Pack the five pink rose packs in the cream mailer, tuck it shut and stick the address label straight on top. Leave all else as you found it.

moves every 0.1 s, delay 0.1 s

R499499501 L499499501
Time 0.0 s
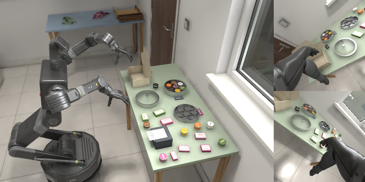C537 R459742535500600500596500527096t515488623i521606624m504606625r487607622l472604602e396674462 L466717626500600500404500473096t515512623i521394624m504394625r487393622l472396602e399696681

B501498499
B505493497
B510487494
B515480490
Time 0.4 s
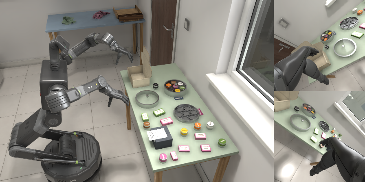C537 R460741534500600500596500526096t515488623i521606624m504606625r487607622l472604602e397674461 L467717624500600500404500474096t515512623i521394624m504394625r487393622l472396602e401696680

B520473487
B525466485
B529460482
L500499498 B531456480
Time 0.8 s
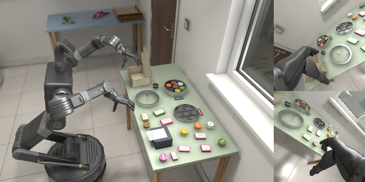C537 R471741520500600500597500523096t515488623i521606624m504606625r487607622l472604602e404674451 L481717610500600500403500477096t515512623i521394624m504394625r487393622l472396602e415696669

B534452477
B537448476
B539444475
B540443474
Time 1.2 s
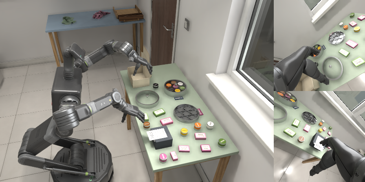C537 R489742490500600500599500515096t515488623i521606624m504606625r487607622l472604602e418674425 L506717579500600500401500485096t515512623i521394624m504394625r487393622l472396602e447696641

B542442473
B542441473
R499499500 B541442474
B540443474
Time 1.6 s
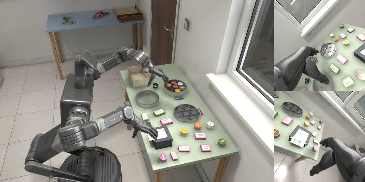C537 R506742458500600500600500507096t515488623i521606624m504606625r487607622l472604602e429674399 L530717546500600500400500493096t515512623i521394624m504394625r487393622l472396602e476696612

B538446475
B537448475
B534452478
B531457480
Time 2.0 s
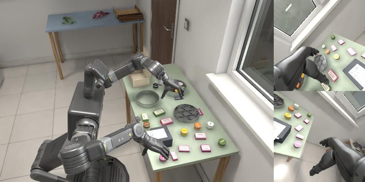C537 R518742429500600500600500500096t515488623i521606624m504606625r487607622l472604602e437674376 L548717514500600500400500500096t515512623i521394624m504394625r487393622l472396602e499696585

B528462482
B524467484
B519473488
B514480491
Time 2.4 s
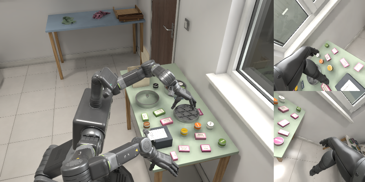C537 R525742409500600500600500495096t515488623i521606624m504606625r487607622l472604602e441674360 L559717493500600500400500505096t515512623i521394624m504394625r487393622l472396602e514696566

B510487494
B505494497
hold
hold
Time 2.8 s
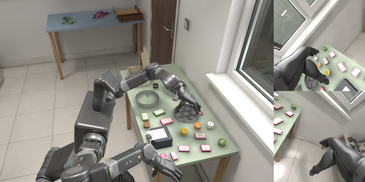C537 R526742405500600500600500494096t515488623i521606624m504606625r487607622l472604602e443674356 L562717488500600500400500506096t515512623i521394624m504394625r487393622l472396602e517696562

hold
hold
hold
hold
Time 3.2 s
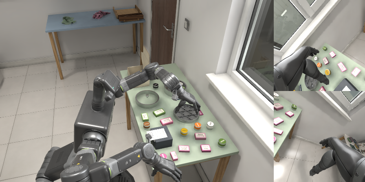C537 R526742404500600500600500494096t515488623i521606624m504606625r487607622l472604602e443674356 L562717488500600500400500506096t515512623i521394624m504394625r487393622l472396602e517696561

hold
L494509511500506500500t500499500i500501500m500501500r500501500l500501500
L490519522500513500500t500494501i500506501m500507500r500507500l500505503
L487527531500518500500t500489501i500511501m500512500r500512500l500508504
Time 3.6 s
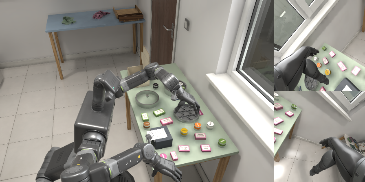C537 R526742404500600500600500494096t515488623i521606624m504606625r487607622l472604602e443674356 L560721492500600501401500515096t515510624i521397625m504396625r488396622l472397603e516700567

L486528534499519500500t500485501i500514501m500512500r500512500
L484529535499520500500i500511500m500511500r500511500l501507503
L484528535500520500500t500492501i500504500m500502500r500506500l500506502
L484527535500520500500t500499500m500501500r500501500l500505502
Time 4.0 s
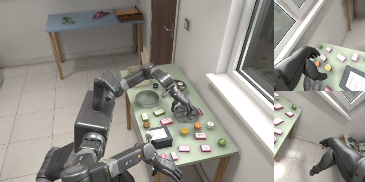C537 R526742405500600500600500494096t515488623i521606624m504606625r487607622l472604602e443674356 L554733505500600500409500541069t515495625i521411625m504409625r488410622l472407608e507711586

L485527535500520500500t500496500i500502500m500501500r500502500
L485526533500520500500t500487499i500507500m500505500e466517534
L486525532500520500500t500501500i500499500m500501500
L486525531500520500500t500504500i500499500m500501500
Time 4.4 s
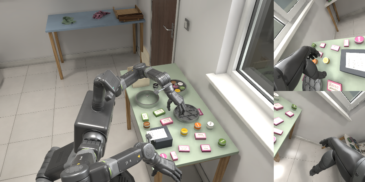C537 R526741405500600500600500494096t515488623i521606624m504606625r487607622l472604602e443674356 L548744519501600500424500565059t515487625i521415626m504412625r488412622l472409609e493719600

L487526530500521501500
L487526528500521500500m500501500
L488528526500520500500
L489532524500520500500
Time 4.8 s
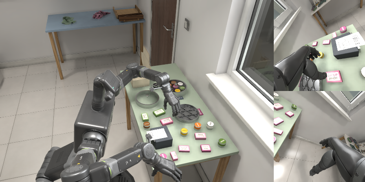C537 R526741405500600500600500494096t515488623i521606624m504606625r487607622l472604602e443674356 L544754529500600500443500582066t515494625i521413626m504412625r488412622l472410609e484723606

L490535522500519500500
L493535516500515500500
L496531510500510500500
L498519504501506500500
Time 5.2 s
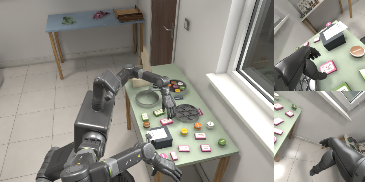C537 R526741405500600500600500494096t515488623i521606624m504606625r487607622l472604602e443674356 L540769537500600499465501594066t515494625i521413626m504412625r488412622l472410609e475728610

L498506501
hold
L499499500
hold
hold
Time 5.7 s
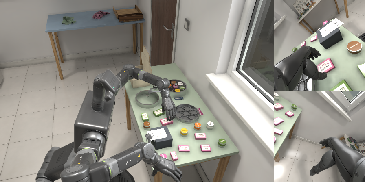C537 R526741405500600500600500494096t515488623i521606624m504606625r487607622l472604602e443674356 L540771537500600500467500594066t515494625i521413626m504412625r488412622l472410609e475728610

hold
L499498499
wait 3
L499507500r500503500l500503501
L500517500t500496500i500502500m500501500
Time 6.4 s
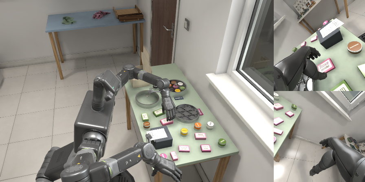C537 R526741405500600500600500494096t515488623i521606624m504606625r487607622l472604602e443674356 L540771537500600500467500594066t515494625i521413626m504412625r488412622l472410609e476728610

L500525500t500499500m500502500r500502500
L501526499t500499500i500501500m500501500r500504500l500504500e500504500
L500524499t500494500i500503500m500503500r500504500l500505500e500503500
L500519499t500497500i500504500m500505500r500504500l500502499
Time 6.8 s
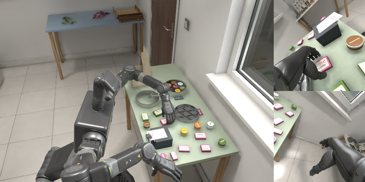C537 R526742405500600500600500494096t515488623i521606624m504606625r487607622l472604602e443674356 L540782537500600500467500594061t515491625i521415626m504414625r488417622l472416610e476730610

L500511499t500492500i500509500m500510500r500505500l500503499
Lt500499500i500501500m500501500r500503500
L499499500t500493499i500503500m500501500r500504500l500504500
Lt500488498i500506499m500502499r500504500l500504500
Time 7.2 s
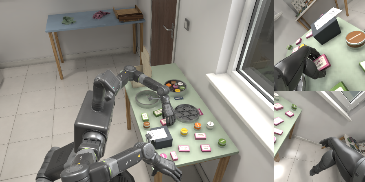C537 R526741405500600500600500494096t515488623i521606624m504606625r487607622l472604602e443674356 L540785537500600500467500594051t515485625i521420626m504419625r488422622l472419609e476731610

L499499500499499500500t500487498i500507499m500504499
Lt500488498i500508499m500505499r500502500l500503500
L499499500500500500500m500504500r500502500l500503500
Lt500488498
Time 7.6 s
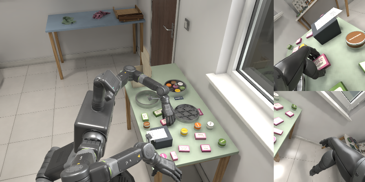C537 R526741405500600500600500494096t515488623i521606624m504606625r487607622l472604602e443674356 L540786537500600500466500594045t516482624i521422625m504422625r487423622l472424609e476731610

Lr500503499
L500491500
L500477501
L497463505499496500500
L493454513499491501500
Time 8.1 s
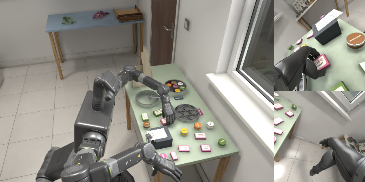C537 R526742405500600500600500494096t515488623i521606624m504606625r487607622l472604602e443674356 L540780537500600500466500594045t516482624i521422625m504422625r487423621l472425609e475729610

L488455523498487502500
L484461531498484503500
L481470537498482503500
L479476540498481503500
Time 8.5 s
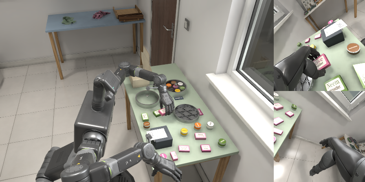C537 R526741405500600500600500494096t515488623i521606624m504606625r487607622l472604602e443674356 L536765545498600497451501587045t516482624i521422625m504422625r487423621l472425609e466724614

L478481542498481504500
L477484543499482504500
L475486545499482503500e450488500
L474489547500482503500
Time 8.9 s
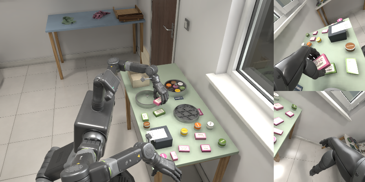C537 R526741405500600500600500494096t515488623i521606624m504606625r487607622l472604602e443674356 L526756564494600493428501569045t516482624i521422625m504422625r487423621l472425609e440716617

L474491548500482503500
L474493549501482503500
L475495549501483502500
L475497549501483501500
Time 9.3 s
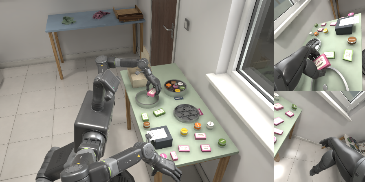C537 R526741405500600500600500494096t515488623i521606624m504606625r487607622l472604602e443675356 L516753582493599491414498551045t516482624i521422625m504422625r487423621l472425609e425713614

L476499550502484501500e466497488
L477500551503484501500
L479502550503485500500
L480504551503485500500
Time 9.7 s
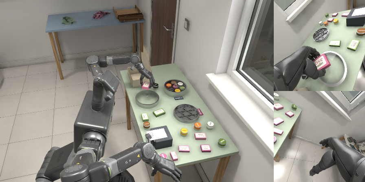C537 R526741405500600500600500494096t515488623i521606624m504606625r487607622l472604602e443675356 L505753605494600492404496527045t516482624i521422625m504422625r487423621l472425609e408710608

L481505552503485499500
L483506552504486499500
L485508552504486499500
L488509552504485498500
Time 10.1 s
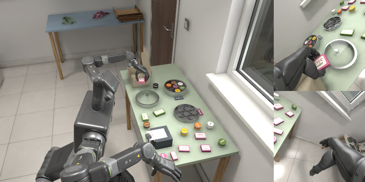C537 R526741405500600500600500494096t515488623i521606624m504606625r487607622l472604602e443675356 L497756626497600495400497506045t516482624i521422625m504422625r487423621l472425609e403710605

L490508552503485498500
L491506553503485498500
L493504548503486499500
L494502539502488500500
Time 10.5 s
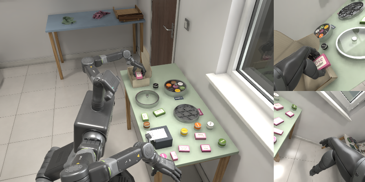C537 R526741405500600500600500494096t515488623i521606624m504606625r487607622l472604602e443675356 L493759646500600498401499488045t516482624i521422625m504422625r487423621l472425609e403711606

L497500524501492500500
L499499510
hold
L500498499
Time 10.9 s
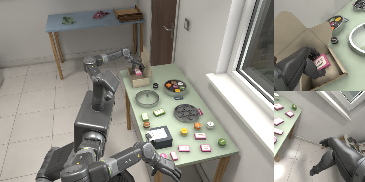C537 R526741405500600500600500494096t515488623i521606624m504606625r487607622l472604602e443675356 L491760657500600499403500476045t516482624i521422625m504422625r487423621l472425609e406711607

hold
L502500499t499488498r501502500
L506509499
L509520500
L509529500501500500500
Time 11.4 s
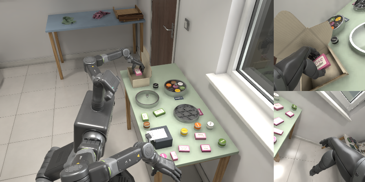C537 R526741405500600500600500494096t515488623i521606624m504606625r487607622l472604602e443675356 L492762657500600499403500476045t515482624i521422625m504422625r488423622l472425609e407712608

L508534500
L505536499
L502535499
L501529499
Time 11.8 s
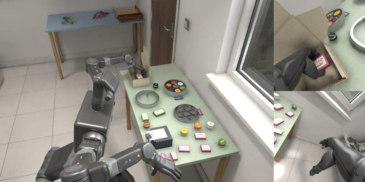C537 R526741405500600500600500494096t515488623i521606624m504606625r487607622l472604602e443675356 L494775658500600500403500476045t515482624i521422625m504422625r488423622l472425609e409714609

L500521499t500491499i500505500r500502500
L500511499t500497500i500502500m500501500r500501500
Lt500501500i500499500m500499500r500499500l500499500
Lt500501500m500498500r500498500l500498500
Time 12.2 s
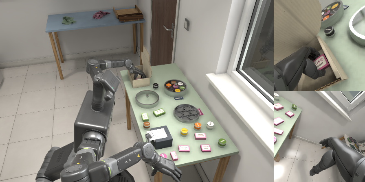C537 R526741405500600500600500494096t515488623i521606624m504606625r487607622l472604602e443675356 L494785658500600500403500476046t515483624i521422625m504422625r488422622l472425609e410717610

Lt500501500i500498500m500498500r500498500l500497500
Lt500502500i500497500m500497500r500497500l500497500
Lt500503500i500497500r500497500l500497500
Lt500504500r500497500l500496500
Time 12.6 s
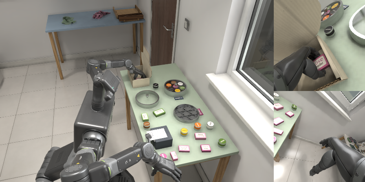C537 R526741405500600500600500494096t515488623i521606624m504606625r487607622l472604602e443675356 L494785658500600500403500476051t515485624i521419625m504419625r488419622l472422609e410717610

Ll500493500
Ll500495500
hold
L501499499
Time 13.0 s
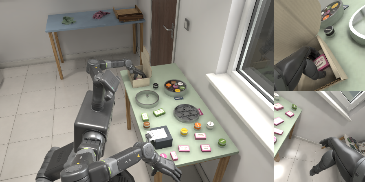C537 R526741405500600500600500494096t515488623i521606624m504606625r487607622l472604602e443675356 L495785658500600500403500476056t515488624i521417625m504418625r488417622l472415609e410717610

hold
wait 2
L501484498
L501469498t500503500i500498500m500497500r500497500l500497500
L500455499t500508500i500492500m500492500r500492500l500493499
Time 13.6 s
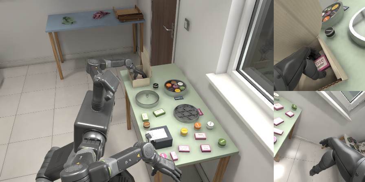C537 R526741405500600500600500494096t515488623i521606624m504606625r487607622l472604602e443675356 L495779658500600500403500476057t515489624i521417625m504417625r488417622l472414609e409715609

L499451497500501501500t500513500i500487500m500487500r500487500l500489497e495492497
L495457486499502500500t500512500i500489500m500489500r500489500
L491467474499503499500t500507500
L490475460499504499500l500498499
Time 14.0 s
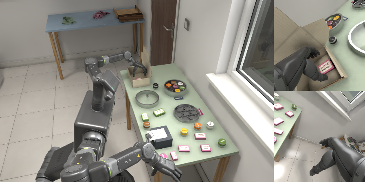C537 R526741405500600500600500494096t515488623i521606624m504606625r487607622l472604602e443674356 L493762653501600500402501478083t515503624i521404626m504404625r488403622l472404606e404712606

L494479450498505499500m500499500
L500483445498506499500
L506485445498506499500
L512488445498505499500
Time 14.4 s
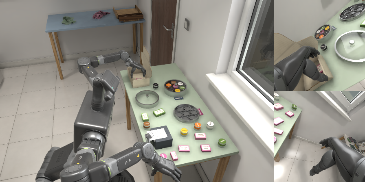C537 R526741405500600500600500494096t515488623i521606624m504606625r487607622l472604602e443674356 L492756634502600498401502484084t515503624i521404626m504403625r488403622l472403606e397709602

L517490445498505499500
L521491447499505499500
L525492449499504499500
L528493450499503500500e520494512
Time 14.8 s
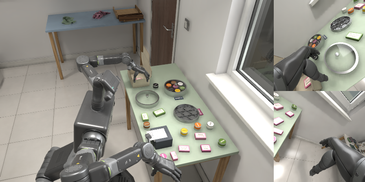C537 R526741405500600500600500494096t515488623i521606624m504606625r487607622l472604602e443674356 L500751610503600497400503492084t515503624i521404626m504403625r488403622l472403606e398704601

L531494450499503500500e527494515
L533495452500503499500e533495517
L534497453500503499500e540497518
L535497453e547504520
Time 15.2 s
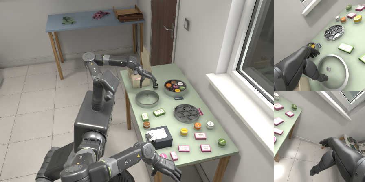C537 R526741405500600500600500494096t515488623i521606624m504606625r487607622l472604602e443674356 L511750593503600497400503495084t515503624i521404626m504403625r488403622l472403606e407702606

L536498454499502500500e555512521
L537499455499502500500
L538500456500502500500
L538500457
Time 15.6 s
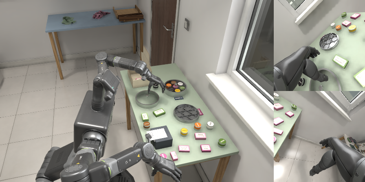C537 R526741405500600500600500494096t515488623i521606624m504606625r487607622l472604602e443674356 L526749575503600496400503498084t515503624i521404626m504403625r488403622l472403606e428706614

L538500457500501500500
L539501457500501500500
L539502456501501500500
L539503457501501500500e572533472
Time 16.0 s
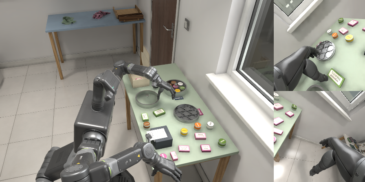C537 R526741405500600500600500494096t515488623i521606624m504606625r487607622l472604602e443674356 L542750558502600496400502500084t515503624i521404626m504403625r488403622l472403606e460723615

L538504457501501500500
L538504457501501500500
L538505457501501500500
L538506458
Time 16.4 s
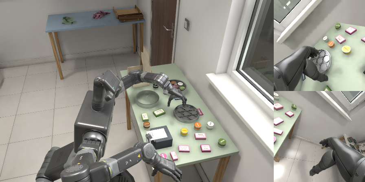C537 R526741405500600500600500494096t515488623i521606624m504606625r487607622l472604602e443674356 L559752541502600498400502501084t515503624i521404626m504403625r488403622l472403606e488735603

L538508458501501500500
L538509459
L537511459501500500500
L537513459e528501458
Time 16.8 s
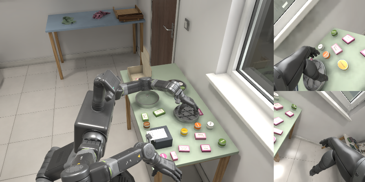C537 R526742405500600500600500494096t515488623i521606624m504606625r487607622l472604602e443674356 L577756522500600499400500501084t515503624i521404626m504403625r488403622l472403606e509739581

L536516460e525500458
L534520463501500500500
L530525466
L522526475
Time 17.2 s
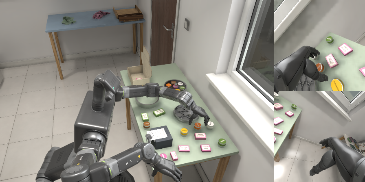C537 R526742405500600500600500494096t515488623i521606624m504606625r487607622l472604602e443674356 L591765506499600501400499501084t515503624i521404626m504403625r488403622l472403606e518739564

L513525486
L505516495
hold
hold
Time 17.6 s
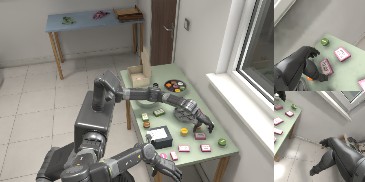C537 R526742405500600500600500494096t515488623i521606624m504606625r487607622l472604602e442674356 L595772502499600501400499501084t515503624i521404626m504403625r488403622l472403606e519742560

hold
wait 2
L499499502
L499499503
hold
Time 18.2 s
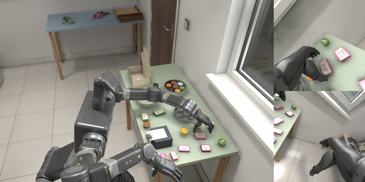C537 R526742405500600500600500494096t515488623i521606624m504606625r487607622l472604602e442674356 L595772502500600500400500501084t515503624i521404626m504403625r488403622l472403606e519742560

hold
hold
L498507501r500503500l500502501
L498516502t500495501i500502500m500501500
L498524502t500498500m500502500r500501500
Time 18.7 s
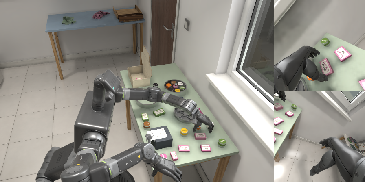C537 R526742405500600500600500494096t515488623i521606624m504606625r487607622l472604602e442674356 L594773502500600500400500501084t515503624i521404626m504403625r488404622l472403606e518743560

L498525501t500498500i500501500m500501500r500503500l501503502
L497523501t500494500i500503500m500502500r500504500
L498518501t500498500i500504500m500505500l500509502
L498509501t500493500i500509500m500510500r500504500l500508502
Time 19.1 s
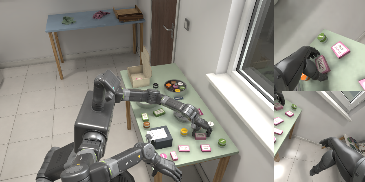C537 R526742405500600500600500494096t515488623i521606624m504606625r487607622l472604602e443674356 L594784503500600500400500501076t515497625i521407626m504405625r488408622l473407608e516749561

L499503501t500501500i499500500m500501500l500501501
Lt500494500i500502500m500500499r500504500l500499500
Lt500489500i500505500m500501500r500504500l500501500
Lt500486499i500507500m500503500
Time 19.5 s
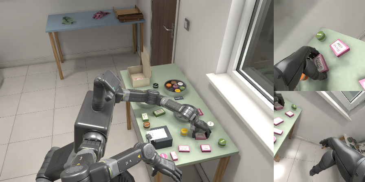C537 R526742405500600500600500494096t515488623i521606624m504606625r487607622l472604602e442674356 L594785503500600500400500501070t515495625i521410626m504410625r488412622l472411609e516749561

Li500506500m500504500r500502500
Lt500488499i500508500m500504500l500502500
Lm500505500l500503500
L499490501t500488499i500509500
L498476501e504487503
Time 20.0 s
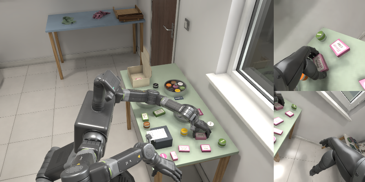C537 R526742405500600500600500494096t515488623i521606624m504606625r487607622l472604602e443674356 L594786503500600500400500501064t516491625i521413626m504412625r488413622l472415609e516749561

L493462507
L483457516
L473458526500500501500
L467464533501500501500
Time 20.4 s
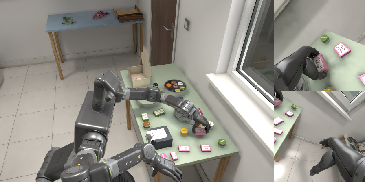C537 R526742404500600500600500494096t515488623i521606624m504606625r487607622l472604602e442675356 L589771507500600500400500501063t516491624i521413626m504413625r488413622l472417609e515743568

L464470537501500502500
L462475539501500502500
L461478540501499502500e476489539
L461481541
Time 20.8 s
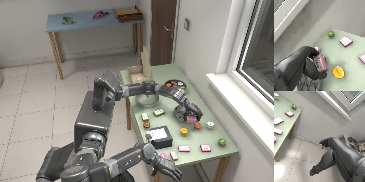C537 R526742405500600500600500494096t515488623i521606624m504606625r487607622l472604602e443675356 L575760521499600502400499501063t515492624i521413626m504413625r488413622l472417609e507739584

L461482542501499502500
L461484543
L461485544
L462486543501500501500
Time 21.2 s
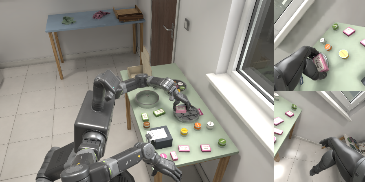C537 R526742405500600500600500494096t515488623i521606624m504606625r487607622l472604602e443674356 L561753536497600503400497500063t515492624i521413626m504413625r488413622l472417609e497736595

L462487544502499502500
L462488544
L462490545501499501500
L463490545
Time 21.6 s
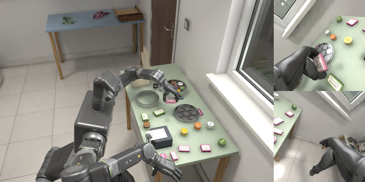C537 R526742405500600500600500494096t515488623i521606624m504606625r487607622l472604602e443674356 L544748556496600504400496499063t515492624i521413626m504413625r488413622l472417609e471728612

L463490545501499501500
L463491546501498501500
L464493546e422461502
L465494547500498500500e425466493
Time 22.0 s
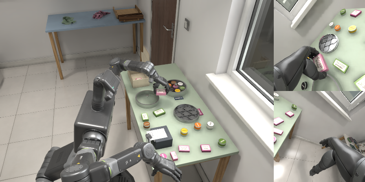C537 R526741405500600500600500494096t515488623i521606624m504606625r487607622l472604602e443674356 L530745572495600505400495497063t515492624i521413626m504413625r488413622l472417609e449716617

L466495548500498500500e432475487
L466496549500498501500e440482484
L467497549500498500500e448489482
L469499549500497500500e456496483
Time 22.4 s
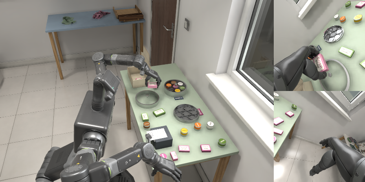C537 R526741405500600500600500494096t515488623i521606624m504606625r487607622l472604602e443674356 L514743594495600505400495495063t515492624i521413626m504413625r488413622l472417609e415704610

L470501550e464501484
L471502550500498500500e470505486
L473504550500497500500
L474506552500496499500
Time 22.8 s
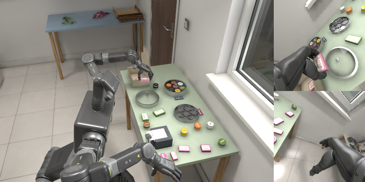C537 R526741405500600500600500494096t515488623i521606624m504606625r487607622l472604602e443675356 L502744614496600504400496491063t515491624i521413626m504413625r488413622l472417609e402705604

L477509553500497499500
L479511553500497499500
L483514553499496499500
L486515554499495499500
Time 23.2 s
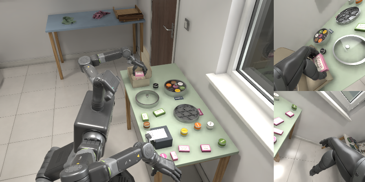C537 R526741405500600500600500494096t515488623i521606624m504606625r487607622l472604602e443675356 L493748633497600503401497487063t515491624i521413626m504413625r488413622l472417609e399708603

L490516554499496499500
L493517554499496499500
L496515554499496499500
L499512555500496499500
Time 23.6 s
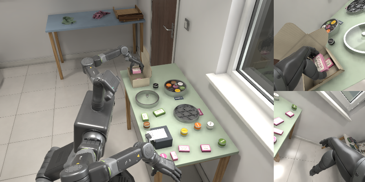C537 R526741405500600500600500494096t515488623i521606624m504606625r487607622l472604602e443675356 L487756658499600500402499481063t515491624i521413626m504413625r488413622l472417609e407714608

L500508551500497499500
L500504541501498500500
L500500527501498500500
hold
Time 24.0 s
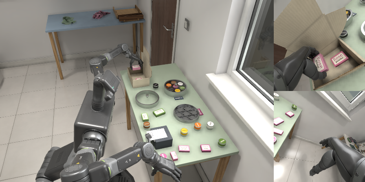C537 R526741405500600500600500494096t515488623i521606624m504606625r487607622l472604602e443675356 L487759676500600499403500477063t515491624i521413626m504413625r488413622l472417609e417717612

L501498502
hold
hold
hold
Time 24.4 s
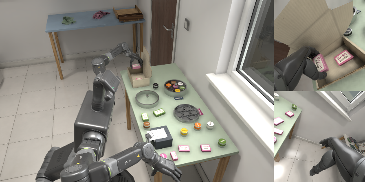C537 R526741405500600500600500494096t515488623i521606624m504606625r487607622l472604602e443675356 L487759680500600500403500476063t515491624i521413626m504413625r488413622l472417609e420717613

hold
L501498498
hold
L501498498
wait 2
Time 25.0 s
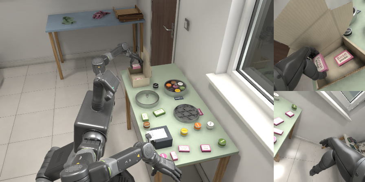C537 R526741405500600500600500494096t515488623i521606624m504606625r487607622l472604602e443675356 L487759679500600500403500476063t515491624i521413626m504413625r488413622l472417609e419717613

hold
L503509499
L505521498
L505531498
L504535499
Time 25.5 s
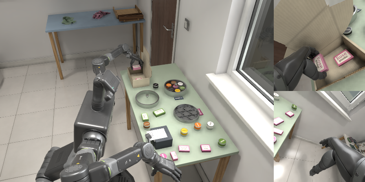C537 R526741405500600500600500494096t515488623i521606624m504606625r487607622l472604602e443675356 L488765679500600500403500476063t515491624i521413626m504413625r488413622l472417609e420719613

L503536499
L501535499
L500528499
L500520499t499490500i499506500m500503500
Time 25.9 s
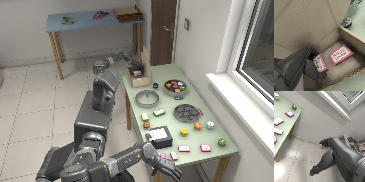C537 R526741405500600500600500494096t515488623i521606624m504606625r487607622l472604602e443675356 L489780679500600500403500476063t515491624i521413626m504413625r488413622l472417609e421723614

L501511499t500497500i500502500m500501500r500501500
L500504499t500501500i500499500m500499500r500499500
Lt500501500i500498500r500498500l500498500
Lt500501500i500498500m500497500r500497500l500497500
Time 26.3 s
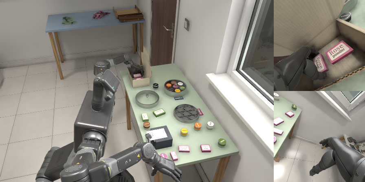C537 R526741405500600500600500494096t515488623i521606624m504606625r487607622l472604602e443675356 L489785679500600500403500476066t515493624i521412626m504412625r488412622l472416609e421724614

Lt500502500i500498500m500497500r500497500l500498500
Lt500503500i500497500m500497500r500497500l500497500
Lt500504500i500498500m500499500l501498500
Ll501497499
Ll500497499
L501490499l500497499
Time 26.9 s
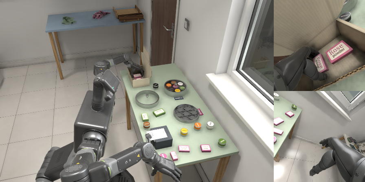C537 R526741405500600500600500494096t515488623i521606624m504606625r487607622l472604602e443675356 L489785679500600500403500476073t515497624i521409626m504409625r488408622l473411609e421724614

L501476499l500499500
L500462499t500495500i500504500m500505500r500504500l500505501
L500454498l500505501
L500457490499503500500i500504500m500505500r500504500
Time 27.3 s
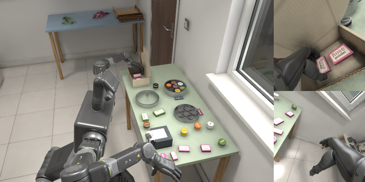C537 R526741405500600500600500494096t515488623i521606624m504606625r487607622l472604602e443675356 L489777679500600500403500476072t515497624i521410626m504410625r488409622l473410609e420721614

L499469477499507501500t500496500i500504500m500504500r500504500
L498480463499511502500i500501500m500501500
L500487451499513502500t500492500i500503500m500502500
L503489443498514501500t500499500i500501500m500501500
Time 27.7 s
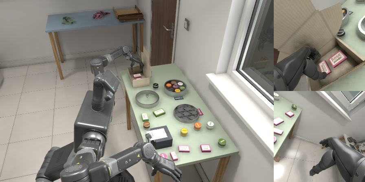C537 R526741405500600500600500494096t515488623i521606624m504606625r487607622l472604602e443675356 L488763668498600499401498487061t515491624i521415626m504415625r488415622l473414609e412717611

L505491440498515501500t500496500i500503500m500502500
L507493440498515502500t500502500i500501500m499500500
L509494440498515502500t500502500m500499500
L511494440497515501500i500499500m500499500
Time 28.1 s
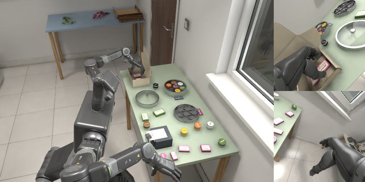C537 R526741405500600500600500494096t515488623i521606624m504606625r487607622l472604602e443674356 L490759645496600498400496507056t515488625i521417626m504417625r488415622l473414609e405715607

L512494441497516501500
L513494441498516501500e501503501
L514495441498515500500
L516495441498515500500
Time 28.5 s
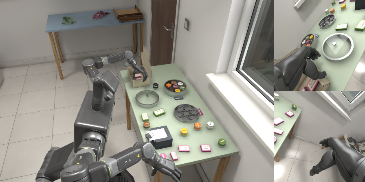C537 R526741405500600500600500494096t515488623i521606624m504606625r487607622l472604602e443674356 L494758624494600497404495527059t515490625i521416626m504416625r488415622l473414609e404715607

L517495442498515500500
L518495442498515500500
L518496442498515500500
L519497443498515500500
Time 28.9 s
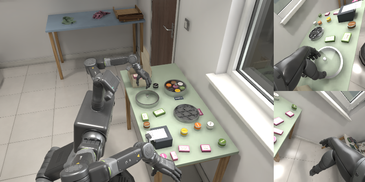C537 R526741405500600500600500494096t515488623i521606624m504606625r487607622l472604602e443674356 L502756598493600496413496549059t515490625i521416626m504416625r488415622l473414609e411715610

L520497443498515500500e533506513
L521497445498515499500
L522497445498515499500
L522498445499514499500
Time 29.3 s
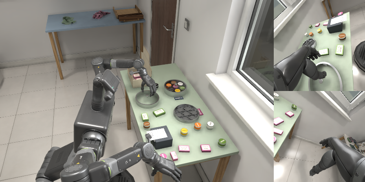C537 R526741405500600500600500494096t515488623i521606624m504606625r487607622l472604602e443674356 L511755575493600496425498566059t515490625i521416626m504416625r488415622l473414609e427717615

L523498445499514499500
L524499445499514499500
L524499446499514499500
L525500446499514499500
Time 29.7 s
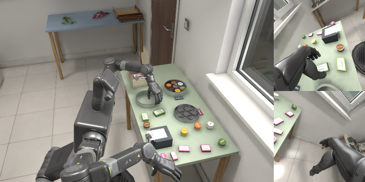C537 R526741405500600500600500494096t515488623i521606624m504606625r487607622l472604602e443674356 L520754552493600496440499580059t515490625i521416626m504416625r488415622l473414609e451719617

L525500446499514498500
L526501446499514498500
L526502447499514498500e562506475
L527503447500514498500e560504470
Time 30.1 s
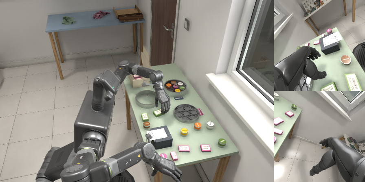C537 R526741405500600500600500494096t515488623i521606624m504606625r487607622l472604602e443674356 L531755531494600497457500590059t515490625i521416626m504416625r488415622l473414609e478723609

L527503448500513497500e556504465
L527505448500513498500e552506462
L527507449500513498500e548506458
L527508449500513497500e544505455
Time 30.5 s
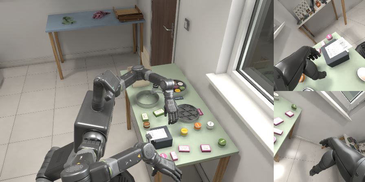C537 R526742405500600500600500494096t515488623i521606624m504606625r487607622l472604602e443674356 L543757509495600498475501597059t515490625i521416626m504416625r488415622l473414609e500725594

L527509449500513497500e540506452
L528513451500512497500e535507450
L527517453500512497500e530508449
L523521460500511498500
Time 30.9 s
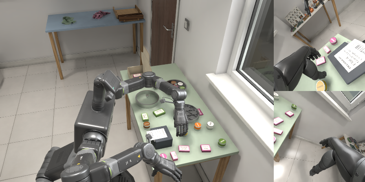C537 R526741405500600500600500494096t515488623i521606624m504606625r487607622l472604602e443674356 L555762489498600499493501600059t515490625i521416626m504416625r488415622l473414609e516727573

L516523471500509498500
L509519485500505498500
L504509495
hold
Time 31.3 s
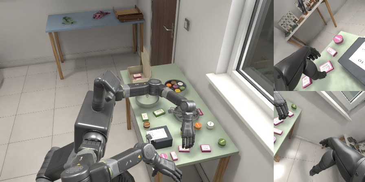C537 R526742404500600500600500494096t515488623i521606624m504606625r487607622l472604602e442674356 L562771478500600500504500600059t515490625i521416626m504416625r488415622l473414609e520731563

L499499501500500500500
hold
hold
hold
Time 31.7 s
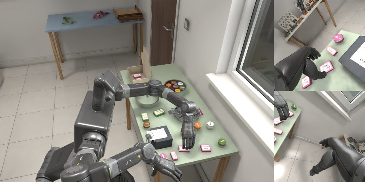C537 R526742405500600500600500494096t515488623i521606624m504606625r487607622l472604602e443674356 L562771478500600500505500600059t515490625i521416626m504416625r488415622l473414609e520731563

hold
L499499502
L498499503
hold
hold
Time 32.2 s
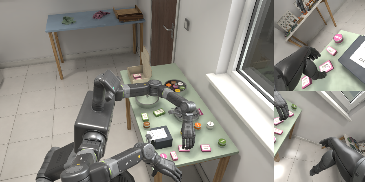C537 R526742405500600500600500494096t515488623i521606624m504606625r487607622l472604602e443674356 L561771478500600500504500600059t515490625i521416626m504416625r488415622l473414609e520731564

hold
L499508501r500503500l500503500
L500517501t500495500i500502500m500501500
L500525502t500498500m500502500r500502500l500501500
L500526501t500498500i500501500m500501500r500504500l500503500
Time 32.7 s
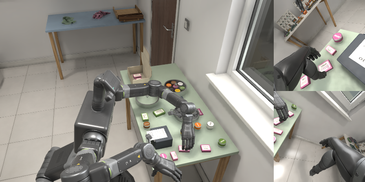C537 R526742405500600500600500494096t515488623i521606624m504606625r487607622l472604602e443674356 L562776479500600500504500600056t515488625i521417626m504416625r488418622l473417609e519734564

L500525501t500494500i500503500m500503500r500505500l500504500
L500519501t500496500i500505500m500505500l500504500e498507500
L500510501t500491500i500510500m500510500r500505500l500504500
Lt500496500i500505500m500507500r500505500l500504500
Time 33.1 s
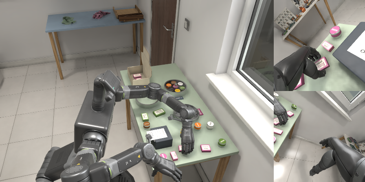C537 R526742405500600500600500494096t515488623i521606624m504606625r487607622l472604602e443674356 L562785479500600500504500600049t515484625i521420626m504420625r488422622l473420609e519738563

Lt500496500i500506500m500505500r500505500l500504500
Lt500499500i500502500m500500499r500506500l500506500
Lt500493498i500504499m500501499
Lt500488497i500506498m500502499r500502499
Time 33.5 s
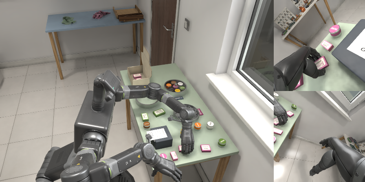C537 R526742405500600500600500494096t515488623i521606624m504606625r487607622l472604602e443674356 L562785479500600500504500600040t516481625i521426626m504426625r488428622l473427609e519738563

Lt500486497i500506499m500503500r500502499
L499491501l500501500
L499476502499499500500i500507499r500502500
L497462509499495499500
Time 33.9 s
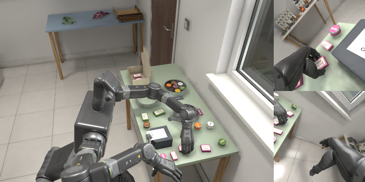C537 R526742405500600500600500494096t515488623i521606624m504606625r487607622l472604602e443674356 L562784479500600500504500600037t516479624i521426625m504427625r487428622l473429609e519736564

L493454520500489499500m500503499
L489457532500484499500e486476537
L486463540500481500500e479478544
L483471546500480500500e473482546
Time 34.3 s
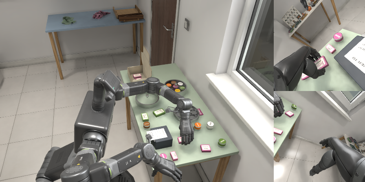C537 R526741405500600500600500494096t515488623i521606624m504606625r487607622l472604602e443674356 L559767488501600500488500599037t516479624i521427625m504427625r487428622l473429609e513727578

L480475549500480500500
L478479550500481499500
L477482551500481500500
L476484551500482500500
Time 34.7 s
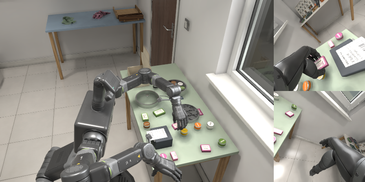C537 R526742405500600500600500494096t515488623i521606624m504606625r487607622l472604602e443674356 L551757507502600500461501592037t516479624i521427625m504427625r487428622l473429609e498723596

L475485552500482500500
L475487552500483500500
L475490553500483500500
L474491552500484500500
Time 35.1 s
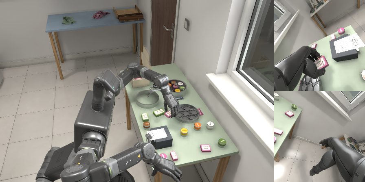C537 R526741405500600500600500494096t515488623i521606624m504606625r487607622l472604602e443674356 L541752529503600500439502579037t516479624i521427625m504427625r487428622l473429609e476721610

L474493552500485501500
L474493552500485501500
L475495553500486500500
L475496553500487500500e438499506
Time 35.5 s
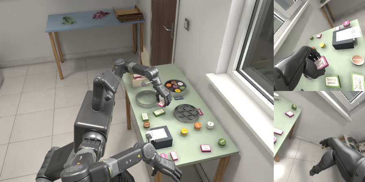C537 R526741405500600500600500494096t515488623i521606624m504606625r487607622l472604602e443674356 L530749550503600500423502563037t516479624i521427625m504427625r487428622l473429609e451719617

L475498553500487500500t499488498r501503499
L476499552500487501500
L477500553500487501500
L478501554500488501500e452503491
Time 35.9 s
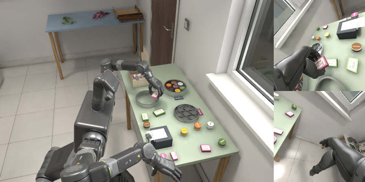C537 R526741405500600500600500494096t515488623i521606624m504606625r487607622l472604602e443674356 L520749572503600500412502548037t515479624i521427625m504427625r488428622l473429609e427719615

L478502554500488500500e458505489
L479503554500488500500
L479504554500489501500
L480505554500489501500
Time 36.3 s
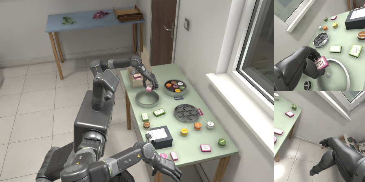C537 R526741405500600500600500494096t515488623i521606624m504606625r487607622l472604602e443674356 L510750594503600500405503532037t515479624i521427625m504427625r488428622l473429609e411720610

L481505555500489501500
L483506554500489501500e486504493
L483507554500490501500e491505495
L484507555501490500500e495504497
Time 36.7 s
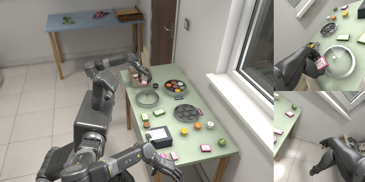C537 R526741405500600500600500494096t515488623i521606624m504606625r487607622l472604602e443674356 L503752614502600499402502519037t515479624i521427625m504427625r488428622l473429609e405721608

L485507556501490501500e498502499
L486507555501489501500
L486508555500489501500
L487508555500489501500
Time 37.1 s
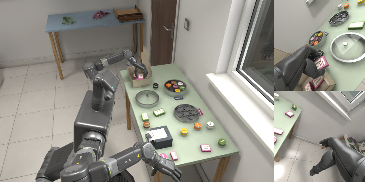C537 R526741405500600500600500494096t515488623i521606624m504606625r487607622l472604602e443674356 L496756637501600499400501505037t515479624i521427625m504427625r488428622l473429609e404722607

L488507556501489500500
L489505556501489500500
L488503556501489500500
L490502550501489501500
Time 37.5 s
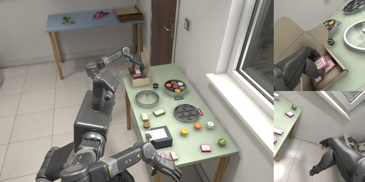C537 R526741405500600500600500494096t515488623i521606624m504606625r487607622l472604602e443674356 L490759663501600499401501487037t515479624i521427625m504427625r488428622l473429609e412722611

L492500541501491501500
L496498526501494500500
L499498511501497500500
hold
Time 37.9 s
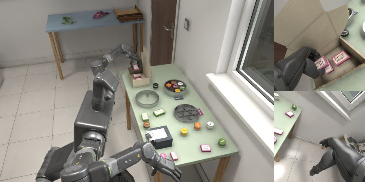C537 R526741405500600500600500494096t515488623i521606624m504606625r487607622l472604602e443674356 L486760678501600499403500476037t515479624i521427625m504427625r488428622l473429609e418721613

L501498499
hold
L501501499
L505511499
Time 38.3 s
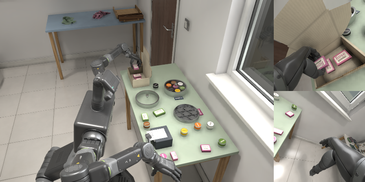C537 R526741405500600500600500494096t515488623i521606624m504606625r487607622l472604602e443674356 L486760678500600500403500476037t515479624i521427625m504427625r488428622l473429609e418721613

L508522499
L508532499
L505536500
L503532500
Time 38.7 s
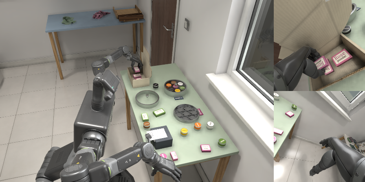C537 R526741405500600500600500494096t515488623i521606624m504606625r487607622l472604602e443674356 L489768678500600500403500476037t515479624i521427625m504427625r488428622l473429609e419723613

L501523499t500491498i500505499r500501500
L500513499t500497500i500502500m500501500
L500505499t500501500i500499500m500499500r500499500l500499500
Lt500501500i500498500m500498500r500499500l500498500
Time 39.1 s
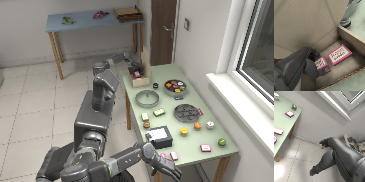C537 R526741405500600500600500494096t515488623i521606624m504606625r487607622l472604602e443674356 L489779678500600500403500476038t515480624i521427625m504427625r488428622l473429609e420726613

Lt500501500i500498500m500498500r500498500l500497500
Lt500502500i500498500m500497500r500497500l500497500
Lt500504500i500496500m500497500r500496500l500497500
hold
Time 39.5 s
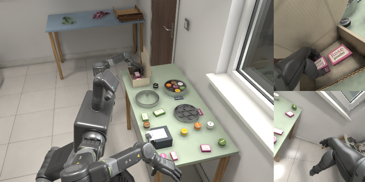C537 R526741405500600500600500494096t515488623i521606624m504606625r487607622l472604602e443674356 L489779678500600500403500476044t515483624i521423625m504423625r488424622l472425609e420726613

Lt500503500
L500498499t500501500l500499500
L500490499
L500476499r500498500l500497500
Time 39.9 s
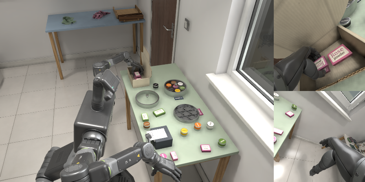C537 R526741405500600500600500494096t515488623i521606624m504606625r487607622l472604602e443674356 L489778678500600500403500476048t515485624i521421625m504422625r488422622l472424609e420725613

L499465496t500505500i500495500m500494500r500493500l501493500
L497462492t500511500i500490500m500489500r500488500l500486499
L496467480500501501500t500511500i500489500m500488500r500489500l500487499e484495495
L495474463499503500500
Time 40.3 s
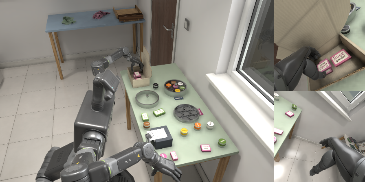C537 R526741405500600500600500494096t515488623i521606624m504606625r487607622l472604602e443674356 L488766676500600500403500476063t515492624i521414625m504414625r488413622l473413609e418722613

L496480449498504500500l500497499
L499485443497504500500
L505488441497503500500
L510491441498503500500
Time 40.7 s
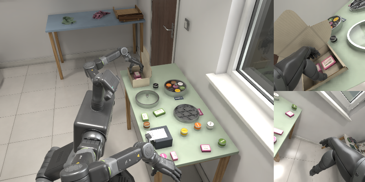C537 R526741405500600500600500494096t515488623i521606624m504606625r487607622l472604602e443674356 L488758653500600498402499481073t515497624i521409625m504409625r488409622l472407608e403721606

L514492441498503500500l500501500
L516492442498503500500e493497495
L518493442498503500500l500501501
L521494444498503500500
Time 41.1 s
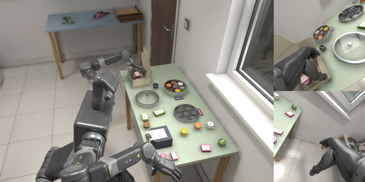C537 R526741405500600500600500494096t515488623i521606624m504606625r487607622l472604602e443674356 L494755630500600496401499485073t515497624i521409625m504409625r488409622l472408608e399719603

L523495444498503500500
L525495445l500499500
L526496445499502500500e520497511
L528497447499502500500
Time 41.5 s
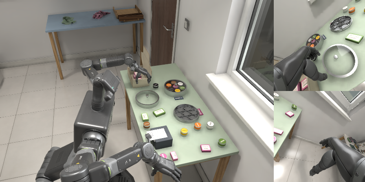C537 R526741405500600500600500494096t515488623i521606624m504606625r487607622l472604602e443674356 L504753607499600494401499488073t515497624i521409625m504409625r488409622l472408608e403716606

L529497448499502500500
L530498448499502500500
L531498448
L532498448500502500500
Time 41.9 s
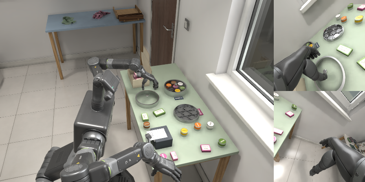C537 R526741405500600500600500494096t515488623i521606624m504606625r487607622l472604602e443674356 L516753586499600494400499491073t515497624i521409625m504409625r488409622l472408608e419714613

L532498449
L533499450
L534499451499501499500
L534499450
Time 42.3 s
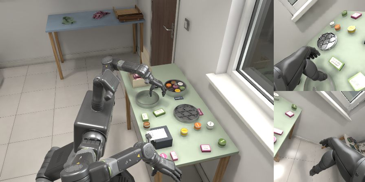C537 R526741405500600500600500494096t515488623i521606624m504606625r487607622l472604602e443674356 L530752566499600494400499493073t515497624i521409625m504409625r488409622l472408608e445717617

L534500451500501500500
L534501451501501500500
L535500451501502499500e569509476
L535500452
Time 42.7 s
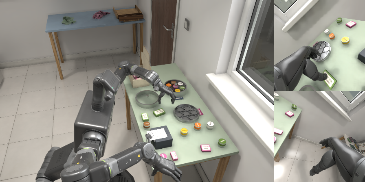C537 R526741405500600500600500494096t515488623i521606624m504606625r487607622l472604602e443674356 L544753546499600494400499495073t515497624i521409625m504409625r488409622l472408608e475723611

L535501452
L535502452501501500500
L535503452
L535503453501501499500
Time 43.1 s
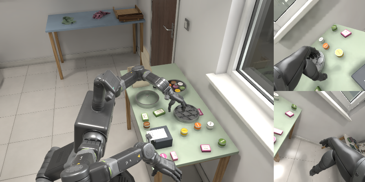C537 R526741405500600500600500494096t515488623i521606624m504606625r487607622l472604602e443674356 L560754527499600495400499496073t515497624i521409625m504409625r488409622l472408608e498725596

L535504454
L535504454501501499500e535499455
L535506453e532498452
L535506454501501499500e527499452
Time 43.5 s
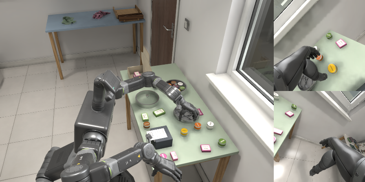C537 R526741405500600500600500494096t515488623i521606624m504606625r487607622l472604602e443674356 L574756508499600497400499497073t515497624i521409625m504409625r488409622l472408608e514726577

L535509454e524501449
L535511455501500499500
L534515456501500499500
L533519457501501499500
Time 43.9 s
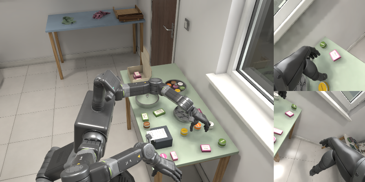C537 R526742405500600500600500494096t515488623i521606624m504606625r487607622l472604602e443674356 L589761489499600499400499497073t515497624i521409625m504409625r488409622l472408608e523726555

L527523464501501499500
L518526476
L510520488
L504511497500500499500
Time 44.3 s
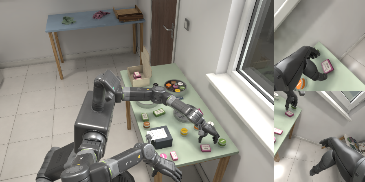C537 R526742404500600500600500494096t515488623i521606624m504606625r487607622l472604602e443674356 L598771478499600500400499498073t515497624i521409625m504409625r488409622l472408608e525729540

hold
L499499502
hold
L499500502t500497500i500503500m500503500r500502500l500502501
L499508501t500496500i500502500m500501500r500503500
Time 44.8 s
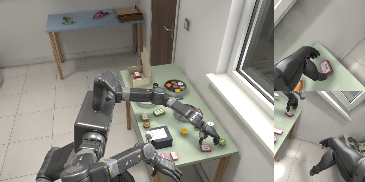C537 R526742405500600500600500494096t515488623i521606624m504606625r487607622l472604602e443674356 L598771477500600500400500498073t515497624i521409625m504409625r488409622l472408608e525730540

L498516501t500491500i500504500m500502500
L498523501t500498500i500501500e498509502
L498525502499500499500t500499500i500502500m500503500r500502500l500502500
L498523502t500496500i500507500m500508500r500507500l500508500
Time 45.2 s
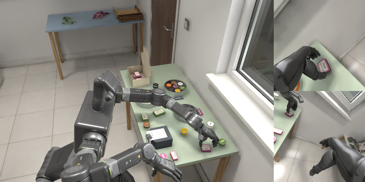C537 R526742405500600500600500494096t515488623i521606624m504606625r487607622l472604602e443674356 L598779478500600500400500498064t515491624i521413625m504411625r488412622l472410609e524734541

L498518502i500506500m500511500r500510500l500504500
L498510501i500505500m500505500r500505500l500504500
Lt500496500i500505500r500504500l500504500
L499500501i500502500r500504500l500506500
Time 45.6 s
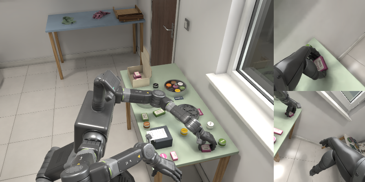C537 R526742405500600500600500494096t515488623i521606624m504606625r487607622l472604602e442674356 L597785478500600500400500498054t515488624i521419625m504419625r488420622l472417609e524737541

Lt500491500i500504500m500502500r500501500
Lt501487499i500505500m500503500r500502499
hold
Lt500486498i500507499m500505499l500502500
L499492501i500508499r500502500
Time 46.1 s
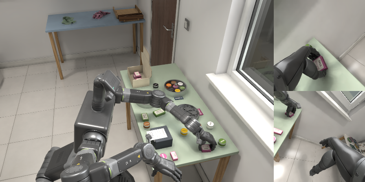C537 R526742405500600500600500494096t515488623i521606624m504606625r487607622l472604602e443674356 L597785478500600500400500498051t516486625i521420626m504420625r488420621l472422609e524737541

L499477502
L495462507
L488453515
L479456526499500501500e498480533
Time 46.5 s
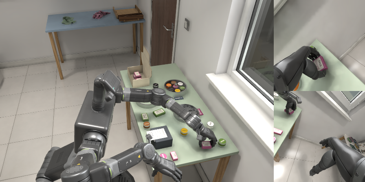C537 R526742404500600500600500494096t515488623i521606624m504606625r487607622l472604602e443674356 L596776479500600500400500498051t515486624i521420625m503420625r488420622l472424609e524733543

L474461534
L470469540499500502500
L468475542
L466478544499500502500
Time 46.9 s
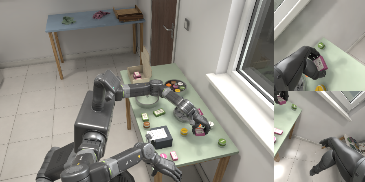C537 R526742405500600500600500494096t515488623i521606624m504606625r487607622l472604602e443674356 L584760495499600498400499498051t515486624i521420625m503420625r488420622l472424609e520727563

L465481545
L465484546e476494546
L465487546499499501500e473494545
L465489546499499502500e469495544
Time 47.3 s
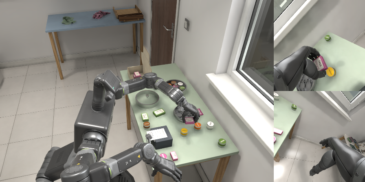C537 R526742405500600500600500494096t515488623i521606624m504606625r487607622l472604602e442674356 L572754511499600498400499498051t515486624i521420625m503420625r488420622l472424609e513725578

L465491546
L465491546
L465493547500499501500
L465494547
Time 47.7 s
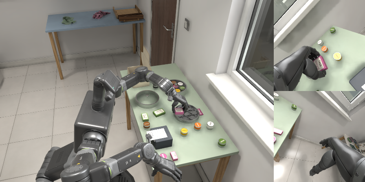C537 R526742405500600500600500494096t515488623i521606624m504606625r487607622l472604602e443674356 L557751529497600497400497497051t515486624i521420625m503420625r488420622l472424609e499724595

L466495547499499501500
L466496547
L467496547500499501500
L467496547
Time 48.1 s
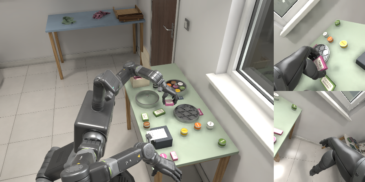C537 R526741405500600500600500494096t515488623i521606624m504606625r487607622l472604602e443674356 L542749550497600496400497495051t515486624i521420625m503420625r488420622l472424609e472722612

L468497547500499501500
L468498548500498501500
L469499547
L469500548501499500500e434491500
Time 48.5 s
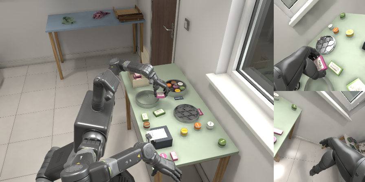C537 R526741405500600500600500494096t515488623i521606624m504606625r487607622l472604602e443674356 L530749567496600496400496494051t515486624i521420625m503420625r488420622l472424609e451718617

L470500549501498500500e438494495
L471501549e443496491
L472502549500498500500e448497488
L472502550500498500500e453501487
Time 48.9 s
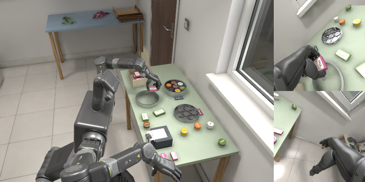C537 R526741405500600500600500494096t515488623i521606624m504606625r487607622l472604602e443674356 L516750590497600496400496491051t515486624i521420625m503420625r488420622l472424609e420715613

L473503550501498500500
L474503551501497500500
L475505551501497500500
L477504550501497500500
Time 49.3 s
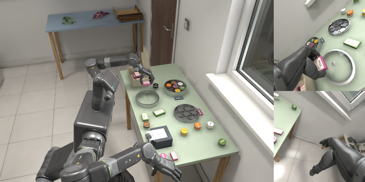C537 R526741405500600500600500494096t515488623i521606624m504606625r487607622l472604602e443674356 L505751611497600496401497488051t515486624i521420625m503420625r488420622l472424609e406716608

L478504551501498499500e485507492
L480505552501498499500e490509495
L481506552502497499500e495508497
L483506553502497500500e500506500
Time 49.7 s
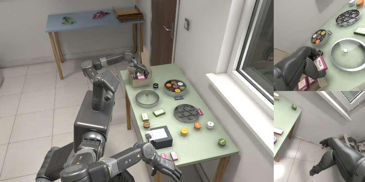C537 R526741405500600500600500494096t515488623i521606624m504606625r487607622l472604602e443674356 L496754632499600497401498484051t515486624i521420625m503420625r488420622l472424609e401718605

L484507553502497500500
L487506553501497499500
L488507554501497499500
L490506554501497500500
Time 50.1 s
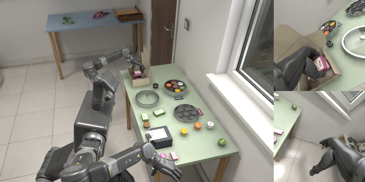C537 R526741405500600500600500494096t515488623i521606624m504606625r487607622l472604602e443674356 L490757655500600498402500480051t515486624i521420625m503420625r488420622l472424609e405721607

L492507554502497500500
L494506549502497500500
L495504539
L497501526501498500500
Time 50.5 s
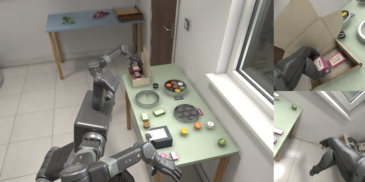C537 R526741405500600500600500494096t515488623i521606624m504606625r487607622l472604602e443674356 L487760673500600499403500477051t515486624i521420625m503420625r488420622l472424609e413721611

hold
hold
hold
hold
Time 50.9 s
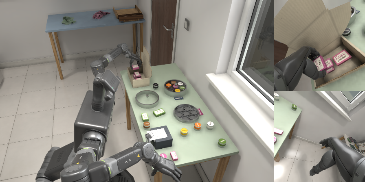C537 R526741405500600500600500494096t515488623i521606624m504606625r487607622l472604602e443675356 L486760678500600500403500476051t515486624i521420625m503420625r488420622l472424609e417721613

hold
Lt499487498m501505499
L501499499
L502499498
hold
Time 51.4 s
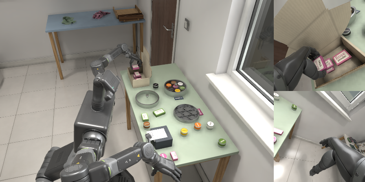C537 R526741405500600500600500494096t515488623i521606624m504606625r487607622l472604602e443674356 L486760678500600500403500475051t515486624i521420625m504420625r488420622l472424609e417721613

hold
hold
L504508499500501500500
L507518500
L508526500
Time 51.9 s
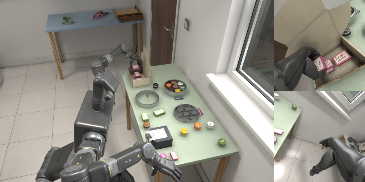C537 R526741405500600500600500494096t515488623i521606624m504606625r487607622l472604602e443674356 L487763677500600500403500476051t515486624i521420625m504420625r488420622l472424609e418722613

L506527501
L503523500
L501517499t500490499i500505500m500503500r500501500
L500509499500500500500t500497500i500502500m500501500
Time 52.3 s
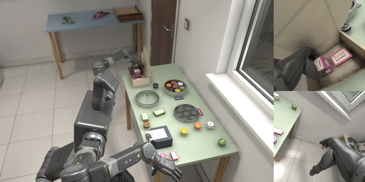C537 R526741405500600500600500494096t515488623i521606624m504606625r487607622l472604602e443674356 L489772678500600500403500476051t515486624i521420625m504420625r488420622l472424609e419724613

L500503499t500501500i500499500m500499500r500499500l500499500
Lt500501500i500499500m500499500r500499500l500498500
Lt500501500i500498500m500498500r500498500l500497500
Lt500502500i500497500m500497500r500497500l500497500
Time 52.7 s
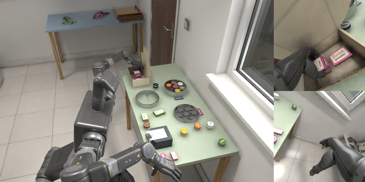C537 R526741405500600500600500494096t515488623i521606624m504606625r487607622l472604602e443675356 L489775678500600500403500476055t515489624i521419626m504419625r488419622l472422609e419725613

L501499499t500504500i500496500m500496500r500495500l500496500
hold
Lt500502500l500493500
Ll501496500
L500491499
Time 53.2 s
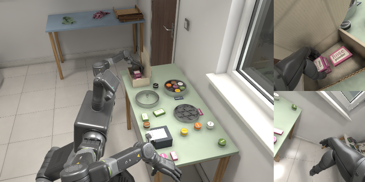C537 R526741405500600500600500494096t515488623i521606624m504606625r487607622l472604602e443674356 L489775678500600500403500476062t515492624i521415626m504415625r488414622l472415609e419725613

L500477499l500498500
L498469493500502501500t500505500i500494500m500494500r500494500l500496500
L495469483499505501500
L492472470498509501500i500496500r500496500l500496499
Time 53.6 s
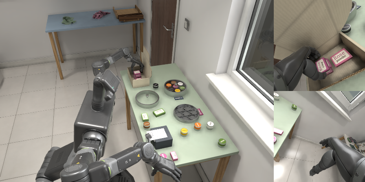C537 R526741405500600500600500494096t515488623i521606624m504606625r487607622l472604602e443674356 L489768677500600500403500477065t515493624i521413626m504413625r488413622l472412609e419723613

L491475458497511502500l500497499
L493478450496512503500e476500490
L495480446496513502500
L498481444496513502500
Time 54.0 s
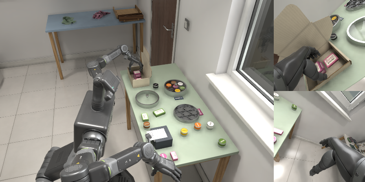C537 R526741405500600500600500494096t515488623i521606624m504606625r487607622l472604602e443674356 L485757659497600496400496493073t515497624i521409626m504409625r488409622l473408608e408722609

L499483444496512502500
L502485443496512502500
L504486442496511501500
L506487442496511501500
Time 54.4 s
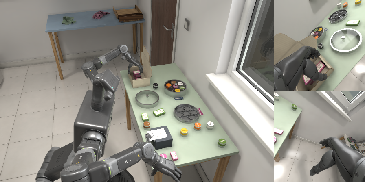C537 R526741405500600500600500494096t515488623i521606624m504606625r487607622l472604602e443674356 L485751637493600493401494511073t515497624i521409626m504409625r488409622l473408608e402721606

L507487442496511501500
L509488443496511500500e501502500
L511490443497510500500e502503501
L513491443497510500500e507503504
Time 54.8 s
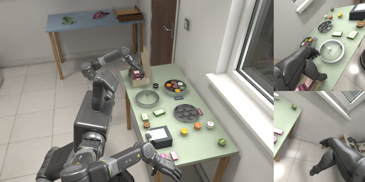C537 R526741405500600500600500494096t515488623i521606624m504606625r487607622l472604602e443674356 L488746614491599489403494526073t515497624i521409626m504409625r488409622l473408608e401721605

L513491443497510500500
L514492444497510499500
L515493444498510499500
L516494444498510499500
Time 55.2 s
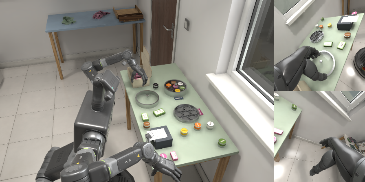C537 R526741405500600500600500494096t515488623i521606624m504606625r487607622l472604602e443674356 L493743593490599488407496537073t515497624i521409626m504409625r488409622l473408608e404721607

L517495445498510499500
L518497445498510499500e536499514
L519498445498510499500e542499514
L520498445499509498500e547498513
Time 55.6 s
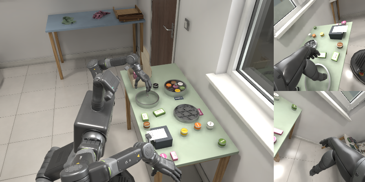C537 R526741405500600500600500494096t515488623i521606624m504606625r487607622l472604602e443674356 L501741568490599488415498552073t515497624i521409626m504409625r488409622l473408608e420719614

L520499445499509498500e555498510
L520499445499510498500
L521501446499510498500
L521502446499510498500
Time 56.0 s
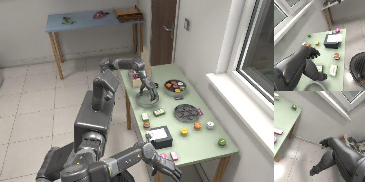C537 R526741405500600500600500494096t515488623i521606624m504606625r487607622l472604602e443674356 L509741546490599488423500563073t515497624i521409626m504409625r488409622l473408608e445718617

L521504446500509498500
L522505447500510497500
L522505446500510497500
L522506447500510497500e564502472
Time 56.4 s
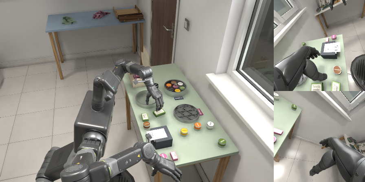C537 R526741405500600500600500494096t515488623i521606624m504606625r487607622l472604602e443674356 L518743524491599490432502574073t515497624i521409626m504409625r488409622l473408608e474720611

L522508447501510497500
L522510448501511497500
L521512449501511497500
L522513449501511496500
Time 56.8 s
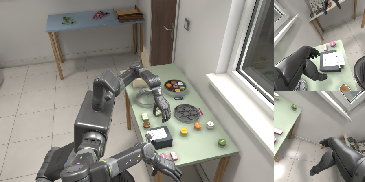C537 R526742405500600500600500494096t515488623i521606624m504606625r487607622l472604602e443674356 L528747503493599492444503583073t515497624i521409626m504409625r488409622l473408608e498722596

L521515450502511496500e540505457
L521517451502511497500e535505456
L521520452502511497500e531507454
L520525454502512496500e526511455
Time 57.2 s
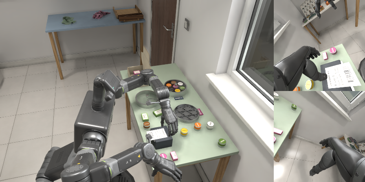C537 R526742405500600500600500494096t515488623i521606624m504606625r487607622l472604602e443674356 L537754482496600496458502591073t515497624i521409626m504409625r488409622l473408608e513724578

L518530457502512496500
L515531465501510497500
L509530478501508498500
L505522490
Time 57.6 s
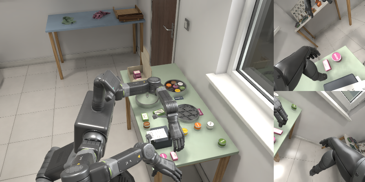C537 R526742404500600500600500494096t515488623i521606624m504606625r487607622l472604602e443674356 L544766465499600499473500596073t515497624i521409626m504409625r488409622l473408608e520730563

L502510498500502499500
hold
hold
hold
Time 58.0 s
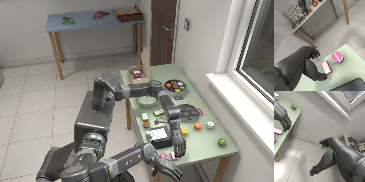C537 R526741405500600500600500494096t515488623i521606624m504606625r487607622l472604602e443674356 L545770464500600500476500597073t515497624i521409626m504409625r488409622l473408608e520732562

hold
L499499501
L498499502
hold
L498499502
hold
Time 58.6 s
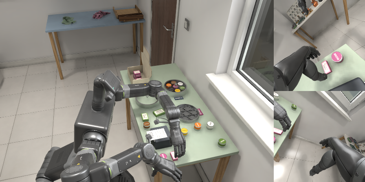C537 R526742405500600500600500494096t515488623i521606624m504606625r487607622l472604602e443674356 L545770464500600500475500597073t515497624i521409626m504409625r488409622l473408608e520732563

hold
L501509502
L502519502t500497500i500502500m500503500r500502500l500502501
L502527503500499500500i500501500m500501500r500503500
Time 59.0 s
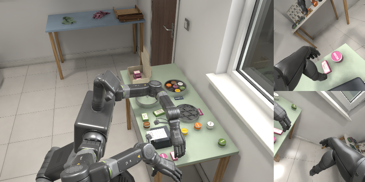C537 R526742404500600500600500494096t515488623i521606624m504606625r487607622l472604602e443674356 L545774464500600500475500597072t515497624i521410626m504410625r488409622l473408608e520734563

L501527502t501492500i500503500m500502500r500506500l500505501
L500525501t500496500i500504500m500504500r500504500e498510500
L499520501t500492500i500509500m500510500r500507500l500505500
L499511501t500496500i500510500m500511500l500504500
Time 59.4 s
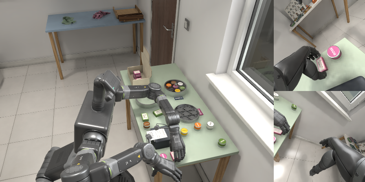C537 R526742405500600500600500494096t515488623i521606624m504606625r487607622l472604602e443674356 L546785465500600500475500597060t515490624i521415626m504415625r488415622l473414609e519738563

Lt500496500i500504500m500505500r500505500l500504500
Lt500501500m500500499r500505500l500505500
Lt500494500i500501500m500500499r500505500l500505500
Lt500489499i500504499m500502499
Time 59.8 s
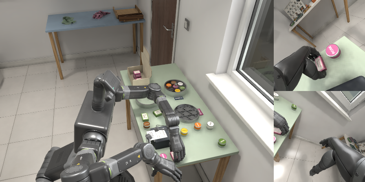C537 R526742405500600500600500494096t515488623i521606624m504606625r487607622l472604602e443674356 L546786465500600500475500597054t515489624i521419626m504419625r488421622l473420609e518739563

Lt501487499i500506499m500503500
Li500507499m500504500
L499491500t501488499i500508500m500506500r500502500l500502500
L499476501
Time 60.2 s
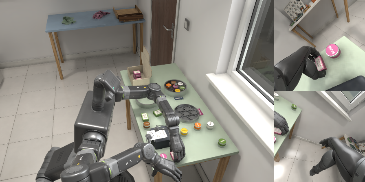C537 R526742405500600500600500494096t515488623i521606624m504606625r487607622l472604602e443674356 L546785465500600500475500597051t515486624i521420625m504419625r488424622l473422609e519739563

L498459505500498500500t501487498r500502500l500502500
L496449512500495500500
L492448523500492500500
L488455535500489500500e489474531
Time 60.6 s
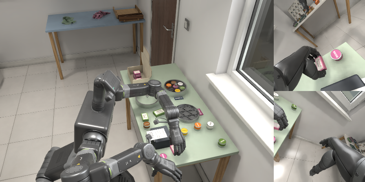C537 R526742404500600500600500494096t515488623i521606624m504606625r487607622l472604602e442674356 L544767469500600500469500595051t515486624i521420626m504420625r488426622l473424609e518730567

L485464545500487501500
L484473551500485502500
L484479554500485502500
L483484556500486501500
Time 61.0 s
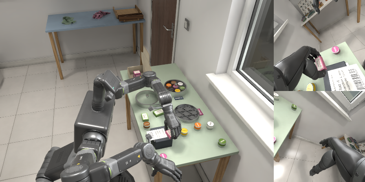C537 R526742405500600500600500494096t515488623i521606624m504606625r487607622l472604602e443674356 L538755488499600499450500587051t515486624i521420626m504420625r488426622l473424609e509723585

L483488557500487501500
L483491558500486501500e453493545
L483494558500486501500
L483495557501487501500
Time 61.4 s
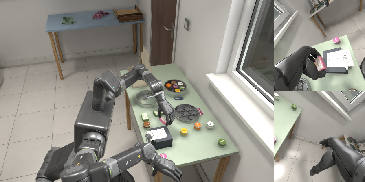C537 R526741405500600500600500494096t515488623i521606624m504606625r487607622l472604602e443674356 L531751512498600498434500575051t515486624i521420626m504420625r488426622l473424609e490721603

L484495557501488501500
L484496557501488501500
L483497558501487501500
L483498557501487500500
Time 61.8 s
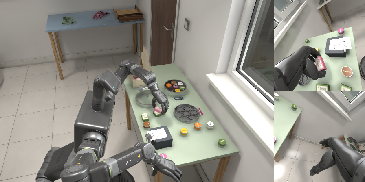C537 R526741405500600500600500494096t515488623i521606624m504606625r487607622l472604602e443674356 L524750535498600499422499563051t515486624i521420626m504420625r488426622l473424609e464720614

L483498557501487500500
L483499557500488500500
L483500556500488500500e438498498
L484500556501488500500
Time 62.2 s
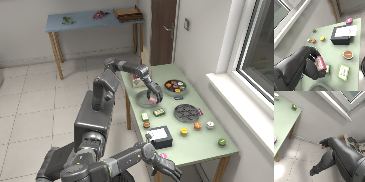C537 R526741405500600500600500494096t515488623i521606624m504606625r487607622l472604602e443674356 L518750556498600498413499550051t515486624i521420626m504420625r488426622l473424609e442718617

L483501556501488500500
L483502557501487501500
L483502556501487500500e458502487
L483502557501488500500e463505487
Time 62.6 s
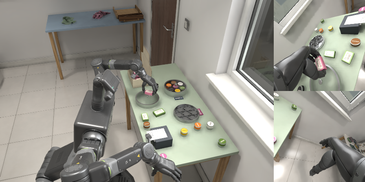C537 R526741405500600500600500494096t515488623i521606624m504606625r487607622l472604602e443674356 L511751579498600499406499534051t515486624i521420626m504420625r488426622l473424609e420718613

L483503557501488500500
L484503557501487500500t500488499i499508499
L484504556501487500500
L484505556501488500500e484503491
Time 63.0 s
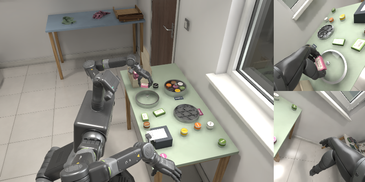C537 R526741405500600500600500494096t515488623i521606624m504606625r487607622l472604602e443674356 L502752605499600499401499514051t515486624i521420626m504420625r488426622l473424609e404719607

L485506556501488500500e487504493
L486505557501488499500e493504496
L487506557501488499500e496502498
L488507556501488500500e502501501
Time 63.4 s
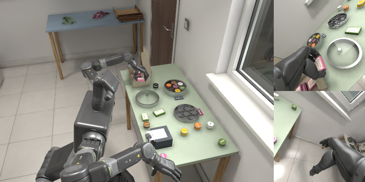C537 R526741405500600500600500494096t515488623i521606624m504606625r487607622l472604602e443674356 L497754625500600499400500499051t515486624i521420626m504420625r488426622l473424609e401720605

L489508557501487500500e507501504
L492507556501488500500
R501500499 L494506551501490500500
L496505542500492500500
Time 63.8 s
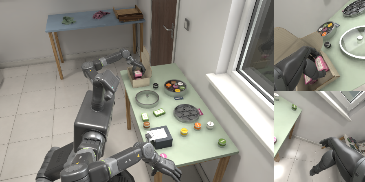C537 R526741405500600500600500494096t515488623i521606624m504606625r487607622l472604602e443674356 L492758651500600500402500481051t515486624i521420626m504420625r488426622l473424609e404721607

L498503527500494500500
L500501511
L501499501
hold
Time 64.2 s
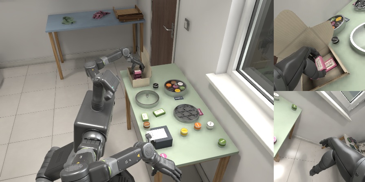C537 R526741405500600500600500494096t515488623i521606624m504606625r487607622l472604602e443674356 L491760659500600499403500476051t515486624i521420626m504420625r488426622l473424609e407721608

L501499499501500500500
L501499499
L501501499
L505511499
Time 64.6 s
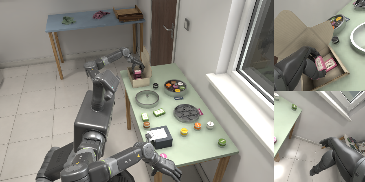C537 R526741405500600500600500494096t515488623i521606624m504606625r487607622l472604602e443674356 L491760659500600500403500476051t515486624i521420626m504420625r488426622l473424609e407721608

L509523499
L509534499t499487498
L506538500
L503533499
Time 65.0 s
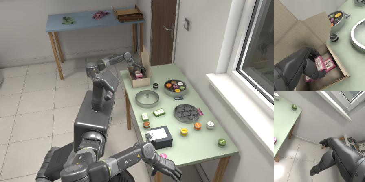C537 R526741405500600500600500494096t515488623i521606624m504606625r487607622l472604602e443674356 L494773659500600500403500476051t514486624i521420626m504420625r488426622l473424609e408723609

L502525499t500490499i500506499m500504499
L501513499t500497500i500502500m500501500
Lt500501500i500499500m500499500r500499500l500499500
Li500499500m500499500r500498500l500498500
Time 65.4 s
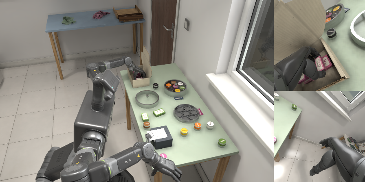C537 R526741405500600500600500494096t515488623i521606624m504606625r487607622l472604602e443674356 L494780659500600500403500476052t514487624i521420625m504419625r488426622l473424609e409724609

L500499499t501501500i500498500m500498500r500497500l500497500
Lt500502500i500497500m500497500r500497500l500497500
Lt500505500i500496500m500496500r500494500l500495500
Lt500504500r500491500l500491500
Lt501502500m500499500
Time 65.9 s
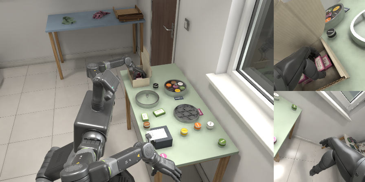C537 R526741405500600500600500494096t515488623i521606624m504606625r487607622l472604602e443674356 L494780659500600500403500476061t514491624i521415626m504415625r488420622l472418609e409724609

hold
hold
hold
L502498498
hold
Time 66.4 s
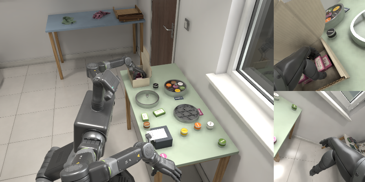C537 R526741405500600500600500494096t515488623i521606624m504606625r487607622l472604602e443674356 L494780659500600500403500476062t515492624i521415625m504415625r488415622l472412609e409724609

hold
hold
L500485499e500501500
L500471498t500502500i500498500m500497500r500497500l500498500
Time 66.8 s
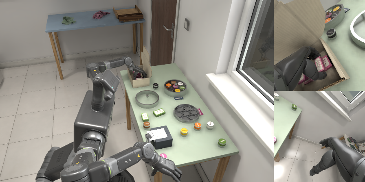C537 R526741405500600500600500494096t515488623i521606624m504606625r487607622l472604602e443674356 L494779658500600500403500476062t515492624i521415625m504415625r488415622l472412609e409724609

L499461496t500508500i500492500m500492500r500492500l500495498
L497460491499500501500t500513500i500488500m500487500r500487500l500490496
L494465478496500501500t500516499i500487500m500484500r500487500l500488495
L493472464494500501500t500513499i500490500m500487500r500487500l500489495
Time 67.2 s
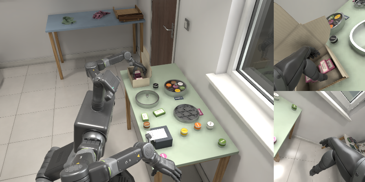C537 R526741405500600500600500494096t515488623i521606624m504606625r487607622l472604602e443674356 L493763654500600498403499476088t515505624i521402626m504401626r488402622l472402606e406721608

L496480454493501501500i500494499r500492500
L502485449494501502500i500496499e487496493
L509490447495502502500
L513493446497502502500
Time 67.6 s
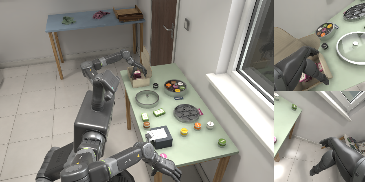C537 R526741405500600500600500494096t515488623i521606624m504606625r487607622l472604602e443674356 L493756634498599490403496477096t515512623i521395624m504394626r487394622l472396602e401719605

L516495447498503503500
L519495447500503503500
L521495448501503503500e515494508
L522496447502503504500e521495511
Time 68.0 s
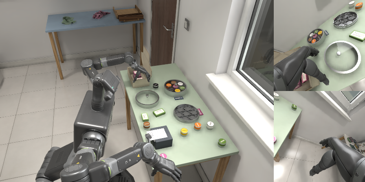C537 R526741405500600500600500494096t515488623i521606624m504606625r487607622l472604602e443674356 L500755613493599490402492481096t515512623i521394624m504394626r487394622l472396602e403715606

L523496448503504504500e529495513
L523497449503504504500e535497515
L523496448503504504500
L521495450504504504500
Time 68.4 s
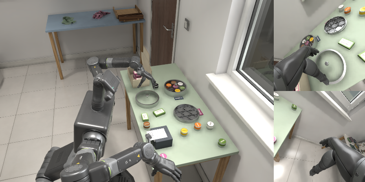C537 R526741405500600500600500494096t515488623i521606624m504606625r487607622l472604602e443674356 L510753592487599495402487486096t515512623i521394624m504394626r487394622l472396602e417714612

L516495458503503504500
L511495469501502503500
L506496483
hold
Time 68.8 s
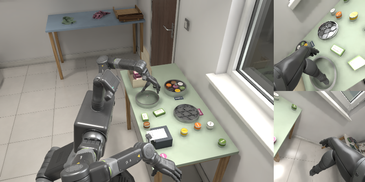C537 R526742405500600500600500494096t515488623i521606624m504606625r487607622l472604602e443674356 L515752579483598498402483488096t515512623i521394624m504394626r487394622l472396602e432714616

hold
hold
hold
hold
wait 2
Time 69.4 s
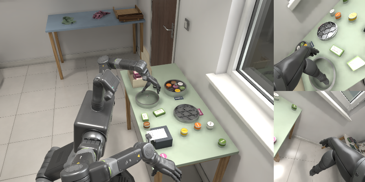C537 R526741405500600500600500494096t515488623i521606624m504606625r487607622l472604602e443674356 L515752579483598498402483489096t515512623i521394624m504394626r487394622l472396602e432714616

hold
B499502500
B497506502
L500500500 B495513504
B492520507
L499501503500501500500 B489527508
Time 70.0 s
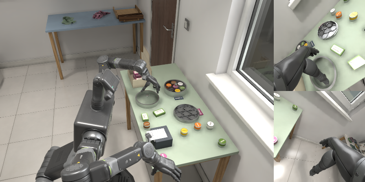C537 R526742408500600501600500495096t515488623i521606624m504606625r487607622l472604602e442674361 L513752583483598498402483488096t515512623i521394624m504394626r487394622l472396602e428714621

B486534511
L499500502500500500500 B483540512
B481545514
B479550516
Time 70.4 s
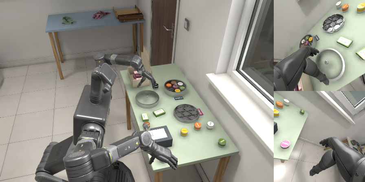C537 R522742428500600500600500498096t515488623i521606624m504606625r487607622l472604602e441674379 L504752602483598498403482485096t515512623i521394624m504394626r487394622l472396602e418714638

L499499500 B477555518
B475559518
B474561519
B473563520
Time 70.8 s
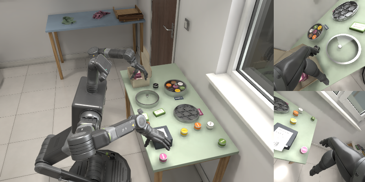C537 R517742453500600500600500503096t515488623i521606624m504606625r487607622l472604602e438674398 L491752626483598497403482481096t515512623i521394624m504394626r487394622l472396602e405714656

B472566521
B471567521
B471567521
B471567521
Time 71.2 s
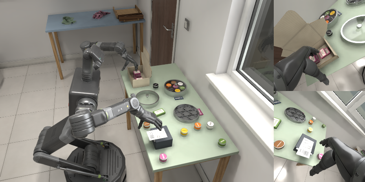C537 R507741492500600500600500509096t515488623i521606624m504606625r487607622l472604602e431674435 L468752663483598496405483474096t515512623i521394624m504394626r487394622l472396602e378714689

B472567521
L500499500 B473564520
B474561519
B475558519
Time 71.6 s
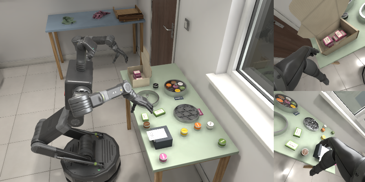C537 R497741522500600500599500515096t515488623i521606624m504606625r487607622l472604602e425674457 L449752690483598495407483469096t515512623i521394624m504394626r487394622l472396602e361714709

B477554517
B479550516
B481545514
B484539513
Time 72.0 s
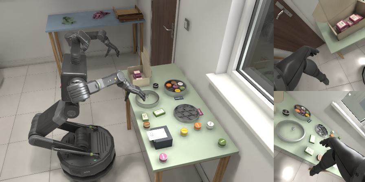C537 R484741553500600500598500520096t515488623i521606624m504606625r487607622l472604602e416674486 L427752718484598494409483464096t515512623i521394624m504394626r487394622l472396602e336714733

B486533510
B489527508
B492521506
B495514505
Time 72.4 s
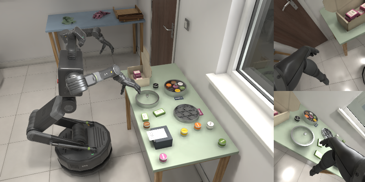C537 R477741568500600500597500523096t515488623i521606624m504606625r487607622l472604602e412674498 L415752732484598493410483461096t515512623i521394624m504394626r487394622l472396602e325714743

hold
hold
hold
hold
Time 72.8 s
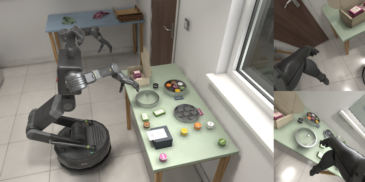C537 R476741571500600500597500524096t515488623i521606624m504606625r487607622l472604602e411674499 L413752734484598493410483460096t515512623i521394624m504394626r487394622l472396602e324714744

hold
hold
hold
hold
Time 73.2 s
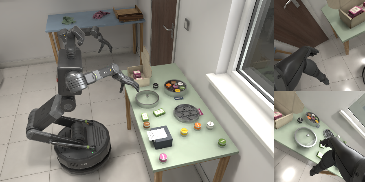C537 R476741571500600500597500524096t515488623i521606624m504606625r487607622l472604602e411674500 L413752734484598493410483460096t515512623i521394624m504394626r487394622l472396602e323714744

R496503504503496499500t500501500i500499500m500499500r500499500l500499500 L514497496502501496500
R493506507506493498500t500506501i500494501m500493500r500493500l500495503 L529494492503501492500
R497510495510490497500t500512501i500489501m500488500r500488500l500492504 L543490488505502488500
R503512480512490496500t500515501i500486501m500488500r500488500 L550486486508503485500
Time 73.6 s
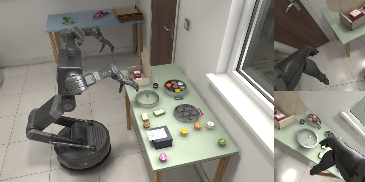C537 R475743573501600504596498528096t515490624i521603625m504604625r488604622l472603603e411677497 L419751733489599496409488461096t515512623i521394624m504394626r487394622l472396602e327715746

R507512477512490496500t500513500i500488500m500488500r500488500l501493503e484584464 L551481482509505483500
R510511485510491497500t500512500i500489500m500488500r500488500l501493503e489556481 L549477480509505483500
R516510497508492497500t500513500i500489500m500488500r500488500l500489502e502539493 L547474481509505483500
R519511506507493497500t500513500i500488500m500488500r500488500l500486501e514552497 L545473481509505483500
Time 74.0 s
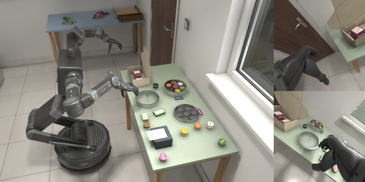C537 R478748566505598522590487541061t515509624i521585626m504586625r488586622l473592608e406708484 L443743726514599509407516467096t515512623i521394624m504394626r487394622l472396602e348720752

R516510514505494498500t500506500i500493500r500493500l500491500e527577506 L541472479508505485500
R512507520502495498500t500507499i500496499m500498499r500495500l500493500e533579515 L537471477507505486500
R511509529500496498500t500499500i500497500m500497500r500497500l500497500e541571527 L536470474506504485500
R511508543498495497500t500502500i500497500m500496500r500496500l500496500 L535470471505504484500e545503494
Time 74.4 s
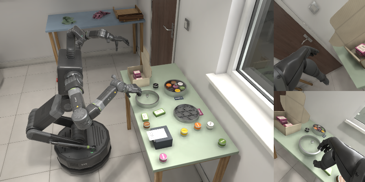C537 R484751571505596528586482547042t515519624i521576625m504577625r488576622l473579609e414731486 L458733719532593517410536476096t515512623i521394624m504394626r487394622l472396602e362721752

R509509554497494497500t501508499i500495500m500497500 L536472468505504484500e546502492
R506508558496494497500t500500501i500499500 L536475466503503484500
R502508559496494498500t500503500i500497500m500498500l500499500 L536482463502502483500
R500507559496494498500t499498500i500501500m500499500 L537488461501502481500
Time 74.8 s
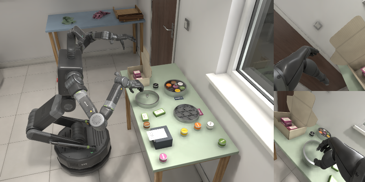C537 R488756591506597525582481554034t516524624i521571625m504573625r488573622l472575609e434750503 L474721707552583521419556483096t515512623i521394624m504394626r487394622l472396602e381723749

R498507558496494498500 L538496460501502480500
R496507558496493498500 L538503460501501480500e542522476
R493505558497493498500t500499500 L539510461501501480500e539526472
R491504557497493498500 L539514462502501480500e535529470
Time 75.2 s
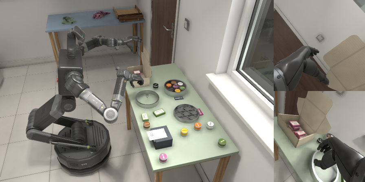C537 R487759615507598519576483563035t515522624i521572625m504572625r488573622l472575609e449757525 L491718691572566521436575486096t515512623i521394624m504394626r487394622l472396602e399730741

R490500549498493498500 L533514467502501483500e528527472
R490498537499494498500 L526511474503501487500
R492497521500496499500 L515505485502501492500
L505502493
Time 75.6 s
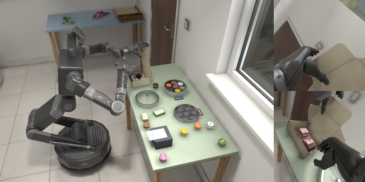C537 R484760636507598516568483571036t515522624i521572625m504572625r488573622l472575609e456757544 L507724677586545521456589489096t515512623i521394624m504394626r487394622l472396602e413741729

hold
hold
hold
hold
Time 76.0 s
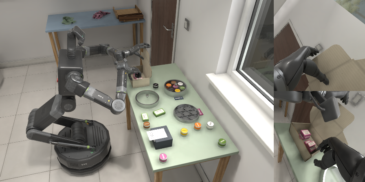C537 R483760637507598517568483571036t515522624i521572625m504572625r488573622l472575609e456757544 L508724676587544521457590490096t515512623i521394624m504394626r487394622l472396602e413741729

hold
R499498499 L498498501
hold
hold
hold
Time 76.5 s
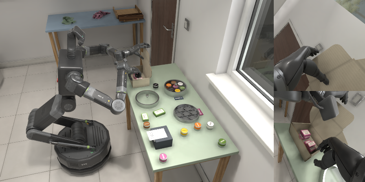C537 R483760637507598517568483571036t515522624i521572625m504572625r488573622l472575609e456757544 L507724676587544521457590490096t515512623i521394624m504394626r487394622l472396602e412741729

R500510502501500499500 L497508499500499499500
R501520504 L495517499
R501523503 L491519497
R501516502 L486512497
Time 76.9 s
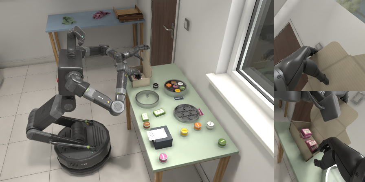C537 R484766638508598517568482571036t515521624i521572625m504572625r488573622l472575609e454761544 L506729676588543522458590489096t515512623i521392623m504394626r487394622l472396602e411745729

R500509500 L482511495e494504503
Rm500501501 L479512495i500505502
L478514494i500508503
Rm500500502 L477517494i500511504
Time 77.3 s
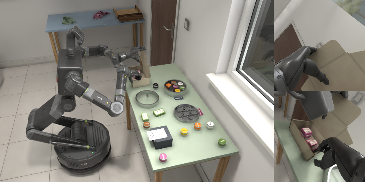C537 R484767638509598519567480571036t515521624i521572625m504572624r488573622l472575609e453762543 L498731674588542522459591489096t515512623i521386621m504394626r487393622l472395602e409746730

L477521494i500514505l499501501
L479526495i500515506e492511502
Rm500500502 L483530496i500516506r500501500e492512501
R500506500m500500502 L487531497i500517506l500503502e491513500
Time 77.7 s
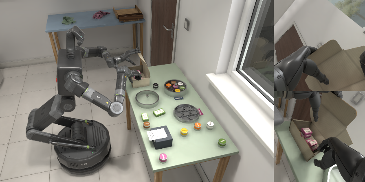C537 R484767638510598519567480571036t515521624i521572625m504572624r488573622l472575609e453762543 L488739671588542522459591489096t515512623i521393624m504394626r487393622l471395602e405752731

Rm500500503 L490528497i500513504l500501500e491513499
L491525497t500493502i500505502m500503500r500502500l500502501e492511499
Rm499502503 L487516496500500502500t500487502i499500500m500508500r500508500l500505503e494508499
R499505499 L482506495500500503500t500484501i500499500m500511500r500512500l500507504e496504500
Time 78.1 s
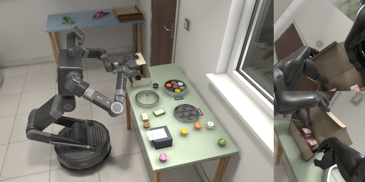C537 R484766638510598519567480571035t515521624i521572625m504571625r488573622l472575609e453762543 L483747670588543522459590489093t515506624i521398625m504396626r488397622l472400605e402756731

R501495496499500503500 L484501494500501507500m500498500r500511500l500511504
R505484492501501504500m500503502 L490503493499503512500t500491500i500498500r500499500l501511503
R513478490505505505500 L495505493499504516500t500489500l500511501
R519479488509509507500m500500498 L497507492499504518500t500486500l499507500
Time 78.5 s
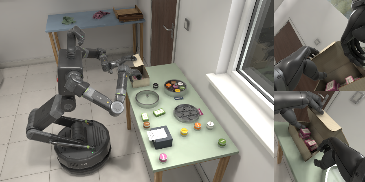C537 R486762636506598521570481569036t515521624i521572625m504574627r488573622l472575609e455759542 L479749668582555519446584490081t515491625i520395624m503394625r487400621l473415610e402755731

R523483484512511508500m500499498 L498508491498504519500t500492500i501502501m501500500l499491497e509489500
R526486480513512508500 L499509491498505519500t500498499i501507502m501503500l499484496e509488500
R529487477513512508500 L499509492498505520500t500496499i500511502m501508501r500501500e508487500
R532488477513512508500 L497509492498506520500t500495499i500510502r500501500e508488500
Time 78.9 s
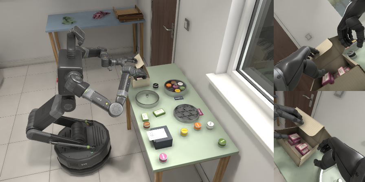C537 R495756631500594535581480555036t515521624i521572625m504573625r488573622l472575609e453760539 L478752665569571514429570491073t515483624i521399625m503391624r487400622l472405607e404752731

R536486478514512508500 L496508493498506520500t501494499i500506500m500508501r500501500l501500500e507488500
R539488483513511508500 L495507493498506519500t501493499i500505500m500507501r500502500
R541488493513509509500 L495505493499505518500t501493499i500505500m500506500
R537491505512506510500 L494506493499506518500t500493499i500505500m500505500r500502500
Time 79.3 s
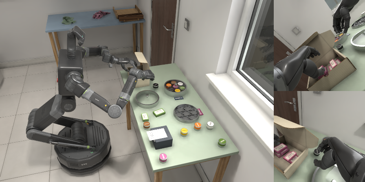C537 R510751624496585552591482538036t515521624i521572625m504573625r488573622l472575609e452760536 L476756662548587507413548495055t516475623i521409626m504401626r487401622l473404606e407747731

R523494516512503512500 L494507493499506518500t499505502i500500499r500504500l500504502
R508496522511502514500 L494506494499506518500t499507502i500504499m500507500r500510500l500509503
R497495519511503514500 L493507494499506519500i500509499m500512500r500512500l500510502
R493493512510504512500 L494507494499506518500i500511500m500512500r500512500l500510501
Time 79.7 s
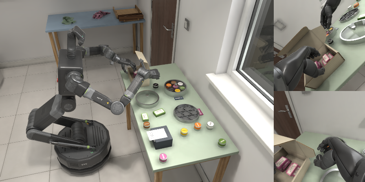C537 R518748632482572567595495531036t515521624i521572625m504573625r488573622l472575609e456759546 L472760659521598502402521504050t515478624i521415625m504410625r488411622l473412609e411744729

R493495505507503507500 L494508494499505517500i500512500m500512500r500512500l500512500
L495506495499504515500i500505500m500512500r500512500l499505500e507494495
L497503497499503510500i500505500m500505500r500505500l500504500
Lm500505500r500504500l500503500
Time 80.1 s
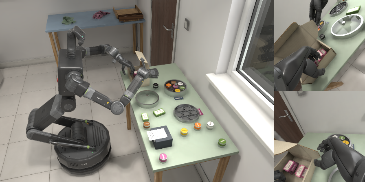C537 R516747633480566572596499528036t515521624i521572625m504573625r488573622l472575609e455760547 L470763657501600500400501510038t515479625i521426625m504424625r488425622l473422609e414741727

Lt500497500m500501500
Lt500492498i500504499m500503499
Lt500501500i501500500m500502500r500501500
R497499500 L499502501501500500500t500503500i500499500
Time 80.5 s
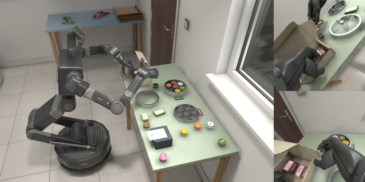C537 R516747633480567572596499528036t515521624i521572625m504573625r488573622l472575609e455760547 L470763657500600500400500510031t515474624i521429625m504427625r488427622l473425609e414741727

R492500500500501501500 L498507502
R490500500 L498511502
L499511501
R491499500499502500500 L499507500
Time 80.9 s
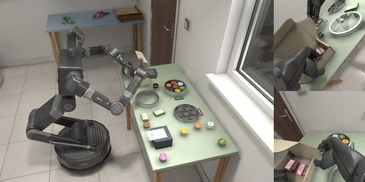C537 R514747633480566572596500527036t515521624i521572625m504573625r488573622l472575609e454761546 L470766657501600500401501510035t515478624i521428625m504429625r488427622l473425609e413743728

R483501500499506500500 L499507500
R475502502500510500500 L498507500m500498501
R472502505500512500500
R472501508500513500500m500499500 Li500497501
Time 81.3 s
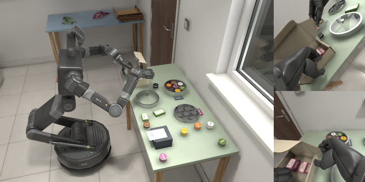C537 R507748633487567573599500517037t515521624i521573625m504574625r488573622l472575609e452764544 L470766657502600500401502510034t515479624i521429625m504429624r488427622l473425609e413743728

R473500512500513500500 Lm500497501
R474501517500513500500m501498500e499507514 Li501496502m501496502
R478500522500513500500i500498500m501498500
R482500524500513500500i500497500 Li501495502m500495502
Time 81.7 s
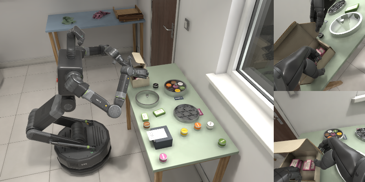C537 R497749638502567574600500498037t515521624i521575625m504572625r488573622l472575609e449769546 L470766657502600500401502510034t515479624i521430625m504429625r488427622l473425609e413743728

R485499525500511500500i501496500
R485499514500508500500i501495500m499500500
R482501495i501494499 Li501495501m500496501
R481503484498499500500i500495499m500501500 L500501502500500503500
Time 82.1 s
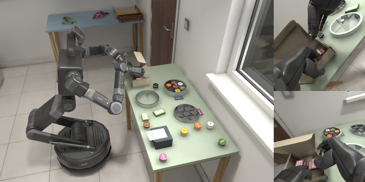C537 R491749644513567573599500483036t515521624i521573626m504572625r488573622l472575609e450771556 L470766657502600500401502510035t515479624i521429626m504428625r488427622l473425609e413743728

R481505486495496500500 L503489505499500503500i500495501
R483505498492493499500 L506476516496499502500i500495500
R486505510489490497500i500501500 L506465531492498500500i500500499m500502499
R487504518486488497500i500503500 L501462542490498499500i500503499
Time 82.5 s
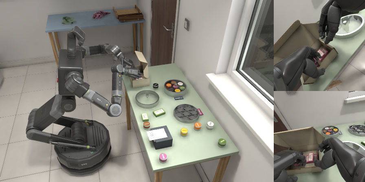C537 R485752641509572569599498490034t515521624i521569625m504573625r488573622l472575609e448772552 L472760661500600496400500509039t515479624i521424626m504425626r488427622l473425609e412742729

R488505521485488497500e514483514 L496461545489498500500
R489505521486488497500e513483515 L493461544490499500500m500501500
R489506520486488497500 L491461543491499500500
R489506520486488497500 L490462543491499500500i500501500e469485520
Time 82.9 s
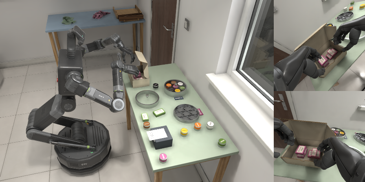C537 R479755650501586551599492510036t515521624i521572625m504573625r488573622l472575609e454764559 L470742681501598480400502506036t515479624i521427625m504427625r488427622l473425609e397735742

R488505520487488497500 L489463543492499500500e470485517
R488505520487488498500e510482519 L489464544492499500500
R488505520486488498500e512475517 L489465545492499500500
R489506519486489497500e513471516 L490467546492499501500
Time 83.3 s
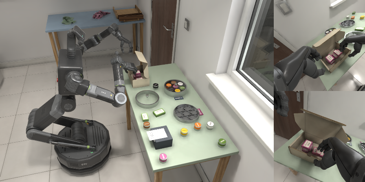C537 R474758658497594533596493528036t515521624i521572625m504573625r488573622l472575609e459757567 L465728699502595468400503505036t515479624i521428625m504427625r488427622l473425609e385730748

R489506520486488497500e512469516 L491468548492499500500
R488507520487488497500e509472520 L492471549491499500500
R488506520487488497500 L493474551491499500500
R488506519487489497500 L497479552491498501500
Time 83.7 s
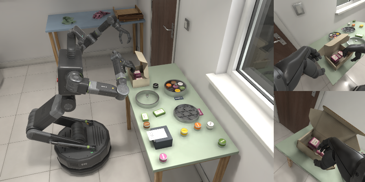C537 R470761664498599516590495543036t515521624i521572625m504573625r488573622l472575609e462748573 L462717717502591458400504503036t515479624i521428625m504427625r488427622l473425609e380727749

R489506519487489497500 L502485554491497501500
R491504514490491498500 L509497549490497501500
R495501507 L516510540491496501500
L524524524492495501500
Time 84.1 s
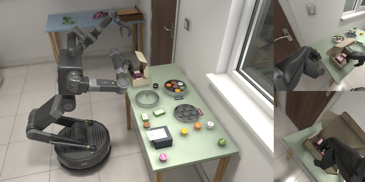C537 R466763671500600500583500556036t515521624i521572625m504573625r488573622l472575609e462742584 L465714740503583444400503498036t515479624i521428625m504427625r488427622l473425609e382725749

L530535506493494500500
L532541491494494500500
R499499499500500500500 L531540479494494500500
L529537470495494500500e503521495
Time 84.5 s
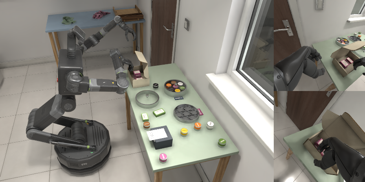C537 R466763671500600500583500556036t515521624i521572625m504573625r488573622l472575609e462742584 L478729739508577437400502490036t515479624i521428625m504427625r488427622l473425609e386733747

L528535463495494500500e503520495
L526530460495495499500
L526527457494495499500
L524521460493495499500
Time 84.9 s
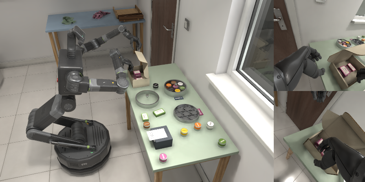C537 R466763671500600500583500556036t515521624i521572625m504573625r488573622l472575609e462742584 L490743723513572432401501483036t515479624i521428625m504427625r488427622l473425609e388741744

L520514467494496500500
L513507478496498500500
L506502489498499500500
hold
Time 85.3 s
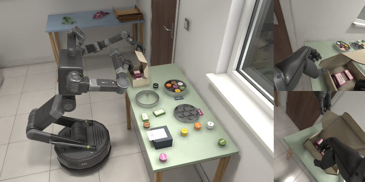C537 R466763671500600500583500556036t515521624i521572625m504573625r488573622l472575609e462742584 L496747714515567428402500479036t515479624i521428625m504427625r488427622l473425609e392745742

hold
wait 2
L499499498
L499499497
hold
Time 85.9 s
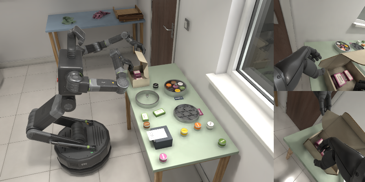C537 R466763671500600500583500556036t515521624i521572625m504573625r488573622l472575609e462742584 L496747713515567428402500479036t515479624i521428625m504427625r488427622l473425609e392745742

hold
hold
R499504498 L495498498
R499509497 L492499496500500499500
R499510498 L493499497
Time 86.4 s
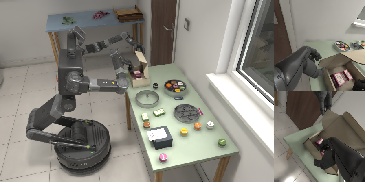C537 R466765671500600500583501556036t515521624i521572625m504573625r488573622l472575609e461742584 L495747713515567428402500479036t515479624i521428625m504427625r488427622l473425609e391745742

R500508499 L495499497
R499507499500499500500 L490499495500496500500
Ri500501501 L481501490500492500500
L476501486500488500500
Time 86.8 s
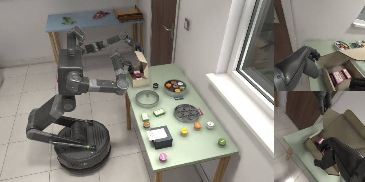C537 R466766671501600501583498556035t515521624i521571625m504571624r488573622l472575609e461744583 L490747711520567429404501474036t515479624i521428625m504427625r488427622l473425609e384745744

L476502482500487500500
L480502478500487500500
Ri500503501m499503501 L483502474499487501500i499501500m499502500
L488501471499487501500e494497502
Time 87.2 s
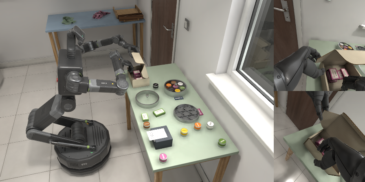C537 R466766671501600501583498556034t515521624i521570625m504570624r488573622l472575609e461744583 L483749703533567434410501456037t515479624i521426626m504427626r488427622l473425609e374744748

Ri501504501m499504502 L491500470500487500500
Ri501504501m500504502 L496499470500488500500i500503499
Ri501505501 L498499475499490500500i501504499
Rm500505502 L495498495499494500500i501505499m501500500
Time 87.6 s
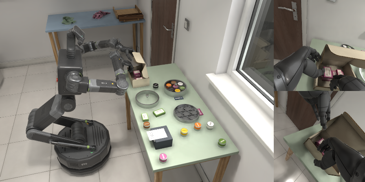C537 R466766671501600501583498556035t515521624i521571625m504572625r488573622l472575609e461744582 L481749693544567440419500441037t515479624i520425625m503428625r488427622l473425609e377746746

R500504498i501505501 L491497517i501505499
R501493494500501502500 L492495531501503502500i501504500
R505481488501501503500e505489490 L497493534500507503500
R512474472505501503500i500500501m500501500e511482469 L507491532500511504500i500501500
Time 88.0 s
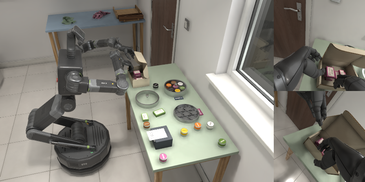C537 R467763669499600502583500556039t515521624i522576626m504575627r488573622l472575609e462742581 L478748703541568439418498443034t515479624i522430625m504428625r488427622l473425609e370741749

R517475456508501504500i500497499m500498499e511487449 L515490530499513505500i500498500
R519479447510502504500m500497499e505499440 L522492527499515507500
R518480446511503503500e498505440 L526493525498516507500
R517482446511503503500 L527495521499517506500
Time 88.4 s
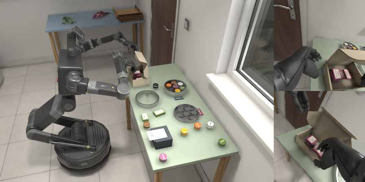C537 R475754650495599515585496553036t515521624i521573625m504573626r488573622l472575609e465740558 L486745714522569431409490461035t515479624i522428625m504428625r488427622l473425609e380740747

R519483447511502503500e488512444 L526497514499518504500
R524483449511502503500e484513448 L523498501500518502500
R530484452511502504500 L519499489501518500500
R538485460512501506500 L513499479503518497500
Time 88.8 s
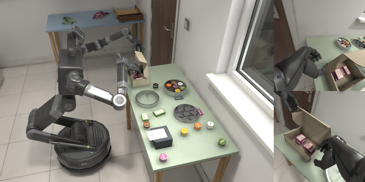C537 R485747631491595530587492550036t515521624i521573625m504573626r488573622l472575609e459744536 L494744716501569427402486486035t515479624i522428625m504428625r488427622l473425609e398739740

R545487470512499508500 L510500473503517496500
R550491490512498511500 L512499474502516497500
R552494509511497514500 L515499480502514498500
R547499527510496516500 L511498489501508499500
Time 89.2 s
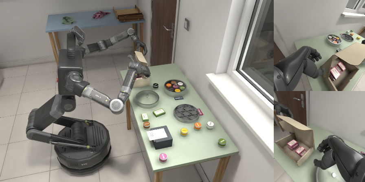C537 R504743626476586545586497551036t515521624i521573625m504573626r488573622l472575609e459745535 L499744707487571431401490508035t515479624i522428625m504428625r488427622l473425609e410737733

R540501537508496516500
R527503538508497514500 L498498500
R517503532507498511500
R508503518505499507500
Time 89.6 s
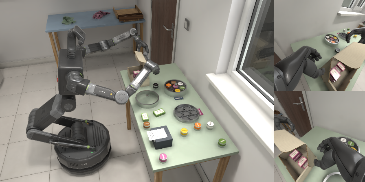C537 R516744640457573552583509556036t515521624i521573625m504573626r488573622l472575609e464742554 L500744706486571431401490511035t515479624i522428625m504428625r488427622l473425609e411736732

R502500507
R499499500
hold
hold
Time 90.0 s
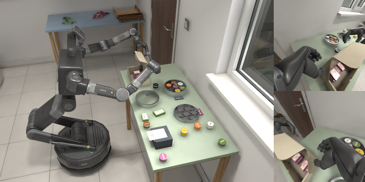C537 R517744642454571554582510556036t515521624i521573625m504573626r488573622l472575609e464741556 L500744706486571431401490510035t515479624i522428625m504428625r488427622l473425609e411736732

R492500504 L496500492
R485501509 L492501484501501500500
R481501512500501499500 L490501481
R482501511500501498500 L490500481501500498500
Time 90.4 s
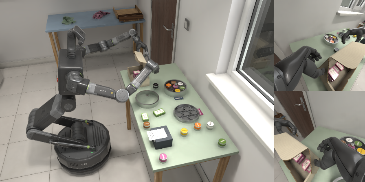C537 R514745644455571554582510556036t514521624i521573625m504573626r488573622l472575609e464743556 L499745702485572432401490511035t515479624i522428625m504428625r488427622l473425609e410737732

R483501512501500496500 L491500482501500497500
R484501511501499494500 L491501483501500495500
R483504506502500490500t502500501 L489504487502500490500
R482506499504500485500 L484506491503500485500t503500501
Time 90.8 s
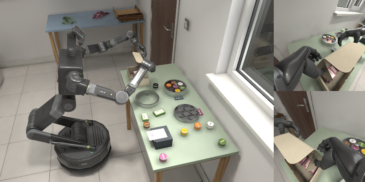C537 R507746649462574555583502556037t513521624i521573625m504573626r488573622l472575609e462748554 L495746695491574434401498511036t513479624i522428625m504428625r488427622l473425609e404743735

R480509496505500482500t503500501e488522475 L481508493504500482500e466518515
R480509496505500481500 L481509494504500481500e464516514
R482511496505500481500t503501500 L482511494504500481500t503499500i499500500
R483513496505500481500 L483512495504500481500
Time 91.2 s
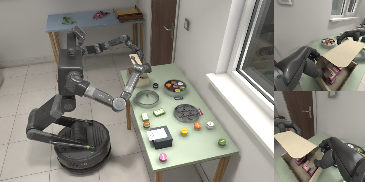C537 R500750648482578560580476555037t514521625i521573625m504573626r488573622l472575609e457756544 L489750693511578438403523511036t515479625i521427625m504428625r488427622l473425609e389749741

R484515495504500481500i499499501 L484514495504500481500
R485515495504500482500 L485515496504500482500
R486517495503500485500i499498500 L485517497504500485500
R486517494502500491500 L485517498502500491500
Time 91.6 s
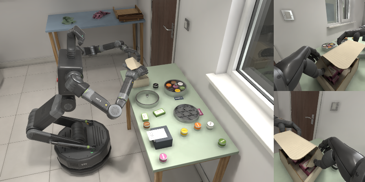C537 R495756646502576565571454553037t515521625i521574626m504573626r488573622l472575609e449765537 L483756692531576443412546514036t515479625i521427625m504428626r488427622l473425609e376755743

R487516493500500501500t502500499 L485515499500500501500i500501501m499500500
R490511493498500510500i500497499 L488511500498500510500t502499499
R501499495m500498499 L500498504m499502499
R513486497i500499500m500496499 L512485508499500504500i500501500
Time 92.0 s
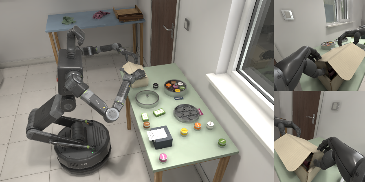C537 R491760644497577564574459553038t515520624i521571625m504575626r488573622l472575609e447767534 L479760693527577442410541513038t516480624i521428626m504425626r488427622l473425609e373755743

R521479498499500505500t500503500i500499500m500498499r500496500l500495500 L519477511498500506500i500500499m500503499
R523477498498500510500t499507500i500497500m500499500r500495500 L521476512497500512500t499500500
R520480498497500514500t499507499m500499499r500501500l500501500 L519479511497500516500m501500500
R517484497496500515500t499495500i500506500m500503500r500507500l500507500 L516480509497499517500t498503500i500497500m500497500r500497500l500497500
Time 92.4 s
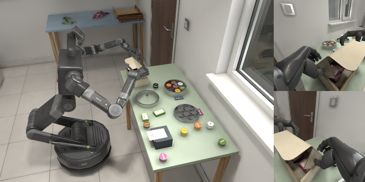C537 R499753644490578562577467554031t516525624i521569625m504572625r488569622l472571609e452761537 L486752697518578440406531512035t516478624i521428625m504428625r488427622l473425609e382752742

R517491497495499513500t499486501i500512501m500509501r500511500l500511500 L513473509501497513500
R519498497493496508500t500482501i500516500m500514501r500513500l501512500 L512464508507494506500
R523508496492493500500r500511500 L510458503513493499500
R524514497492491493500 L508458495516493495500
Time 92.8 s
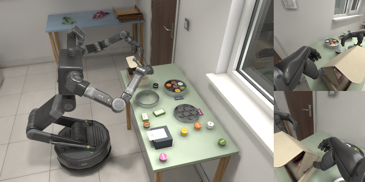C537 R508752642475581553578484561060t515510625i521584625m504585626r488584622l473586609e459752545 L492739701510583446402517507041t515481624i521425625m504425625r488424622l473422609e396741741

R521519500491489489500 L505462486517493493500
R515521505491489489500t500499500l500501500 L502467478517492492500
R507525510490489490500 L499474469516491492500
R501528514490490491500l500501500 L497481461515489493500
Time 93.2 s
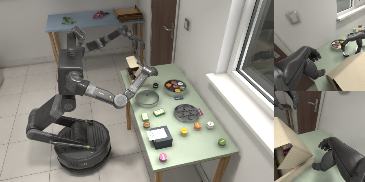C537 R515761644480590539565483574063t515507624i521586625m504586625r488587622l473587609e461750551 L494726694524592469403525501041t515481624i521425625m504425625r488424622l473422609e401733739

R497528512493492493500l499502500 L497489453514487494500e524485486
R497525507496496496500 L497496448513486495500
R498516502498498498500 L497502445512485496500
L497506445511485496500
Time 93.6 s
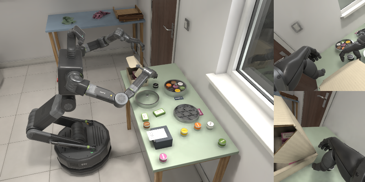C537 R514772647483594530557484580064t515507624i521586625m504586625r488587622l472589609e461752555 L494724675534594492406533488041t515481624i521425625m504425625r488424622l473422609e414727731

L497506452510487496500
L496506463510489497500
L497503479506494498500
L498501492503498499500
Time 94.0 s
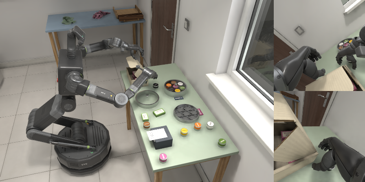C537 R514772647484594530557484581064t515507624i521586625m504586625r488587622l472589609e461752555 L493727661538592509410539478041t515481624i521425625m504425625r488424622l473422609e424725720

hold
hold
hold
hold
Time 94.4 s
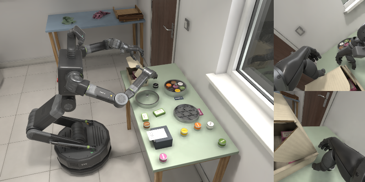C537 R514772647484594530557484581064t515507624i521586625m504586625r488587622l472589609e461752555 L493727660538592510411539478041t515481624i521425625m504425625r488424622l473422609e426724717

hold
L499500501
hold
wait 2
R492499501 L489505497499500500500
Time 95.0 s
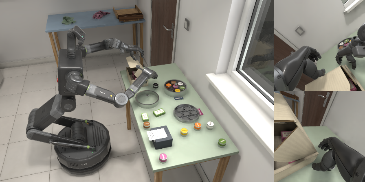C537 R514772647484594530557484580064t515507624i521586625m504586625r488587622l472589609e461752555 L493727660538592510411539478041t515481624i521425625m504425625r488424622l473422609e426724718

R485500501501501500500 L479510495
R483502502 L477515495e496508505
R486503503 L483516496
R492502503 L489518497
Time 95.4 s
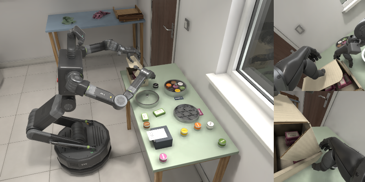C537 R509772648484594531558483580064t515507624i521586625m504586625r488587622l472589609e459754553 L486733659538592509411540478041t515481624i521425625m504425625r488424622l473422609e424727719

L492518498
R499499500 L494518499t500501501
L496519499
L498519500
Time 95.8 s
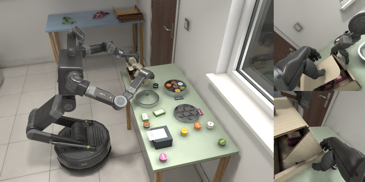C537 R508773648484594531558484580064t515507624i521586625m504586625r488587622l472589609e459755553 L484741658538592509411539478041t515482624i521425625m504425625r488424622l473422609e423732720

L499519500
L501519500500500500500
L503519501e496508503
L505518502
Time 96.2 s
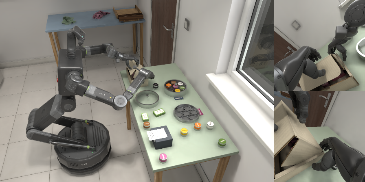C537 R508773648484594531558484580064t515507624i521586625m504586625r488587622l472589609e459755553 L484749658538592509410539478042t515483625i521425625m504425625r488424622l473422609e421736721

L507516502
L505511502
Ri501499501 Lt501497499
hold
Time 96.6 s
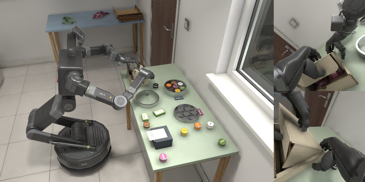C537 R508773648484594531558484580064t515507624i520587625m504586625r488587622l472589609e459755553 L486753659537592509410539478044t515484625i521425625m504425625r488424622l473422609e420739721

L500499500t501496499
Ri501498500
L499501500500500498500t500495500
L496504499501500496500
Ri501498500 L493508499502499494500
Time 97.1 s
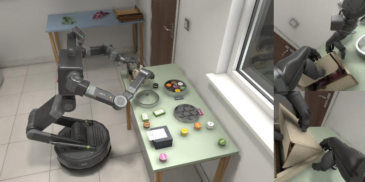C537 R508773648484594531558483580064t515507624i521587626m504586625r488587622l472589609e459755553 L486753658538592509411539478043t515483624i521425625m504425625r488424622l473422609e420739722

L492511498502499493500
Ri501497500 L491513498502500492500t501497500
L492513498502500492500m501501500
L493511498500500498500t501503501i501494500m501494501r500494500l500495500
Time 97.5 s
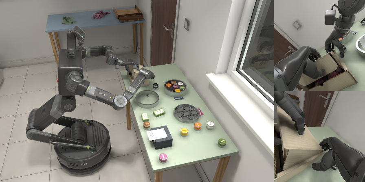C537 R508773648484594531558484580064t515507624i521587626m504586625r488587622l472589609e459755553 L483758658548587512416549479043t515482624i521424625m504424625r488424622l473422609e418744722

L495505499498500508500t501508501i501489500m501489501r500490500l500493500
L496501499496500516500t501509500i501489500m500489500e504491498
L497499499496500519500t500507499i500493499m500492499
L495499498495500519500t500503499i499499500l500498500
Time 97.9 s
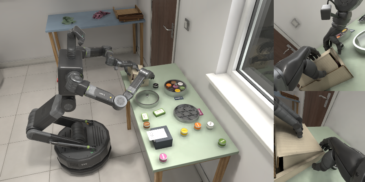C537 R508773648484594531558484580064t515507624i522586626m504586625r488587622l472589609e459755553 L481760657537593509410538477063t516491625i522412625m504412626r488415622l473415609e419742721

L494502498495500519500t499500500i499502500m500499500l500498500
Ri500498500 L494505499496500517500i500504500m500502500l500498500
L494508499497500514500i500505500m500504500
Ri499499499 L495510499497500512500i500505500m500506500
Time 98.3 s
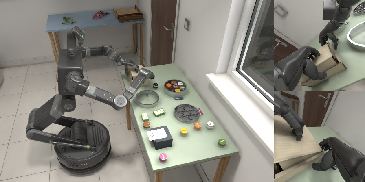C537 R508773648484594531558484580063t515507624i522585626m504586625r488587622l472589609e459755553 L478762657513599503404514476067t515492625i521412625m504408625r488414622l473413609e421741720

Ri499501500 L496510499498501510500i500504501m500507501
Ri500502500 L498509499498500507500m500507501
L498508499499500504500m500506500
Ri500501500 L499507500i500499500m499505500
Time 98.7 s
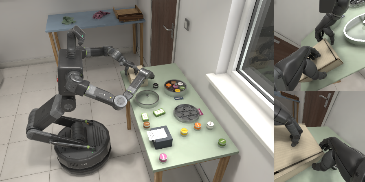C537 R508773648484594531558484580063t515507624i521586625m504586625r488587622l472589609e459755553 L477766656501600500403501476062t515492625i521416626m504413626r488414622l473412609e421743719

L499505500500500501500
L499505500
Li500498500m500503500
hold
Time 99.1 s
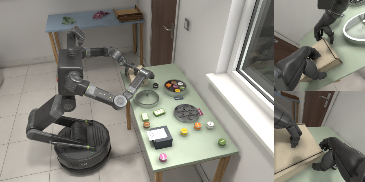C537 R508773648484594531558484580064t515507624i521586625m504586625r488587622l472589609e459755553 L477766656502600500403502476060t515492625i521417625m504416625r488414622l473412609e421743719

L499505501500500502500i500497500m500502500
Li501496500
R501498499t500497500i500503500m500503500r500503500l500502499 L498503501
R508495497t500496500i500504500m500504500r500504500l500503499 L498492501
R515490494t500503500i500497500m500497500r500497500l501497500 L498477501i500496500e506483501
R516479487499501500500t500510500i500489500m500489500r500490500l501490501 L496460505i500499500m500499501e505463508
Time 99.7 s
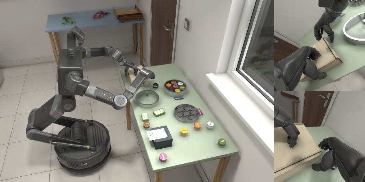C537 R511772647484594531558484580068t515505625i521588625m504588625r488589622l472591609e460753554 L476763656500600500403500476061t515492625i521413625m504417625r488414622l473412609e422741719

R512470479498504499500t500512500i500488500m500488500r500489500l500486501 L491452509i500501500m500498500e500449514
R505466467497509497500t500511500i500488500m500488500r500488500l500488500 L489456510i500502500m500498500e495452515
R499470457496512496500t500510500i500488500m500488500r500488500l500490500 L491469508e494465511
R494478450495514496500t500509500i500488500m500488500r500488500l500490500e493490456 L495483504e496481506
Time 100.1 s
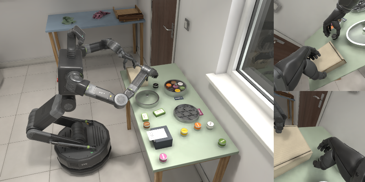C537 R515760635490595529566485574037t515520625i521572625m504572626r488573622l473574609e461747545 L473747660500600500403500476062t515492625i521414625m504415625r488414622l473412609e421723724

R490484448496515497500t500510500i500495500m500494500r500494500l500496500
R485490448496514497500t500504500i500497500m500496500r500496500l500496500
R482492448496513498500t500504500
R479494448496512498500t500503499i500496499m500498499
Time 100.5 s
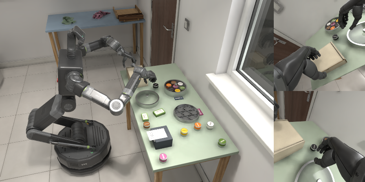C537 R510755613500597524579485560023t515527625i521565626m504565626r488566622l472568610e454745526 L473745660500600500403500476062t515492625i521415625m504415625r488414622l473412609e420721725

R478495449496511499500t500502500i500499500m500500499 L499499501
R477496449496510499500
R477496450497509500500m500501500
R477496450497509500500
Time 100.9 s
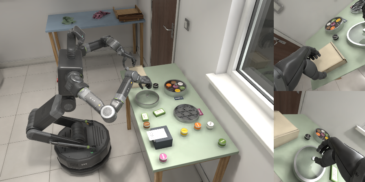C537 R502753592505598520586486548020t515529625i521564625m504565625r488565622l472567610e443742508 L473745660500600500403500476062t515492625i521415625m504415625r488414622l473412609e420721725

R477496449497509500500
R477496450497508500500
R477496450497508501500
R477496450497508501500
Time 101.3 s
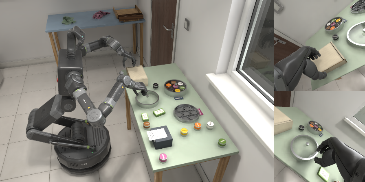C537 R493752571508599515592487538020t515529625i521564626m504565625r488565622l472567610e425733492 L473745660500600500403500476062t515492625i521415625m504415625r488414622l473412609e420721725

R477496450497508501500
R477496450497508501500
R477495450497508501500e439444487
R476495450497508500500e438449495
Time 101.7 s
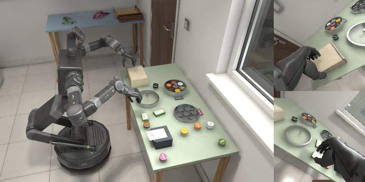C537 R485751553508599511595489529020t515529625i521564626m504565625r488565622l472567610e408717483 L473745660500600500403500476062t515492625i521415625m504415625r488414622l473412609e420721725

R477494450497508500500
R477494449497508501500
R477494450497508501500
R476493450497509500500
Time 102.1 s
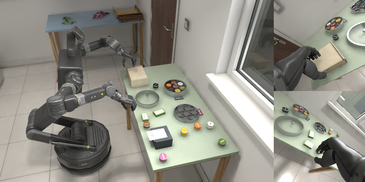C537 R475749529508599506598491517020t515529625i521564626m504565625r488565622l472567610e379696484 L473745660500600500403500476062t515492625i521415625m504415625r488414622l473412609e420721725

R476493452497508500500
R479494460497507500500
R484495471498505500500
R490497485
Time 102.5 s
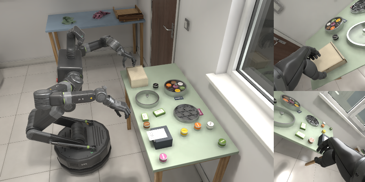C537 R467747512509600502599490507020t515529625i521564626m504565625r488565622l472567610e364692488 L473745660500600500403500476062t515492625i521415625m504415625r488414622l473412609e420721725

R496498495499501501500
hold
hold
hold
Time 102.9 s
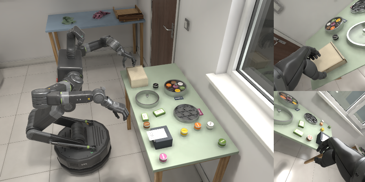C537 R466747510509600501599491506020t515529625i521564626m504565625r488565622l472567610e363691489 L473745660500600500403500476062t515492625i521415625m504415625r488414622l473412609e420721725

hold
hold
R499498502
hold
hold
R500499501
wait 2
R500499500500500499500
R503498499500501498500
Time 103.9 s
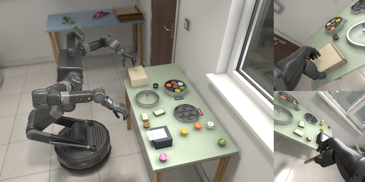C537 R466747511509600501599491506020t515529625i521564626m504565625r488565622l472567610e363691489 L473745660500600500403500476062t515492625i521415625m504415625r488414622l473412609e420721725

R509497496501501496500
R517496492502502493500e508501498
R524496488502502491500e510500497 L500499501
R529495484502503488500e513498497
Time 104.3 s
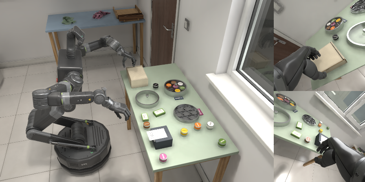C537 R470746509514599502599486505020t515529625i521564626m504565625r488565622l472567610e364692488 L473745660500600500403500476062t515492625i521415625m504415625r488414622l473412609e420721725

R533494480502503485500e514499497
R535494477502503483500e516500497
R536494475502502482500e519501496
R536494474502501481500e520501495 L499499501
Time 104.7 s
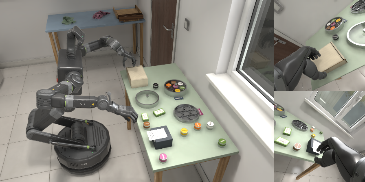C537 R487744500536593505593464500020t515529625i521564626m504565625r488565622l472567610e372692487 L473745660500600500403500476062t515492625i521415625m504415625r488414622l473412609e420721725

R532495473501499481500e521502496
R528497474500497481500e522505496
R524499475500496481500e522507496
R517502481500493483500e522508496
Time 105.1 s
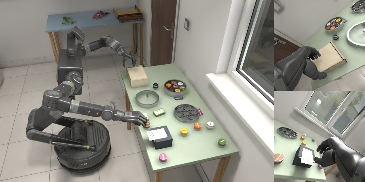C537 R500743490556583507583444500020t515529625i521564626m504565625r488565622l472567610e379692485 L473745660500600500403500476062t515492625i521415625m504415625r488414622l473412609e420721725

R511504484499491484500e520510496
R505506488499489486500e519511496
R499510492500488488500e519511497
R495512496500487490500e517511498
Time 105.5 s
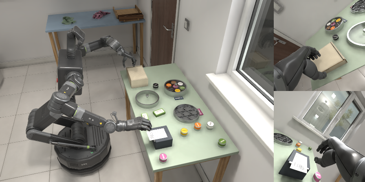C537 R506745484571569515568427509020t515529625i521564626m504565625r488565622l472567610e387695484 L473745660500600500403500476062t515492625i521415625m504415625r488414622l473412609e420721725

R490514500499486493500e516511498
R488512501500487495500e513510498
R486512502500488496500e511510498
R486511503500489497500e510508499
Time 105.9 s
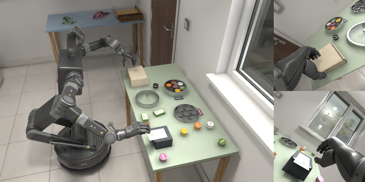C537 R503750483574561528557421521020t515529625i521564626m504565625r488565622l472567610e393699483 L473745660500600500403500476062t515492625i521415625m504415625r488414622l473412609e420721725

R487510503500491499500
R490506502501493500500
R493503502501496500500
R496501501500498500500
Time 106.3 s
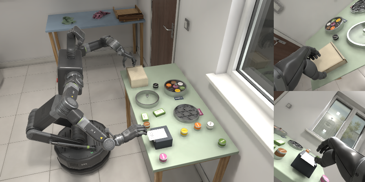C537 R498755484571559539552419528020t515529625i521564626m504565625r488565622l472567610e397702483 L473745660500600500403500476062t515492625i521415625m504415625r488414622l473412609e420721725

hold
hold
R499506501
R499512501
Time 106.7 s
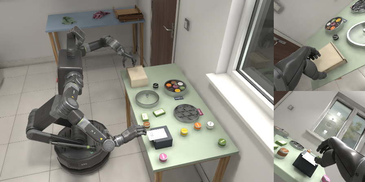C537 R497755484570559540551419529020t515529625i521564626m504565625r488565622l472567610e397703483 L473745660500600500403500476062t515492625i521415625m504415625r488414622l473412609e420721725

R499511501
hold
hold
hold
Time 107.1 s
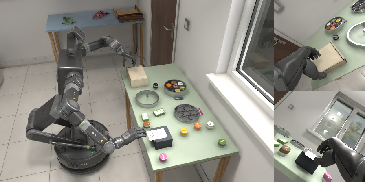C537 R497759484570559540551419529020t515529625i521564626m504565625r488565622l472567610e398705483 L473745660500600500403500476062t515492625i521415625m504415625r488414622l473412609e420721725

hold
R499498500
hold
hold
hold
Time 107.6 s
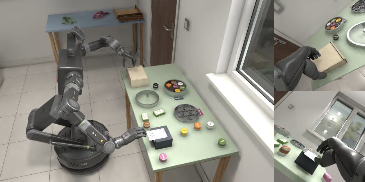C537 R497759484570559540551419529020t515529625i521564626m504565625r488565622l472567610e398705483 L473745660500600500403500476062t515492625i521415625m504415625r488414622l473412609e420721725

R503509503
R508519506
R513523509
R515517510
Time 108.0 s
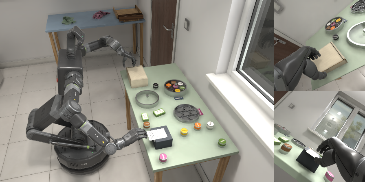C537 R500765486570559540551419529020t515529625i521564626m504565625r488565622l472567610e401710482 L473745660500600500403500476062t515492625i521415625m504415625r488414622l473412609e420721725

R515510510
R515504510500500499500
R515501510
R514500509
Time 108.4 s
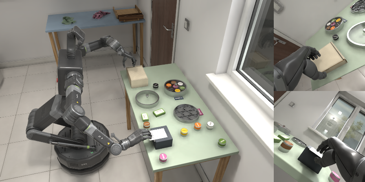C537 R506769489571558540551419529020t515529625i521564626m504565625r488565622l472567610e404715482 L473745660500600500403500476062t515492625i521415625m504415625r488414622l473412609e420721725

R509499506
hold
hold
Rt500504500i500497500m500498501r500496500l500496500
Rt500506500i500494500m500496501r500494500l500494500
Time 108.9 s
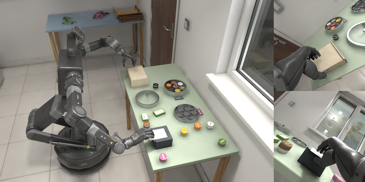C537 R510769491571558540551419529020t515529625i521564626m504565625r488565622l472567610e405718483 L473745660500600500403500476062t515492625i521415625m504415625r488414622l473412609e420721725

Rt500506500m500495500r500494500l500494500
Rt499506500i500494500m500494500r500494500l500494500
Rt499505500i500494500m500494500r500494500l500494500
Rt500505500i500494500m500495500r500494499l500494500
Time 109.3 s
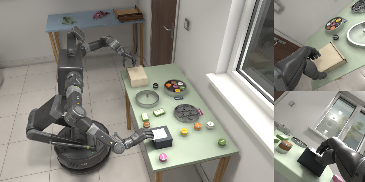C537 R510769491571558540551419529006t515537625i521557626m504559626r487557622l472559610e405718483 L473745660500600500403500476062t515492625i521415625m504415625r488414622l473412609e420721725

Rt500506500m500494500r500495499l500495500
Rt500504499i500497499m500499499r500495500l500495500
Rt501509497i500495498m500498499r500496500
Rt501513495i499492497m500497498r500499499
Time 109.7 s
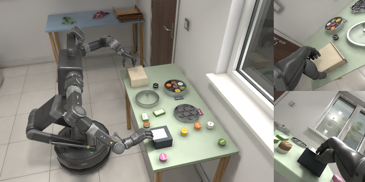C537 R509769491571558540551419529002t515539625i521555626m504555626r487552622l472552610e405717483 L473745660500600500403500476062t515492625i521415625m504415625r488414622l473412609e420721725

Rt501515494i499491496m500496498r501497499
Rt501513495r501497499
R498495501t501511496i499490496r501497499 L501500505500504500500t500496500i500505500m500506500r500506500l500506500
R496486500r500496498 L503501512501510501500t500490500i500511500m500511500r500511500l500511500
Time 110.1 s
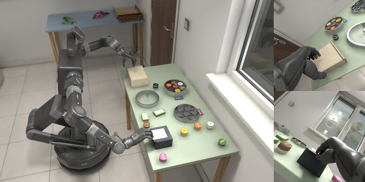C537 R510768491571558540550418529000t515542624i521555626m504555625r488552622l472551610e405717483 L473745660500600500403500476061t515492625i521415625m504415625r488414622l473413609e420721725

R494477500 L505502519501515501500t500490500m500505500r500506500l499505500
R492470500 L505502522501518501500t500497500i500505500m500505500r500505500l499504500
R493465506500500499500i500493497r501500500 L506503522501519501500t500497500i500502500
R497460518501501497500 L507503521501518501500t500497499i500503499l500502500
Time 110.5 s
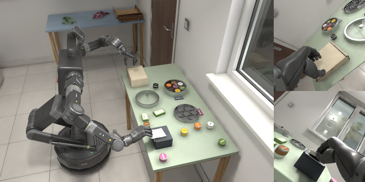C537 R508761491571558540551419529000t515542624i521553625m504554625r487548620l472551610e402712482 L475746667498600502400498494043t515483625i521425626m504423625r488423622l472421609e414723731

R499461532502503495500 L507503521501518501500t500499500i500501500r500501500
R498467545503504493500 L507503522502518502500t500499500
R495477553503504493500 L507503522502518502500
R495484557503503493500 L506503520501518501500
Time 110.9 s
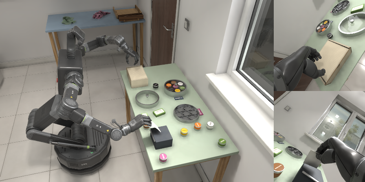C537 R507747502576553539547415525000t515542624i521553625m504554625r488549621l472551610e395704483 L478748675496600504402496520040t515481625i521426625m504426625r488425622l472423609e408725736

R494489558503503494500 L506504520501518501500
R494493560503502494500 L506504521501519501500
R493496559503502495500 L507503521502518501500
R493497559503502495500 L506503521502518501500
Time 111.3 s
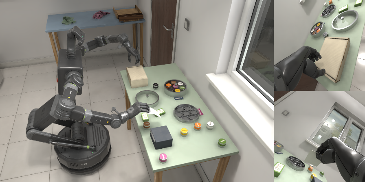C537 R505742526581544537540410519000t515543624i521553625m504554625r488549621l472551610e393705482 L481750683496600507411493544040t515481625i521426625m504426625r488425622l472423609e405727738

R492498559502502496500 L506503520502518502500e500498500
R492499559502501496500 L506503521501519502500
R491500559502500497500 L506502521501518501500
R491501558502500498500 L506503520501517501500
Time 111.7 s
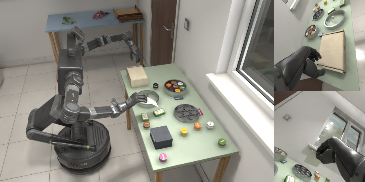C537 R502741553585538537535407514000t515543624i521553625m504554625r488549621l472551610e403716482 L484752693495599510427490568040t515481625i521426625m504426625r488425622l472423609e405727738

R491501558502500498500 L504502515502513501500
R491501558 L502501508501507500500
R490502558501500499500
R489501558501500500500e542541525
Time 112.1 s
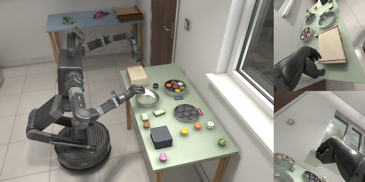C537 R499742576586535538533406512000t515543624i521553625m504554625r488549621l472551610e418732488 L486753698496599512438488578040t515481625i521426625m504426625r488425622l472423609e407727737

R489501558502499500500e543540532
R490501558e542539538
R490501558501499501500e540538544 L499498500
R489501558501499502500e538535549
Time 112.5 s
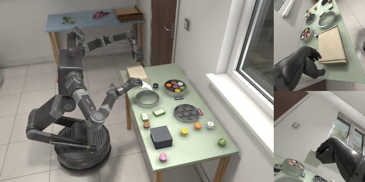C537 R495743600585535539534406510000t515543624i521553625m504554625r488549621l472551610e435748503 L486753698496599512438488578040t515481625i521426625m504426625r488425622l472423609e407727737

R489500557501498502500
R489500557502498502500
R489499557502498502500
R489498557
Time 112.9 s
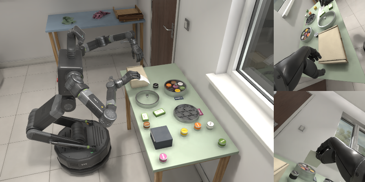C537 R490744624583536542536407508000t515543624i521553625m504554625r488549621l472551610e447760526 L486753698496599512438488578040t515481625i521426625m504426625r488425622l472423609e407727737

R489497557501498502500e519515562
R489497557502498502500e515511562
R489496557e511508562
R489494556502499500500e506506561
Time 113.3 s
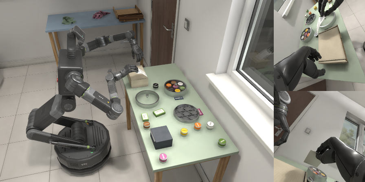C537 R486743648581538544539408507000t515543624i521553625m504554625r488549621l472551610e453766551 L486753698496599512438488578040t515481625i521426625m504426625r488425622l472423609e407727737

R490493550i499493498m501496498r499501500e502502554
R492495540e499500543
R494496526501500500500e499499528
hold
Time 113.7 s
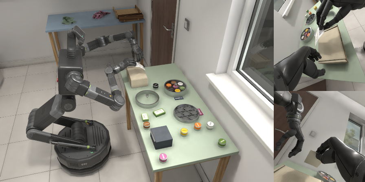C537 R483742666581537545539408507000t515542624i521553625m505554625r488549621l472551610e453766567 L486753698497599512438488578040t515481625i521426625m504426625r488425622l472423609e407727737

R499498501
hold
hold
hold
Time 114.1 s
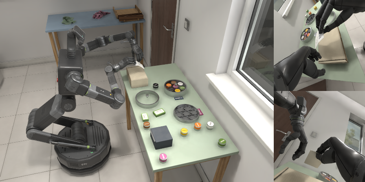C537 R482741669581537545539408506000t515542624i521553626m505554625r487550621l472551610e453766570 L486753698496599512438488578040t515481625i521426625m504426625r488425622l472423609e407727737

hold
R500499498 L499499498
R500499497
hold
R499499498
hold
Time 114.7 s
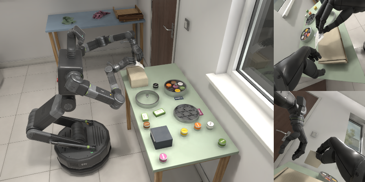C537 R482741668581537545539408506000t515542624i521553626m505554625r487550621l472551610e453766570 L486753698496599512438488578040t515481625i521426625m504426625r488425622l472423609e407727737

hold
R501509498499500505500
R502518498498501510500
R500524498497501511500
R496525499498501508500 L499498497
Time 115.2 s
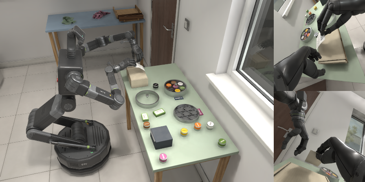C537 R482748668577546544548413508000t515542624i521553626m505554625r487550621l472551610e451768570 L486753698496599512438488578040t515481625i521426625m504426625r488425622l472423609e407727737

R493525498498500507500 L499501488
R492524498499500507500 L499503478
R492521497499500506500 L500506472501500501500
R493519497499500506500 L500506471
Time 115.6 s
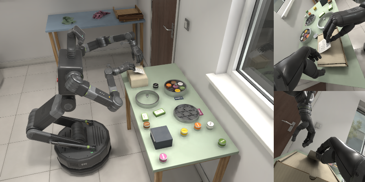C537 R480758667572554542556418509000t515542624i521553626m505554625r487550621l472551610e448773569 L486754691496599512438488578040t515481625i521426625m504426625r488425622l472423609e409728735

R494516497498500506500e497504498 L499507471
R495514498499500505500t501507498i500494498m500497499e498503499 L499508471
R497508499499500503500t500502499i500498499m500499499 L499510472
Rt500499500i500501500m500501500l500501500 L499512475
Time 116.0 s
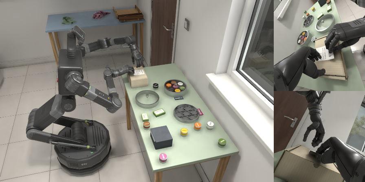C537 R478764667569559542561422511000t515542624i521553625m505554625r487552621l472551610e447774569 L486757681496599513438487578040t515481625i521426625m504426625r488425622l472423609e412729733

R501499500i500502500r500500499l500502500 L499514481e505504495
R502497500t500499499i500503500m500502500r500501499l500503500 L500514488
R503496500t500499499i500503500m500503500r500502499l500503500 L500513494
R504496500t500494500i500507500m500506500r500507500l500505500 L500512497
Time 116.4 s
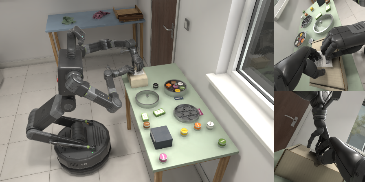C537 R478764667568560541562422511001t515539624i521555625m505556625r487553620l472554610e447774569 L486764674495599513438487578040t515481625i521426625m504426625r488425622l472423609e414732730

R503497500t500493500m500504500r500508501l500507500 L499507499
R503498500t500493500i500504500
Rt501494500i500501500l500506500 Li500498500
Rt501495501 L499503500
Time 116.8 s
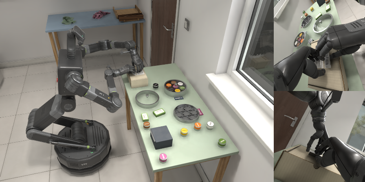C537 R480764667568560541562422511013t515533623i521561625m505560625r487561621l472561610e447774569 L487765674496599512438488578039t515481625i521427625m504426625r488425622l472423609e414733730

L499497500i500497501
L499491501501499501500
Rt501499501 L499490504501492500500i500497501
Rt500500501 L498493509500484500500i500501500
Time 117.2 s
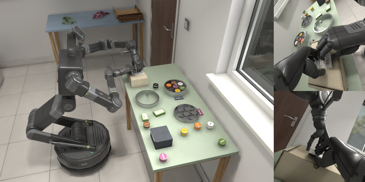C537 R480764667568560541562422511015t515530624i521561625m505560625r487561621l472563610e447774569 L487763674495599513437487577040t515481625i521425626m504426625r488425622l472423609e414732730

Rt500501501 L498497511500480500500
Rm499501501 L499500511500481500500
Rt500501500 L500507507500488500500
Rt500501500 L500512503
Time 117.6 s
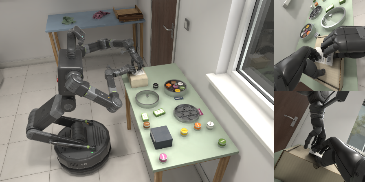C537 R480764667568560541562422511015t515531625i521561625m504561626r487561621l472563610e447774569 L486764679492599511419488557040t515481625i521426626m504426625r488425622l472423609e410732733

Rt500501500 L499502499
Rt500501500 L500492496500500500500i500499500
Rt500501500 L508490482500497500500
L516494469500494500500
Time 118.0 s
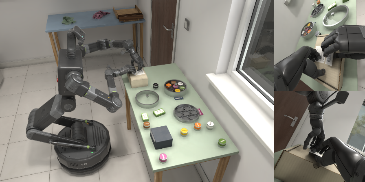C537 R480764667568560541562422511013t515533625i521561625m504561626r487561621l472563610e447774569 L487763677492599510417488555040t515481625i521426626m504426625r488425622l472423609e412731732

L513504473e518498483
R499499498 L505511488
R496499498 L500509499
R492499498
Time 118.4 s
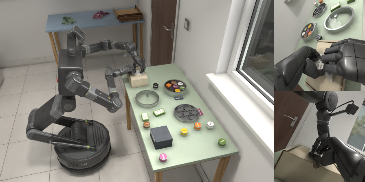C537 R480764667568560541562422511013t516533625i521561625m504561626r487561621l472563610e447774569 L491765670492599509415488552039t515481625i521427625m504426625r488425622l472423609e417731727

R490499498
R491499498
R494499498
Li500498501
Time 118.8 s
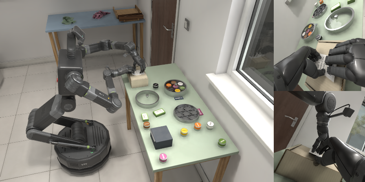C537 R476764666568560541562422511013t515533625i521561625m504561626r487561621l472563610e446775569 L491765670493599509415489552039t515481625i521427625m504426625r488425622l472423609e417732728

hold
hold
R490496496 Li500497500
R481492492t500498499i500502500m500502499r500503500l501502500
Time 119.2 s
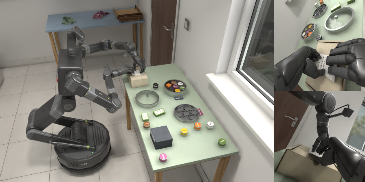C537 R475764666568560541562422511013t515533625i521561625m504561626r487561621l472563610e446775569 L491765670493599509415489552039t515481625i521427625m504426625r488425622l472423609e417732728

R479481484502500498500t500492499i500507500m500507499r500508500l501508500 Li500496500
R485471475503500495500t500487500i500513500m500512500r500513500l501510500e505495486
R494469464506500490500t500484500i500516500m500514500r501511500l500513500e507492469 L498497500i500496501
R501473455507500487500m500511500r500511500l500511500e505492454 L497491499
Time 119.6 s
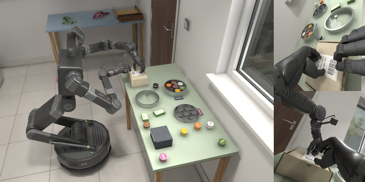C537 R469754656572553544556418508037t515521624i521574625m504573625r487573621l473574610e447774563 L491765670492599509415489552040t515481625i521425625m504426625r488425622l472423609e417731728

R504477451508500486500r500507500e501492446 L488491494
R503477452508500486500e498490446 L477494488i500502500
R502481460507500488500e496490454 L470498486
R501486471506500491500e496491467 L472501487
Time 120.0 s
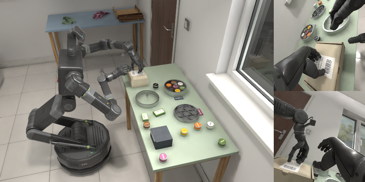C537 R471744638580534549540408498049t515515624i521579625m504579625r487580621l473581610e447771542 L484763667492599510415488552040t515481625i521425626m504426625r488425622l472423609e415731730

R501492485e497495482 L482508492
R501497495501500498500 L493512497
L499503500
L498492503
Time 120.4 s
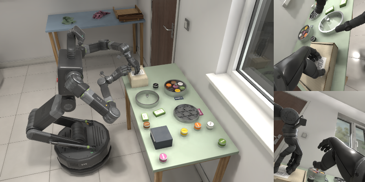C537 R472742634582529550536407495049t515515624i521579625m504579625r487580621l473581610e446769537 L479765664492599509415488552040t515481625i521426626m504426625r488425622l472423609e413732731

L490491517
L482495529
L484506524
L493511510
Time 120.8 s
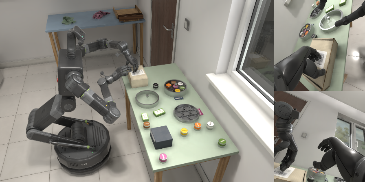C537 R472742634582529550536407496049t515515624i521579625m504579625r487580621l473581610e446769537 L475763672492599510415488552040t515481625i521425626m504426625r488425622l472423609e408731735

L499503500
L500489499
L499476501
L499465507t500502500i500498500m500498500r500498500l500498500
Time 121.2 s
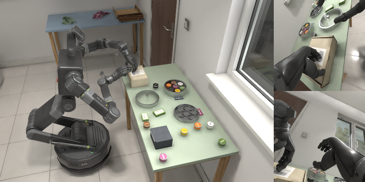C537 R472742634582529550536407496049t515515624i521579625m504579625r487580621l473581610e446769537 L474761673492599510416488552040t515481625i521425626m504426625r488425622l472423609e406731737

L499464522t500508500i500492500m500492500r500493500l500493500
L500467539r500493500l500493500
L501471550e481486514
L502474552e481487513
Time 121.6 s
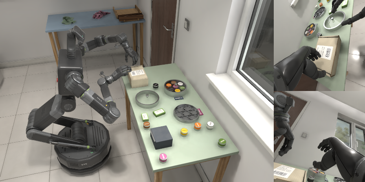C537 R472742634582529550536407496049t515515624i521579625m504579625r487580621l473581610e446769537 L474748687492599510416488552055t515488625i521418626m504418625r488418622l472416609e401725740

L501479543
L501484532
L500491517
hold
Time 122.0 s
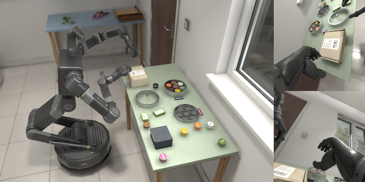C537 R472742634582529550536407496049t515515624i521579625m504579625r487580621l473581610e446769537 L475742701492599509416488552055t515488625i521418626m504418625r488418622l472415609e397722743

hold
hold
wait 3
L499499498
hold
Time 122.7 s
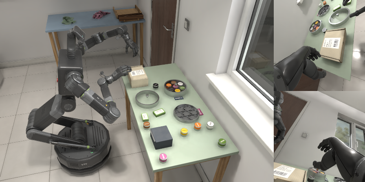C537 R472742634582529550536407496049t515515624i521579625m504579625r487580621l473581610e446769537 L475742701492599510416488552055t515488625i521418626m504418625r488418622l472415609e397722743

hold
hold
hold
hold
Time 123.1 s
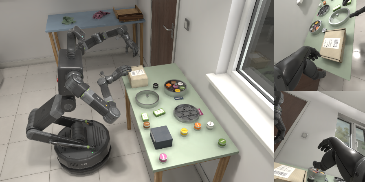C537 R472742634582529550536407496049t515515624i521579625m504579625r487580621l473581610e446769537 L475742701492599510416488552055t515488625i521418626m504418625r488418622l472415609e397722743

hold
hold
hold
hold
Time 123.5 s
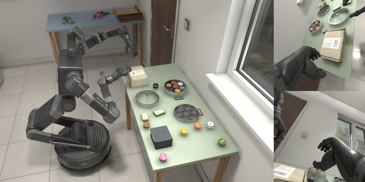C537 R472742634582529550536407496049t515515624i521579625m504579625r487580621l473581610e446769537 L475742701492599510416488552055t515488625i521418626m504418625r488418622l472415609e397722743

done
